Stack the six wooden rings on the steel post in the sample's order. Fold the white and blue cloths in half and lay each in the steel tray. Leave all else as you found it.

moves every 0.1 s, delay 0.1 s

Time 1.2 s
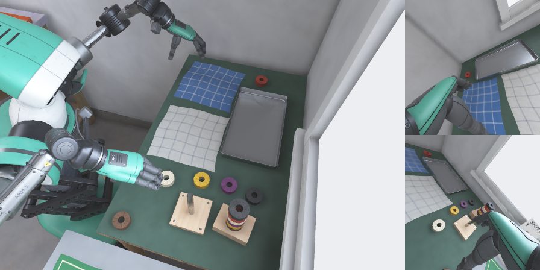C555 R454654324499600500600501509096t515488623i521606624m504606625r487607622l472604602e376632260 L483648444499600500400499491096t515512623i521394624m504394625r487393622l472396602e409643495

hold
R499496500 L499496500
R498490500500500499500e496489500 L498489500500500499500e503500496
R497482500e493478500 L497480500e504496494
R497474500e491468501 L497473500e502488492
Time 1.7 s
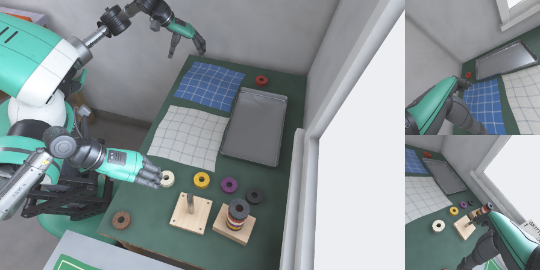C555 R454651324500600500600500509096t515488623i521606624m504606625r487607622l472604602e376631261 L483645444500600500400500491096t515512623i521394624m504394625r487393622l472396602e409643494

R498472500e491464503 L497472500e503485490
R500475500e492466503 L500475500e501485491
R501479500e493470502 L501480500e499485493
R500482500e494473501 L501483499e497485495
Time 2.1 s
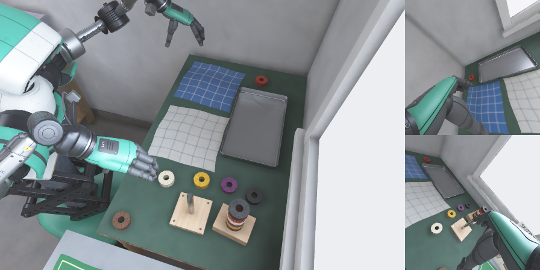C555 R453640324500600500600500509096t515488623i521606624m504606625r487607622l472604602e372616262 L482633444500600500400500491096t515512623i521394624m504394625r487393622l472396602e410637491

R500482500e494473501 L500482500e497484495
R500481500e494472501 L500481500e497484494
R500480500e495471502 L500480500e498484493
R501481500e495471502 L500482500e497485494
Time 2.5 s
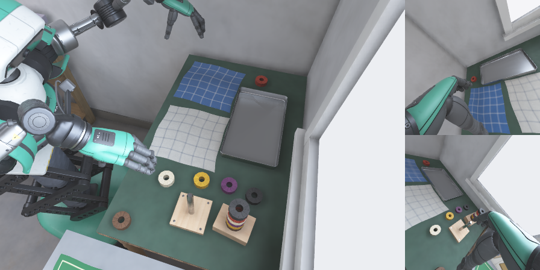C555 R453630324500600500600500509096t515488623i521606624m504606625r487607622l472604602e369601263 L482624444500600500400500491096t515512623i521394624m504394625r487393622l472396602e409629487

R501482500e496472502 L501483500e498486493
R501482500e497472502 L502483500e499486492
R501484500e497473501 L502485500e499488492
R502491500500500500500e499478501 L501492500500500501500e499493493
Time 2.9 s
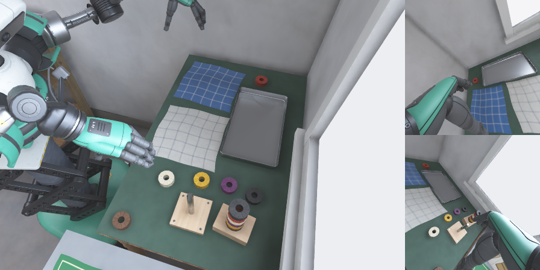C555 R454623324500600500600500509096t515488623i521606624m504606625r487607622l472604602e368589264 L483617444500600500400500491096t515512623i521394624m504394625r487393622l472396602e408623484

R501498500500500501500e501490500 L501499500e501501494
R501501500 Le502504497
hold
hold
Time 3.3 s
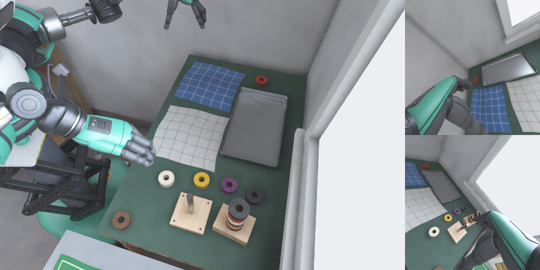C555 R454623324499600500600501509096t515488623i521606624m504606625r487607622l472604602e368586264 L483618444499600500400499491096t515512623i521394624m504394625r487393622l472396602e408623482

hold
B500500498
B502500491
B506500477
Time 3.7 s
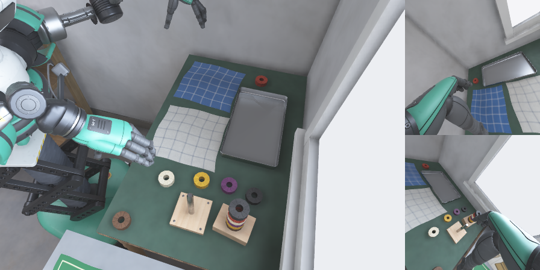C555 R454623323499600500600501508096t515488623i521606624m504606625r487607622l472604602e368587264 L483617444499600500400499492096t515512623i521394624m504394625r487393622l472396602e409623482

B511499462
B514499450
B516498440
B518498431
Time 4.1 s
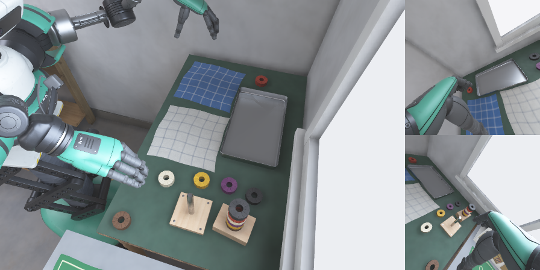C555 R450623308499600500600501494096t515488623i521606624m504606625r487607622l472604602e356587261 L497617423499600500400499506096t515512623i521394624m504394625r487393622l472396602e428623471

B520498426
B520498425
B520497426
B519498430
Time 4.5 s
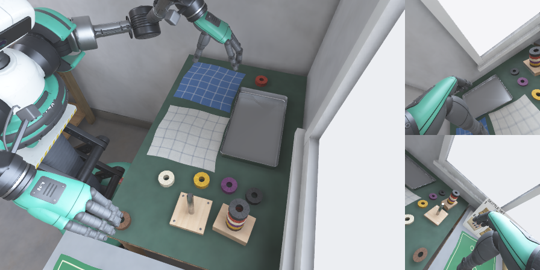C555 R442623288499600500597501475096t515488623i521606624m504606625r487607622l472604602e342587260 L509617392499600500403499525096t515512623i521394624m504394625r487393622l472396602e448623456

B517498437
B513499447
B510499460
B507500474
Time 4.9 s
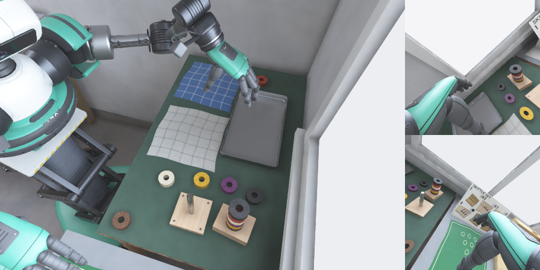C555 R430623271499600501591501459096t515488623i521606624m504606625r487607622l472604602e327587262 L515617362499600501409499541096t515512623i521394624m504394625r488393622l472396602e467623434

B504500488
hold
hold
hold
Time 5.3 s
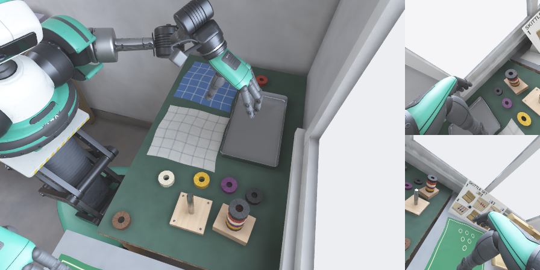C555 R428623269499600501590501456096t515488623i521606624m504606625r487607622l472604602e323587263 L515617356499600500410499544096t515512623i521394624m504394625r487393622l472396602e472623428

hold
hold
hold
hold
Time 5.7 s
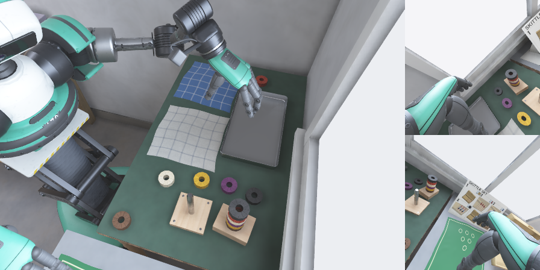C555 R428623269499600501590501456096t515488623i521606624m504606625r487607622l472604602e323587263 L515617356499600500410499544096t515512623i521394624m504394625r487393622l472396602e472623428

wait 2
Li501500500r500507501l500501501
Li502500500m501500500r500533498l501518507
Li502500500m502500500r501561474l505549500
Lr502555453l507563474
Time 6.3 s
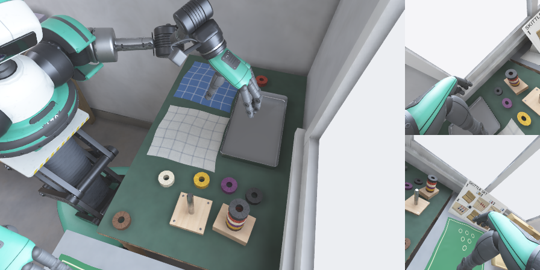C555 R428623269499600501590501456096t515488623i521606624m504606625r487607622l472604602e323587263 L515617356499600500410499544096t515512623i522395624m505394625r488415622l472406607e472623428

Lr500531450l505544454
Li501500500r501508472l501516459
Lr501501492l500500479
Lr501500498l501500496
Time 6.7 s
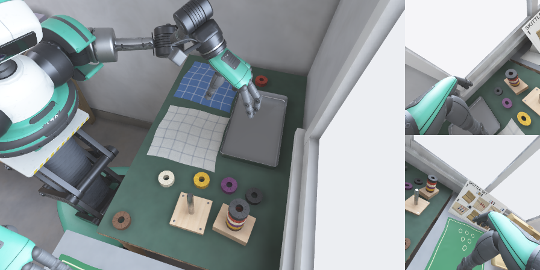C555 R428622269499600501590501456096t515488623i521606624m504606625r487607622l472604602e323587263 L515617356499600500410499544096t515512623i524395624m506394625r490460570l478461564e472623428

L495504498499501500500t500495501i500508501m500505500r500499496l501500498
L485513493498503502500t500490501m500511500
L475521488497504503500t500492501i500507501m500512500
L468527485496506503500t500494500i500505500m500505500
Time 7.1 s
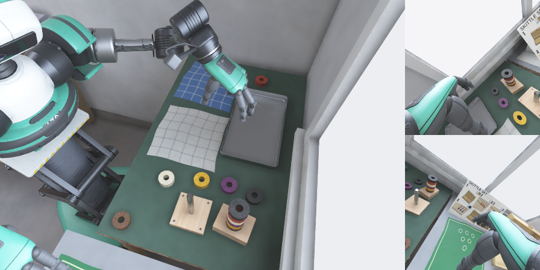C555 R428622269499600501590501456096t515488623i521606624m504606625r487607622l472604602e323587263 L511621354498600498412499547089t515505624i524402625m506401625r490459567l479461560e471625429

L464531483496507504500t500497500i500502500
L463533482496507505500t500486501i500507501m500505500r500500498l500500498
L463532482495507504500t500498500i500499500m500501500r500501500l500500499
L463532482495507504500t500490501i500505500m500505500r500500499l500500499
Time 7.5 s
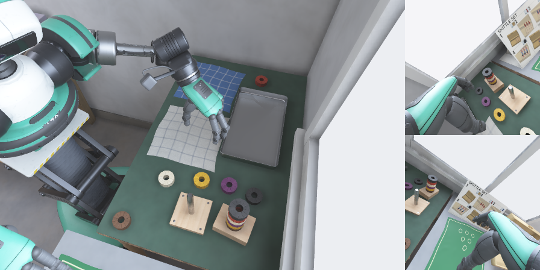C555 R428622269499600501590501456096t515488623i521606624m504606625r487607622l472604602e323587263 L496634347492599493417498555074t515496625i524408626m506407625r490460565l479461559e470635431

L463532482496507504500t500505499i500499499m500499500r500500501l500500501
L463532482496507505500
L463532482495507505500
L463532482495507504500e492520502
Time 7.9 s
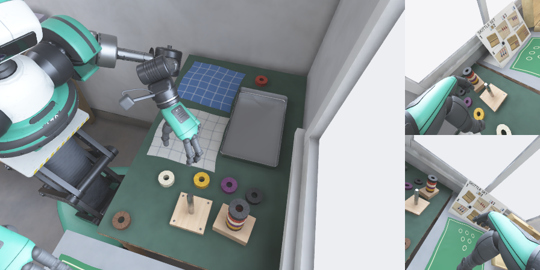C555 R428622269499600501590501456096t515488623i521606624m504606625r487607622l472604602e323587263 L480648339486598488423497563076t515498624i524407625m506407625r490460566l478461560e467645432

L463532482496507504500t500501500
L463532482496507504500
L463533482495507504500
L463532482495507504500
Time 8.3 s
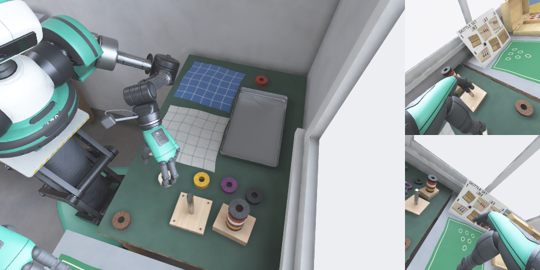C555 R428622269499600501590501456096t515488623i521606624m504606625r487607622l472604602e323587263 L464661331479596483430497571078t515500624i524407625m506407625r490460566l478461560e464654431

L463532482495507504500
L463532482495507504500
L463532482496506504500
L464532482496506504500
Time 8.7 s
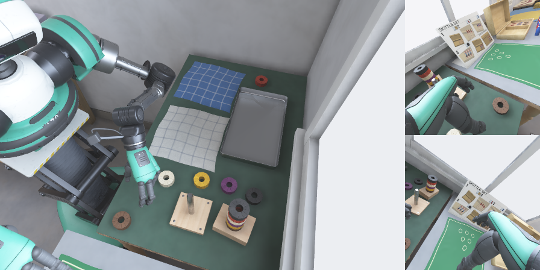C555 R428622269499600501590501456096t515488623i521606624m504606625r487607622l472604602e323587263 L446677322471593479438498579078t515500624i524407625m506407625r490460566l478461560e457666429

L468529484496506504500
L474523488496505503500
L483514492497503502500
L492506496
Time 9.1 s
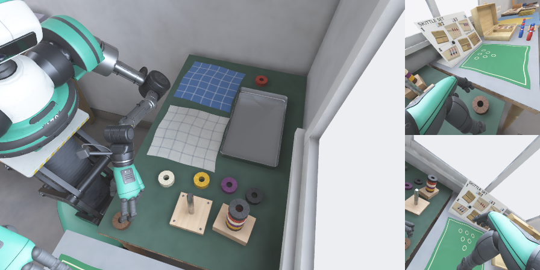C555 R428622269499600501590501456096t515488623i521606624m504606625r487607622l472604602e323587263 L436686316465591477444500583078t515500624i524407625m506407625r490460566l478461560e452671427

hold
hold
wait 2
L504511493t500496500i500503500m500502500
L508523486t500494500i500506500m500505500
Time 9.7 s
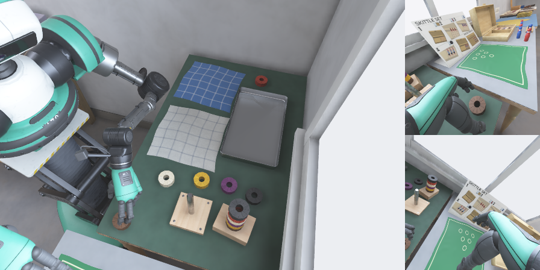C555 R428622269499600501590501456096t515488623i521606624m504606625r487607622l472604602e323587263 L435687316465591476444500583078t515500624i524407625m506407625r490460566l478461560e451672427

L506529487
L503528493500501499500t500496500i500502500m500501500e496504500
L501522498t500489500i500505500m500505499r500500498l501500498e497502503
L501514501t500499500i500501500m500502500r500500499l501500500
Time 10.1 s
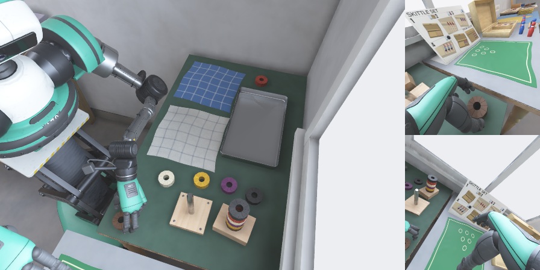C555 R428623269499600501590501456096t515488623i521606624m504606625r487607622l472604602e323587263 L437698311465591477445500583068t515494624i524412625m506411625r490460566l478461560e449674425

Lt500502500r500500501
L500502500i500498500r500500501l500500501
hold
Lm500499501
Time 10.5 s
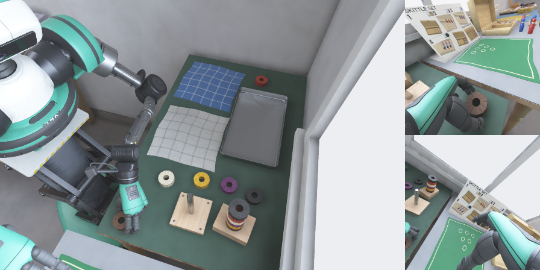C555 R428622269499600501590501456096t515488623i521606624m504606625r487607622l472604602e323587263 L437701311466591476445501584065t515493624i524413625m506414625r490460566l479461560e449675426

Lt500496500i500503500m500502501
L499501499t500491500i500509500m500508500
L498501498t500498500i500504500m500505500
L497501498501500501500t500494500i500503500r500500499l500500499
Lt501486499i499505500m500507499r500500497l500500497
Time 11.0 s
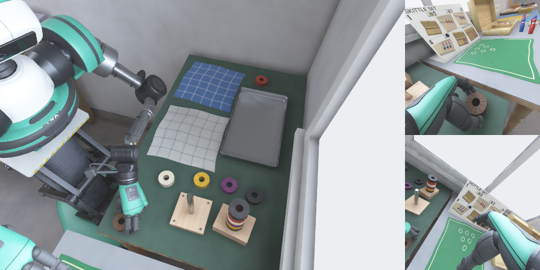C555 R428623269499600501590501456096t515488623i521606624m504606625r487607622l472604602e323587263 L437701310466591476445501583055t515489624i524419625m506418625r490460566l479461560e449675426

Lt501478497i499510499m500511498l501500497
Lt501480497i499511499r500500497
Lt501480496i499514498m499512498r500500497l501499497
L500498501t502480496
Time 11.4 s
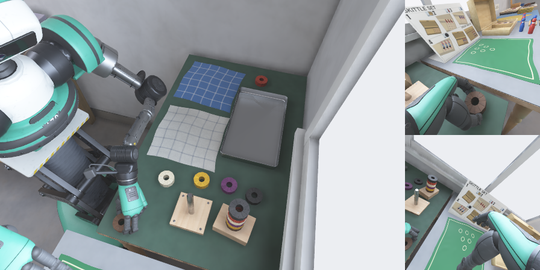C555 R428622269499600501590501456096t515488623i521606624m504606625r487607622l472604602e323587263 L437701310465591476445501583048t515483624i524420625m507420624r490460563l479461557e449675425

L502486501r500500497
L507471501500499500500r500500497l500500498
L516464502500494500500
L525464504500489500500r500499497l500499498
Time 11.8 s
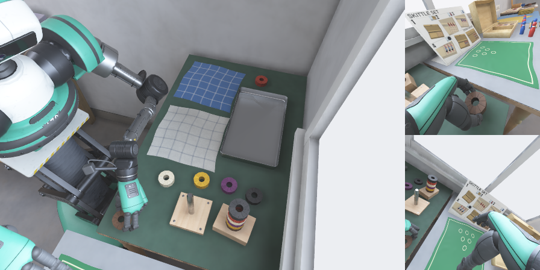C555 R428622269499600501590501456096t515488623i521606624m504606625r487607622l472604602e323587263 L439694311465591476444500583048t515484624i524420625m506422625r490460559l479460554e450673425

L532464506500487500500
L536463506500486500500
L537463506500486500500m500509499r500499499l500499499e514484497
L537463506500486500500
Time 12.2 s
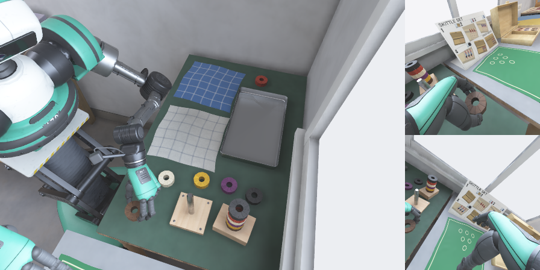C555 R428622269499600501590501456096t515488623i521606624m504606625r487607622l472604602e323587263 L453678313471591470429500570048t515484624i524420625m506422625r490459557l479459552e454669424

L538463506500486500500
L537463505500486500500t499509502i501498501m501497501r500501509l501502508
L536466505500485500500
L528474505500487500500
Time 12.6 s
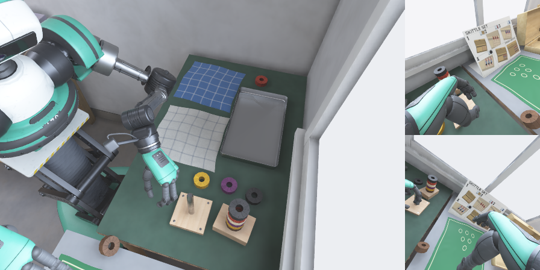C555 R428622269499600501590501456096t515488623i521606624m504606625r487607622l472604602e323587263 L469663315477591464416500554028t516472623i523429625m506428624r490460561l479460555e460662421

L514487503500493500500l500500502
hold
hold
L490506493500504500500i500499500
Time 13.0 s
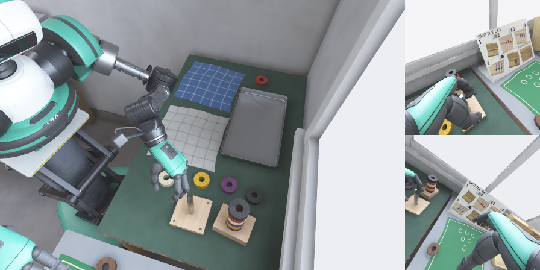C555 R428622269499600501590501456096t515488623i521606624m504606625r487607622l472604602e323587263 L474658316481591462411500546040t515481625i524426625m507425625r490460566l479460559e462659419

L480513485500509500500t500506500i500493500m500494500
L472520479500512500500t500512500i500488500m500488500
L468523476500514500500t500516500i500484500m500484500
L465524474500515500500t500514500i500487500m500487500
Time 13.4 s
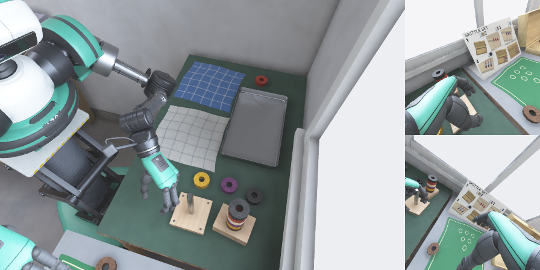C555 R428622269499600501590501456096t515488623i521606624m504606625r487607622l472604602e323587263 L465664309476591465418500557057t515489625i524417625m507417625r490460566l479461559e460661416

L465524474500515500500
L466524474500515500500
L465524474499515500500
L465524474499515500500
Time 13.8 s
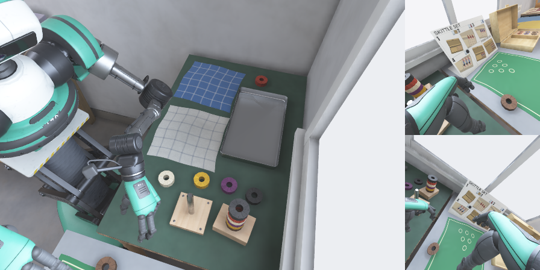C555 R428622269499600501590501456096t515488623i521606624m504606625r487607622l472604602e323587263 L451675298469591472433500574078t514500625i524407625m507407625r490460566l479460559e457665409

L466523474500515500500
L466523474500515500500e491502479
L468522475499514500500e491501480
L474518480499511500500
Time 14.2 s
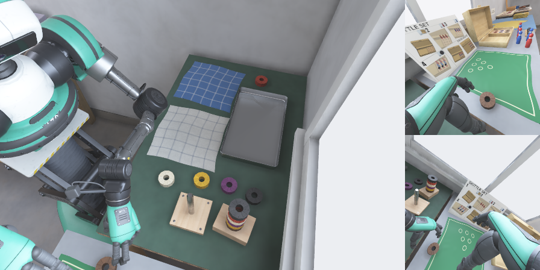C555 R428622269499600501590501456096t515488623i521606624m504606625r487607622l472604602e323587263 L436685287463591480451499587078t514500625i524407625m507407625r490460566l479460559e452667401

L481513486500508500500
L490506493500504500500
L497501498
hold
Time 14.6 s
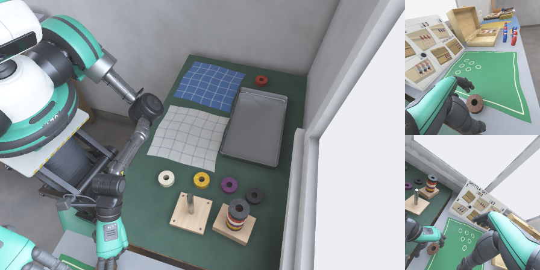C555 R428623269499600501590501456096t515488623i521606624m504606625r487607622l472604602e323587263 L429690282461591483460500592078t514500625i524407625m507407625r490460566l479460559e449668395

hold
hold
L503502496t501498500i500503500m500503500
L505506492t501496500i500505500m500505500
L506509489i500505500m500505500
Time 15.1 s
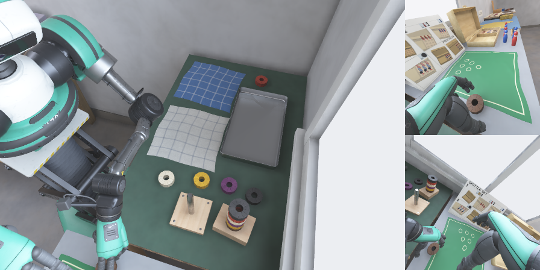C555 R428622269499600501590501456096t515488623i521606624m504606625r487607622l472604602e323587263 L430690282461591483460500591077t515500625i524408625m507407625r490460566l479460559e449668394

L506512489t500496500
L504519492t500498500
L502525496t500491500i499505500m500505500r500500499l500500499
L501522498t500499500i500501500m500501500r499500500l500501500
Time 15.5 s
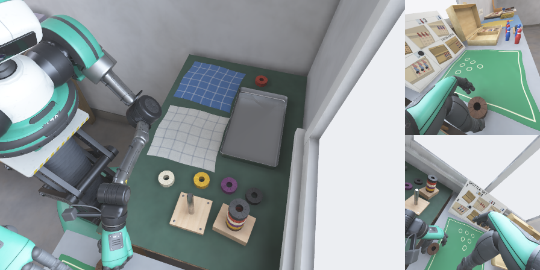C555 R428622269499600501590501456096t515488623i521606624m504606625r487607622l472604602e323587263 L432696278461591483460500592068t515495625i524412625m507412625r490460566l479460559e448668392

L500513499
L500505500i500498500m500498500r500500501l500500501
Lm500497501
L500503501
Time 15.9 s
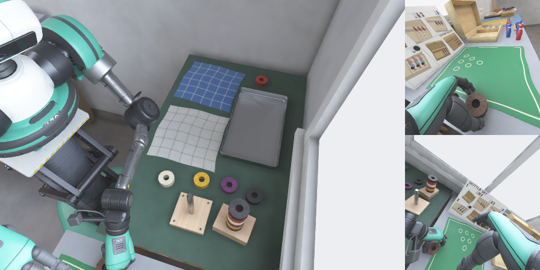C555 R428622269499600501590501456096t515488623i521606624m504606625r487607622l472604602e323587263 L432701277461591482460500591064t515493625i524414625m507415624r490460566l479461559e446670392

Lm499496501
Lt500498500i500503500m499502501
L499501499t500492500i500508500m499508501
L498500499t500489500i500512500m499511501
Lt500489500i500505500m500505500
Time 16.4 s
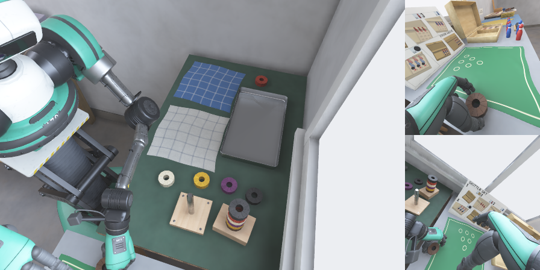C555 R428622269499600501590501456096t515488623i521606624m504606625r487607622l472604602e323587263 L432701277462591482459501591061t515492625i524416625m507416625r490460566l479461560e446670392

Lt500502500i501500500m500505500
L499501501t500497500i500503500m500502500
Lt501488498i499508499m499507499r500500497l500500498
Lt501479497i499511499m499510498l501500497
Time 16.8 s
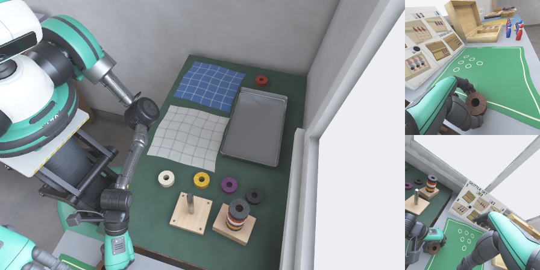C555 R428622269499600501590501456096t515488623i521606624m504606625r487607622l472604602e323587263 L432701277462591482459501591052t515488625i524421626m507421625r490460566l479461560e446670392

L500498501t502477496i499512498m499512497r500500497
L502486502t502478496i499513498r500500497l501499497
L505472504500499500500t502478496m500512497r500500497
L513463510500495500500r500500497l500500498
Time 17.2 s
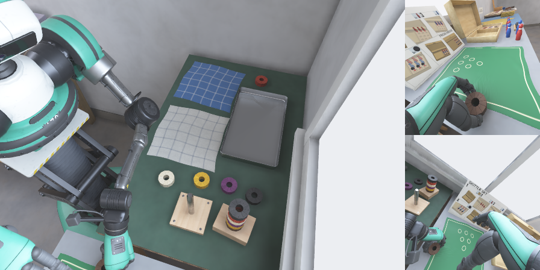C555 R428623269499600501590501456096t515488623i521606624m504606625r487607622l472604602e323587263 L433697277461591483459500591048t515486624i524422625m506423625r490460562l479460556e447668392

L521463516500490500500r500500497l500500498e515491512
L528463520500487500500e517490515
L530463522500487500500i498513498r500499497l500499498
L531463523500487500500
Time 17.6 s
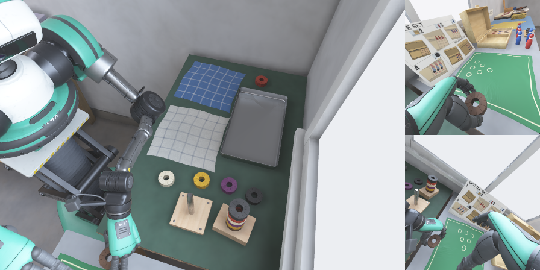C555 R428623269499600501590501456096t515488623i521606624m504606625r487607622l472604602e323587263 L440684283464591478448501586048t515486624i524422625m506423625r490460559l479460554e452665396

L532464524500486501500
L534467525501486501500r499499499l500499498
L536470526501485500500
L538475527500484500500
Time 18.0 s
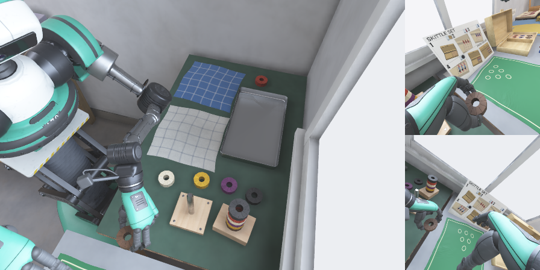C555 R428622269499600501590501456096t515488623i521606624m504606625r487607622l472604602e323587263 L454669293469590471432500573048t515486624i524422625m506424625r490459557l479459552e457662402

L539480529500483500500r500499499
L541485530501482500500
L541489530501482500500e508492520
L541494530500482500500
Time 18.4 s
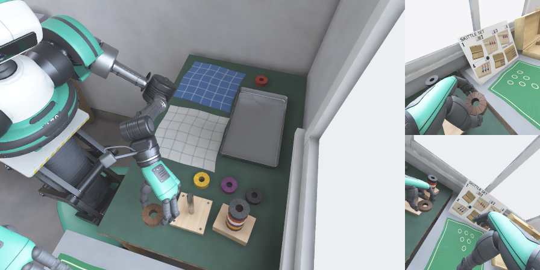C555 R428622269499600501590501456096t515488623i521606624m504606625r487607622l472604602e323587263 L471660305477591464416500554048t515486624i524422625m506424625r490458556l478458551e461659410

L539497528500483500500
L531499522500487500500
L521500515500491500500
L512500509500495500500
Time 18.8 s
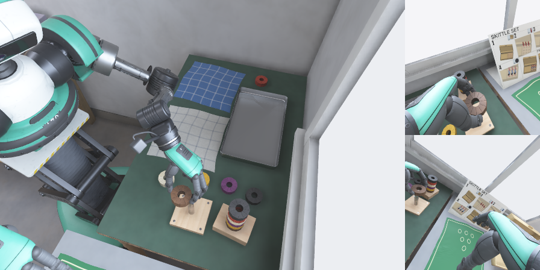C555 R428622269499600501590501456096t515488623i521606624m504606625r487607622l472604602e323587263 L487658316486590460406500533048t515486624i524422625m506424625r490458556l478458551e463657418

L506499504501497500500
hold
L500500500
hold
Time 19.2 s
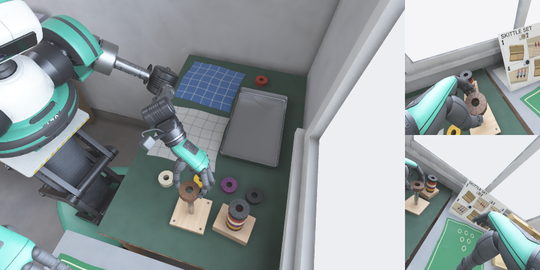C555 R428622269499600501590501456096t515488623i521606624m504606625r487607622l472604602e323587263 L491658318488591459404500528048t515486624i524422625m506424625r490458556l478458551e463657419

hold
L499506501
L499514502
L500517501
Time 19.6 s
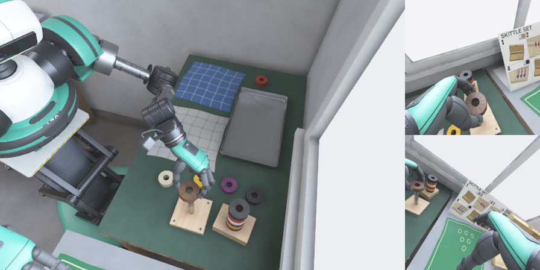C555 R428622269499600501590501456096t515488623i521606624m504606625r487607622l472604602e323587263 L490659318488591460404500528048t515486624i524422625m506424625r490458556l478458551e462658419

L500518500
L500524500
L500533500
L499541500e491513512
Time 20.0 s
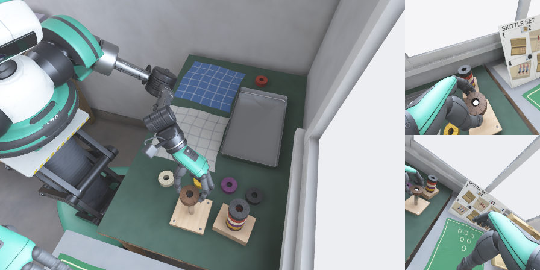C555 R428622269499600501590501456096t515488623i521606624m504606625r487607622l472604602e323587263 L490668319488591460404500528048t515486624i524422625m506423625r490458556l478458551e460661422

L499546500e490513512
L500546501
L500544500
L499534500
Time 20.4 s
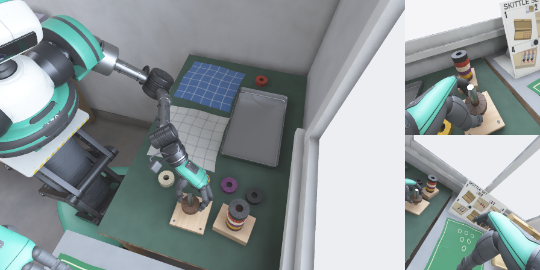C555 R428622269499600501590501456096t515488623i521606624m504606625r487607622l472604602e323587263 L491686319488591460404500528048t515486624i524422625m506423625r490458556l478458551e456667426

L499524500
L499512500
hold
L499503500500500500500
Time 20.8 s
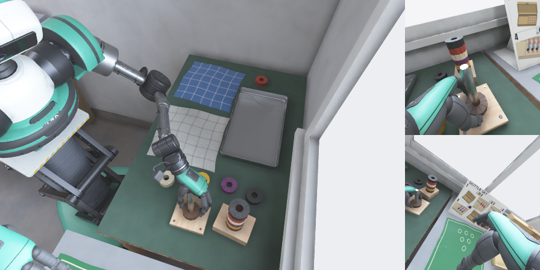C555 R428622269499600501590501456096t515488623i521606624m504606625r487607622l472604602e323587263 L491697319489591459404500528047t514486624i524422625m506424624r490458556l478458551e453670427

hold
hold
L499502499t501483498i499509499m500507499
L500499500t500494500i500503500m500503500
L501488505t500501500i500499500m500499500
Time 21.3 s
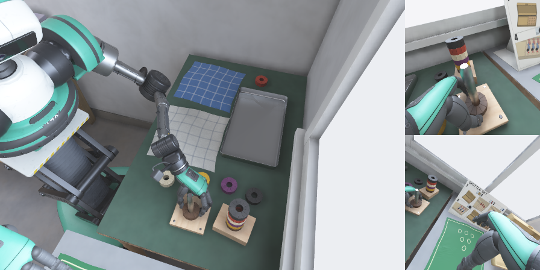C555 R428622269499600501590501456096t515488623i521606624m504606625r487607622l472604602e323587263 L491697319489591459404501528048t514486624i524422625m506424624r490458556l478458551e453670427

L503477513t500501500i500499500m500499500
L505474527500497500500t500502500i500499500m500498500e505489522
L506481540500493500500t500503500i500498500m500497500e501490533
L506491548500491500500t500507500i500493500m500491500r500500503l500501504e495492539
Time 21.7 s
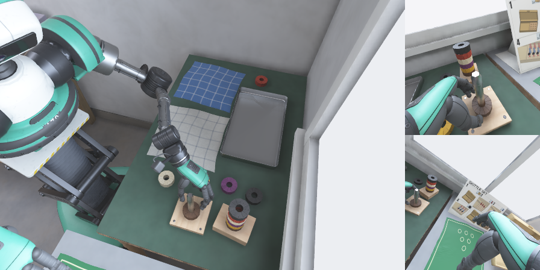C555 R428623269499600501590501456096t515488623i521606624m504606625r487607622l472604602e323587263 L492690324489591459404500526050t514487625i524421626m506423625r490458556l478458551e454668432

L505499547500491501500t500512500i500488500m500486501r500501504l500501503e491494540
L504502539500492501500i499489500m500487501r500502507l501502506e491493533
L503502528500494500500t501506500m500492500r500501504l500501503
L502501515r500500504l500500503
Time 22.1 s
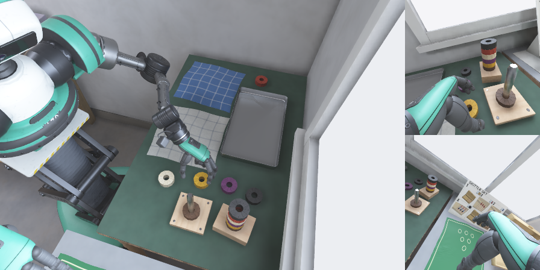C555 R428622269499600501590501456096t515488623i521606624m504606625r487607622l472604602e323587263 L494688343494590458401500514073t514498625i524409626m506410626r490459560l478460554e451665448

Lr500500502l500500502
Lr500500502
Lr500500502
L501502500t500498500i500501500m500503500r500501502l501501502
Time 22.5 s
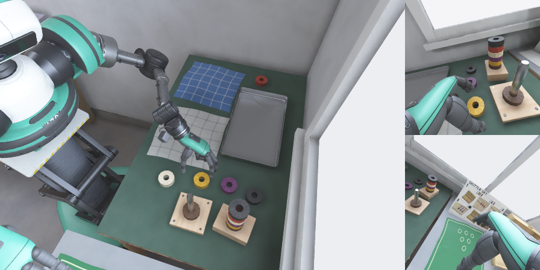C555 R428622269499600501590501456096t515488623i521606624m504606625r487607622l472604602e323587263 L494688347496590458401501511078t515500625i523407626m506407625r490459564l478460558e450664451

L508511499500499501500t500496500i500503500m500505500
L514522498m500505500
L512529498t500496500i500504500
L506529499t499500500i500499500m500501500
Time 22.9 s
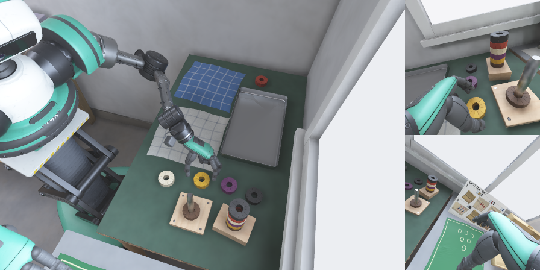C555 R428622269499600501590501456096t515488623i521606624m504606625r487607622l472604602e323587263 L498696346495590458401499511070t515496625i523410626m506412625r490460566l479461560e449666450

L501521499t500494500i500502500m500503500r500500499l500499499
L500513500t500499500i500501500m500501500r500499500l500499500
L499507500501500500500t500496500m500502500r500500499
L499506500t500488499i500506500m500506500r500500497l500500498
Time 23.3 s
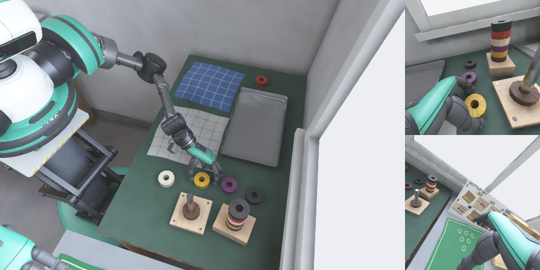C555 R428622269499600501590501456096t515488623i521606624m504606625r487607622l472604602e323587263 L499701346496590457401501511066t515493625i523412626m507413624r490460566l479461559e448668450

Lt500501500i500501500m499500502r500501500l500501500
Lr500500501
hold
Lt500497500i500502500m499502502
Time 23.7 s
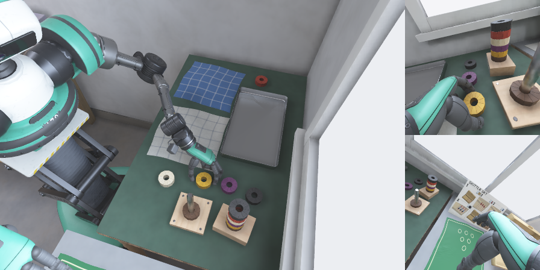C555 R428622269499600501590501456096t515488623i521606624m504606625r487607622l472604602e323587263 L499701346497591458401502511064t515492625i523413626m507414625r490460566l478461559e448668449

L500503500t500489500i500508500m499508501
L502502500i500511500m499512501
L501502500500500502500t500497500i500506500m499508500
Lt500496499i500501499m499503499r500500499
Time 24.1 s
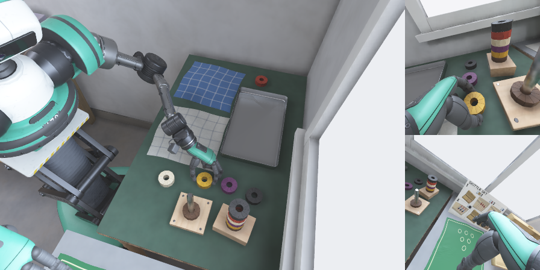C555 R428623269499600501590501456096t515488623i521606624m504606625r487607622l472604602e323587263 L500701346497591458401501510052t515486625i524420626m507418626r490460566l478462559e448667449

Lt501487498i500504499m499505498r500500497l501499498
Lt502479496i499508499m499510498
Lt502482497i499510499r500500497l501499497
L499499500t502481496i499514498m499513498r500500497
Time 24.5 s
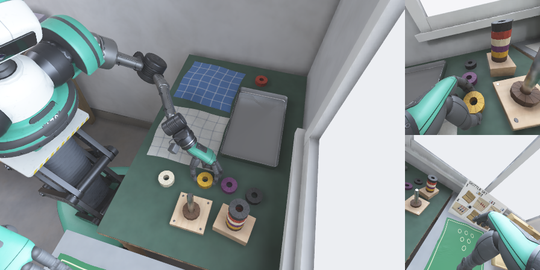C555 R428622269499600501590501456096t515488623i521606624m504606625r487607622l472604602e323587263 L500701346496591458401501511049t515482624i524418625m507417625r490460563l479461558e448667449

L499486500m499514498r500500497l501500498
L499469499r500500497l500500498e510490498
L499453496t502480496i499512499m500511498r500500497l500500498e514487494
L497447492500501500500e516487488
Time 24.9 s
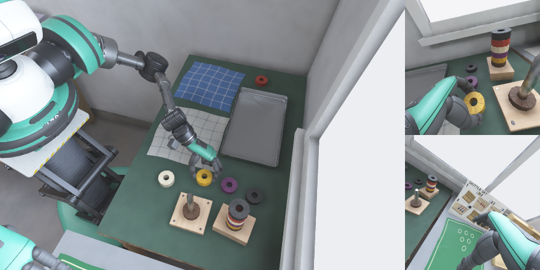C555 R428622269499600501590501456096t515488623i521606624m504606625r487607622l472604602e323587263 L500693346496591458401500510048t515483624i524421625m506420625r490460560l479460555e450666449

L496445486500505500500t502479496m500510498r500499497l500499498
L495447481500508500500
L494449477500510500500
L492454472500511500500r499499499l500499498
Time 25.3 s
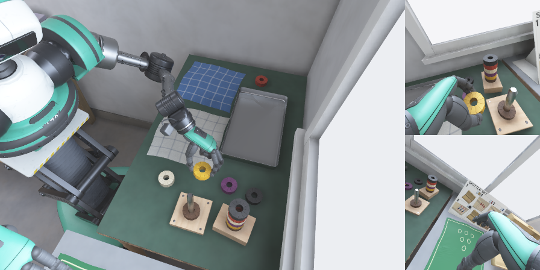C555 R428622269499600501590501456096t515488623i521606624m504606625r487607622l472604602e323587263 L498670339493591458402500518048t515483624i524421625m507420625r490459557l479459553e457661442

L490465464500513500500
L487479457500515500500
L489492463500513500500r500498499
L492501474500509500500
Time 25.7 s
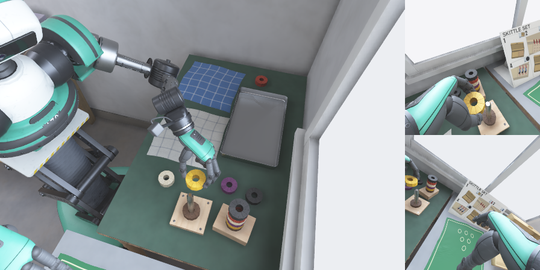C555 R428622269499600501590501456096t515488623i521606624m504606625r487607622l472604602e323587263 L493658324484591461407500537048t515483624i524421625m507420625r490458556l478459551e463656427

L495503485499505500500
L497502492499503500500
hold
hold
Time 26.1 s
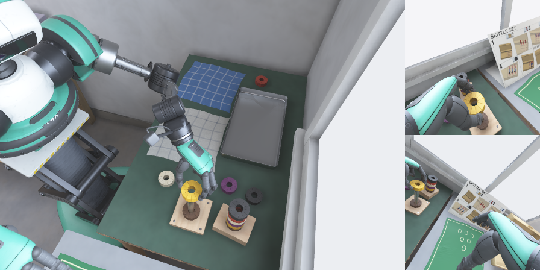C555 R428622269499600501590501456096t515488623i521606624m504606625r487607622l472604602e323587263 L491659318481591462410500544048t515483624i524421625m507420625r490457556l478459551e463656421

L500500500
hold
L499501500
L497506501e500500504
L495511501
L496514501
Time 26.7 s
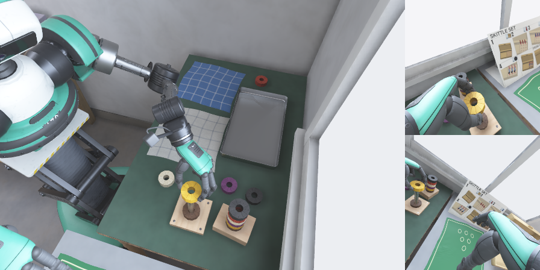C555 R428622269499600501590501456096t515488623i521606624m504606625r487607622l472604602e323587263 L491660318481591462410500544048t515483624i524421625m507420625r490457556l478459551e463656422

L498516501
L500520500
L500525500
L500533500
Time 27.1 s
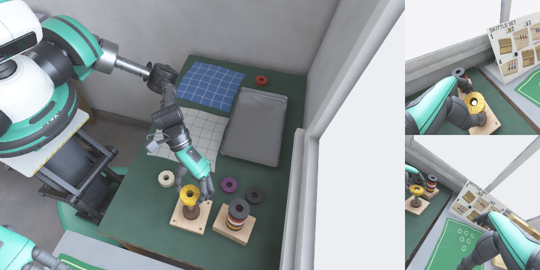C555 R428622269499600501590501456096t515488623i521606624m504606625r487607622l472604602e323587263 L490667318481591462410500544048t515483624i524421625m507420625r490457556l478459551e462659424

L500541501
L500543501
L500539500
L499531500
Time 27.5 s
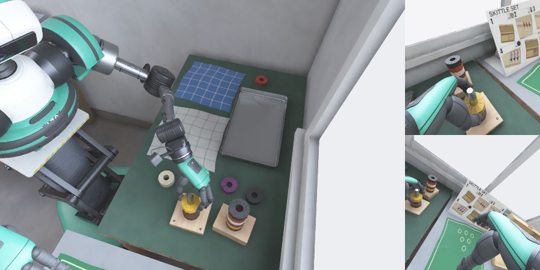C555 R428622269499600501590501456096t515488623i521606624m504606625r487607622l472604602e323587263 L490683318481591462410500544048t515483624i524421625m507420625r490457556l478459551e457665427

L499521500
L500510500
hold
hold
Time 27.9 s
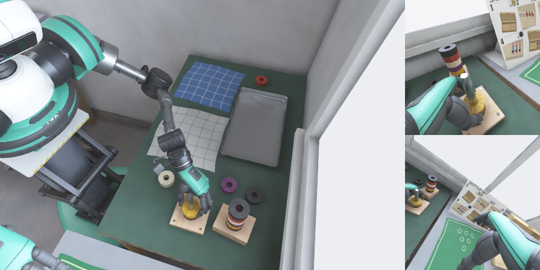C555 R428622269499600501590501456096t515488623i521606624m504606625r487607622l472604602e323587263 L490692318482590462410500544048t516483624i524421625m507420625r490457556l478459551e455668428

hold
Lt500484497i498509499m500507499
L501499501t500494500i499503500m500502500
L503488506t500501500i500499500m500499500e506492504
L506478511t500501500i500499500m500499500
L513476517500496500500t500501500i500499500m500498500
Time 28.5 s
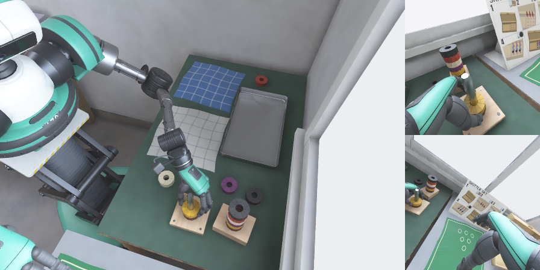C555 R428623269499600501590501456096t515488623i521606624m504606625r487607622l472604602e323587263 L490691319481591462410500544051t516485624i524419626m507419625r490457556l478459551e456667429

L519482520500491500500t500502500i500498500m500497500
L524494521500487500500t500508500i500494500m500493500r500502504l500500502
L528504522500484500500t499513500i500489500m500489500l500501503
L529509522500483500500t499512500i500490500r500502507l501502506
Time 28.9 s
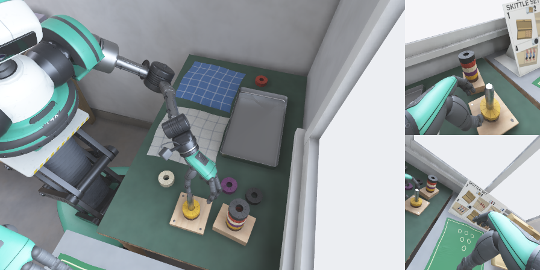C555 R428622269499600501590501456096t515488623i521606624m504606625r487607622l472604602e323587263 L498683327486591460406500533057t516488624i524417626m507416625r490457556l478459551e457664433

L530509522500483500500l500501503
L529509522500483500500
L527508521500483500500m499500500r500500502l500500502e500499503
L522506516501486500500r500500502
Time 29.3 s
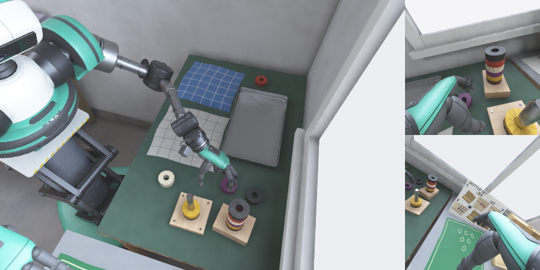C555 R428622269499600501590501456096t515488623i521606624m504606625r487607622l472604602e323587263 L510687336496590458400500509078t515499624i524407626m507407625r490459563l478460556e456665436

L516505511501491500500r500500502
L508502506500495500500r500500502l500500502
hold
Ll501500501
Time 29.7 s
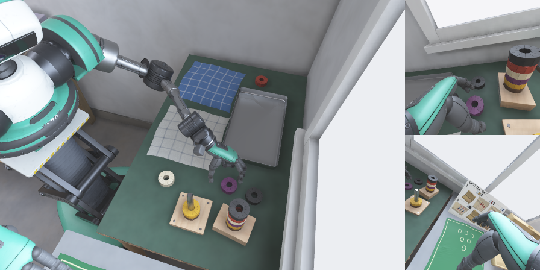C555 R428622269499600501590501456096t515488623i521606624m504606625r487607622l472604602e323587263 L518690341502591458400499494078t515500624i524407626m506407625r490459565l478460558e456665436

hold
L501501499t500497500i500502500m500503500l501501501
L508509500t500495500i500504500m500505500
L514517501500500499500i500504500m500505500
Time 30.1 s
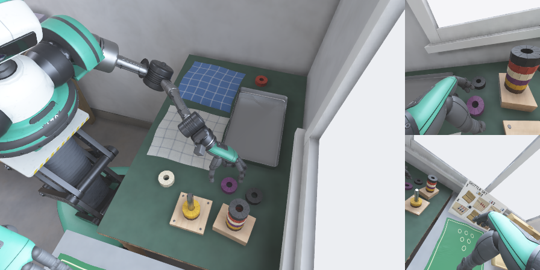C555 R428622269499600501590501456096t515488623i521606624m504606625r487607622l472604602e323587263 L518690341502591458400500494076t515499624i524408626m506408625r490459566l479461560e456665436

L511523501t500499500i499500500m500501500
L505523500t500494500i500502500m500503500r500500499l500500499
L502518500t500498500m500501500r500501500
L501511500t500494500i500503500m500503500r500500499
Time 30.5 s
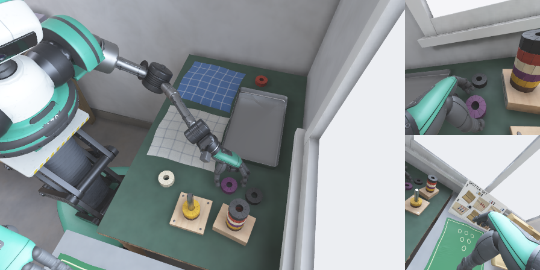C555 R428622269499600501590501456096t515488623i521606624m504606625r487607622l472604602e323587263 L522699341503591458400500494067t515493624i524411626m506412625r490460566l479461559e455667435

L500506500t500501500m501500500r500500501
Lr500499500l500500501
Lm500499501r500500501
hold
L499501500t500497500i500502500m499503501
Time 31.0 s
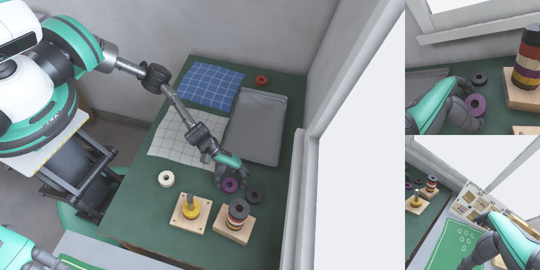C555 R428622269499600501590501456096t515488623i521606624m504606625r487607622l472604602e323587263 L523701342504591458400501493065t515493624i523413626m507413625r490460567l479461560e454668434

Lt500492500i500508500m500508500r500500499
Lt500488500i500511500m500512500
Lt500499500i500503500m500505500
L499501500t500495500i500501500m499503500r500500499l500500499
Lt501487498i500505499m499505498r500500497l501500497
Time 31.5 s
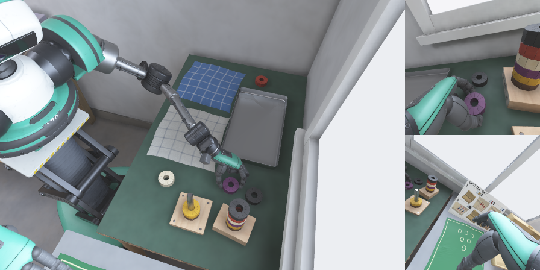C555 R428622269499600501590501456096t515488623i521606624m504606625r487607622l472604602e323587263 L523701342504591458400501493053t515487625i524420626m507419625r490460566l479461560e454668435

Lt502478496i499510499m499510498
Lr500500497l501499497
Lt501480496i499513498m500513498r500500497l501500497
hold
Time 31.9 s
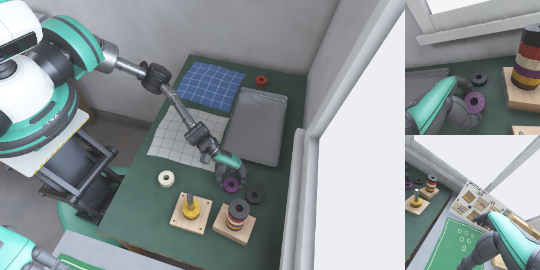C555 R428622269499600501590501456096t515488623i521606624m504606625r487607622l472604602e323587263 L522701341504591458400501494049t515483624i524419625m506419625r490460563l479461556e454668435

Lr500500497l500500498
Lr500500497l500500498
hold
Lt502479496r500499498l500499498
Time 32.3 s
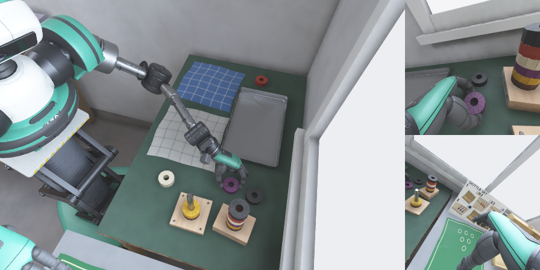C555 R428622269499600501590501456096t515488623i521606624m504606625r487607622l472604602e323587263 L522701342504591458400501493049t515484624i524421625m507420625r491460559l479461553e454668435

L500498500
L498485499
L496470497500501500500m499511498r499499499l500499499
L490461492500507500500e509487500
L483460487500513500500e510486501
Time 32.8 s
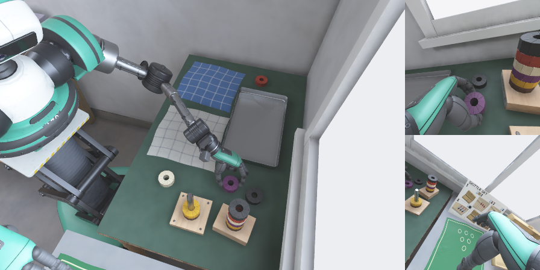C555 R428623269499600501590501456096t515488623i521606624m504606625r487607622l472604602e323587263 L522695341503591458400501494048t515484624i524421625m507420625r490459557l479460552e455666434

L478459483500516500500r500499499l500499499e510487498
L475458481500517500500e510488494
L474456479500517500500e511486490
L474456479500517500500
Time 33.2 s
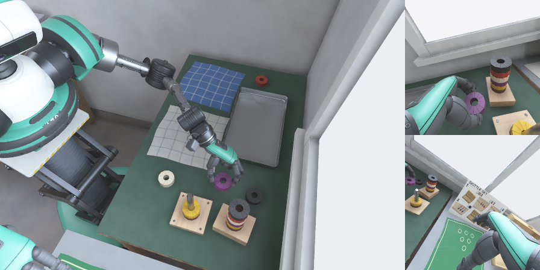C555 R428622269499600501590501456096t515488623i521606624m504606625r487607622l472604602e323587263 L511676333493591459402501518048t515484624i524421625m506420625r490458556l478458551e460659433

L474457480500518501500
L474460481500518501500
L474472480500518500500
L474486479500517500500
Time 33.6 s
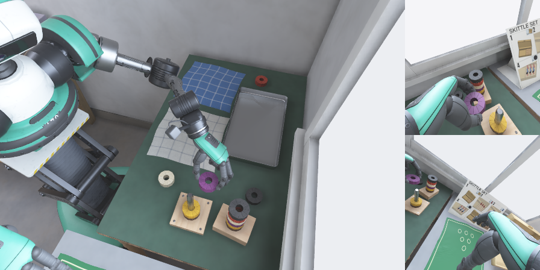C555 R428622269499600501590501456096t515488623i521606624m504606625r487607622l472604602e323587263 L501661326484591461408500540048t515484624i524421625m506420625r490458556l478458551e464655428

L479499483500513500500
L485505488500509500500
L491507494500506500500
L495504497
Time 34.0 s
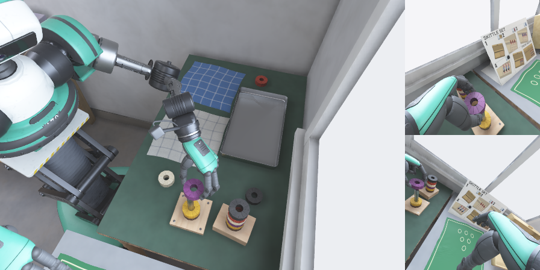C555 R428623269499600501590501456096t515488623i521606624m504606625r487607622l472604602e323587263 L492658319477591466418500557048t515484624i524421625m506420625r490458556l478458551e464654423

L498501499499501501500
hold
L500500500500500500500
hold
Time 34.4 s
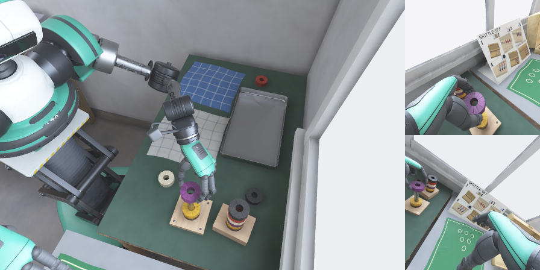C555 R428622269499600501590501456096t515488623i521606624m504606625r487607622l472604602e323587263 L491659318475591466420500559048t515484624i524421625m506420625r490458556l478458551e464655422

L500501500
L498506500
L496512501
L497516501
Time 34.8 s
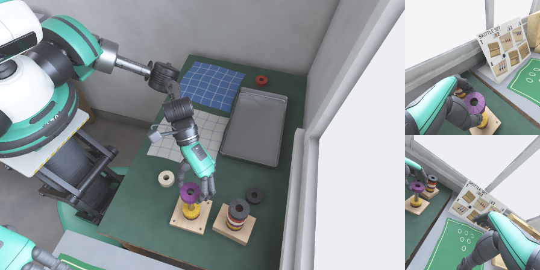C555 R428622269499600501590501456096t515488623i521606624m504606625r487607622l472604602e323587263 L490662318475591466420500559048t515484624i524421625m506420625r490458556l478458551e463656423

L499518501
L499525500
L499533500
L500539500
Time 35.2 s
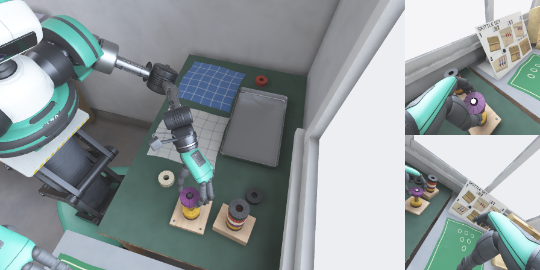C555 R428622269499600501590501456096t515488623i521606624m504606625r487607622l472604602e323587263 L490672318475591466419500559048t515484624i524421625m506420625r490458556l478458551e461661425

L500541500e491512508
L500534500
L499523500
L499511500
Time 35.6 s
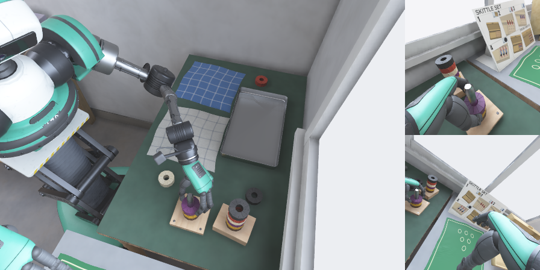C555 R428622269499600501590501456096t515488623i521606624m504606625r487607622l472604602e323587263 L490687318475591466420500559048t515484624i524421625m506420625r490458556l478458551e457665428

hold
L500503500
hold
Lt501484497i498509499m501508498r500499500
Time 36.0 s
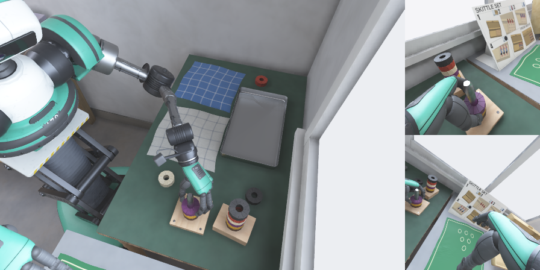C555 R428622269499600501590501456096t515488623i521606624m504606625r487607622l472604602e323587263 L490687318476591466419501559048t515484624i524421625m506421625r490458556l478458551e457665428

L499502500t500494500i499503500m500503500
L500499501t500501500i500499500m500499500r500501500
L503487506t500501500i500499500m500499500r500501500
L506475513t500501500i500498500m500498500
L507473529t500502500i500498500m500498500
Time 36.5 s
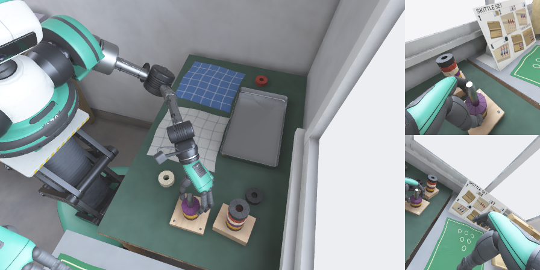C555 R428623269499600501590501456096t515488623i521606624m504606625r487607622l472604602e323587263 L491684319475591466419500559052t515486624i524419625m506419625r490458556l478458551e458664428

L504483544t500507500i500494500m500494500r500501502l500501501
L498495552t500512500i500489500m500489500r500501506l501502505
L491503551t500512500i500490500m500490500r500501506l500501504
L478511543l500500504e482491549
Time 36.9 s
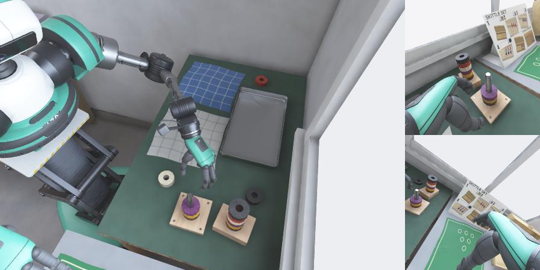C555 R428622269499600501590501456096t515488623i521606624m504606625r487607622l472604602e323587263 L491678338476591466419501559069t515494624i524411625m506411625r490459560l478460554e456661442

L465516532r500500502l500501504e481491543
L456519518r500500502l501501504e481496532
L454520508r500500502l501501503e483501520
L461517503r500500502e487502512
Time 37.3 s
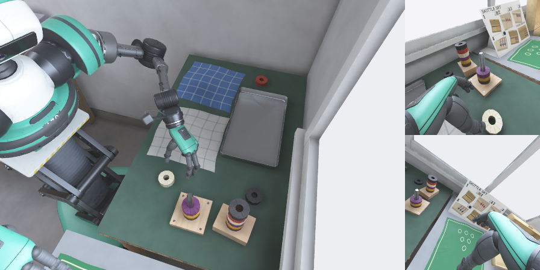C555 R428622269499600501590501456096t515488623i521606624m504606625r487607622l472604602e323587263 L476685349476591466419501559078t515500624i524407625m506407625r490459564l479461558e448658460

L470513502r500500502e491503508
L484507502
hold
hold
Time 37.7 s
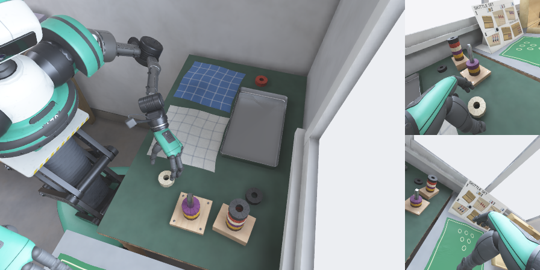C555 R428623269499600501590501456096t515488623i521606624m504606625r487607622l472604602e323587263 L466690350476591466419500559078t515500624i524407625m506407625r490460566l479461559e444659464

hold
L502509495t500495500i500506500m500505500
L504519492500500501500
L503524494t500495500m500505500
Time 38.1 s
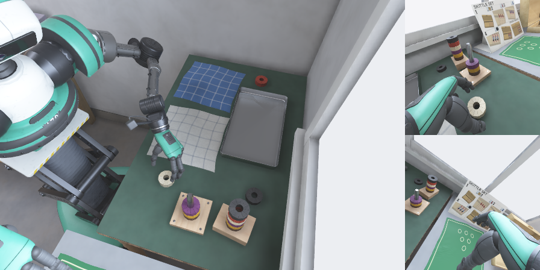C555 R428622269499600501590501456096t515488623i521606624m504606625r487607622l472604602e323587263 L466692348475591466420500559073t515498624i524410625m506409625r490460566l479461559e444660464

L502523497t500496500m500502500
L501518499t500490500i499505500m500505500r500500498l500500498
L500512500t500499500i499500500m500501500r500500501l500500501
L500505500i500499500m500499500r500500501l500500501
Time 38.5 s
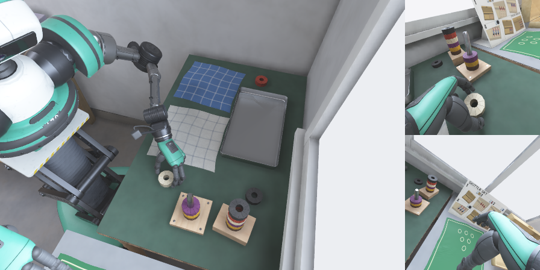C555 R428622269499600501590501456096t515488623i521606624m504606625r487607622l472604602e323587263 L467701347474591466420499559061t515490624i523415625m506414625r490460565l479461558e442664462

Ll500500501
hold
Lm500497501
Lt500497500i500503500m500502501
L502501499t500491500i500509500m500508501
L504500499t500488500i500512500m500511500
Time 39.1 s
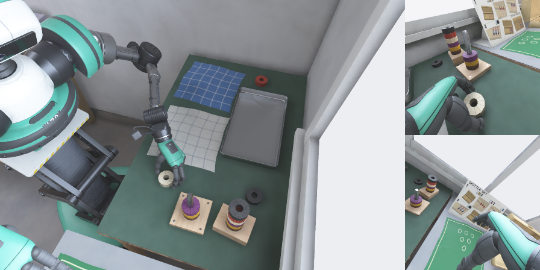C555 R428622269499600501590501456096t515488623i521606624m504606625r487607622l472604602e323587263 L467701347475591466419500559064t515493624i524413625m507415625r490460566l479461560e442664462

L503501499t500495500i500502500m499503500r500500499
Lt501489499i500504500m499506499r500500497l500500498
Lt501480497i499507499m499508498l501500497
Lt501479496i499509499m499509498r500500497
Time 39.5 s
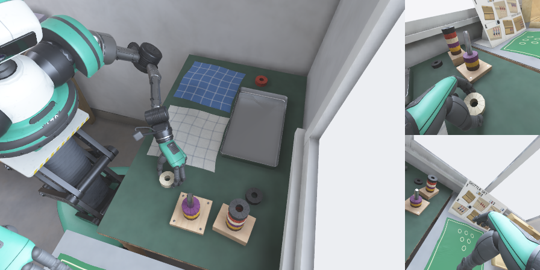C555 R428622269499600501590501456096t515488623i521606624m504606625r487607622l472604602e323587263 L468701347475591466420500559050t515485624i524421625m507420625r490460564l478461559e442664461

Lt501478496i499511499m499512498r500500497l501499497
L501498501m499513498
L501486501r500500497l500500498
L501472499i499511498r500500497l500500498
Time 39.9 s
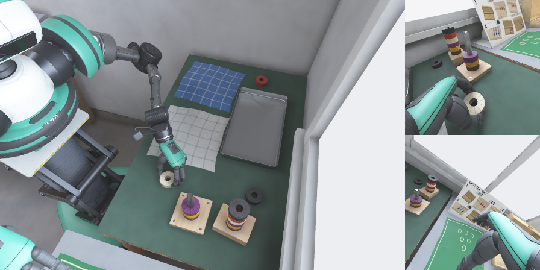C555 R428622269499600501590501456096t515488623i521606624m504606625r487607622l472604602e323587263 L468701347475591466420500559048t515484624i524421626m506421625r490460561l479460555e442664461

L503460495
L506454491r500499497l500499498
L512453485500502500500
L515456479500505500500
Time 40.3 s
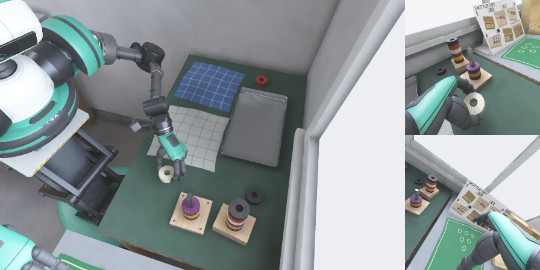C555 R428622269499600501590501456096t515488623i521606624m504606625r487607622l472604602e323587263 L470686345475591466419500559048t515484624i524422625m506421625r491459558l479460553e447662458

L519459475500505500500t500478496r499499499l500499499
L520462472500505500500
L521463471500505500500
L521465471500505500500m501512497r500499499l500499499
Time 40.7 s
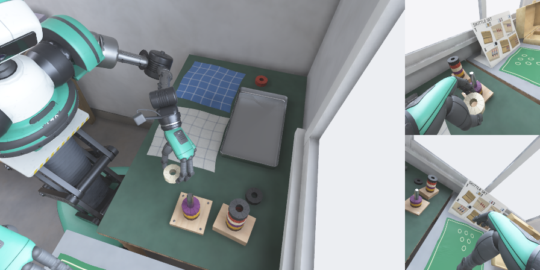C555 R428622269499600501590501456096t515488623i521606624m504606625r487607622l472604602e323587263 L477669335472591468424499565048t515484624i524422625m506421625r490458557l478459552e457660443

L523473469500505499500
L523483467499505499500
L519495474499504500500
L513505483
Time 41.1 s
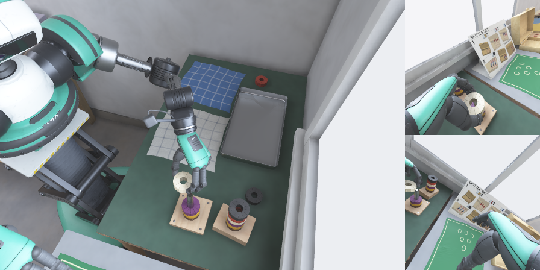C555 R428622269499600501590501456096t515488623i521606624m504606625r487607622l472604602e323587263 L487657322470591470429499571048t515484625i524422625m507421625r490457556l478458551e464654426

L508508491500501499500
L504505495
hold
hold
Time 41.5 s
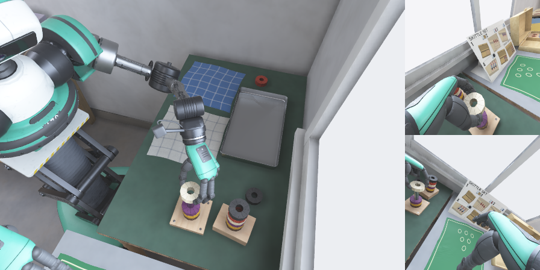C555 R428622269499600501590501456096t515488623i521606624m504606625r487607622l472604602e323587263 L491659317469591471431499572048t515484625i524422625m507421625r490457556l478458551e465653421

hold
L500506501
L499512501
L499515501
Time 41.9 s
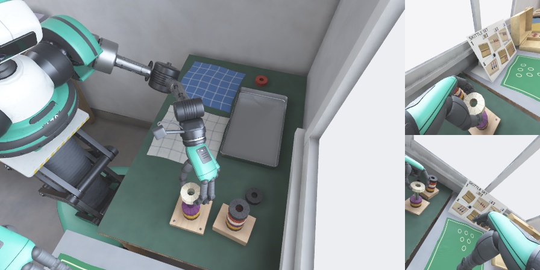C555 R428622269499600501590501456096t515488623i521606624m504606625r487607622l472604602e323587263 L491661317470591471431500572048t515484625i524422625m507421625r490457556l478458551e464654421

L500516501e498504506
L500520500
L501528500
L501532499
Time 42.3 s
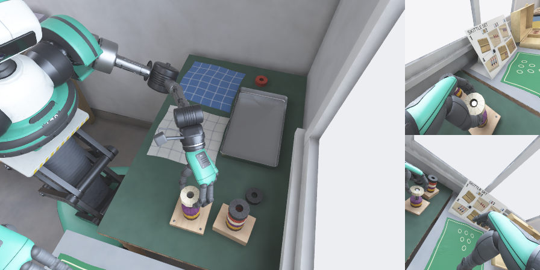C555 R428622269499600501590501456096t515488623i521606624m504606625r487607622l472604602e323587263 L490668317470591471431500572048t515485625i524423625m507422625r490457556l478458551e463656423

L501534499
L501529499t501476495i499508499m499510498
L501521499
L501510499
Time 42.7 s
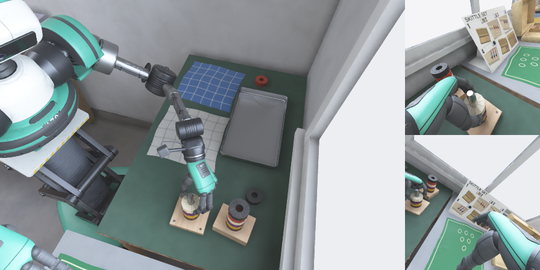C555 R428622269499600501590501456096t515488623i521606624m504606625r487607622l472604602e323587263 L490681317469591471431500572048t515486625i524423625m506422625r490457556l478458551e460661425

L501504500
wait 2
L501503499t500488499i499504500m500505499
L502500500t499500500i499500500m500501500
L506488504t500501500i500499500m500499500
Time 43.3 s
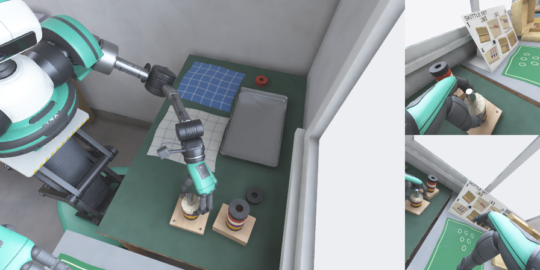C555 R428622269499600501590501456096t515488623i521606624m504606625r487607622l472604602e323587263 L491682317470591471431500572049t516487625i524423625m506422625r490457556l478458551e460662425

L511476511500499501500t500501500i500498500m500498500
L515474522500496500500t500501500i500498500m500497500
L517484532500492500500t500502500i500496500m500496500r500501501l500501501
L520495541500488500500t500507500i500491500m500491500r500503503l501502504
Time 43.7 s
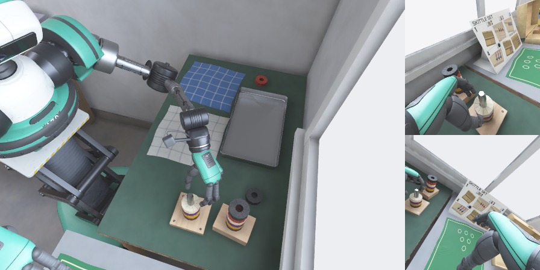C555 R428622269499600501590501456096t515488623i521606624m504606625r487607622l472604602e323587263 L496673325471591469427500568054t516489625i524420625m506419625r490458556l478458551e461659431

L521503547500486500500t500511500i500487500m500487500r500502506l500501503
L522506549500486500500i500489500l501502505e490495542
L522506549500485500500r500500503l500500503
L522505550500485501500r500500502l500500503
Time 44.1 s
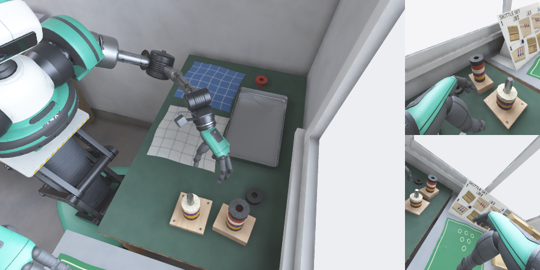C555 R428622269499600501590501456096t515488623i521606624m504606625r487607622l472604602e323587263 L505675343478591464416500554076t516499625i524408625m506407625r490460562l478460556e458658443

L522506549500485501500r500500502l500500502
L522506549500485500500r500500502
L522506549500485500500r500500502
L521506549500485500500r500500502l500500501
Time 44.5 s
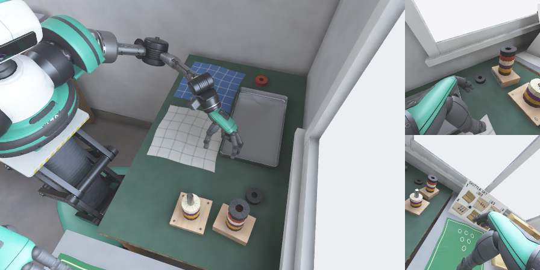C555 R428622269499600501590501456096t515488623i521606624m504606625r487607622l472604602e323587263 L514677364486590460406500533079t515500624i524407625m506407625r490460564l478460558e452655459

L521506549500485500500r500500502
L522506549501485500500
L522506549501485500500l501501501e488478523
L522507549500485500500
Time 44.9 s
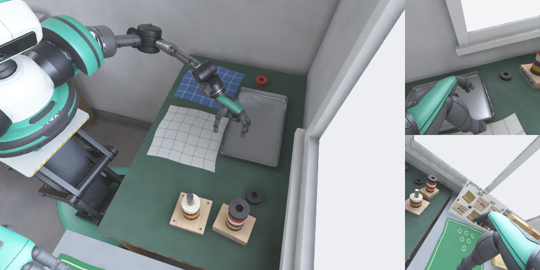C555 R428622269499600501590501456096t515488623i521606624m504606625r487607622l472604602e323587263 L525680387496591458400500509079t515500625i524407625m506407625r490460566l478460559e444646473

L522507550500485500500
L521506549500485500500
L521506549500485500500
L521506549501485500500
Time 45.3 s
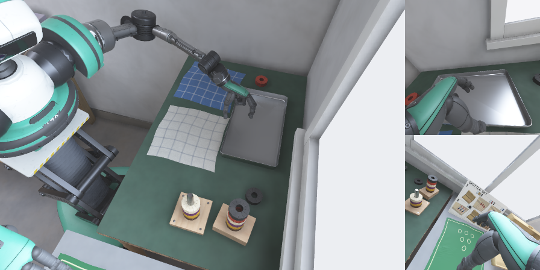C555 R428622269499600501590501456096t515488623i521606624m504606625r487607622l472604602e323587263 L533682405504590457400500490079t515500625i524407625m506407625r490460566l479461560e441639478

L522506549501484501500
L522506548500484500500
L522506548500485500500
L521506549501485500500
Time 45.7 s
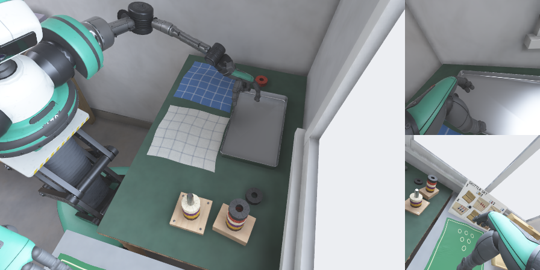C555 R428622269499600501590501456096t515488623i521606624m504606625r487607622l472604602e323587263 L542685426513590459405499468079t515500625i524407625m506407625r490460566l479461560e439633481

L521506549501485500500
L521506548500485500500
L522506547500485500500
L522506547501484500500
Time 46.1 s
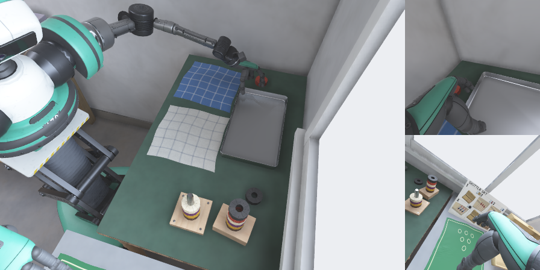C555 R428622269499600501590501456096t515488623i521606624m504606625r487607622l472604602e323587263 L552687447521590463414499448079t515500625i524407625m506407625r490460566l479461560e439635480

L521506545501485500500
L517505537501488499500
L513503527501491499500
L507502515
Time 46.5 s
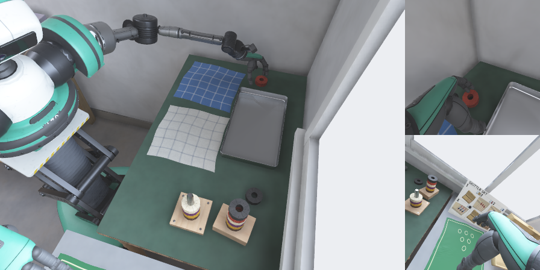C555 R428622269499600501590501456096t515488623i521606624m504606625r487607622l472604602e323587263 L560690465528591468426499433079t515500625i524407625m506407625r490460566l479461560e442642476

L502500505500498500500
hold
hold
L504500503501500500500t500498500i500503500m500503500
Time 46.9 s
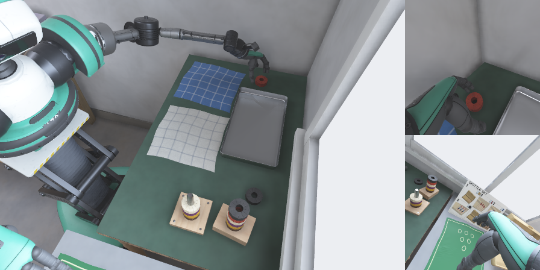C555 R428622269499600501590501456096t515488623i521606624m504606625r487607622l472604602e323587263 L561690467529590469428499431079t515500625i524407625m506407625r490460566l479461560e444643474

L508502507t500495500i500505500m500505500
L511507509i500505500m500505500
L510512509t499496500
L507517506t500495500i500503500m500503500
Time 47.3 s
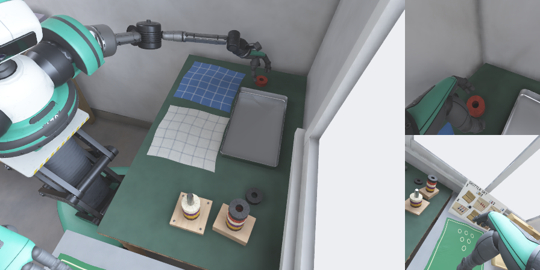C555 R428622269499600501590501456096t515488623i521606624m504606625r487607622l472604602e323587263 L564692470529591470428500431070t516496625i524412625m506411625r490460566l479461560e446645471

L504519504t500499500i500501500m500501500
L501517502t500495500i500503500m500503500r500500499l500500499
L500511501t500501500i500499500m500499500r500499500l500499500
L500506500i500499500m500499500r500499500l500499500
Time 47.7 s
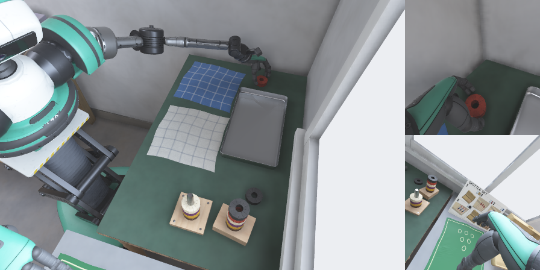C555 R428622269499600501590501456096t515488623i521606624m504606625r487607622l472604602e323587263 L566699472529591470428500431063t515492625i524414625m506414625r490460566l479461559e448648467

Lm500499500r500500501l500500501
Ll500501500
hold
Lt500498500i500503500m500503500
Lt500492500i500509500m500508500r500500499
L500500500t500488500i500512500m500512500
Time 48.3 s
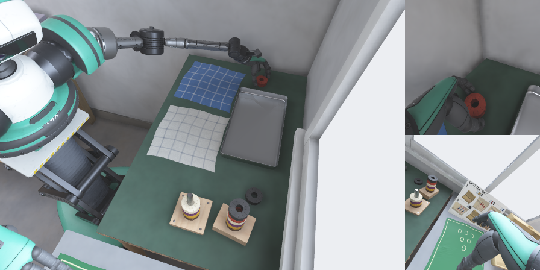C555 R428622269499600501590501456096t515488623i521606624m504606625r487607622l472604602e323587263 L566700472529591470428500431066t515494625i524413625m506413625r490460567l479461560e449649467

Lt500489500i500506500m500510500
Lt500496500m500502500
Lt501488499i499504500m500504499r500500497l500499498
Lt501480497i499509499m500508498l501500497
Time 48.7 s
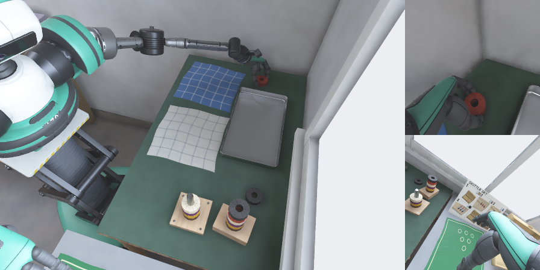C555 R428622269499600501590501456096t515488623i521606624m504606625r487607622l472604602e323587263 L566700472529591470428500431051t515487625i524421625m506421625r490460566l479461559e449649467

Lt501480496r500500497l501499497
Lt501478496i499513498m500512497r500500497l501499497
Li499514498m500513497r500500497
Lr500500497l500500498
Li499513498r500500497l500500498
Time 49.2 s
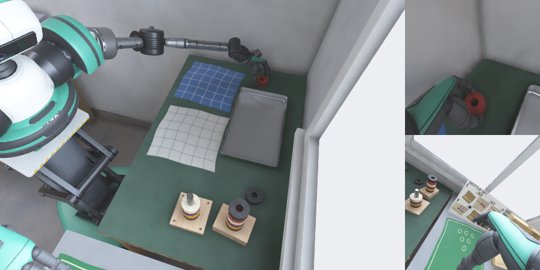C555 R428622269499600501590501456096t515488623i521606624m504606625r487607622l472604602e323587263 L566700472529591470428500431049t515485625i524422626m507421625r490460560l479460555e449649467

hold
Lr500499498l500499498
L500498499
L498486496
L495473491500501500500r499499499l500499499e494486514
L489472480500506500500
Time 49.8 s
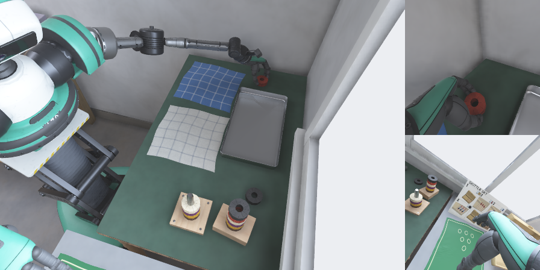C555 R428623269499600501590501456096t515488623i521606624m504606625r487607622l472604602e323587263 L566698471529591470428500431048t515485625i524422625m507422625r491459558l479459552e448648468

L484479469500511500500
L480483460500514500500r500499499l500500499
L478484455500515500500
L477485452499515500500
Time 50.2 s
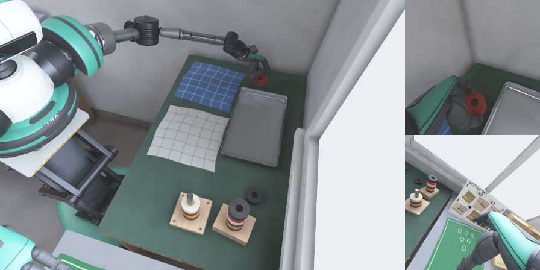C555 R428622269499600501590501456096t515488623i521606624m504606625r487607622l472604602e323587263 L560689459525591467420501440048t515485625i524422625m507422625r490458557l478458551e443641475

L478484452499514500500
L478484453500514501500
L478484453500514501500
L477484453499515500500
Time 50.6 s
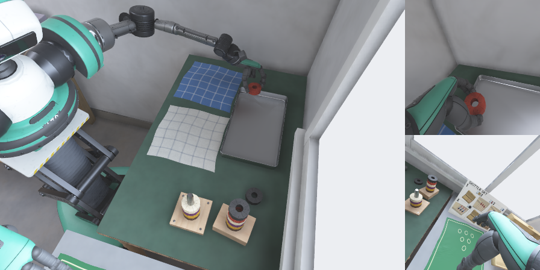C555 R428622269499600501590501456096t515488623i521606624m504606625r487607622l472604602e323587263 L550683439518591463409501458048t515485625i524422625m507422625r490458556l478458551e440635480

L477484453499515500500
L478484453499514500500
L478484452499514500500
L478484452500514500500t502477495r500499499
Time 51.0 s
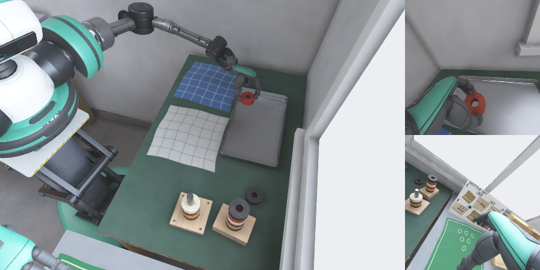C555 R428622269499600501590501456096t515488623i521606624m504606625r487607622l472604602e323587263 L540676418510591460403500478048t515485625i524422625m507422625r490458556l478458551e440634480

L478484452500514500500
L478484453500514500500
L478484453499514501500e513514484
L478484453499514501500
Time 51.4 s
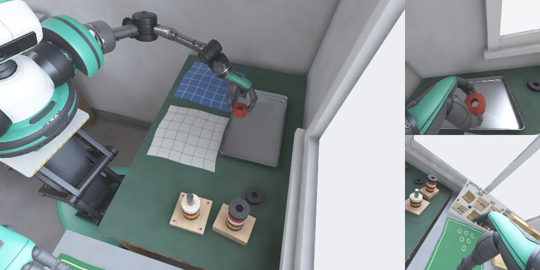C555 R428622269499600501590501456096t515488623i521606624m504606625r487607622l472604602e323587263 L531670398502591459400501498048t515485624i524422625m507422625r490457556l478458551e443640476

L478484452500514500500
L478485452500514500500
L478485452499515500500
L478487454499517500500
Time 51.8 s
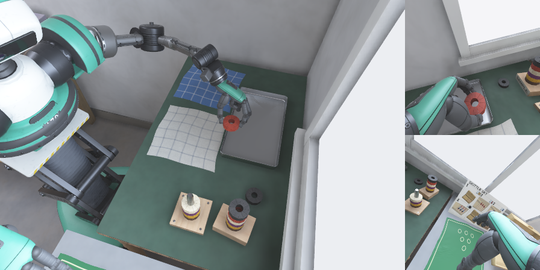C555 R428622269499600501590501456096t515488623i521606624m504606625r487607622l472604602e323587263 L521663378492591459402500518048t515485624i524422625m507422625r490457556l478458551e450646466

L479489456500518500500
L480491457500517500500
L480493457500516500500
L479495455500513500500
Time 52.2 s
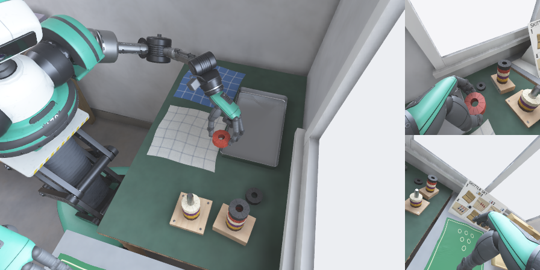C555 R428622269499600501590501456096t515488623i521606624m504606625r487607622l472604602e323587263 L512659359482591462409500542048t515485624i524422625m507422625r490457556l478458551e457650454

L477496452499510500500
L476498451499510500500
L476501451500511500500
L477503452500511500500
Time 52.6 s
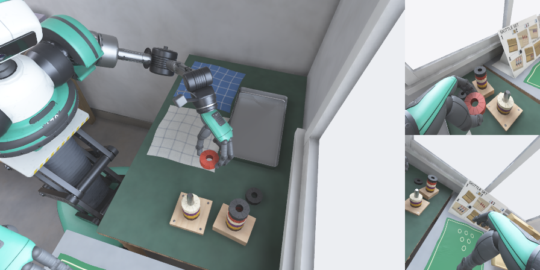C555 R428622269499600501590501456096t515488623i521606624m504606625r487607622l472604602e323587263 L502657339476591466418500557048t515485624i524422625m507422625r490457556l478458551e462653439

L478505454500511500500
L482505464499509500500
L488504475499507500500
L493502486500504500500e502498491
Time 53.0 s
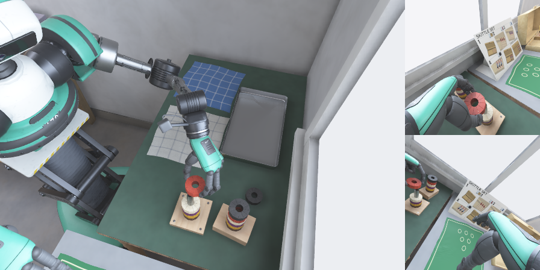C555 R428623269499600501590501456096t515488623i521606624m504606625r487607622l472604602e323587263 L493660319470591470429499570048t515485624i524422625m507422625r490457556l478458551e464654422

L496501493500502500500
hold
hold
hold
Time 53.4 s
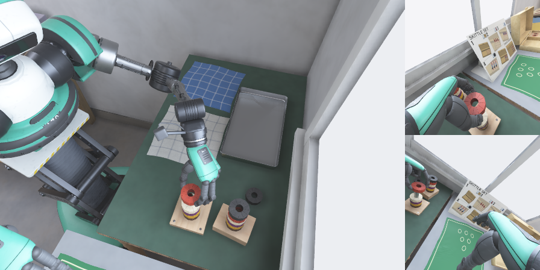C555 R428622269499600501590501456096t515488623i521606624m504606625r487607622l472604602e323587263 L491660317469591471431499572048t515485624i524422625m507422625r490457556l478458551e465653421

hold
L500499500
hold
L500499500t503477496i498512498m499511497
hold
L500499500
hold
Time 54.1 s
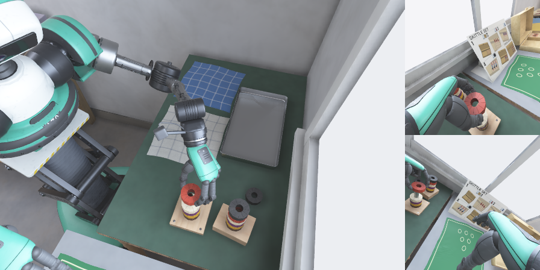C555 R428622269499600501590501456096t515488623i521606624m504606625r487607622l472604602e323587263 L492660316469591471431499572048t517485624i524422625m506422625r490457556l478458551e465653421

hold
L498505503
L496511506t500477496
L497515505
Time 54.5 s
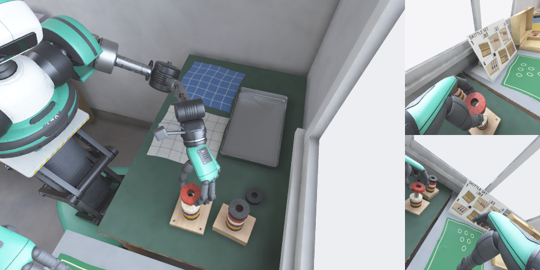C555 R428623269499600501590501456096t515488623i521606624m504606625r487607622l472604602e323587263 L491661317469591471431499572048t517485624i523422625m506422625r490457556l478458551e465653421

L499517502
L500523500
L500529500
L500527500
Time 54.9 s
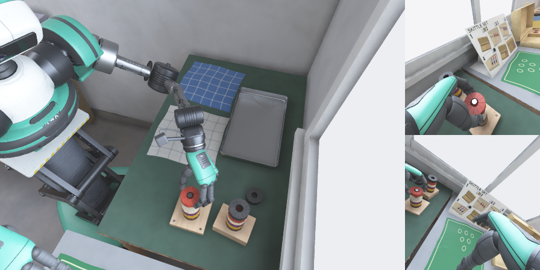C555 R428622269499600501590501456096t515488623i521606624m504606625r487607622l472604602e323587263 L491670318469591471431499572049t516485624i523422625m506422625r490457556l478458551e463657424

L500521500
L499511500
L499503500
hold
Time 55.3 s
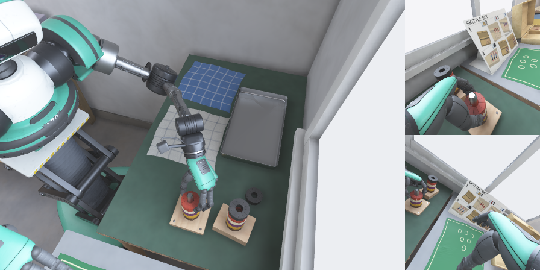C555 R428622269499600501590501456096t515488623i521606624m504606625r487607622l472604602e323587263 L491677318469591471431500572048t516486624i523422625m506422625r490457556l478458551e461660425

L500503500
Lt500482497i499509499m500508499
Lt500494500i500503500m500503500
L500499501t500501500i500499500m500499500
L504488505t500501500i500499500m500499500
L510477510t500501500i500498500m500498500
L519476521500496499500t500502500i500498500m500498500
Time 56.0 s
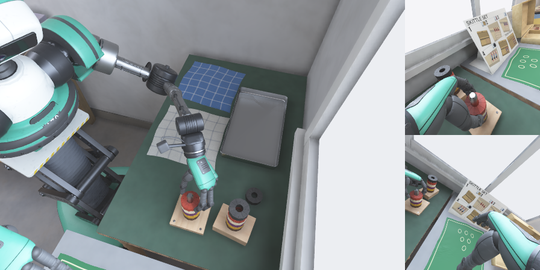C555 R428623269499600501590501456096t515488623i521606624m504606625r487607622l472604602e323587263 L491675319469591471431499572052t516487625i524420625m506421625r490457556l478458551e461660425

L525486531500492500500t500506500i500494500m500494500r500501502l500501501
L530499538500488500500t499510500i500489500m500489500r500502506l501502505
L533508538500487500500t499511500i500489500m500488500r500502504l500501504
L537515532500486500500r500501507l500500505
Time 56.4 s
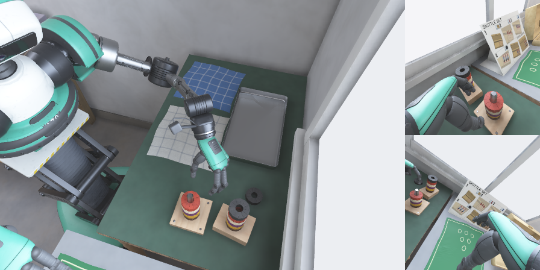C555 R428622269499600501590501456096t515488623i521606624m504606625r487607622l472604602e323587263 L501669330473591468424500565063t516493625i524414626m506415625r490458558l478459552e462657433

L540518522499485500500l500501504e497499511
L543521508500485500500t500501500i500499500r500501504l501501504
L543524496500486500500r500500502
L542525487500487499500
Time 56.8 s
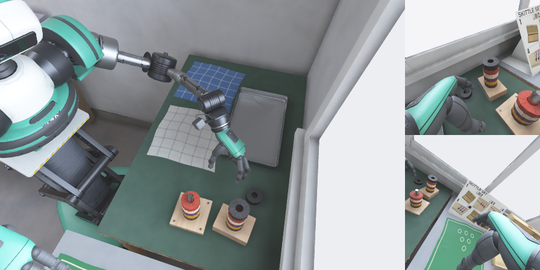C555 R428622269499600501590501456096t515488623i521606624m504606625r487607622l472604602e323587263 L518676340480591463412500547078t515500625i524407625m506407625r490460564l478461558e461657437

L539524483500488499500r500500501l500500501
L531519484500490499500
L523514488500493499500
L512507494500496499500
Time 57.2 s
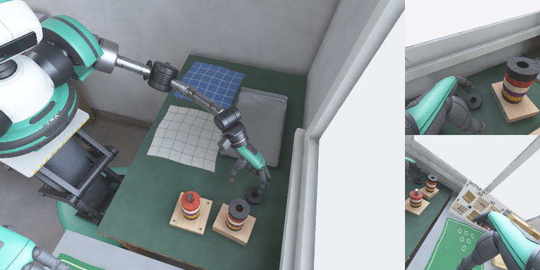C555 R428623269499600501590501456096t515488623i521606624m504606625r487607622l472604602e323587263 L535686334486590460405500532078t515500625i524407626m506407625r490460566l479461560e462657425

hold
L500499499
hold
L501501499t500499500i500502500m500503501
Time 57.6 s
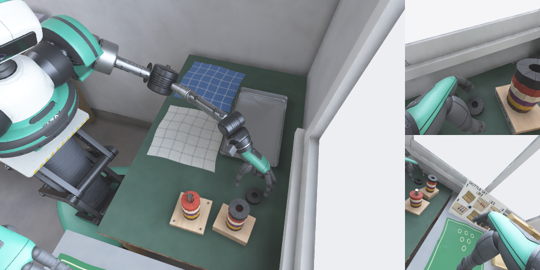C555 R428622269499600501590501456096t515488623i521606624m504606625r487607622l472604602e323587263 L538688333488591459404500528078t515500625i524407626m506407625r490460566l478461560e463657422

L508510498t500496500i500504500m500505501
L514519497i500504500m500505500
L512524497t500497500i500504500
L506524498t500497500
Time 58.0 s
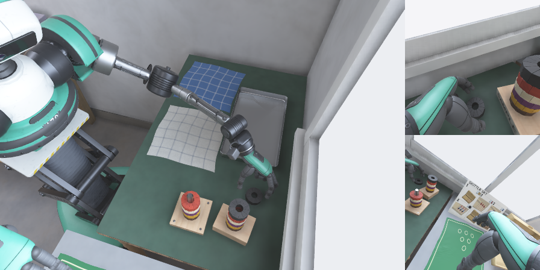C555 R428622269499600501590501456096t515488623i521606624m504606625r487607622l472604602e323587263 L541692332488591459404500528072t515497625i524410625m506411626r490460566l478461560e463657418

L501519500t500496500i500502500m500503500l500500499
L500512501t500499500m500501500l501500500
Lt500497500i500502500m500502500
Lt500500499i500499500m500499500
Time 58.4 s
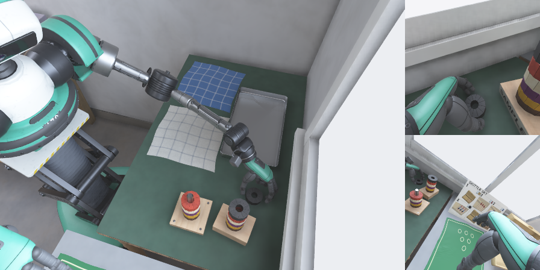C555 R428622269499600501590501456096t515488623i521606624m504606625r487607622l472604602e323587263 L543700332488591459404500528066t515494625i524413625m506414625r490460566l479461559e462658416

L500500500i500499500
Lt500501500i500499500
Lt500497500i500503500m500503500
Lt500491500i500508500m500509500
L500500500t500487500i500512500m500512500
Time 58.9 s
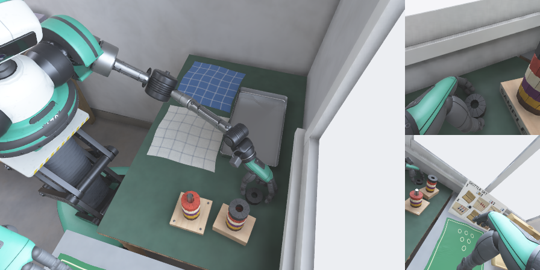C555 R428622269499600501590501456096t515488623i521606624m504606625r487607622l472604602e323587263 L543701332488591459404500528063t515492624i524414625m506414625r490460566l479461560e462658416

Lt500497500i500501500m500501500
Lt500491499i500503499m500503499r500500499l500500499
Lt501483498i499506499m500507498r500500497l500500497
Lt501478497i499510499m500510498
L500500500t501481497m500511498r500500497l501500497
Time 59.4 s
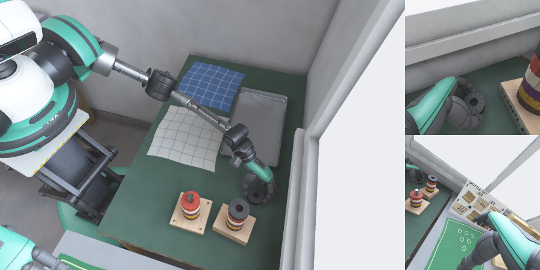C555 R428622269499600501590501456096t515488623i521606624m504606625r487607622l472604602e323587263 L543701332488591459404500528050t515485624i524420625m506420625r490460565l479461558e462658416

Lt501479496i499512498m500513497r500500497l501500498
Ll500500498
Li499512499r500500497l500500498
Li499511499r500500497l500500498
L500497500
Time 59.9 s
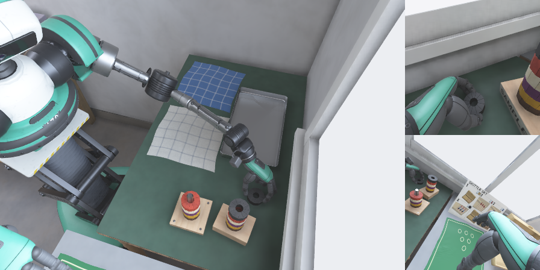C555 R428622269499600501590501456096t515488623i521606624m504606625r487607622l472604602e323587263 L543701332488591459404500528048t515484624i524421625m506420625r491460560l479461554e462658415

L499484500r499499498l500499498
L498467501
L492454503e507489514
L485449505500501500500m500512498r500499499l500499499
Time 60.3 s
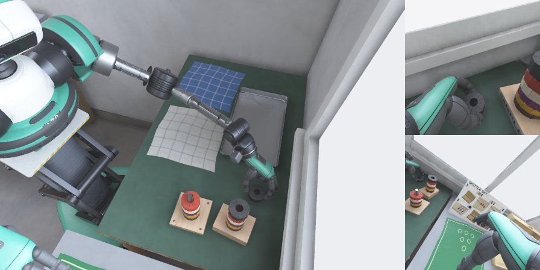C555 R428623269499600501590501456096t515488623i521606624m504606625r487607622l472604602e323587263 L542692332488591459404500528048t515484624i524421625m506420625r490459558l479460552e463657417

L476452508500506500500
L469455510500510500500
L464459511501511501500t502479496r500499499l500499499
L461462510500512501500
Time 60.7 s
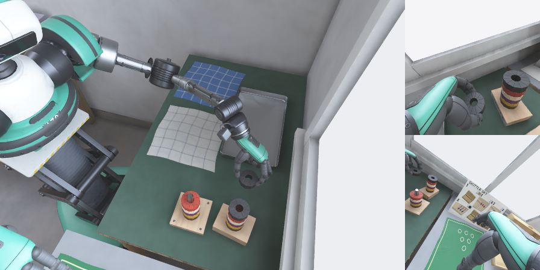C555 R428622269499600501590501456096t515488623i521606624m504606625r487607622l472604602e323587263 L531672335486591461407501536048t515484624i524421625m506420625r490459557l478459551e464654426

L456466503500513501500
L453471496500513501500
L453479485500514501500
L454488475500515501500e503498491
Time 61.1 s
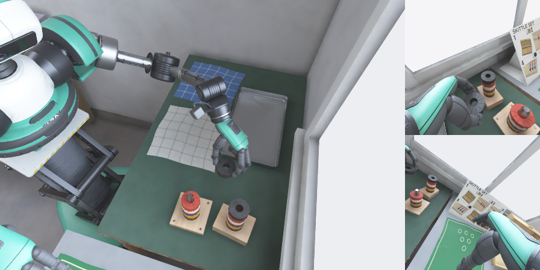C555 R428622269499600501590501456096t515488623i521606624m504606625r487607622l472604602e323587263 L513659336479591464415501552048t515484624i524421625m506420625r490458556l478458551e464652433

L456497466500515501500
L462504463500514500500
L471505469500511500500
L481504478500507500500
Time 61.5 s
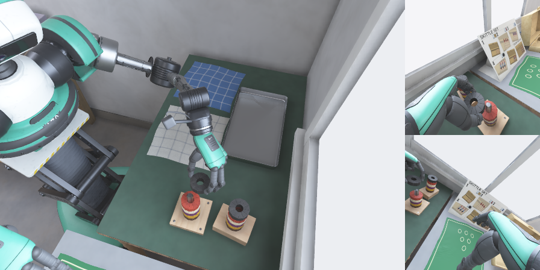C555 R428622269499600501590501456096t515488623i521606624m504606625r487607622l472604602e323587263 L495658322472591469427500568048t515484624i524421625m506420625r490458556l478458551e465653426

L489502488500504500500
L494501494
L498500498499501501500
hold
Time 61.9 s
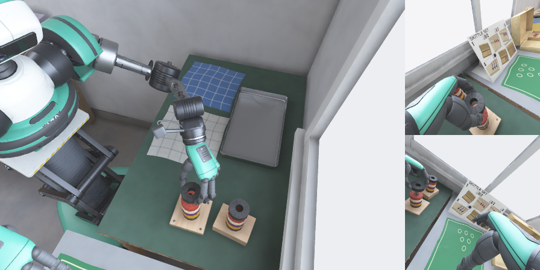C555 R428622269499600501590501456096t515488623i521606624m504606625r487607622l472604602e323587263 L491659317470591471431500572048t515484624i524421625m506420625r490458556l478458551e465654421

L500500500500500500500
hold
hold
L498505502
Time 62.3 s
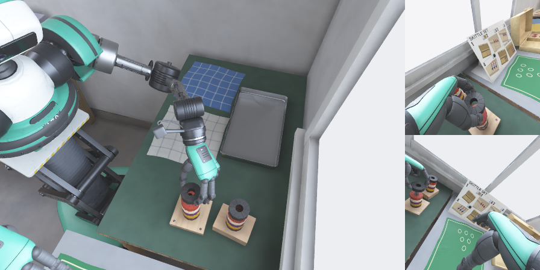C555 R428622269499600501590501456096t515488623i521606624m504606625r487607622l472604602e323587263 L491659317470591471431500572048t515484624i524421625m506420625r490458556l478458551e465654421

L497510504
L497513504
L499513502
L500516500
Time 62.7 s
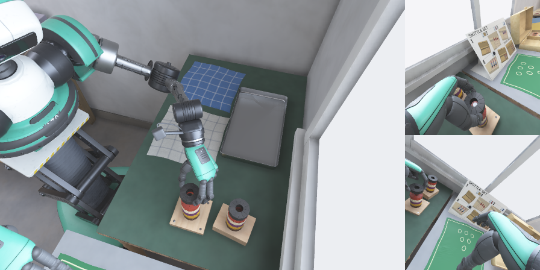C555 R428622269499600501590501456096t515488623i521606624m504606625r487607622l472604602e323587263 L490664318470591471431500572048t515484624i524421625m506420625r490458556l478458551e464655423

L500518500
L500517500
L500514500
L500508500
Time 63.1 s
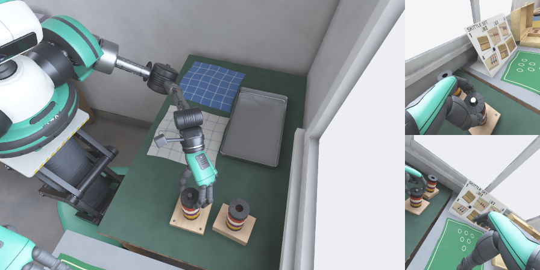C555 R428622269499600501590501456096t515488623i521606624m504606625r487607622l472604602e323587263 L490671318470591471431500572048t516484624i524421625m506420625r490458556l478458551e462658424

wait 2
L500503500
Lt501484497i499508499m500509498r500499500
L500502500t500494500i500503500m500503500
L500499501t500501500i500499500m500499500r500501500
L504488504t500501500i500498500r500501500
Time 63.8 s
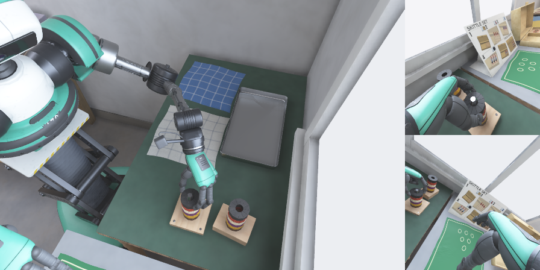C555 R428622269499600501590501456096t515488623i521606624m504606625r487607622l472604602e323587263 L490672318470591470431501572049t516485624i524421625m507420625r490457556l478458551e462659425

L507476507t500501500i500498500m500498500
L502474503t500502500i500498500m500498500
L494483495t499506500i500495500m500494500r500501502l500501501
L493492494t499511500i499490500m500490500r500501506l501503503
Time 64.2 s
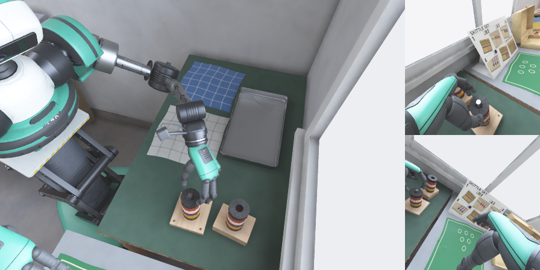C555 R428622269499600501590501456096t515488623i521606624m504606625r487607622l472604602e323587263 L491664319470591471431500572054t516487625i525418625m507418625r490458556l478458551e464656423

L497497497t499512500i499490500m500490500l500501504
Ll500501503
Lr500500502l500501506
Li500499500r500500502
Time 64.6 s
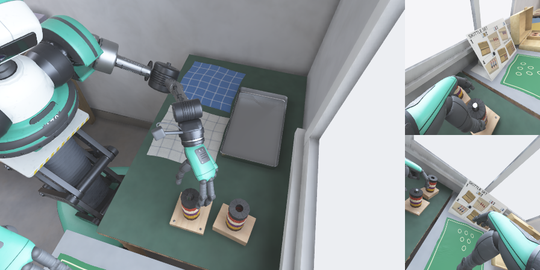C555 R428623269499600501590501456096t515488623i521606624m504606625r487607622l472604602e323587263 L490662318470591471431500572076t515499625i524408626m507408626r490459562l478460554e464655423

Ll501500504
Lr500500502
Lr500500502
hold
hold
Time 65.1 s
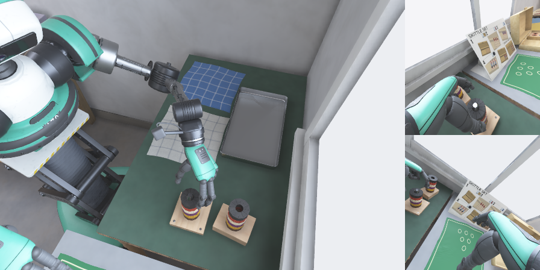C555 R428622269499600501590501456096t515488623i521606624m504606625r487607622l472604602e323587263 L490662318470591471431500572078t515500625i524407626m507407625r490460565l479461560e464656423

B500503504
B500513516
B500527534
B499540550
B498549561
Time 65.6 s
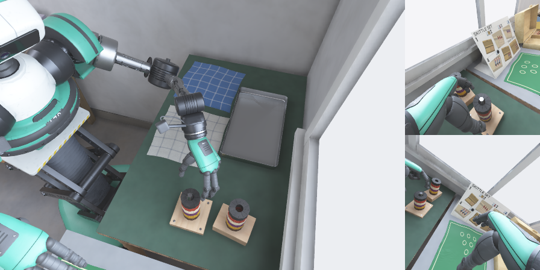C555 R434623275500600502592501460096t515488623i521606624m504606625r487607622l472604602e331587265 L494662327472591470428500569078t515500625i524407626m507407625r490459565l479461560e464655432

B498554566
B498553567
B498548562
B498540551
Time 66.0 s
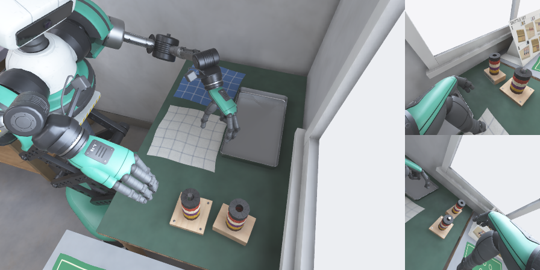C555 R464622318499600500598501480096t515488623i521606624m504606625r487607622l472604602e367587286 L512663381478591464415500552078t515500625i524407626m507407625r490459565l479461560e458656479

B499528536
B500514519
hold
L499500494
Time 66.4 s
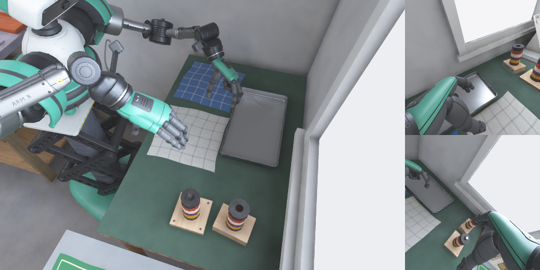C555 R473622337499600499599501489096t515488623i521606624m504606625r487607622l472604602e377587294 L515662405481590461410500544078t515500625i524407626m507407625r490459565l479461560e454656493

hold
hold
hold
hold
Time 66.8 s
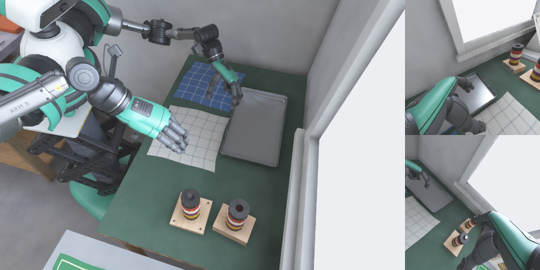C555 R473622335499600500599501489096t515488623i521606624m504606625r487607622l472604602e376587294 L514663402482591462410500544078t515500625i524407626m507407625r490459565l479461560e454656492

hold
hold
hold
hold
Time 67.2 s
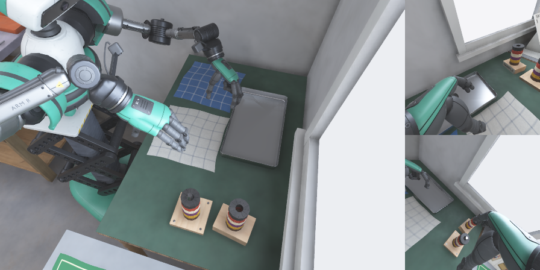C555 R473623335499600500599501489096t515488623i521606624m504606625r487607622l472604602e376587294 L514663403482591462410500544078t515500625i524407626m507407625r490459565l479461560e454656492

hold
R499501498500501500500
R498504492501502500500
R497509485502504501500
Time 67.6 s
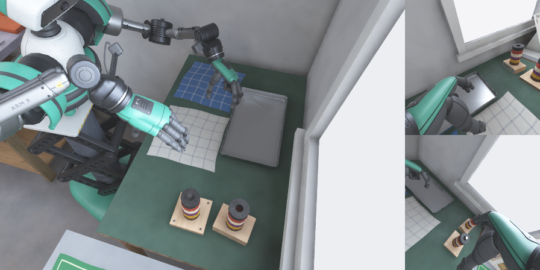C555 R473623335499600500599501488096t515488623i521606624m504606625r487607622l472604602e376587294 L514663403482591462410500544078t515500625i524407626m507407625r490459565l479461560e454656492

R496514480502506501500
R496520479503507501500
R496526481503507502500e501540486
R497531485503507503500
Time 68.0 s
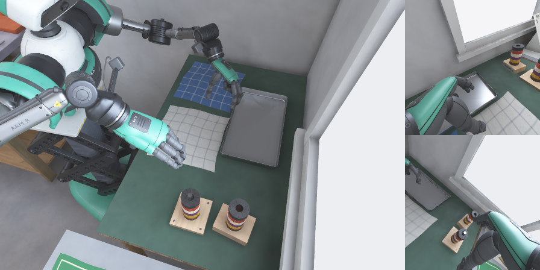C555 R471628328498600504598503481096t515488623i521606624m504606625r487607622l472604602e375597289 L514662403482591462410500544078t515500625i524407626m507407625r490459565l479461560e454656492

R499535492503506503500e511549490
R501537502503504503500e517552492
R505537514503501503500e524553497
R508534524501499503500e530550501
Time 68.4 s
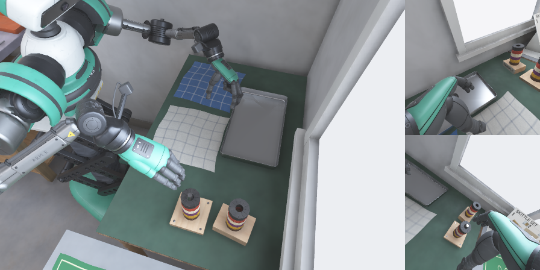C555 R471643325495599510596508473096t515488623i521606624m504606625r487607622l472604602e379618285 L514663403482591462410500544078t515500625i524407626m507407625r490459565l479461560e454656492

R510527534499497501500e538545507
R510523542499496500500e541541512
R510516546498495499500e543534516
R509509547496494498500e543526518
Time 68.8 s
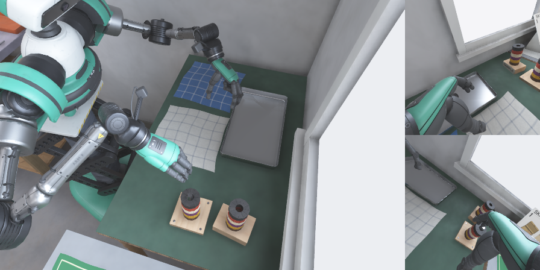C555 R475655338492599510597510476096t515488623i521606624m504606625r487607622l472604602e394637287 L514662403482591462410500544078t515500625i524407626m507407625r490459565l479461560e454656492

R507504545496493497500e540518519
R504500541496494496500e535513518
R502498534496495496500e529509516
R501498526497496497500e522505513
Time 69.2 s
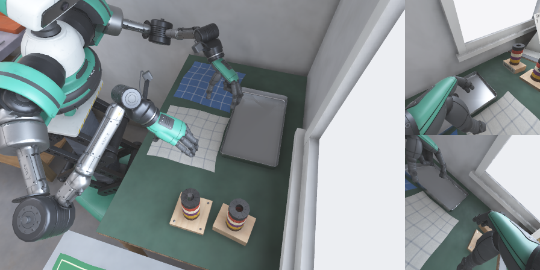C555 R478658356496600504599505485096t515488623i521606624m504606625r487607622l472604602e411646295 L514663403482591462410500544078t515500625i524407626m507407625r490459565l479461560e454656492

R501498517498497498500
R500499509
hold
hold
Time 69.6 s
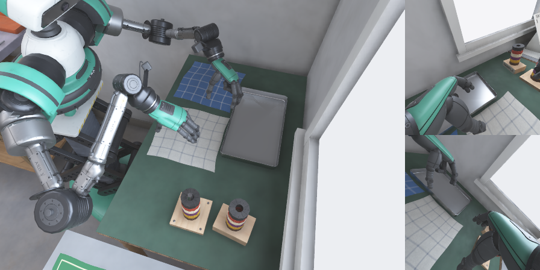C555 R478657364499600500599501489096t515488623i521606624m504606625r487607622l472604602e418647300 L514663403482591462410500544078t515500625i524407626m507407625r490459565l479461560e454656492

hold
Li500499500
Lt500502500i498496500m499510499
Lt500507500i495492500m498532485
Lt500510499i493490499m499547462
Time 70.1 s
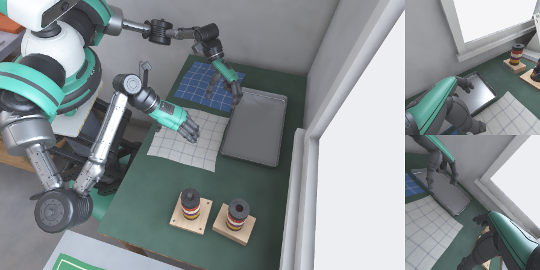C555 R478657364499600500599501489096t515488623i521606624m504606625r487607622l472604602e418647300 L514663403482591462410500544078t515501625i523404626m506413625r490459565l479461560e454656492

Lt500509498i493492498m501536455
Lm501517465
hold
hold
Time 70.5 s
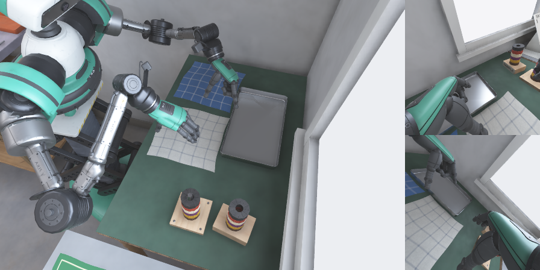C555 R478657364499600500599501489096t515488623i521606624m504606625r487607622l472604602e418647300 L514663403482591462410500544071t515512623i515394624m506457576r490459565l479461560e454656492

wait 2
Ri499500500m500495500r500499500
Ri497500500m500471496r500482501l500495503
Ri495500500m501446477r501452490l503467506
Ri495500500m502447460r502437461l507440489
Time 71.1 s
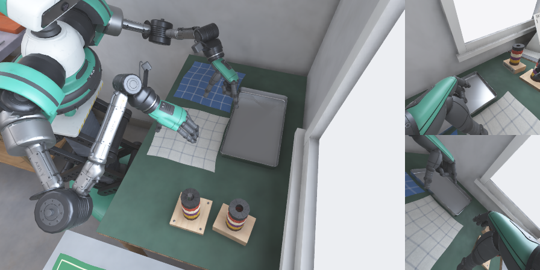C555 R478657364499600500599501489096t515488623i520606624m504597625r487602622l472603603e418647300 L514663403482591462410500544071t515512623i515394624m506457575r490459565l479461560e454656492

Rm502468455r502456449l507442460
Rr501482461l502470454
Rm500499489r501498480l501494469
Rm500500496l501501491
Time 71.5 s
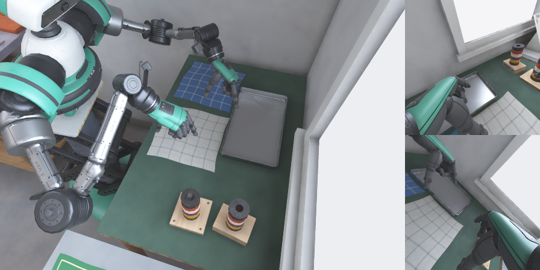C555 R478657364499600500599501489072t515488623i515605624m506544576r490540573l478538566e418647300 L514663403482591462410500544071t515512623i515394624m506457575r490459565l479461560e454656492

Rr500500495l501500498
Rr500500498l501500498
hold
R500507501t500505502i500489502l500500498 L495506504503500499500t500489502i500505502
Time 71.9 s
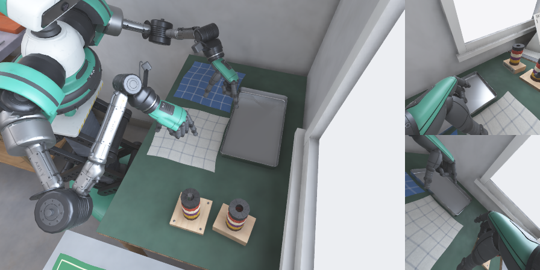C555 R478657364499600500599501489072t515488623i515605624m506544574r490540567l479539561e418647300 L514663403482591462410500544071t515512623i515394624m506457575r490459565l479461560e454656492

R500521503t500511502i500483502 L487517510507499497500t500483502i500511502
R501535506500500499500t500511501i500484501 L478528516511499494500t500484501i500511501
R501544507500501499500t500512500i500489500 L473535520514498493500t500488500i500512500
R501549508t500510500i500490500 L470539522516498493500t500489500i500511500
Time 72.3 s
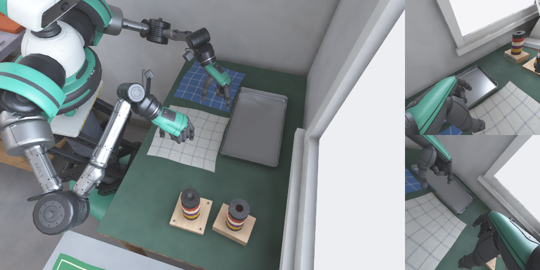C555 R479667366499600500599501488052t515499625i515588626m506544574r490540566l479539560e415650300 L508671408488595473410500543049t515495625i515406625m506457575r490459565l479461560e451658497

R501550508500501499500t500511500i500495500 L470540522517498492500i500512500
R501544507t500510500i500496500 L473535519515499493500t500493500i500503501m500500499
R501534505t500504500i500495500r500500499 L479528515512499495500t501488499i501508500m500500497r500500498l500500498
R500521504t501516498i502481497m500500498r500500497l500501498 L487518510508499497500t500499500i500503500m500499500r500500501l500501500
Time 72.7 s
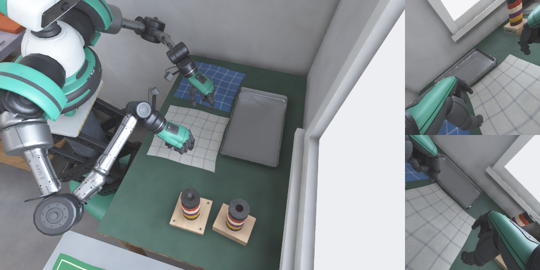C555 R479687369500600500599500487036t515511625i515581626m506544574r490540566l479539560e410657301 L497687417498600495409501541034t515486625i515416626m506457574r490459565l479461560e443661505

R500509502t500502500i500499500m500499500r500501500l500501500 L494508505t500497499i500507499m501500500r499500500l500500499
R500502500r500500501l500500501 Lt500506500i499500500m500500501r500500502l500500501
Ri499510501 Lt500504500i500499500
Rm500500501
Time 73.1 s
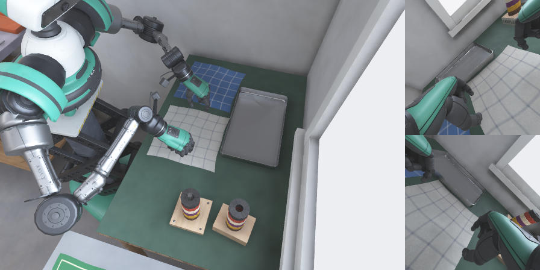C555 R479691370500600500599500487031t515515625i515578626m506543574r490540566l478539560e409659301 L494691420500600500408500540031t515485624i515421626m506457574r490460566l479461559e441662507

hold
hold
R500499500
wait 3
R500508501500501500500e500499500 L500508501
R500516501 L500516502
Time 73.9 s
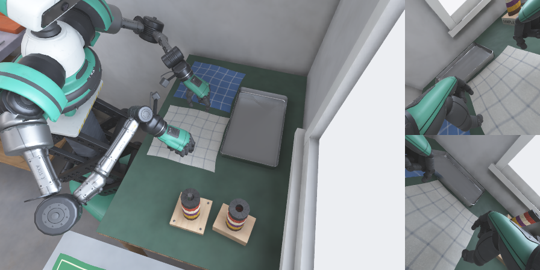C555 R479691370500600500599500487032t515514625i515580625m506543575r490540566l478539560e409659301 L495691419500600500408500540033t515486624i515420626m506457574r490460566l479461560e441662507

R500519501 L500518502501501500500
R500517501 L499516501
R499514501499500500500 L499512501
R499512500 L500511501
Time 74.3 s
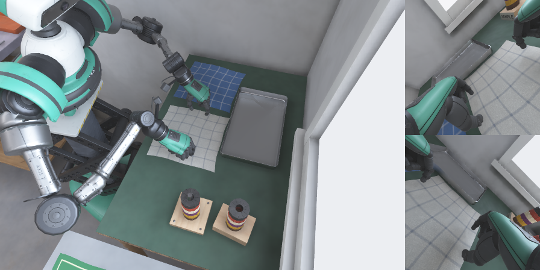C555 R479698370500600500599500486032t515514625i515580625m506543575r490540566l478539560e408661302 L494698420500600500409500541033t515486624i515420626m506457574r490460566l479461560e439663508

R500511500 L500510501
R500510500 L500509500
L500505500
R499505500
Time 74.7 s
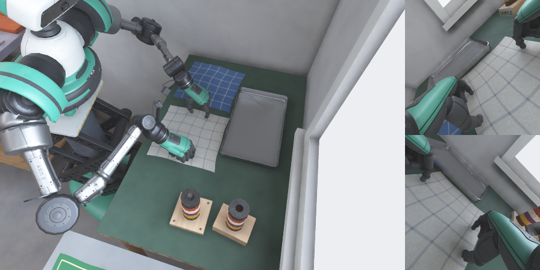C555 R479702370500600500599500486033t515513624i515580625m506543575r490540566l478539560e407661302 L494702420500600500409500541033t515486624i515420626m506457574r490460566l479461560e438664508

hold
hold
L500503500
L500505500i500501500
hold
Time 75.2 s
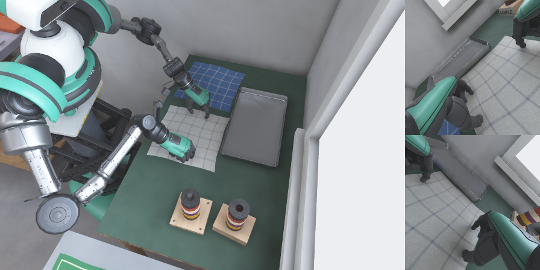C555 R479702370500600500599500486033t515514624i515580625m506543575r490540566l478539560e407661302 L494702420500600500409500541033t515486624i515420625m506457574r490460566l479461560e438664508

hold
R500505500500500500500t501506500i500495500 L500506500t500495500i500505500
R500506500500500501500
R500505500i500495500 Li500505500
Rt501501500i500495500 L500505500
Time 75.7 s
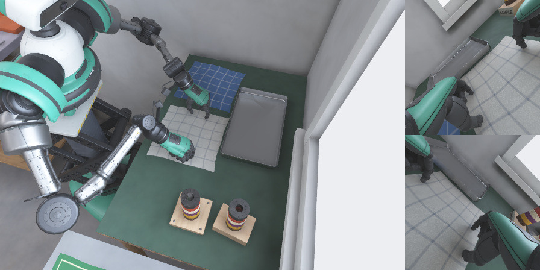C555 R479702370499600500599501486031t514514624i515578625m506543575r490540566l478539560e407661302 L494702420500600500409500541033t514486624i514420626m506457574r490460566l479461560e438665508

hold
Ri500495500 Lt501497500i501504500
Rt501501500i500494500 Lt501490499i501510499m500500498r500500498l500500498
Rt501501500 Lt502483498i502517497m501500497r500500497l501500497
Ri500494500 Lt502481497i502518497
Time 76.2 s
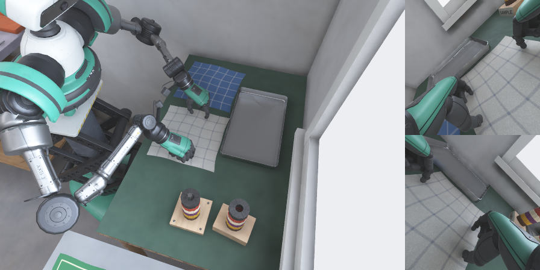C555 R479702370500600500599500486032t514513624i515577626m506543575r490540566l478539560e407662303 L494702420500600500409500541032t514486624i514421626m506457573r490460566l479461559e438665508

Ri500493499 L501505500t502480497i502515497m500500497r500500497l501499497
R499505499 Lt502480496i501509498m500500497r500500497
Ri500492499 Lt502481497i501506499m500500497l500500498
Li501505499m500500497r499500497l500500498
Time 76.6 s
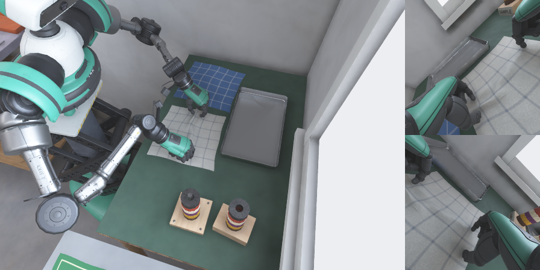C555 R479702370500600500599500486030t514514624i514574625m506543574r490540566l478539560e407662302 L494702420499600501409499541012t515476623i517440622m506457569r491460562l479460555e438665508

Lt501487498i500504500m500500497l500500498
Ri501495500 Lt501489497i500504499m500500497r500500497l500499498
Ri501494500 Lt501489497i500505499m500500497r500499497l500499498
Lt501491498i500505499m500499498
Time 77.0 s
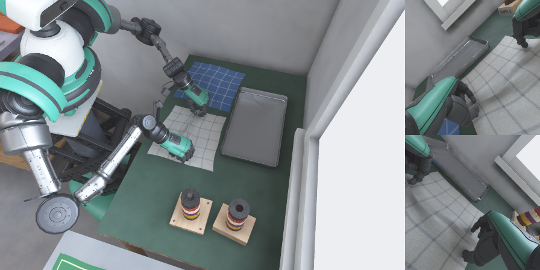C555 R479702370500600500599500486029t514513624i515572626m506543574r490540566l478539560e407661302 L494702420500600501409500541000t515464621i517446621m507457565r490460559l479460553e438665508

Ri500494500 Ll500499499
Ri500493500 Lt501491498i501506499m500499499r500499499l500499499
Ri500492499 Lt501490497i501507498m500499499
Ri501491499 Lt501489497r500499499
Ri501490499 Li501508497r500499499
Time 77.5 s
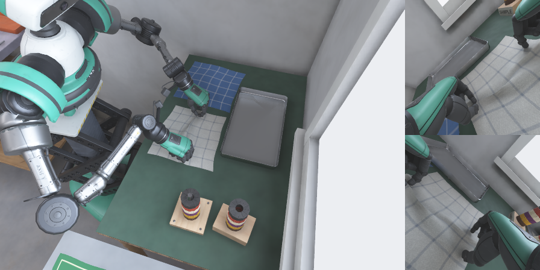C555 R480702370500600500599500486029t514513624i514570626m506543574r490540566l478539560e407661302 L494702420500600500409500541000t515463622i517447623m507455562r490458556l478458551e438665508

Lt501488497
Ri501489499
Ri501488499 Lt501488496i501509497
Ri501487499
Ri502486498 Lt502487496
Ri502484498 Li502510496
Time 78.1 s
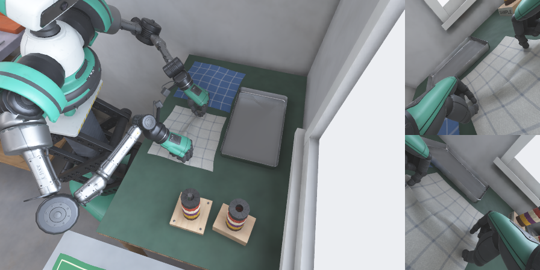C555 R480701370501600500599499486027t515514624i514568628m506543574r490540566l478539560e407661302 L494702420500600500409500541000t515462623i517447623m507455562r490457556l478458551e438665508

Ri502484498
R497506500i502484497
R497505500t500505500i502485497 Lt501486495
R497504500t500512499i503480494m500500498r500501498l501500498
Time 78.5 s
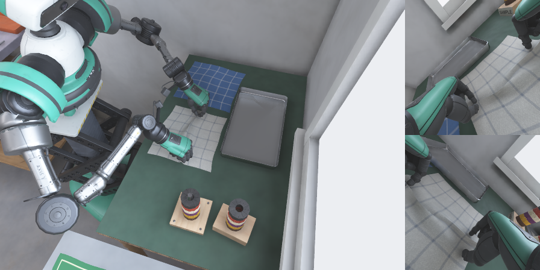C555 R480702370501600500599499486023t515514624i515561628m506543575r490540566l478539560e407661302 L494702420500600500409500541000t515462623i517447623m507455562r490457556l478458551e438665508

Rt501518497i504476491m500500497r500500497
Rt502519497i504480492m500500497l501501497
Rt501517497i501490496m500500497r500500497
R502502500t501513497m500500497r500500497l501500497
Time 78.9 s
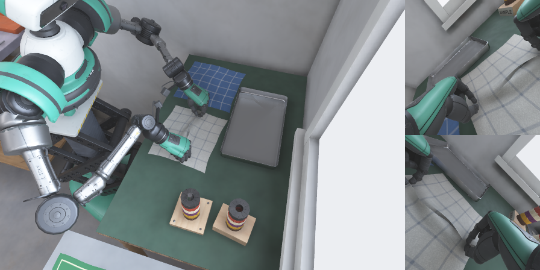C555 R479702370499600500599501486001t515525623i519538621m506543572r490540564l479539557e407662302 L494702420500600500409500541000t515462623i517447623m507455562r490457556l478458551e438665508

Rt501516497i501492496m500500497r500500497l500500498
Rt501514497m500500497r500500497l500500498
Rt502515496m500500497r500500497l500500498
Rt502515496m500500497l500501498
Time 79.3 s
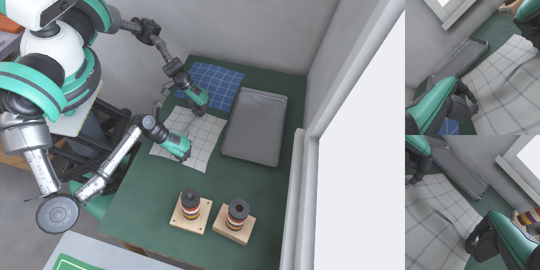C555 R479702371499600500599501486000t514529623i519537620m506543568r490540560l479540555e407662302 L494702420500600500409500541000t515462623i517447623m507455562r490457556l478458551e438665508

Rt502515496m500500497r500501497l500501498
Rm500500497l500501498
Rt502515496m500501498
Rr500501499l500501499
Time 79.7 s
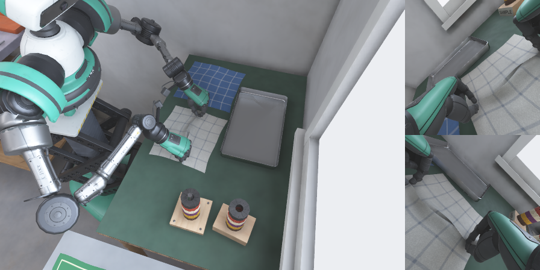C555 R479702371499600500599501486000t514529623i519537620m506544564r490541557l478541552e407662303 L494702420500600500409500541000t515462623i517447623m507455562r490457556l478458551e438665508

Ri501493496m500501499l500501499
Rm500501499r499502499
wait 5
R501491499 L501493500e504495501
R501481499 L501482500
R501473500t503514496 L502473500
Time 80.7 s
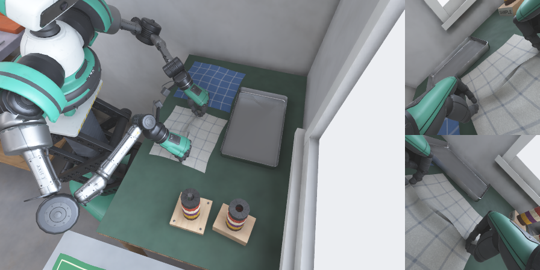C555 R479700370499600500599501486000t513531623i519538621m506545562r490543556l478542551e408661302 L494700420500600500409500541000t515461623i517447623m507455562r490457556l478458551e439663508

R500471500 L500471500i501511496
R499474501 L499473500
R500479500 L500478500
R500488500i501495497 L501487500t502486495
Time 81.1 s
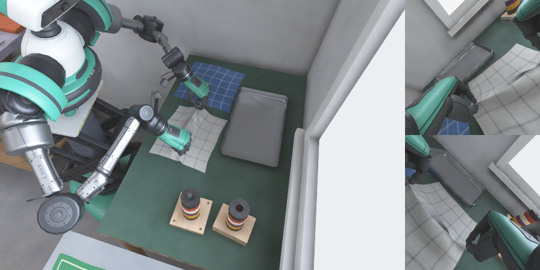C555 R479690370499600500599501486000t513531623i519539621m506545562r490543556l478542551e411659302 L494690420500600500409500541000t515461623i517447624m507455562r490457556l478458551e441661508

Li502512495
Rt503510498i500498499m500500499r500501499l500501499
R500500500t502500500i499506502m500501498r500501498 L499500500
Rt501498500i499507502m500500501r500500501l501500501
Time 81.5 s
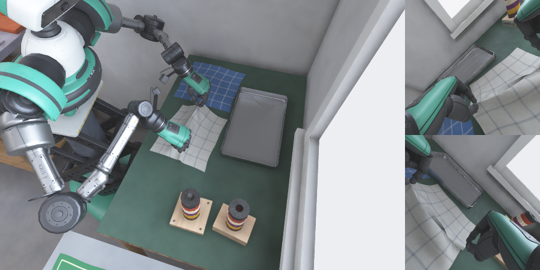C555 R479687370499600500599501486000t513532623i518541622m506545562r490543556l478542551e411658302 L495687420500600500409500541000t515460623i517447624m507455562r490457556l478458551e442660507

Rm500499504r500499503l501498503
Rt501502499i500501500m500498505r500498504l501498504
R500501500t500500501i499505502m500499511r500497510l501497508
Rt500503501r500498508
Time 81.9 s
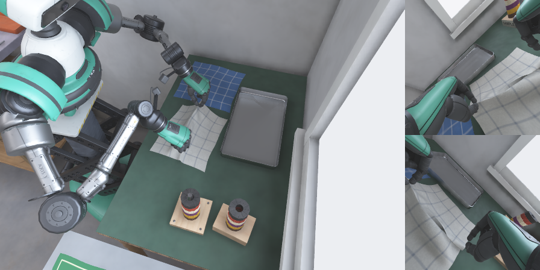C555 R479687370499600500599501486000t514531623i518547623m506544565r490542558l478541553e412658302 L494687420500600500409500541000t515460623i517447624m507455562r490457556l478458551e442660507

Rm500500507
Rt501505501i500500501
Rt501505500
R499503501t501498500i499511500
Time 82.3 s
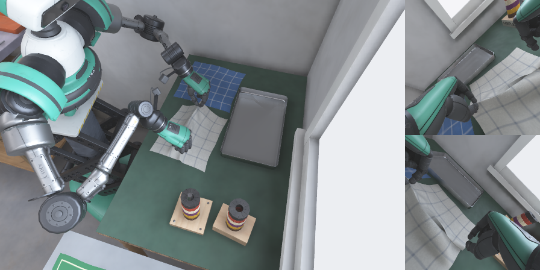C555 R479687370499600500599501486000t514534624i517552626m506544574r490540566l479539559e411658302 L494687420500600500409500541000t515460623i517447624m507455562r490457556l478458551e442660507

R498509502t500490500i498520501
R498515504t500487500i498519500
R498518505e497503501
R497518504
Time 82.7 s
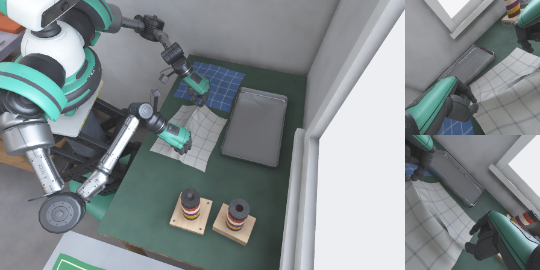C555 R479691371499600500599501486013t515528624i515567626m506544575r490540566l479539559e411660303 L494687420500600500409500541000t515460623i517447624m507455562r490457556l478458551e442660507

R497517503
R498515503
R499511502
R499509501
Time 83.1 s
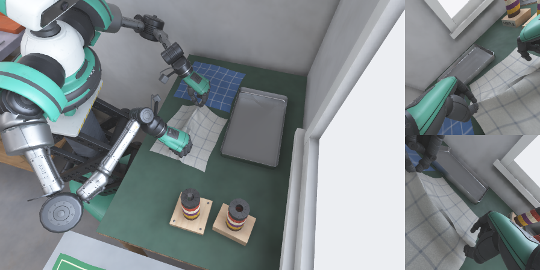C555 R478698373499600500599501486019t515523624i515571626m506544575r490540566l479539559e409661303 L494687420500600500409500541000t515460623i517447624m507455562r490457556l478458551e442660507

R500508500
R500508500
R500508500
R500506500
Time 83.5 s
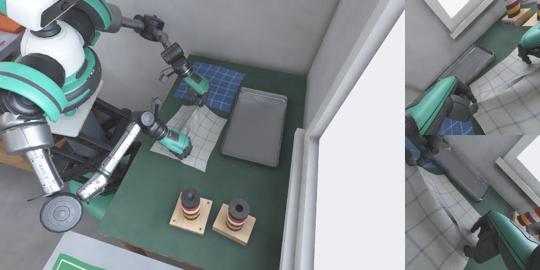C555 R478701373499600500599501486019t515523624i515571626m506544575r490540566l479539559e408662304 L494687420500600500409500541000t515460623i517447624m507455562r490457556l478458551e442660507

hold
hold
hold
R500506500t500505500i500495500
hold
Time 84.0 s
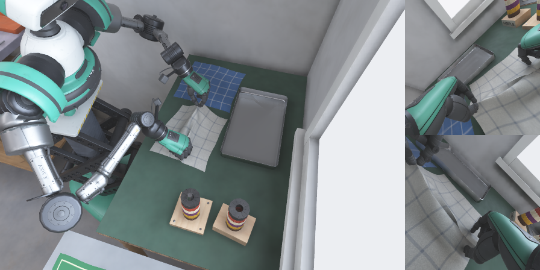C555 R478702373500600500599500486019t514522624i514569626m506544574r490540566l479539559e408663304 L494687420500600500409500541000t515460623i517447624m507455562r490457556l478458551e442660507

Ri500494500
R499505499t501500500i501493500
Ri501492500
Ri501490499
Ri501489499
Ri501489499
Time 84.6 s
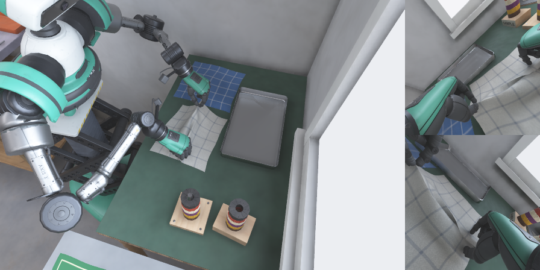C555 R478702373500600500599500486019t515521625i515567627m506543574r490540566l479539559e408663304 L494687420500600500409500541000t515460623i517447624m507455562r490457556l478458551e442660507

Ri501488499
Ri502486498
Ri502485498
Ri503484497
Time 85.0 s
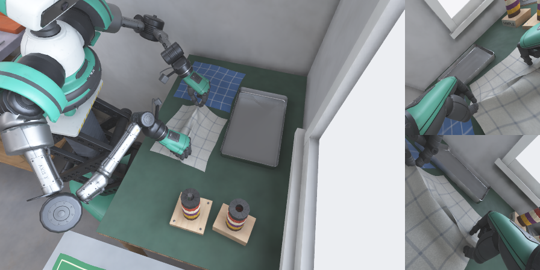C555 R479701373501600500599499486017t515522625i515564628m506544574r490540566l479539559e408663304 L494687420500600500409500541000t515460623i517447624m507455562r490457556l478458551e442660507

Ri503484496
Rt500508499i502488496m500500499
Rt501514497i502486494m500500497r500500497l500500498
Rt501520495i503482492l501500497
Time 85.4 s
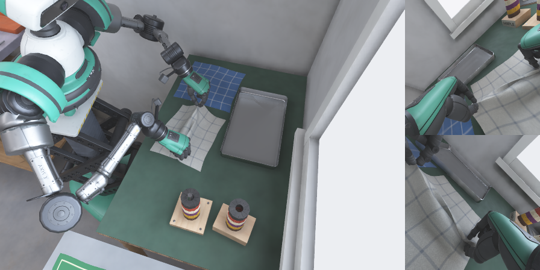C555 R478702373499600500599501486006t515525624i517548624m506544574r490540566l479539559e408663304 L494687420500600500409500541000t515460623i517447624m507455562r490457556l478458551e442660507

Rm500500497r500500497
Rt501517495i503486493m500500497r500500497l501501497
Rt501520494i503484491m500500497r500500497
Rm500500497l500500498
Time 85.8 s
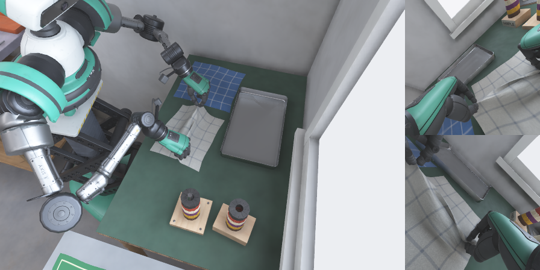C555 R478702373499600500599501486000t516529623i518544623m506544570r490540562l479539556e408663304 L494687420500600500409500541000t515460623i517447624m507455562r490457556l478458551e442660507

Rm500500497r500501497l500500498
Rm500500497l500500498
R500496499m500500497r500501497l500501498
R500486499m500500497l500501498
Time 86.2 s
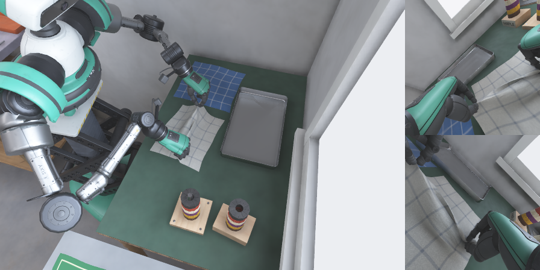C555 R478702373499600500599501486000t515530623i518545623m506544566r490541559l479540553e408663304 L494687420500600500409500541000t515460623i517447624m507455562r490457556l478458551e442660507

R502476498r500501498
R503471496m500501498l500501499
R504472495r500501499
R505476495m500501499r499501499
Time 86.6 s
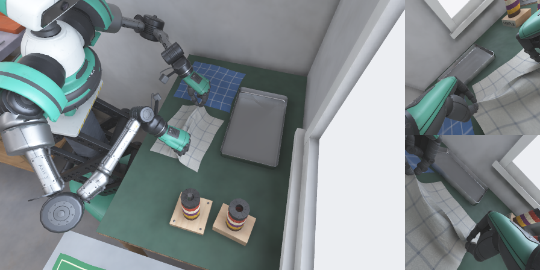C555 R479694372499600500599501486000t515531623i518544623m506544563r490542557l478541551e410661303 L495687420500600500409500541000t515460623i517447624m507455562r490457556l478458551e442660507

R503485497r499502499l500501500
R501493499
Rr500501500
hold
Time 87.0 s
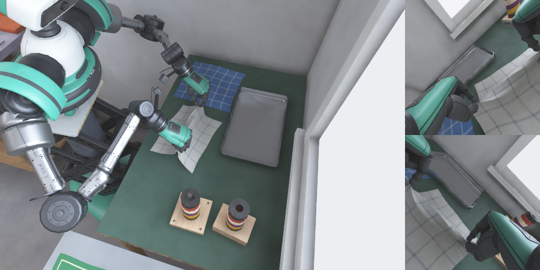C555 R480687371499600500599501486000t514531623i518544623m506545563r490543556l478542551e412659303 L495687420500600500409500541000t515460623i517447624m507455562r490457556l478458551e442660507

hold
R500503500i503484492e500498498
R500505500t502513497i501493496m500499503r500499502l501499502
R500505500t501505500i499508501m500498507r500498506
R500504500t501500501i498518502m500500508l501498507
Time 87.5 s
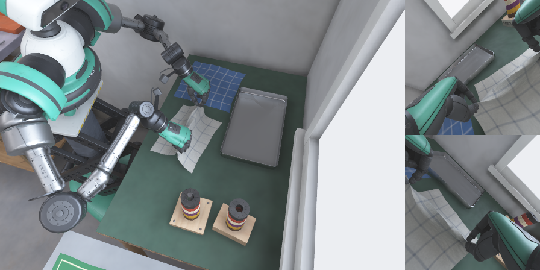C555 R480688371499600500599501486000t514531623i518544623m506545563r490543556l478542551e412658303 L494687420500600500409500541000t515460623i517447624m507455562r490457556l478458551e442660507

R500502500i497518502m500501507l501498506
R501499499m500500502r500500502
R508498492i499505500m500500502r500500502l500499502
R515499485i500501500m500500502r500500502
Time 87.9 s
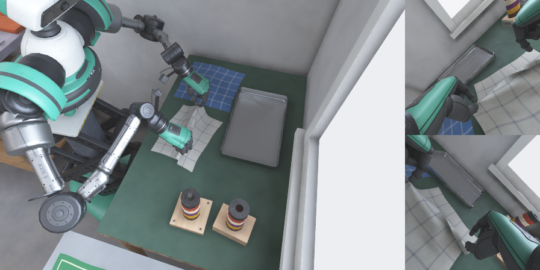C555 R480689370499600500599501486007t515531624i515563625m506544572r490541563l479539558e411658302 L494687420500600500409500541000t515460623i517447624m507455562r490457556l478458551e442660507

R517500483i500499500m500500502r500500502l500500501
R515500486
R509499491m500499501r500499501
Rr500499501
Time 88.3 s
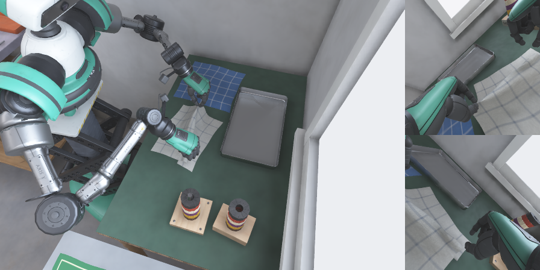C555 R486689364499600500599501486008t515531624i515563625m506544574r490541565l479539559e411657301 L495687420500600500409500541000t515460623i517447624m507455562r490457556l478458551e442660507

hold
Rr500500501
R500502500
R503509499500501498500
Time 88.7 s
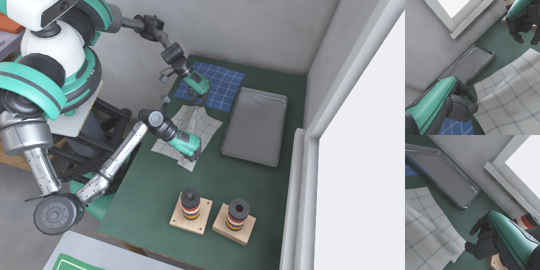C555 R487689364499600500599501486007t515531624i515563625m506543574r490540566l479539559e411656301 L494687420500600500409500541000t515460623i517447624m507455562r490457556l478458551e442660507

R507517497500501495500
R508521496500500494500
R506520497499500495500
R504517498
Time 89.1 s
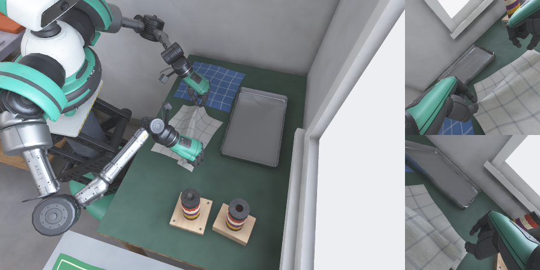C555 R490696362505600500599495486007t515531624i515563625m506543574r490540566l479539559e408658301 L494687420500600500409500541000t515460623i517447624m507455562r490457556l478458551e442660507

R502513499
R500512500
R500511500500500499500
R500507500
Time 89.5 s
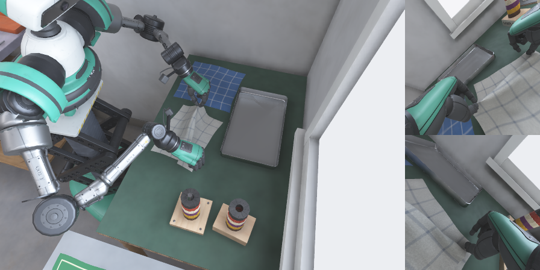C555 R491701362507600499599493485007t515531624i515563625m506543574r490540566l479539559e407660301 L494687420500600500409500541000t515460623i517447624m507455562r490457556l478458551e442660507

hold
hold
hold
R509504499
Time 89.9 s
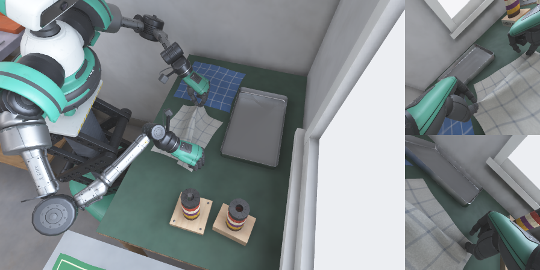C555 R491702362507600499599493485007t515531624i515563625m506543574r490540566l479539559e407660301 L494687420500600500409500541000t515460623i517447624m507455562r490457556l478458551e442660507

R518503498e510500505
R523504497
R524505497t502510499
R524505497t503515498
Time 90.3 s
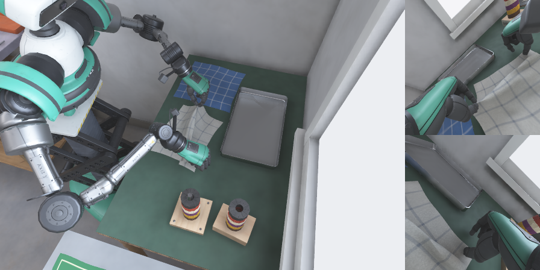C555 R497701362506600499599494486019t513519626i515563625m506543574r490540566l479539559e410660303 L494687420500600500409500541000t515460623i517447624m507455562r490457556l478458551e442660507

R524505497t504518497
R525505496t505521496
R524503497t504521496
R518494498t504518496
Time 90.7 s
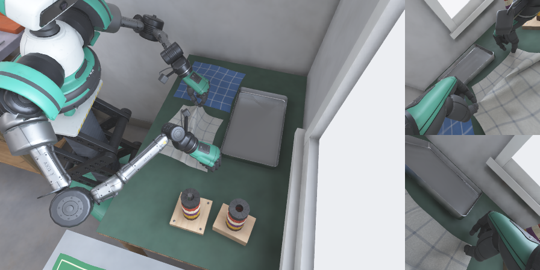C555 R506701361506600499599494486011t515527625i515563625m506543574r490540566l479539559e415661307 L494687420500600500409500541000t515460623i517447624m507455562r490457556l478458551e442660507

R508483500t502511497
R491476504500500500500t499498501
R476478508501500501500t498491502
R467486512501500502500t498490503e492495491
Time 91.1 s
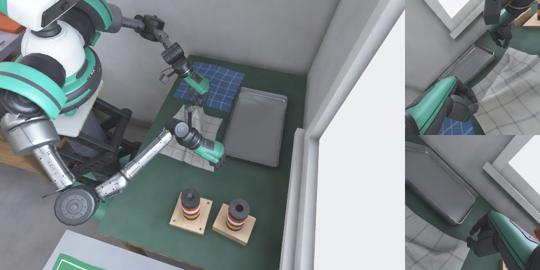C555 R507695362506600499599494486000t517540622i515563625m506543574r490540566l479539559e418660308 L495687420500600500409500541000t515460623i517447624m507455562r490457556l478458551e442660507

R463493514500500503500t499493502e492497492
R461496515500500504500e492499494
R461496515501499504500
R466497513501499504500
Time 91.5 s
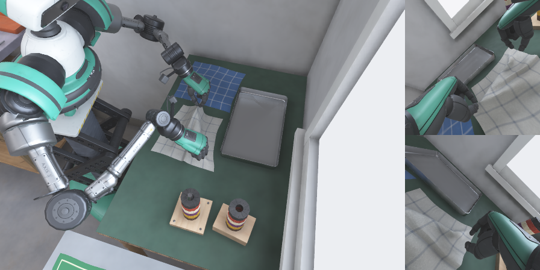C555 R491692368502600500599498485007t515531625i515563625m506543574r490540566l479539559e414659304 L495687420500600500409500541000t515460623i517447624m507455562r490457556l478458551e442660507

R473497510
R485499505
R495500502
hold
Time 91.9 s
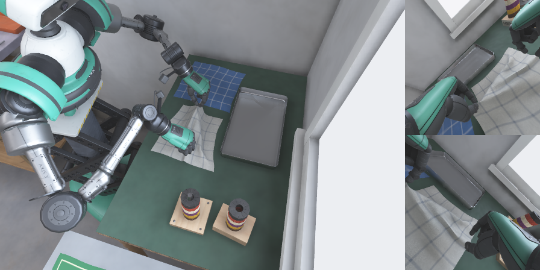C555 R482691371500600501599500486007t515531625i515563625m506543574r490540566l479539559e411659303 L494687420500600500409500541000t515460623i517447624m507455562r490457556l478458551e442660507

hold
R497504502t500498500i500502500
R494509504500500501500t500492500i500507500
R492513505t500487500i500513500
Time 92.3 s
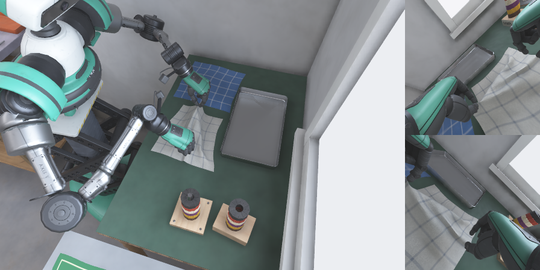C555 R481692371499600501599501486008t515530625i515564625m506543574r490540566l479539559e411660303 L494687420500600500409500541000t515460623i517447624m507455562r490457556l478458551e442660507

R492513505t500486500i500514500
R493512504499500500500
R495510503
R497509502i500501500
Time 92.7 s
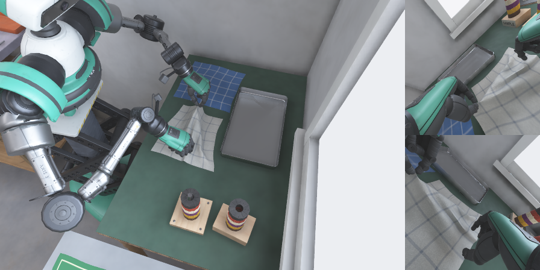C555 R478698373499600500599501486030t515516625i515578625m506543574r490540566l479539559e410662304 L494687420500600500409500541000t515460623i517447624m507455562r490457556l478458551e442660507

R498508501
R499507500
R499507500
R500508500
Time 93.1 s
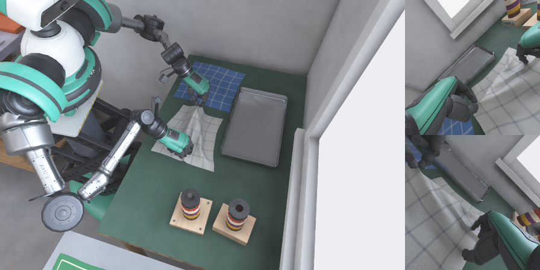C555 R477701374499600500599501486031t515515625i515579625m506543574r490540566l479539559e409663304 L494687420500600500409500541000t515460623i517447624m507455562r490457556l478458551e442660507

R500507500
hold
Rt500501500
R500504500
hold
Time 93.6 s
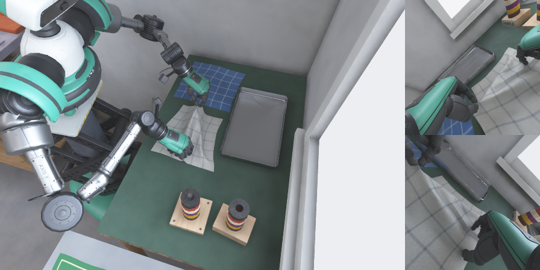C555 R478702374499600500599501486031t515514625i515578625m506543574r490540566l479539559e408663304 L494687420500600500409500541000t515460623i517447624m507455562r490457556l478458551e442660507

Rt500504500i500497500
R500505500500500501500t500505500i500495500
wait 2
Rt501506500i501495500
Rt501501500
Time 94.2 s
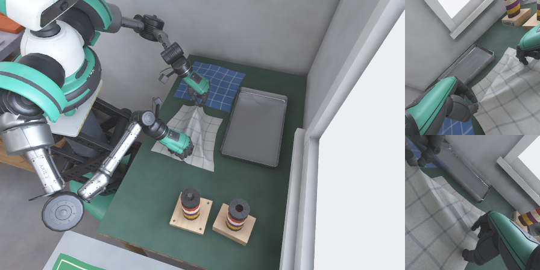C555 R478702374499600500599501486030t515514625i515577626m506543574r490540566l479539559e409663305 L494687420500600500409500541000t515460623i517447624m507455562r490457556l478458551e442660507

R499504499
hold
Ri500495500
Ri500494500
hold
Rt500501500i500494500
R498505500i500493500
Ri500492499
Ri500494499
Rt501510499i502488498m500500499r500500499l500500499
Rt502519497i503480496m500500497r500500497l500500497
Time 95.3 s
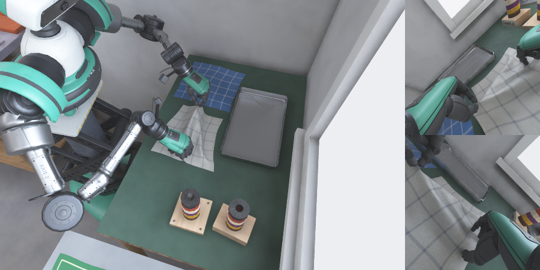C555 R478702374499600500599501486030t514514625i514575626m506543574r490540566l479539559e409663305 L494687420500600500409500541000t515460623i517447624m507455562r490457556l478458551e442660507

Rt502526495i504473493l501500497
Rt502524495i503477493m500500497r500500497
Rt502522495i501487496m500500497r500500497l501501498
Rt502515496i501494499m500500497l501501498
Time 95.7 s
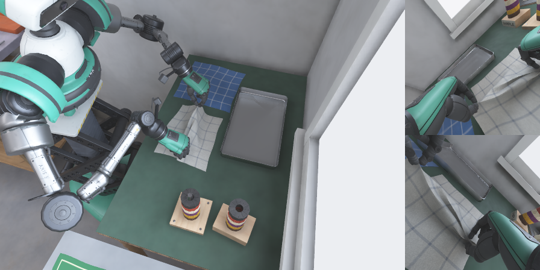C555 R477702374498600500599502486000t515533622i518548619m507543570r490540562l479539556e408664305 L494687420500600500409500541000t515460623i517447624m507455562r490457556l478458551e442660507

Rt502513496i501494499m500500497r500500497l500500498
Rt502515496i501493498m500500497r500500497l500500498
Rt502516495i501492497m500500497l500500498
Rt502517495i502491497m500500497r500501497l500501498
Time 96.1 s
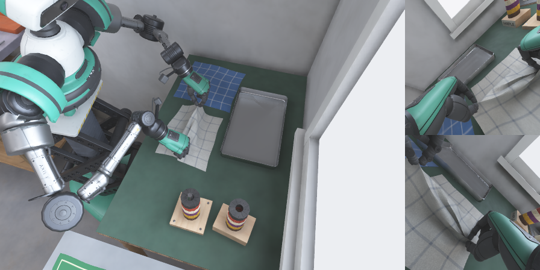C555 R477702374498600500599502486000t515533623i518548621m507543566r490540559l479540553e409664305 L494687420500600500409500541000t515460623i517447624m507455562r490457556l478458551e442660507

Rt502518494i502489496m500500497l500501498
Rm500501498
Rt502520494i500488495r500501499l500501499
Rt502520493m500502499
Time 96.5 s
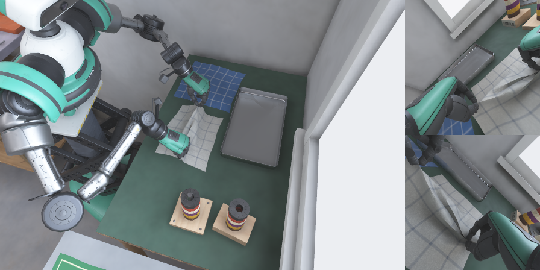C555 R477702374498600500599502486000t515533623i520547622m507544564r490541557l478541551e409663305 L494687420500600500409500541000t515460623i517447624m507455562r490457556l478458551e442660507

Rt502521493i501487494r499501499
Rr499501499
R500501498
R500492498t503522492i503486493
R501482497
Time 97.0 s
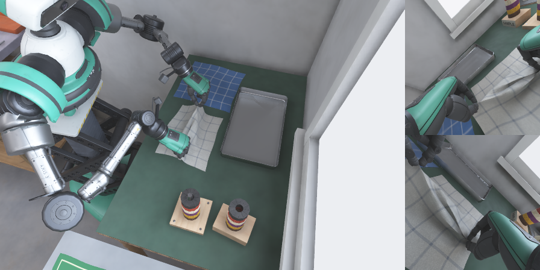C555 R477702374498600500599502486000t514533624i518547622m507545563r490542556l478542551e409664305 L494687420500600500409500541000t515460623i517447624m507455562r490457556l478458551e442660507

R502474497r500501500e508490497
R504471496
R504473496
R503478496
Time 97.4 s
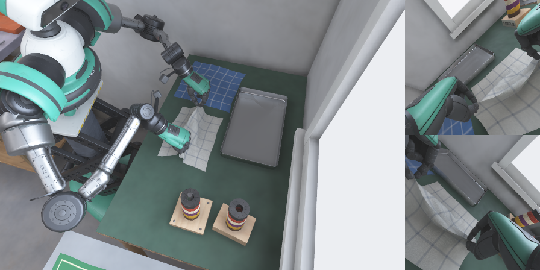C555 R479691372498600500599502486000t514533624i518547622m507545563r490543556l478542551e411660304 L494687420500600500409500541000t515460623i517447624m507455562r490457556l478458551e442660507

R502487498
hold
hold
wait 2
R505485502500500499500 L505485502
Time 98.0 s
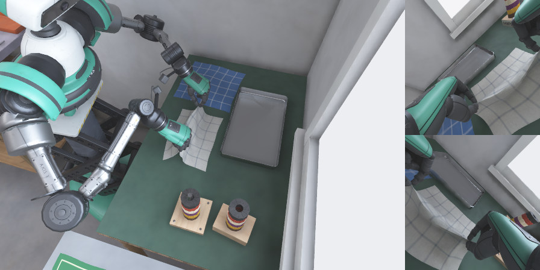C555 R479687372498600500599502486000t514533624i518547622m507545563r490543556l478542551e413659303 L494687420500600500409500541000t515460623i517447624m507455562r490457556l478458551e442660507

R510470504499500497500 L511470504499500499500
R514460506499500496500 L514460505499500497500
R516458507499500497500 L515458506499500497500
R520459508499500497500t503522492e528487513 L520458508499500496500
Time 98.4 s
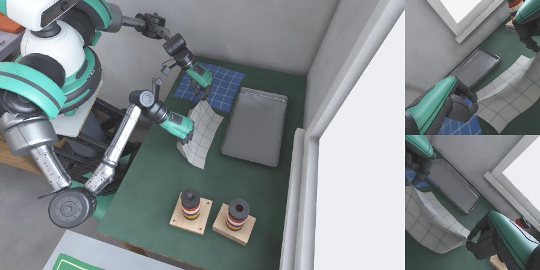C555 R484674373502600499599498486000t514533624i518547622m507545563r490543556l478542551e421656308 L499674422503600499409503541000t515460623i517447624m507455562r490457556l478458551e446655507

R525463509499500496500 L525463510499500496500
R531472512499500496500 L531472512499500497500
R536481514499500497500 L537481513499500498500e507487499
R540490515499500498500 L541490515499500498500
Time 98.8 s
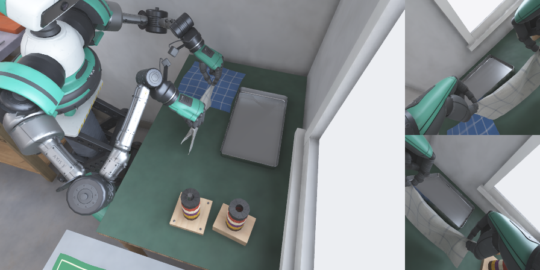C555 R496661378507600498599493486000t514533624i518547623m507545563r490543556l478542551e433651316 L511660426507600498409507541000t515460623i517447624m507455562r490457556l478458551e450649506

R541497515500500498500 L541497516500500498500
R538501514500500497500i503485493 L538501515500500497500
R534501513 L534501513
R529502511499500497500 L529501511499500498500
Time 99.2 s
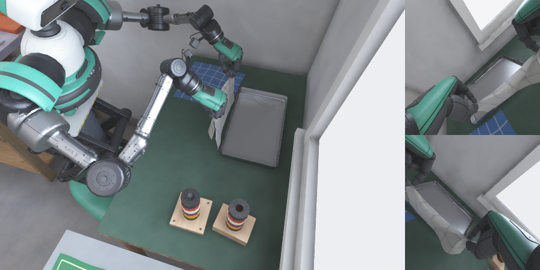C555 R510659383508600497599491486000t514533624i518547623m507545563r490543556l478542551e439649323 L526659432509600498409509541000t515460623i517447624m507455562r490457556l478458551e452647505

R526502510t503523492i503485493 L526502509499500497500
R523503508500500497500 L523503509
R520503507500500497500 L520502508500499498500
R512502504t503524491i503484492 L512501504
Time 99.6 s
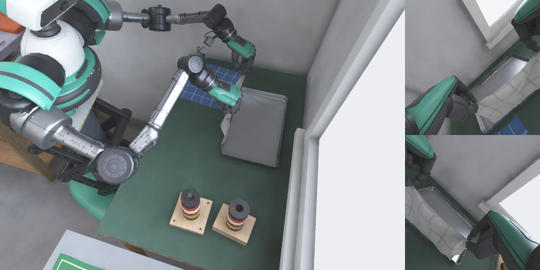C555 R522660388511599496598489487000t514533624i518547623m507545563r490543556l478542551e444647330 L537660436512599497410512541000t515460623i517447624m507455562r490457556l478458551e453647502

Rt503525491 L504500501500500499500
L499499500
L498499500500500499500
Ri503483492
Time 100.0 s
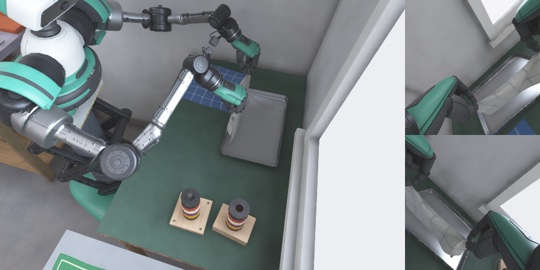C555 R525660389512599496598487486000t514533624i518547623m507545563r490543556l478542551e445647332 L541660437513599497410513541000t515460623i517447624m507455562r490457556l478458551e454647501

L500500500
hold
Rt504526490i503482491
hold
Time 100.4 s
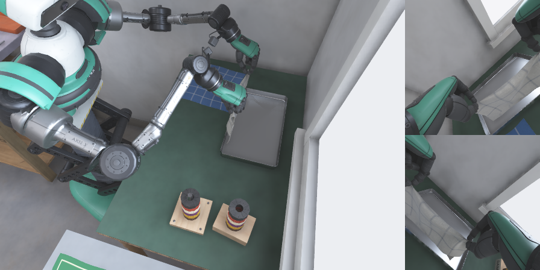C555 R525660389513599496598487486000t513533625i518547624m507545563r490543556l478542551e445647332 L540660438513599497410514541000t515460623i517447624m507455562r490457556l478458551e453647502

hold
Ri503482491
hold
hold
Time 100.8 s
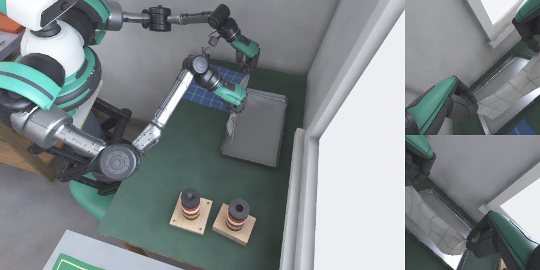C555 R525660389513599496598487486000t513533624i518547624m507545563r490543556l478542551e445647332 L540660437513599497410514541000t515460623i517447624m507455562r490457556l478458551e454647502

hold
hold
hold
hold
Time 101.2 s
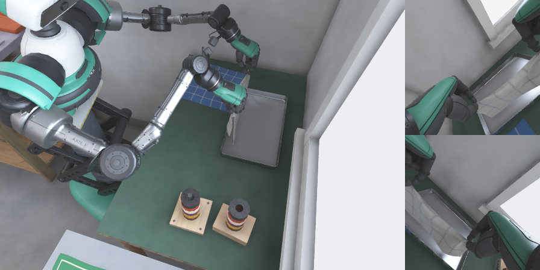C555 R525660389513599496598487486000t513533624i518546624m507545563r490543556l478542551e445647332 L540660437513599497410514541000t515460623i517447624m507455562r490457556l478458551e454647502

hold
hold
hold
hold
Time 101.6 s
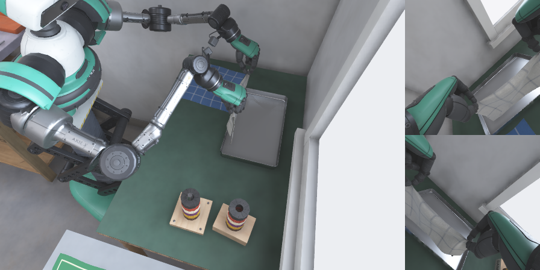C555 R525660389513599496598487486000t513533624i518546624m507545563r490543556l478542551e445647332 L540660437513599497410514541000t515460623i517447624m507455562r490457556l478458551e454647502

hold
hold
hold
hold
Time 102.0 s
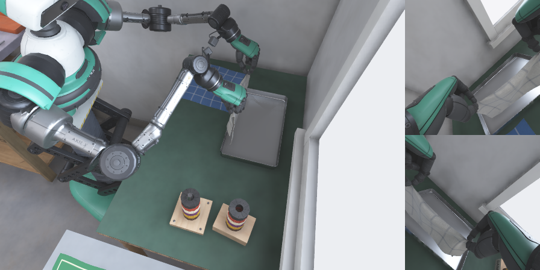C555 R525660389513599496598487486000t513533624i518546624m507545563r490543556l478542551e445647332 L540660437513599497410514541000t515460623i517447624m507455562r490457556l478458551e454647502

hold
hold
hold
hold
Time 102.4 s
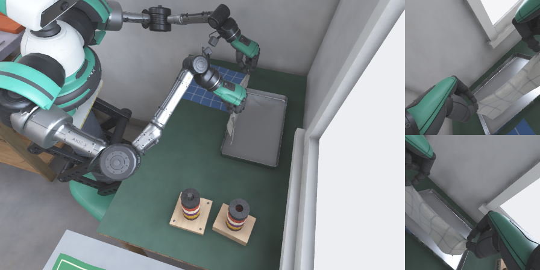C555 R525660389513599496598487486000t513533624i518546624m507545563r490543556l478542551e445647332 L540660437513599497410514541000t515460623i517447624m507455562r490457556l478458551e454647502

hold
hold
hold
hold
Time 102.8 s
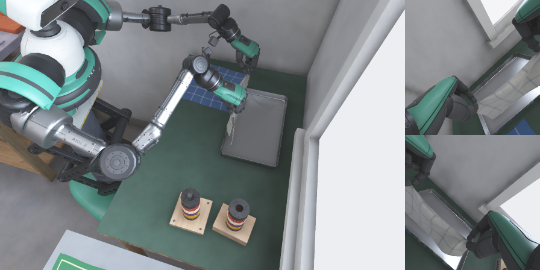C555 R525660389513599496598487486000t513533624i518546624m507545563r490543556l478542551e445647332 L540660437513599497410514541000t515460623i517447624m507455562r490457556l478458551e454647502

hold
hold
hold
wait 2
R504507499500500499500 L504507499499500500500
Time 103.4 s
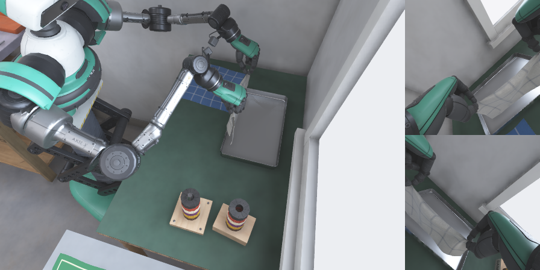C555 R525660389513599496598487486000t513533624i518546624m507545563r490543556l478542551e445647332 L540660437513599497410514541000t515460623i517447624m507455562r490457556l478458551e454647502

R509514498500500498500e498503498 L509514497499500499500
R512518496499500497500e498504498 L512518496499500498500
R513518495499500497500e498505499 L513518496499500497500
R514520495499500497500e498506500 L514519496499500496500
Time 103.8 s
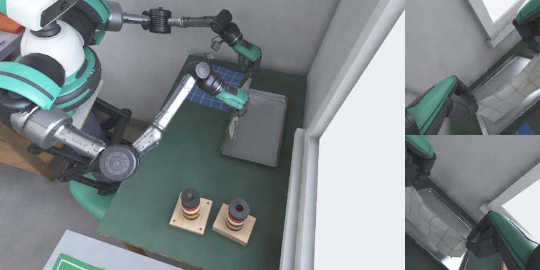C555 R529666388516599495598484487000t513533624i518546624m507545563r490543556l478542551e444649331 L544666436515599495410516540000t515460623i517447624m507455562r490457556l478458551e454649500

R516520495499500496500 L516520495499500496500
R517520495499500495500 L517521495499500496500
R517521495499500495500 L517522494499500495500
R517521495499500496500 L517522495499500495500
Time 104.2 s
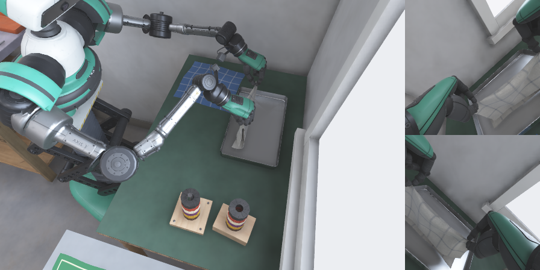C555 R535674386520598494597479487000t513533624i518546624m507545563r490543556l478542551e443651332 L551673434519598494411520540000t515460623i517447624m507455562r490457556l478458551e454652497

R517521495499500496500 L517521495498500496500
R517521495499500495500 L517521495498500496500
R517522494499500495500 L517521494499500495500
R518521494499500495500 L517521494499500495500
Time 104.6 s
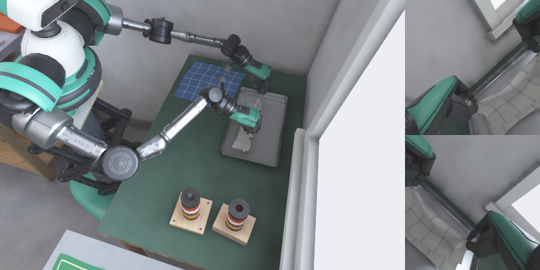C555 R543683384526596492596473487000t513533624i518546624m507545563r490543556l478542551e443653334 L558683432525596492412526540000t515460623i517447624m507455562r490457556l478458551e455655492

R517521495499500496500 L517521495499500495500
R517521495499500496500 L517521495499499496500
R517521495499500495500 L517521495499499496500
R516519495498500495500 L516519495499500496500
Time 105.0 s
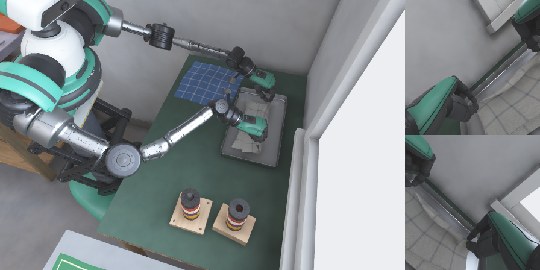C555 R551692382531595491594468488000t513533624i518546624m507545563r490543556l478542551e443656338 L566692430531595491414532539000t515460623i517447624m507455562r490457556l478458551e456656484

R513516496499500496500 L513516496499500496500
R508509497 L507509497
hold
L500499500500500499500
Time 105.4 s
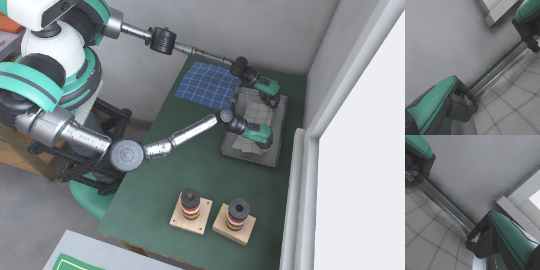C555 R557699380536593490592463488000t513534624i518547624m507545563r490543556l478542551e444657343 L572699428535593489415537539000t515460623i517447624m507455562r490457556l478458551e458656478

hold
hold
hold
hold
L500499500e498504495
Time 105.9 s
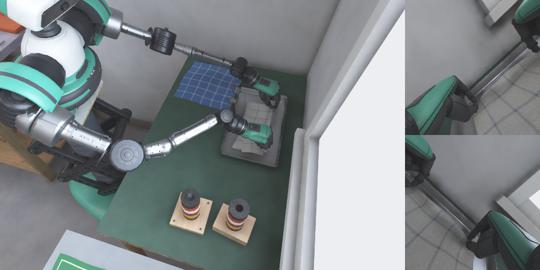C555 R557699380536593490592463488000t513534624i518547624m507545563r490543556l478542551e444657343 L572699428536593489416537539000t515460623i517447624m507455562r490457556l478458551e458656478

Le496509490
Le495511487
Le495511487
Le495510486
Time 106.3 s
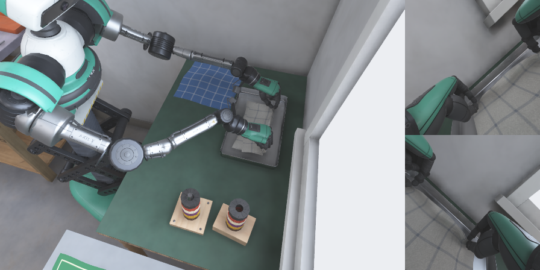C555 R557699380536593490592463488000t513534624i518547624m507545563r490543556l478542551e444657343 L572698428536593489416537539000t515460623i517447624m507455562r490457556l478458551e456660473

L500500500e495509485
Le496507486
hold
hold
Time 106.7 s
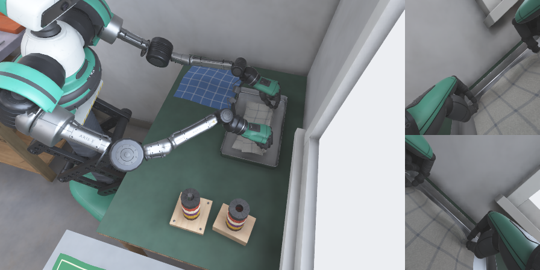C555 R557699380536593490592463488000t513534624i518547624m507545563r490543556l478542551e444657343 L572699428536593489416537539000t515460623i517447624m507455562r490457556l478458551e454663468

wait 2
R500499500t504522492i503485493m500499501 L500499501t502490496i502509496m500500501r499500501l500500501
R500498500t503507497i500502499m500499505r500500503l501498502 L500498501t501502500i500497500m500500504r500500503
Rt502490500i498522502m500499506r500496506l500499504 L499498501t500517501i499483501m500501509r500502508l500501504
R499495500t503484500i498527501m500498508r500498505l500498505 L499495501t500522502i498478502m500501507r500501506l501502505
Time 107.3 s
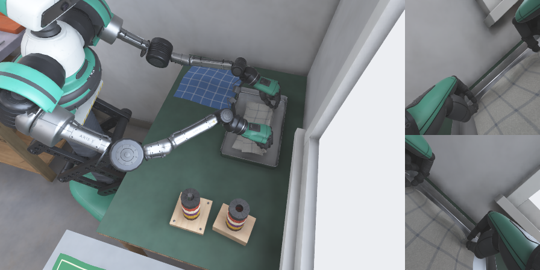C555 R557699380536593490592463488000t513534624i517549624m507544566r490543558l478541552e444657343 L572698429536593489416537539000t515461623i517445624m507455565r490458558l478458552e454663468

R498483501t502481501i498527501l500499504e502493494 L498484502i498481501
R495471505t500490500i499513499m500499504r500500502l500500502e503489492 L496472505500500501500i499491500m500500502r500500502
R484471517501501503500i500504500m500501503r500500502l501500502e502493496 L486472517501500503500m499500504r500500502l500500502e496503523
R473479530501501506500r500500502e501499501 L475480529502501505500r500500502e490510534
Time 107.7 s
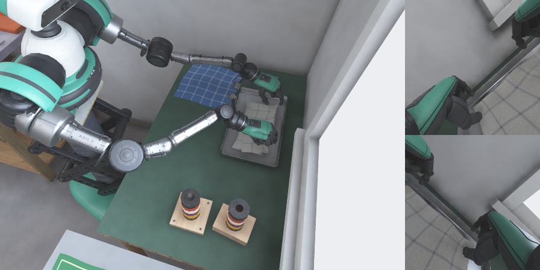C555 R555691381536593490592463488027t515518624i515577625m507543573r490541562l478540557e444654340 L571690430535593490415537539027t515482625i515424625m507456571r490459564l479460556e453664473

R467486538502501507500r500500502l501500502e501502505 L468489538502501507500m500500502r500500502l500500502e485513538
R466490540502501507500r500500502e501503509 L467493540502502508500r500501501
R464494540502502507500e501504513 L467495540502502508500r500501501
R464496540502502507500r500500501l500500501e502504516 L466495540502502507500
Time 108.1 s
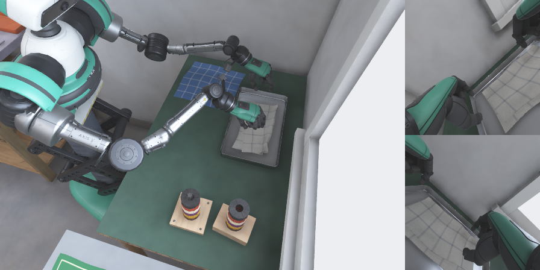C555 R541685397527596492595472485027t515517624i515576625m507544574r490541565l479539559e445655343 L557686445527596492413527541028t515482625i515424625m506456574r490459566l478460559e446668488

R464498539502501507500e502504517 L466495540502502507500l501501501
R464500540502501507500e501504520 L466495541502502508500
R464503540503501507500e500505523 L467496541503501509500
R465505540503502507500e499506524 L466497541503501509500
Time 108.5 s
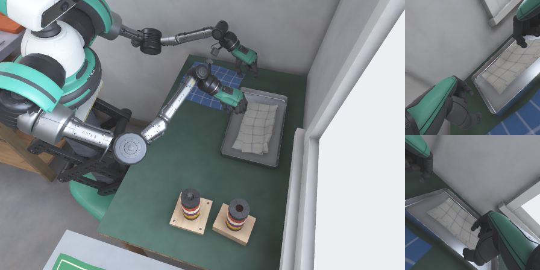C555 R527684411519598494597480483027t515517624i515576625m507544574r490541566l478539559e445656349 L544684460519598494412519544028t515482625i515424625m506456574r490460566l479461559e440670499

R465508539502502507500e499506525 L466502540502502508500
R465510538502501508500e501501523 L467507540502502508500
R466510538502501507500e504492519 L468512539502502507500
R468509536502501506500e507485517 L469516536502501506500
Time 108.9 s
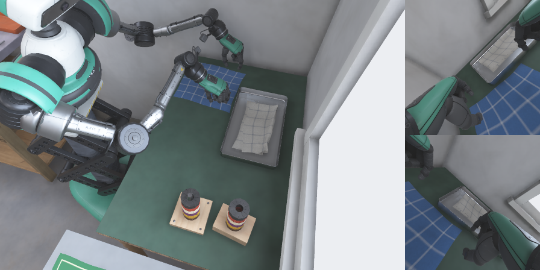C555 R510688430507600498598492480027t515517624i515576625m507544574r490541566l478539560e445657360 L528685479506600498412507546028t515482625i515424625m506456574r490460566l479461560e427668513

R473508530502501506500e507485515 L475516529501501505500
R480506522e505489512 L483513520501501504500
R489504511501501503500e502494506 L491508510
R497501503
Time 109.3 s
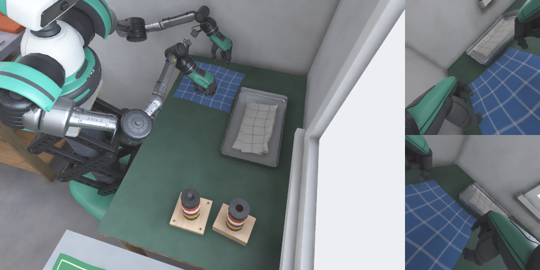C555 R499691441501600500598499478027t515517624i515576625m507544574r490541566l478539560e447652365 L518691490501600500412501548028t515482625i515424625m506456574r490460566l479461560e420668518

L500500500
hold
R500501500 L500501501
R499508501e501498499 L499508503500500501500
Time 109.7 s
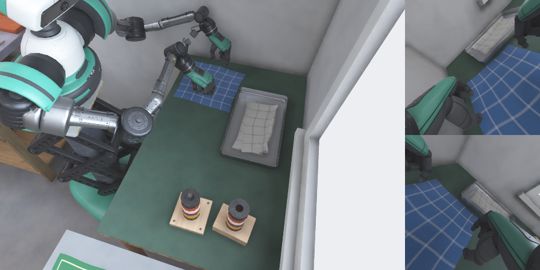C555 R499691441500600500598500478027t515517624i515576625m507544574r490541566l478539560e447652366 L518691490500600500412500548028t515482625i515424625m506456574r490460566l479461560e420668518

R497515501500501500500e502496499 L499516505
R497517501e503494499 L499518505
R498515501e503494499 L500516504501500500500
R499512501e501497500 L500513502
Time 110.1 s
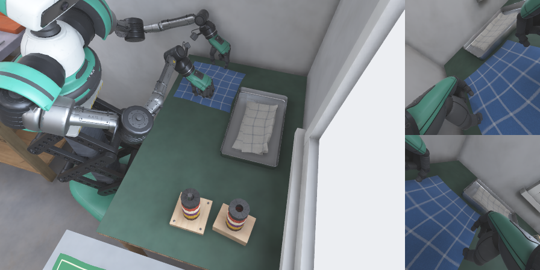C555 R498697442500600500597500477027t515517624i515576625m507544574r490541566l478539560e448651365 L518697492499600500412499548028t515482625i515424625m506456574r490460566l479461560e418669518

R500511500e500501501 L500512500
R500510500501500501500 L500510500
R500509500 L499509500
R500505500 L499508500
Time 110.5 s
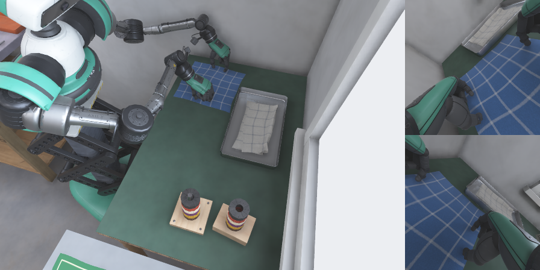C555 R498702442499600500597501477027t515517624i515576625m507544574r490541566l478539560e448651365 L518701492499600500412499548028t515483625i515424625m506456574r490460566l479461560e417670517

Li500501500
hold
Rt500500501
Rt500502501i499497500 Lt501497500i501503500
Rt500504500i500495500 L500506500t500495500i500505500
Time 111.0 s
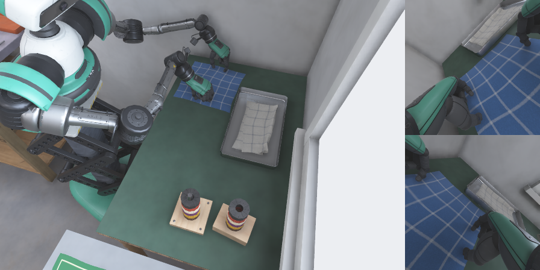C555 R498702442499600501597501477027t515518624i515577625m507544574r490541566l478539560e448651365 L518701492500600501412499548028t515482624i514424625m506456574r490460566l479461560e417670517

R501504500t500505500 L500505500500501502500
Ri500494500 Lt500495500
L500505501500500501500t501494500
Rt501501500i501493500 Lt500494500i501505500
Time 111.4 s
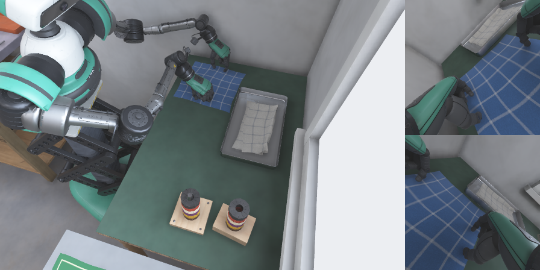C555 R498702442499600501597501477026t514518625i514575626m507544574r490541566l478539560e448651365 L518701492499600501412499548025t515480625i514424625m506456574r490460566l479461560e418670517

Ri501493500
Ri501492499 Lt500497500i501501500
Rt501506499 Lt501489498i502510499m500500499r500500499l500500499
Rt501515497i502484496m500500498r500500498l501500498 Lt502480495i503519496m500500497r500500497l500500498
Rt502524495i503478494m500500497r500500497 Lt502474492i503526493l501500497
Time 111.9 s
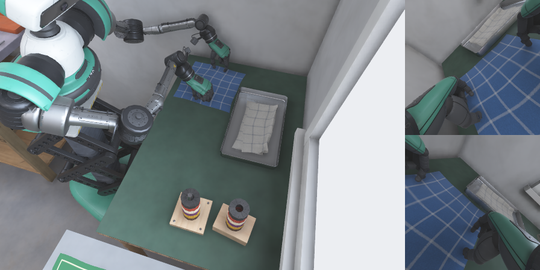C555 R498702442499600501597501477024t515519625i515571626m507544574r490541566l478539559e448651365 L518701492499600501412499548021t515476625i515425626m507456573r490460566l479461559e418670517

Rt503525494i503479493m500500497l501500497 Lt502481494i503523494m500500497r500500497
Rt503522494i502487496m500500497r500500497l501500497 Lt501489497i502514496m500500497r500500497l501500497
Rt501513496i501493498m500500497r500500497 Lm500500497r500500497
R500501499t499492503i498511505m499500503r500500503l500500503 Lt500491497i501510497m500500497r500500497l500500498
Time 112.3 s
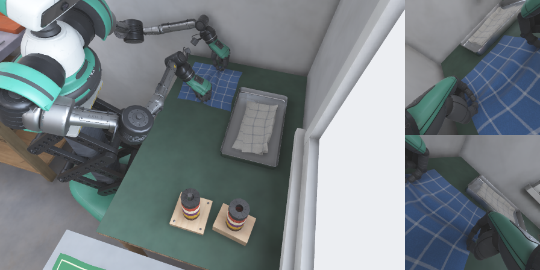C555 R498703442499600501597501477000t516538621i518550620m507544570r490541562l479539556e448651366 L518702492499600501412499548000t517459620i517443622m507456569r490460562l479461556e418671517

Rt500501501i499502502m500500502r500500502l500500502 Lt500490496i501512496m500500497r500500497l500500498
Rt501510497i501492497m500500499r500501499l500501499 L500502500t501489496m500500497l500500498
Rt501514495i502486494r500500497 Lt501488496i502513496m500500497r500499497l500499498
Rt501514495i502488495m500500497r500500497 Li502514495m500500497
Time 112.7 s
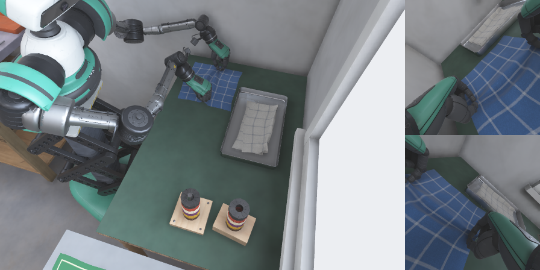C555 R498702442499600501597501477000t516541621i517550621m507544570r490541562l479540556e448651365 L518702492499600501412499548000t516458621i516443623m507456566r490460559l479461553e418670517

Rm500500497r500500497l500500498 Lt501487495m500499498l500499499
Ri502489496m500500497l500500498 Lt501486495i503515494r499499499l500499499
Rt501513495i502488495m500500497r500501497l500501498 Lm500499499
Rt501514495i502487495m500500497l500501498 Lr500499499l500499499
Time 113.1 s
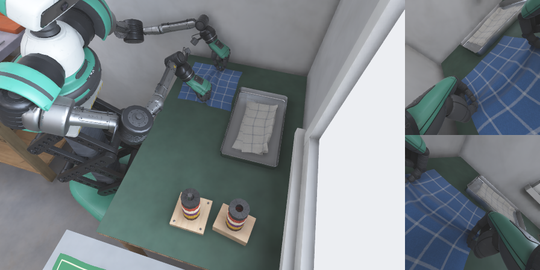C555 R498702442499600501597501477000t516541621i517551622m507544567r490541559l478540554e448651365 L518702492499600501412499548000t516458621i516443623m507455563r490459557l479459552e418670517

Rm500500497r500501498l500501498 Li502516494r500498499
Rt501515495
Ri503486493m500501498r499501499 Lt501486494
R500496500t501516494i503485493r499501499 L500497501i503517494
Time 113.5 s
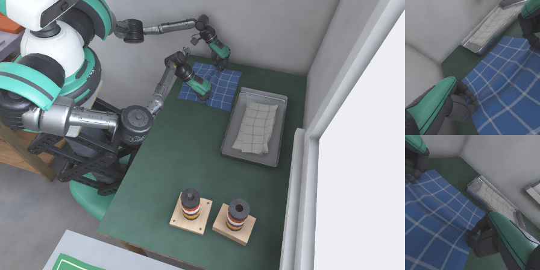C555 R498702442499600501597501477000t516541622i517551623m507544564r490542557l478542551e448651365 L518702492499600501412499548000t516458622i516443624m507455562r490457556l478459551e418670517

R500486500e504491499 L500487501
R501476500r500501499e507481498 L500476501t501485494i503517493
R500470500t502516493i503484493e509475498 L500470500t501484494i503517493
R499471500t500497502i499505502m499499512r500498510l501497508e508474498 L499471500t501483493
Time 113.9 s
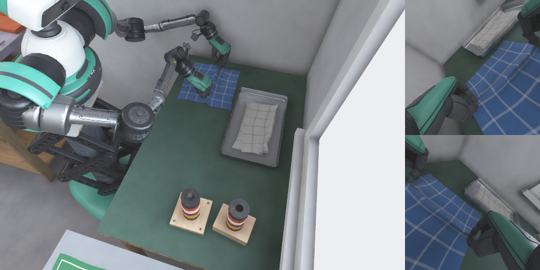C555 R498696442499600501597501477000t515541622i517551623m507545563r490543556l478542551e449647365 L518695492498600501412498548000t516458622i516444624m507455562r490457556l478459551e419669518

R499475500t500500502i500502502r500497510e507479499 L500476500
R500482500i500500502e504487500 L501482500i503518492
R500492500t500504501 L500492500
Rt501508497i501492497m500500499l500501500
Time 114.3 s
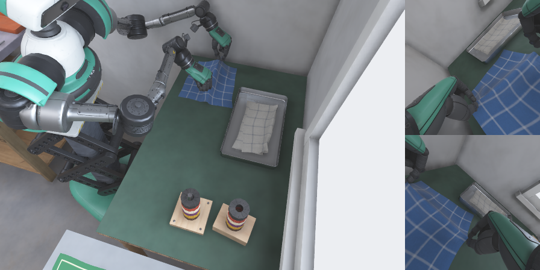C555 R498687442499600501597501477000t515540625i517553626m506544574r490540566l479538559e452639364 L518686492498600501412498548000t516458622i516443624m507455562r490457556l478459551e421666519

Rt502518493i503483493m501500497r500500497l501501498
Rt502519492i503482492
Rt501509497i500491497m500500497r500500497l501501497
Rt500503499i497497499m500500497r500500497
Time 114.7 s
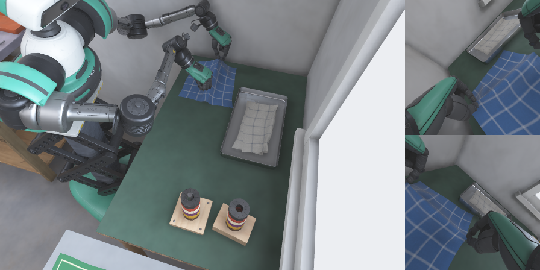C555 R498686442499600501597501477000t514543624i518552626m507544571r490540563l479540557e452639364 L518686492498600501412498548000t516458622i516443624m507455562r490457556l478459551e421666519

R500500500500501500500m500500497r500500497l500500498 L500499499
Rm500500497r500501497l500500498
hold
Rr500501499
Rt501504498r500501500
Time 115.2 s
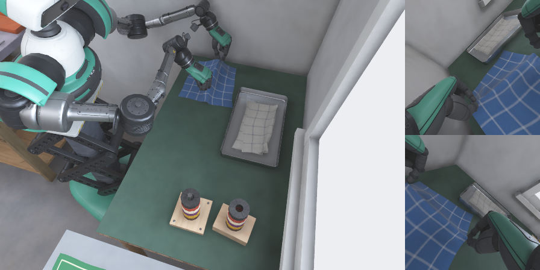C555 R498687442499600501597501476000t514541624i517552626m506544567r490541560l479540554e452639364 L518686492498600501412498548000t516458622i516443624m507455562r490457556l478459551e422666519

Rl500500501
R501503501t501501499i501499499m500500501r500500501
R504510502500499500500t500492500i499508501m500500503r500500502l500500502
R507515502500498500500t500482501i498519501m500500506r500499505l501498503
R508517503500498500500t500480500i498520500m500500506r500499505
R508517503500498500500m500499503r500499503l501499503
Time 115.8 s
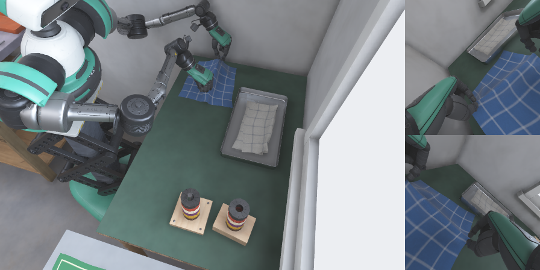C555 R499690443499600500597501477002t514534624i517560627m506544571r490541562l478540556e452640365 L518686492498600501412498548000t516458622i516443624m507455562r490457556l478459551e422666519

R507517503500498500500m500500501r500500502
R506515502t500498500i499502500
R504511501500499500500l500501501
R502509500
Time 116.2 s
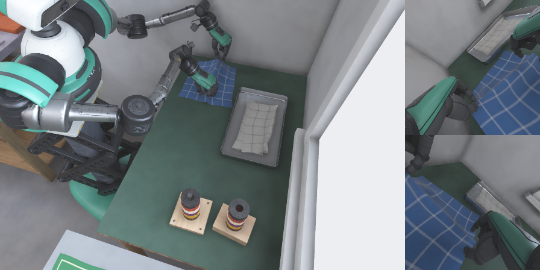C555 R503697444498600500598502480023t514520624i515573626m506544574r490540566l479538559e451643368 L518686492498600501412498548000t516458622i516443624m507455562r490457556l478459551e422666519

R500509500t501501501
R500509500t501501500
R500509500
R500506500i500499500
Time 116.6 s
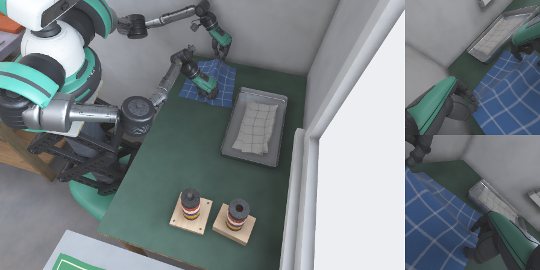C555 R503702444498600500598502480023t515521624i515574626m506544574r490540566l479539560e450645368 L518686492498600501412498548000t516458622i516443624m507455562r490457556l478459551e422666519

R499505500
Ri501499499
hold
hold
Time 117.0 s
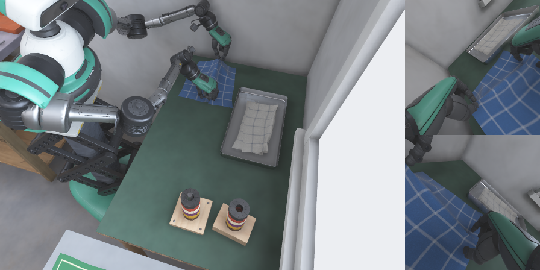C555 R503702444499600500598501480023t515521624i515573625m506544574r490540566l479539560e450645368 L518686492498600501412498548000t516458622i516443624m507455562r490457556l478459551e421666519

Rt500504500i500496500
R499505500i500497501
R499505500500500500500
Rt500504500i500495500
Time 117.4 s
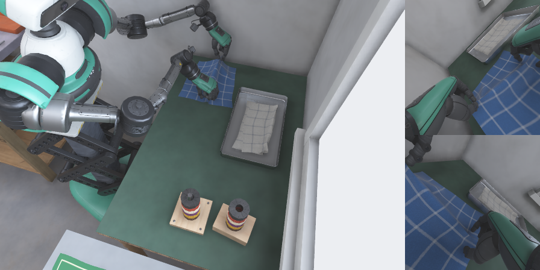C555 R503702444499600500598501480022t515522624i515573626m506544574r490540566l479539560e450645368 L518686492498600501412498548000t516458622i516443624m507455562r490457556l478459551e421666519

Rt500505500i500493500
hold
Ri501497500
Rt501508499i502489498r500500499l500500499
Rt502517496i503481495m500500497r500500497l500500497
Rt502526493i504472492
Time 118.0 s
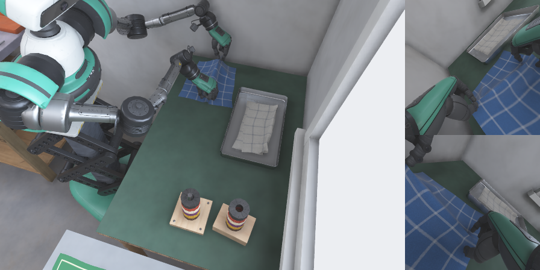C555 R503702444499600500598501480020t515522625i515570626m506544574r490540566l479539559e450645368 L518686492498600501412498548000t516458622i516443624m507455562r490457556l478459551e422666519

Rt503526492i503479492m500500497r500500497l501500497
Rt503521494i502489496m500500497r500500497l501501498
Rt502516495i501492497m500500497r500500497l501501498
Rm500500497r500500497l500500498
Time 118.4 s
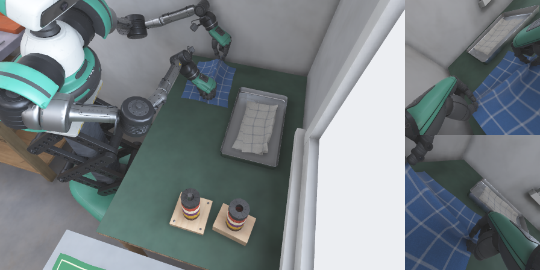C555 R502702445499600500598502480000t515536622i518551621m506544570r490540562l479540556e450645368 L518686492498600501412498548000t516458622i516443624m507455562r490457556l478459551e421666519

Rt502517494i501490496m500500497r500500497l500500498
Rt503518494i502489496m500500497l500500498
Rt503519493i502488495m500500497r500501497l500501498
Rm500500497l500501498
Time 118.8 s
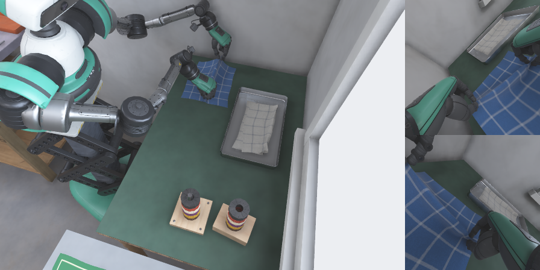C555 R503702445499600501598501480000t515536623i517551622m507544566r490540559l479540553e450645368 L518686492498600501412498548000t516458622i516443624m507455562r490457556l478459551e422666519

Rt503520493i503487495
Rm500501498r499501499l500501499
Ri501487494
Rt503521492i495490495r499502499
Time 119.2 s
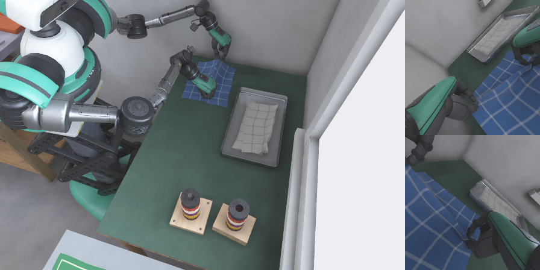C555 R502702445499600501598501480000t515537623i525547622m507545563r490541557l478541551e450645368 L518686492498600501412498548000t516458622i516443624m507455562r490457556l478459551e422666519

Ri494492496
Ri495490495
Rt505520492i499487493
Ri500485493
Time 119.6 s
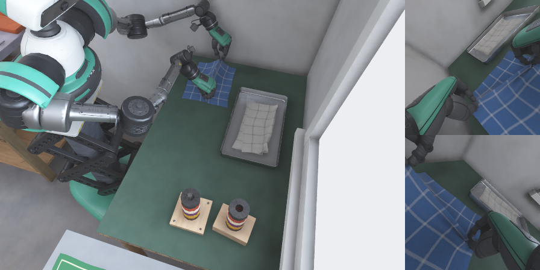C555 R503702445499600501598501480000t510538622i518550623m507545563r490543556l478542551e450645369 L518686492498600501412498548000t516458622i516443624m507455562r490457556l478459551e422666519

Ri502485493
hold
Rt507521492
hold
R501503497i502485492
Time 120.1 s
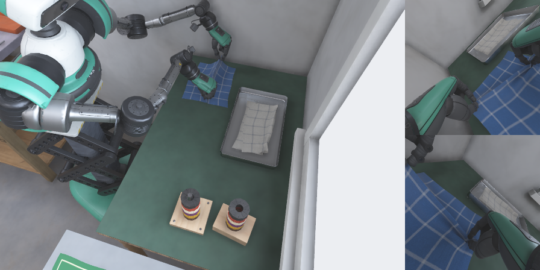C555 R503702445499600501598501480000t510538622i518549623m507545563r490543556l478542551e450645369 L518686492498600501412498548000t516458622i516443624m507455562r490457556l478459551e422666519

R500495497e502495497
R500485497e504490496
R499475497i502484492
R497470496
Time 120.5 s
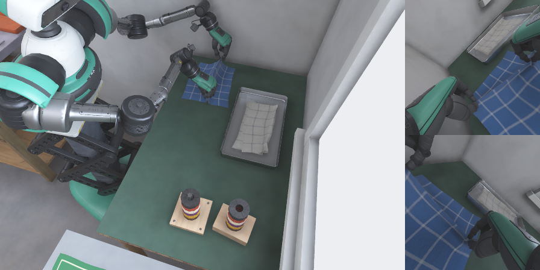C555 R503698444499600500598501480000t510539623i518550623m507545563r490543556l478542551e451643368 L518686492498600501412498548000t516458622i516443624m507455562r490457556l478459551e422666519

R496471497
R496475497
R498484497
R499493499
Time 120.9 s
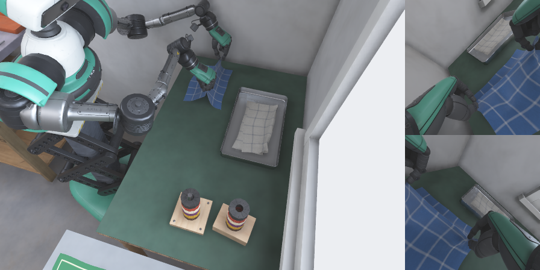C555 R502687443499600500598501480000t510539623i518550623m507545563r490543556l478542551e452639365 L518686492498600501412498548000t516458622i516443624m507455562r490457556l478459551e422666519

hold
hold
hold
R502487492500501499500e503489492 L502487493499500498500
R505473484500501498500e505476485 L505473485499499497500
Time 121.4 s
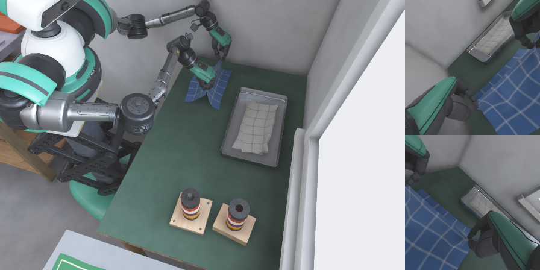C555 R501686443499600500598501480000t510539623i518550623m507545563r490543556l478542551e452639365 L518686492498600501412498548000t516458622i516443624m507455562r490457556l478459551e422666519

R506464478499501497500e505473481 L506464479499499497500
R506462477e503478480 L506461477499499498500
R508462476499500498500e502482480 L508462476499500497500
R510462475499500497500e500482479 L511462475499500497500
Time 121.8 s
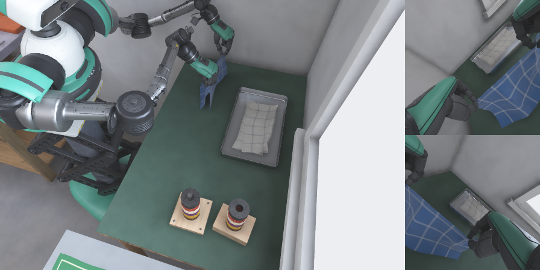C555 R504673435502600499598498479000t510539623i518550623m507545563r490543556l478542551e454629358 L520673484502600499412502547000t516458622i516443624m507455562r490457556l478459551e428664518

R514467472498500496500 L515467472499500497500
R520473470498500496500 L519472470498500496500
R526482467498499494500 L524482468497499493500
R531489466497498492500 L529489468497499491500
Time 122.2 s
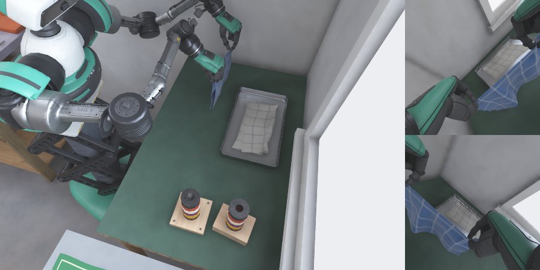C555 R510659424508600497597492479000t510539623i518550623m507545563r490543556l478542551e454623349 L527659473507600497412507547000t516458622i516443624m507455562r490457556l478459551e439659512

R534495467497498491500 L531495468497499491500
R535498467497499492500 L532498468497498491500
R535501467497499492500 L533500468497498492500
R536501467497499492500 L533500468498499492500
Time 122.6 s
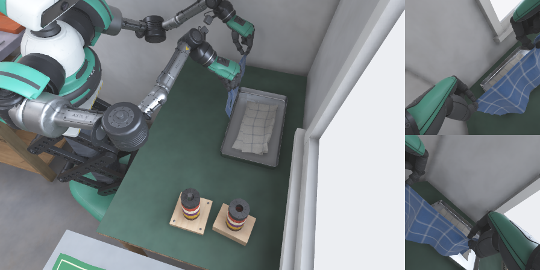C555 R525656409519598494596480482000t510539623i518550623m507545563r490543556l478542551e452622341 L540656459519598494413520544000t516458622i516443624m507455562r490457556l478459551e446659502

R536501467498499492500 L533501468498499491500
R535501466498498492500 L533501468497498491500
R535501467497498492500 L533501468497498491500
R534500468497499492500 L531501470498499492500
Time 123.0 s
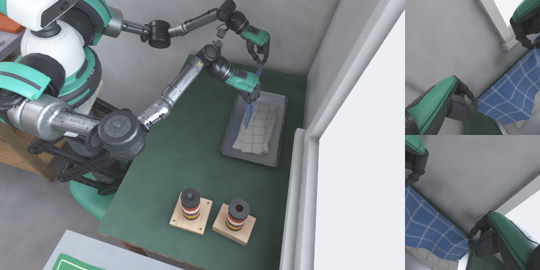C555 R541657396529595491594469485000t510538623i518550623m507545563r490543556l478542551e451624335 L555656446530595491415531542000t516458622i516443624m507455562r490457556l478459551e453658491

R527500475498499492500 L525501476498499493500
R520501481499499494500e498500495 L519501482498499494500
R514501485499499496500 L514501487498499495500
R512500488499500497500 L511501489499499496500
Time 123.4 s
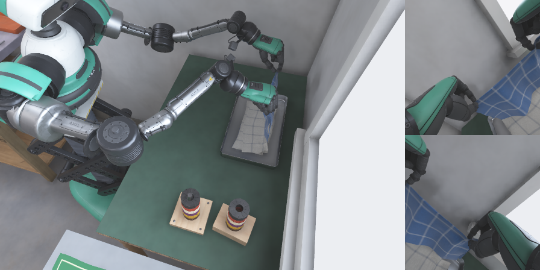C555 R553657385539591488591460487000t510538623i518550623m507545563r490543556l478542551e450625333 L566656435538592488417540540000t516458622i516443624m507455562r490457556l478459551e457655481

R511501489499500497500t507521492 L510502489
R510502488 L510502489499499498500
R510502487499499498500 L509501488499500497500
R509503488499499497500 L508503489499500497500
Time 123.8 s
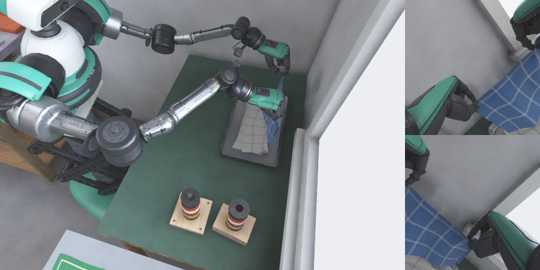C555 R558657379542590487589457488000t510539623i518550623m507545563r490543556l478542551e450625333 L571657430542590488418543538000t516458622i516443624m507455562r490457556l478459551e459653476

R505507492500500498500i502483492 L504507492
R500512496501500500500 L500512496500499500500
R496514499500500502500t507522492 L496514500501500501500
R493515501500500502500 L493515502501500502500
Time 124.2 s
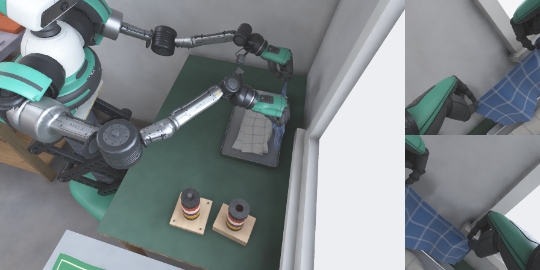C555 R561660376544589488589455489000t510538623i518549623m507545563r490543556l478542551e449627332 L574660426544589487419545538000t516458622i516443624m507455562r490457556l478459551e459653474

R489516503501500503500t508523491 L489517504501500504500
R486518504502500504500i503482491 L486518504501500505500
R483520505502500505500e497504494 L483520505501500505500
R481522505501500506500e497504494 L482522506502500505500
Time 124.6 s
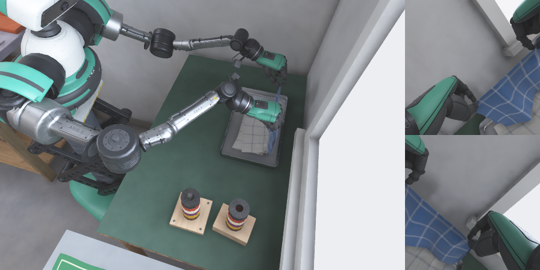C555 R556667377540591489590459488000t510539623i518550624m507545563r490543556l478542551e448630330 L569667427539591489417541538000t516458622i516443624m507455562r490457556l478459551e457658476

R481522505501500506500e497505494 L481522507502500505500
R481523506502500506500 L481522506501500506500
R481522506502500506500 L481522506501500506500
R480522505502500506500 L481522506502500506500
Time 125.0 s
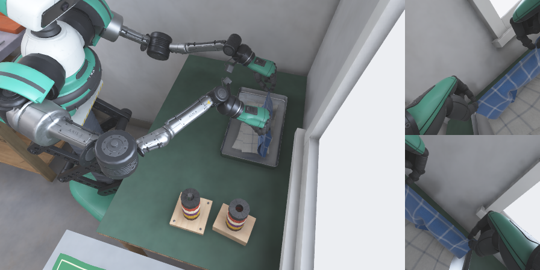C555 R548677379532594491593467488000t509539623i517550624m507545563r490543556l478542551e447633328 L561677430533594490414534539000t516458622i516443624m507455562r490457556l478459551e452664480

R480522505501500505500 L481523506502500506500
R481523505501500505500 L481523506502500506500
R481523506502500506500 L481523506502500506500
R481523505502500506500e497506497 L481522506502500505500
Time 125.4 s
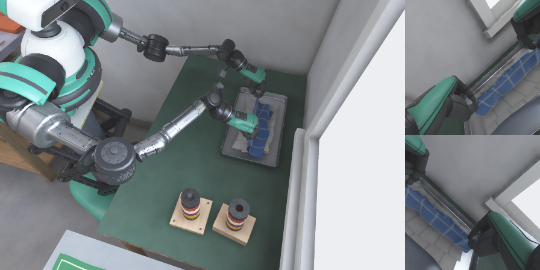C555 R539688382524597493596475487000t509539623i517550624m507545563r490543556l478542551e445638325 L552688432524597493412524540000t516458622i516443624m507455562r490457556l478459551e447670484

R482521505501500505500e497504498 L482521505501500505500
R485517504501500505500 L485518505501500505500
R491511503 L491510504
hold
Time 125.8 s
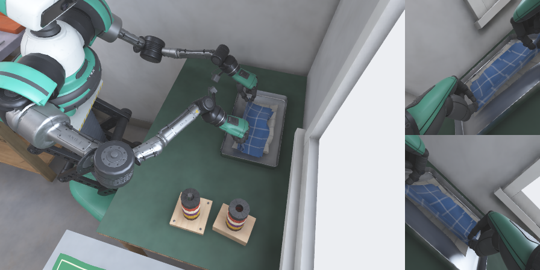C555 R532696384518598495597482486000t509539623i517550624m507545563r490543556l478542551e444639325 L545695434518598495410518540000t516458622i516443624m507455562r490457556l478459551e443672486

L500500500
hold
R499499500 L499499500
R496499501t507514495i502491496m500500502r500499502l500500501 L496499501t501492497i502510496m500500502r500501502l500501501
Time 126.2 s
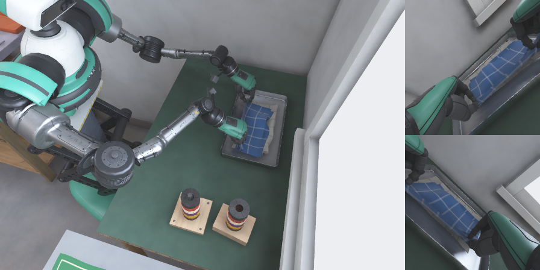C555 R531697384517599495598483486000t509539623i517550624m507545563r490543556l478542551e444640325 L544696435517598495410517540000t516458622i516443624m507455562r490457556l478459551e443673487

R493499501t506496500i499508501m500499504r500499504l501498505 L494499502t500508501i500496500m500501507r500501504l501502505
R492498502t506484501i498521502m500499509r501497507 L492499503t499519502i499486501m499500507r500502508l501503506
R492497502t506482501i497523501m500500506r500498507l501498506 L492496503t498522502i498483501m499501509l501501507
R493493503m500500503r500499505 L493493502t499515501i499488501l500500504
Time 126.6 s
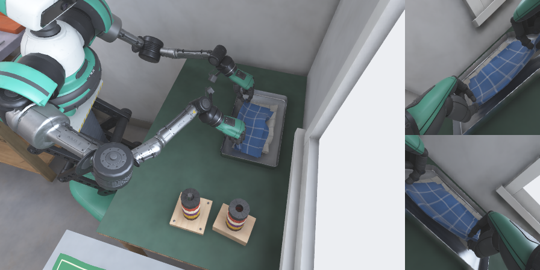C555 R529696385517598495598483486001t514535623i517557625m507544567r490541560l479540555e443640324 L542696435517598495410517540002t516464623i516440624m507456568r490459560l479461555e441673488

R493488502t500494500i499506500m500500502r500501503 L494488501r500500502l500499503
R494477501r500500502l500500502 L493478502t500505500r500500502l500500501
R492467501i500499500m499500504r500500501 L491468503t500503500m500500501
R484460499m499500502e497482487 L485460505t500501500
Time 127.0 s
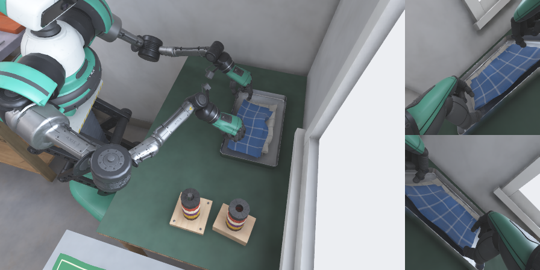C555 R526689385517598495598483486023t515521624i515573625m507544572r490540566l479539559e443637321 L539689436517598495410518540022t515479624i516428625m506457574r490459565l479461560e441673491

R475458496m500500502e493480482 L477458508
R469458494e489482480 L472458511t500499500
R467460493e488484481 L470460512
R472469494e490487485 L474468510
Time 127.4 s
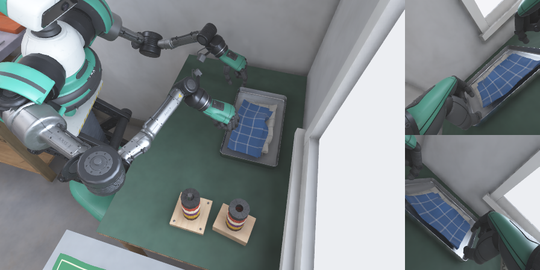C555 R517674384517598495597482486022t515521624i515572625m506544574r490540566l479539560e440631315 L531674439517598495410518540022t515479624i516428625m506457574r490459566l479461560e440671495

R480478496 L481478507
R490488498 L491488504
R496496499 L497496501
hold
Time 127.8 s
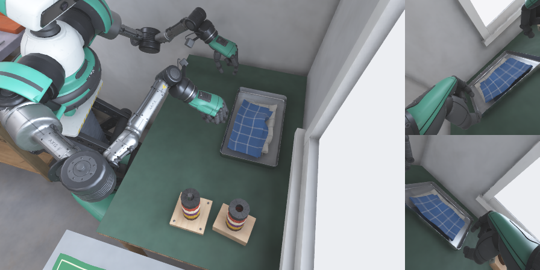C555 R508664382517598495598482486022t515521624i515572625m507544574r490540566l479539560e437627311 L522664442517598495410518540022t515479624i516428625m506457574r490459566l479461560e440670499

R500500500
hold
hold
hold
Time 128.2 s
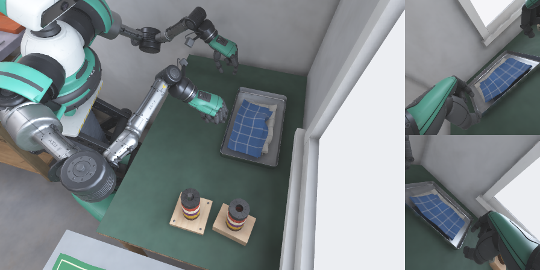C555 R508664382517598495598483486022t515521624i515572625m507544574r490540566l479539560e437627311 L522664442517598495410517540022t515479624i516428625m506457574r490459566l479461560e440669499

hold
hold
hold
hold
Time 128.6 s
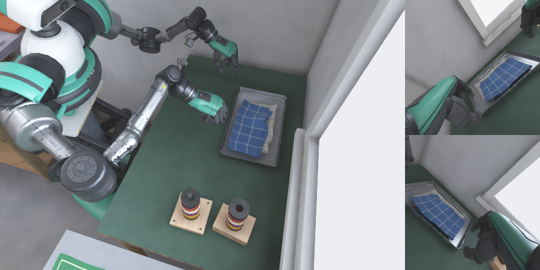C555 R508664382517598495598483486022t515521624i515572625m507544574r490540566l479539560e437627311 L522664442517598495410517540022t515479624i516428625m506457574r490459566l479461560e440669499

done
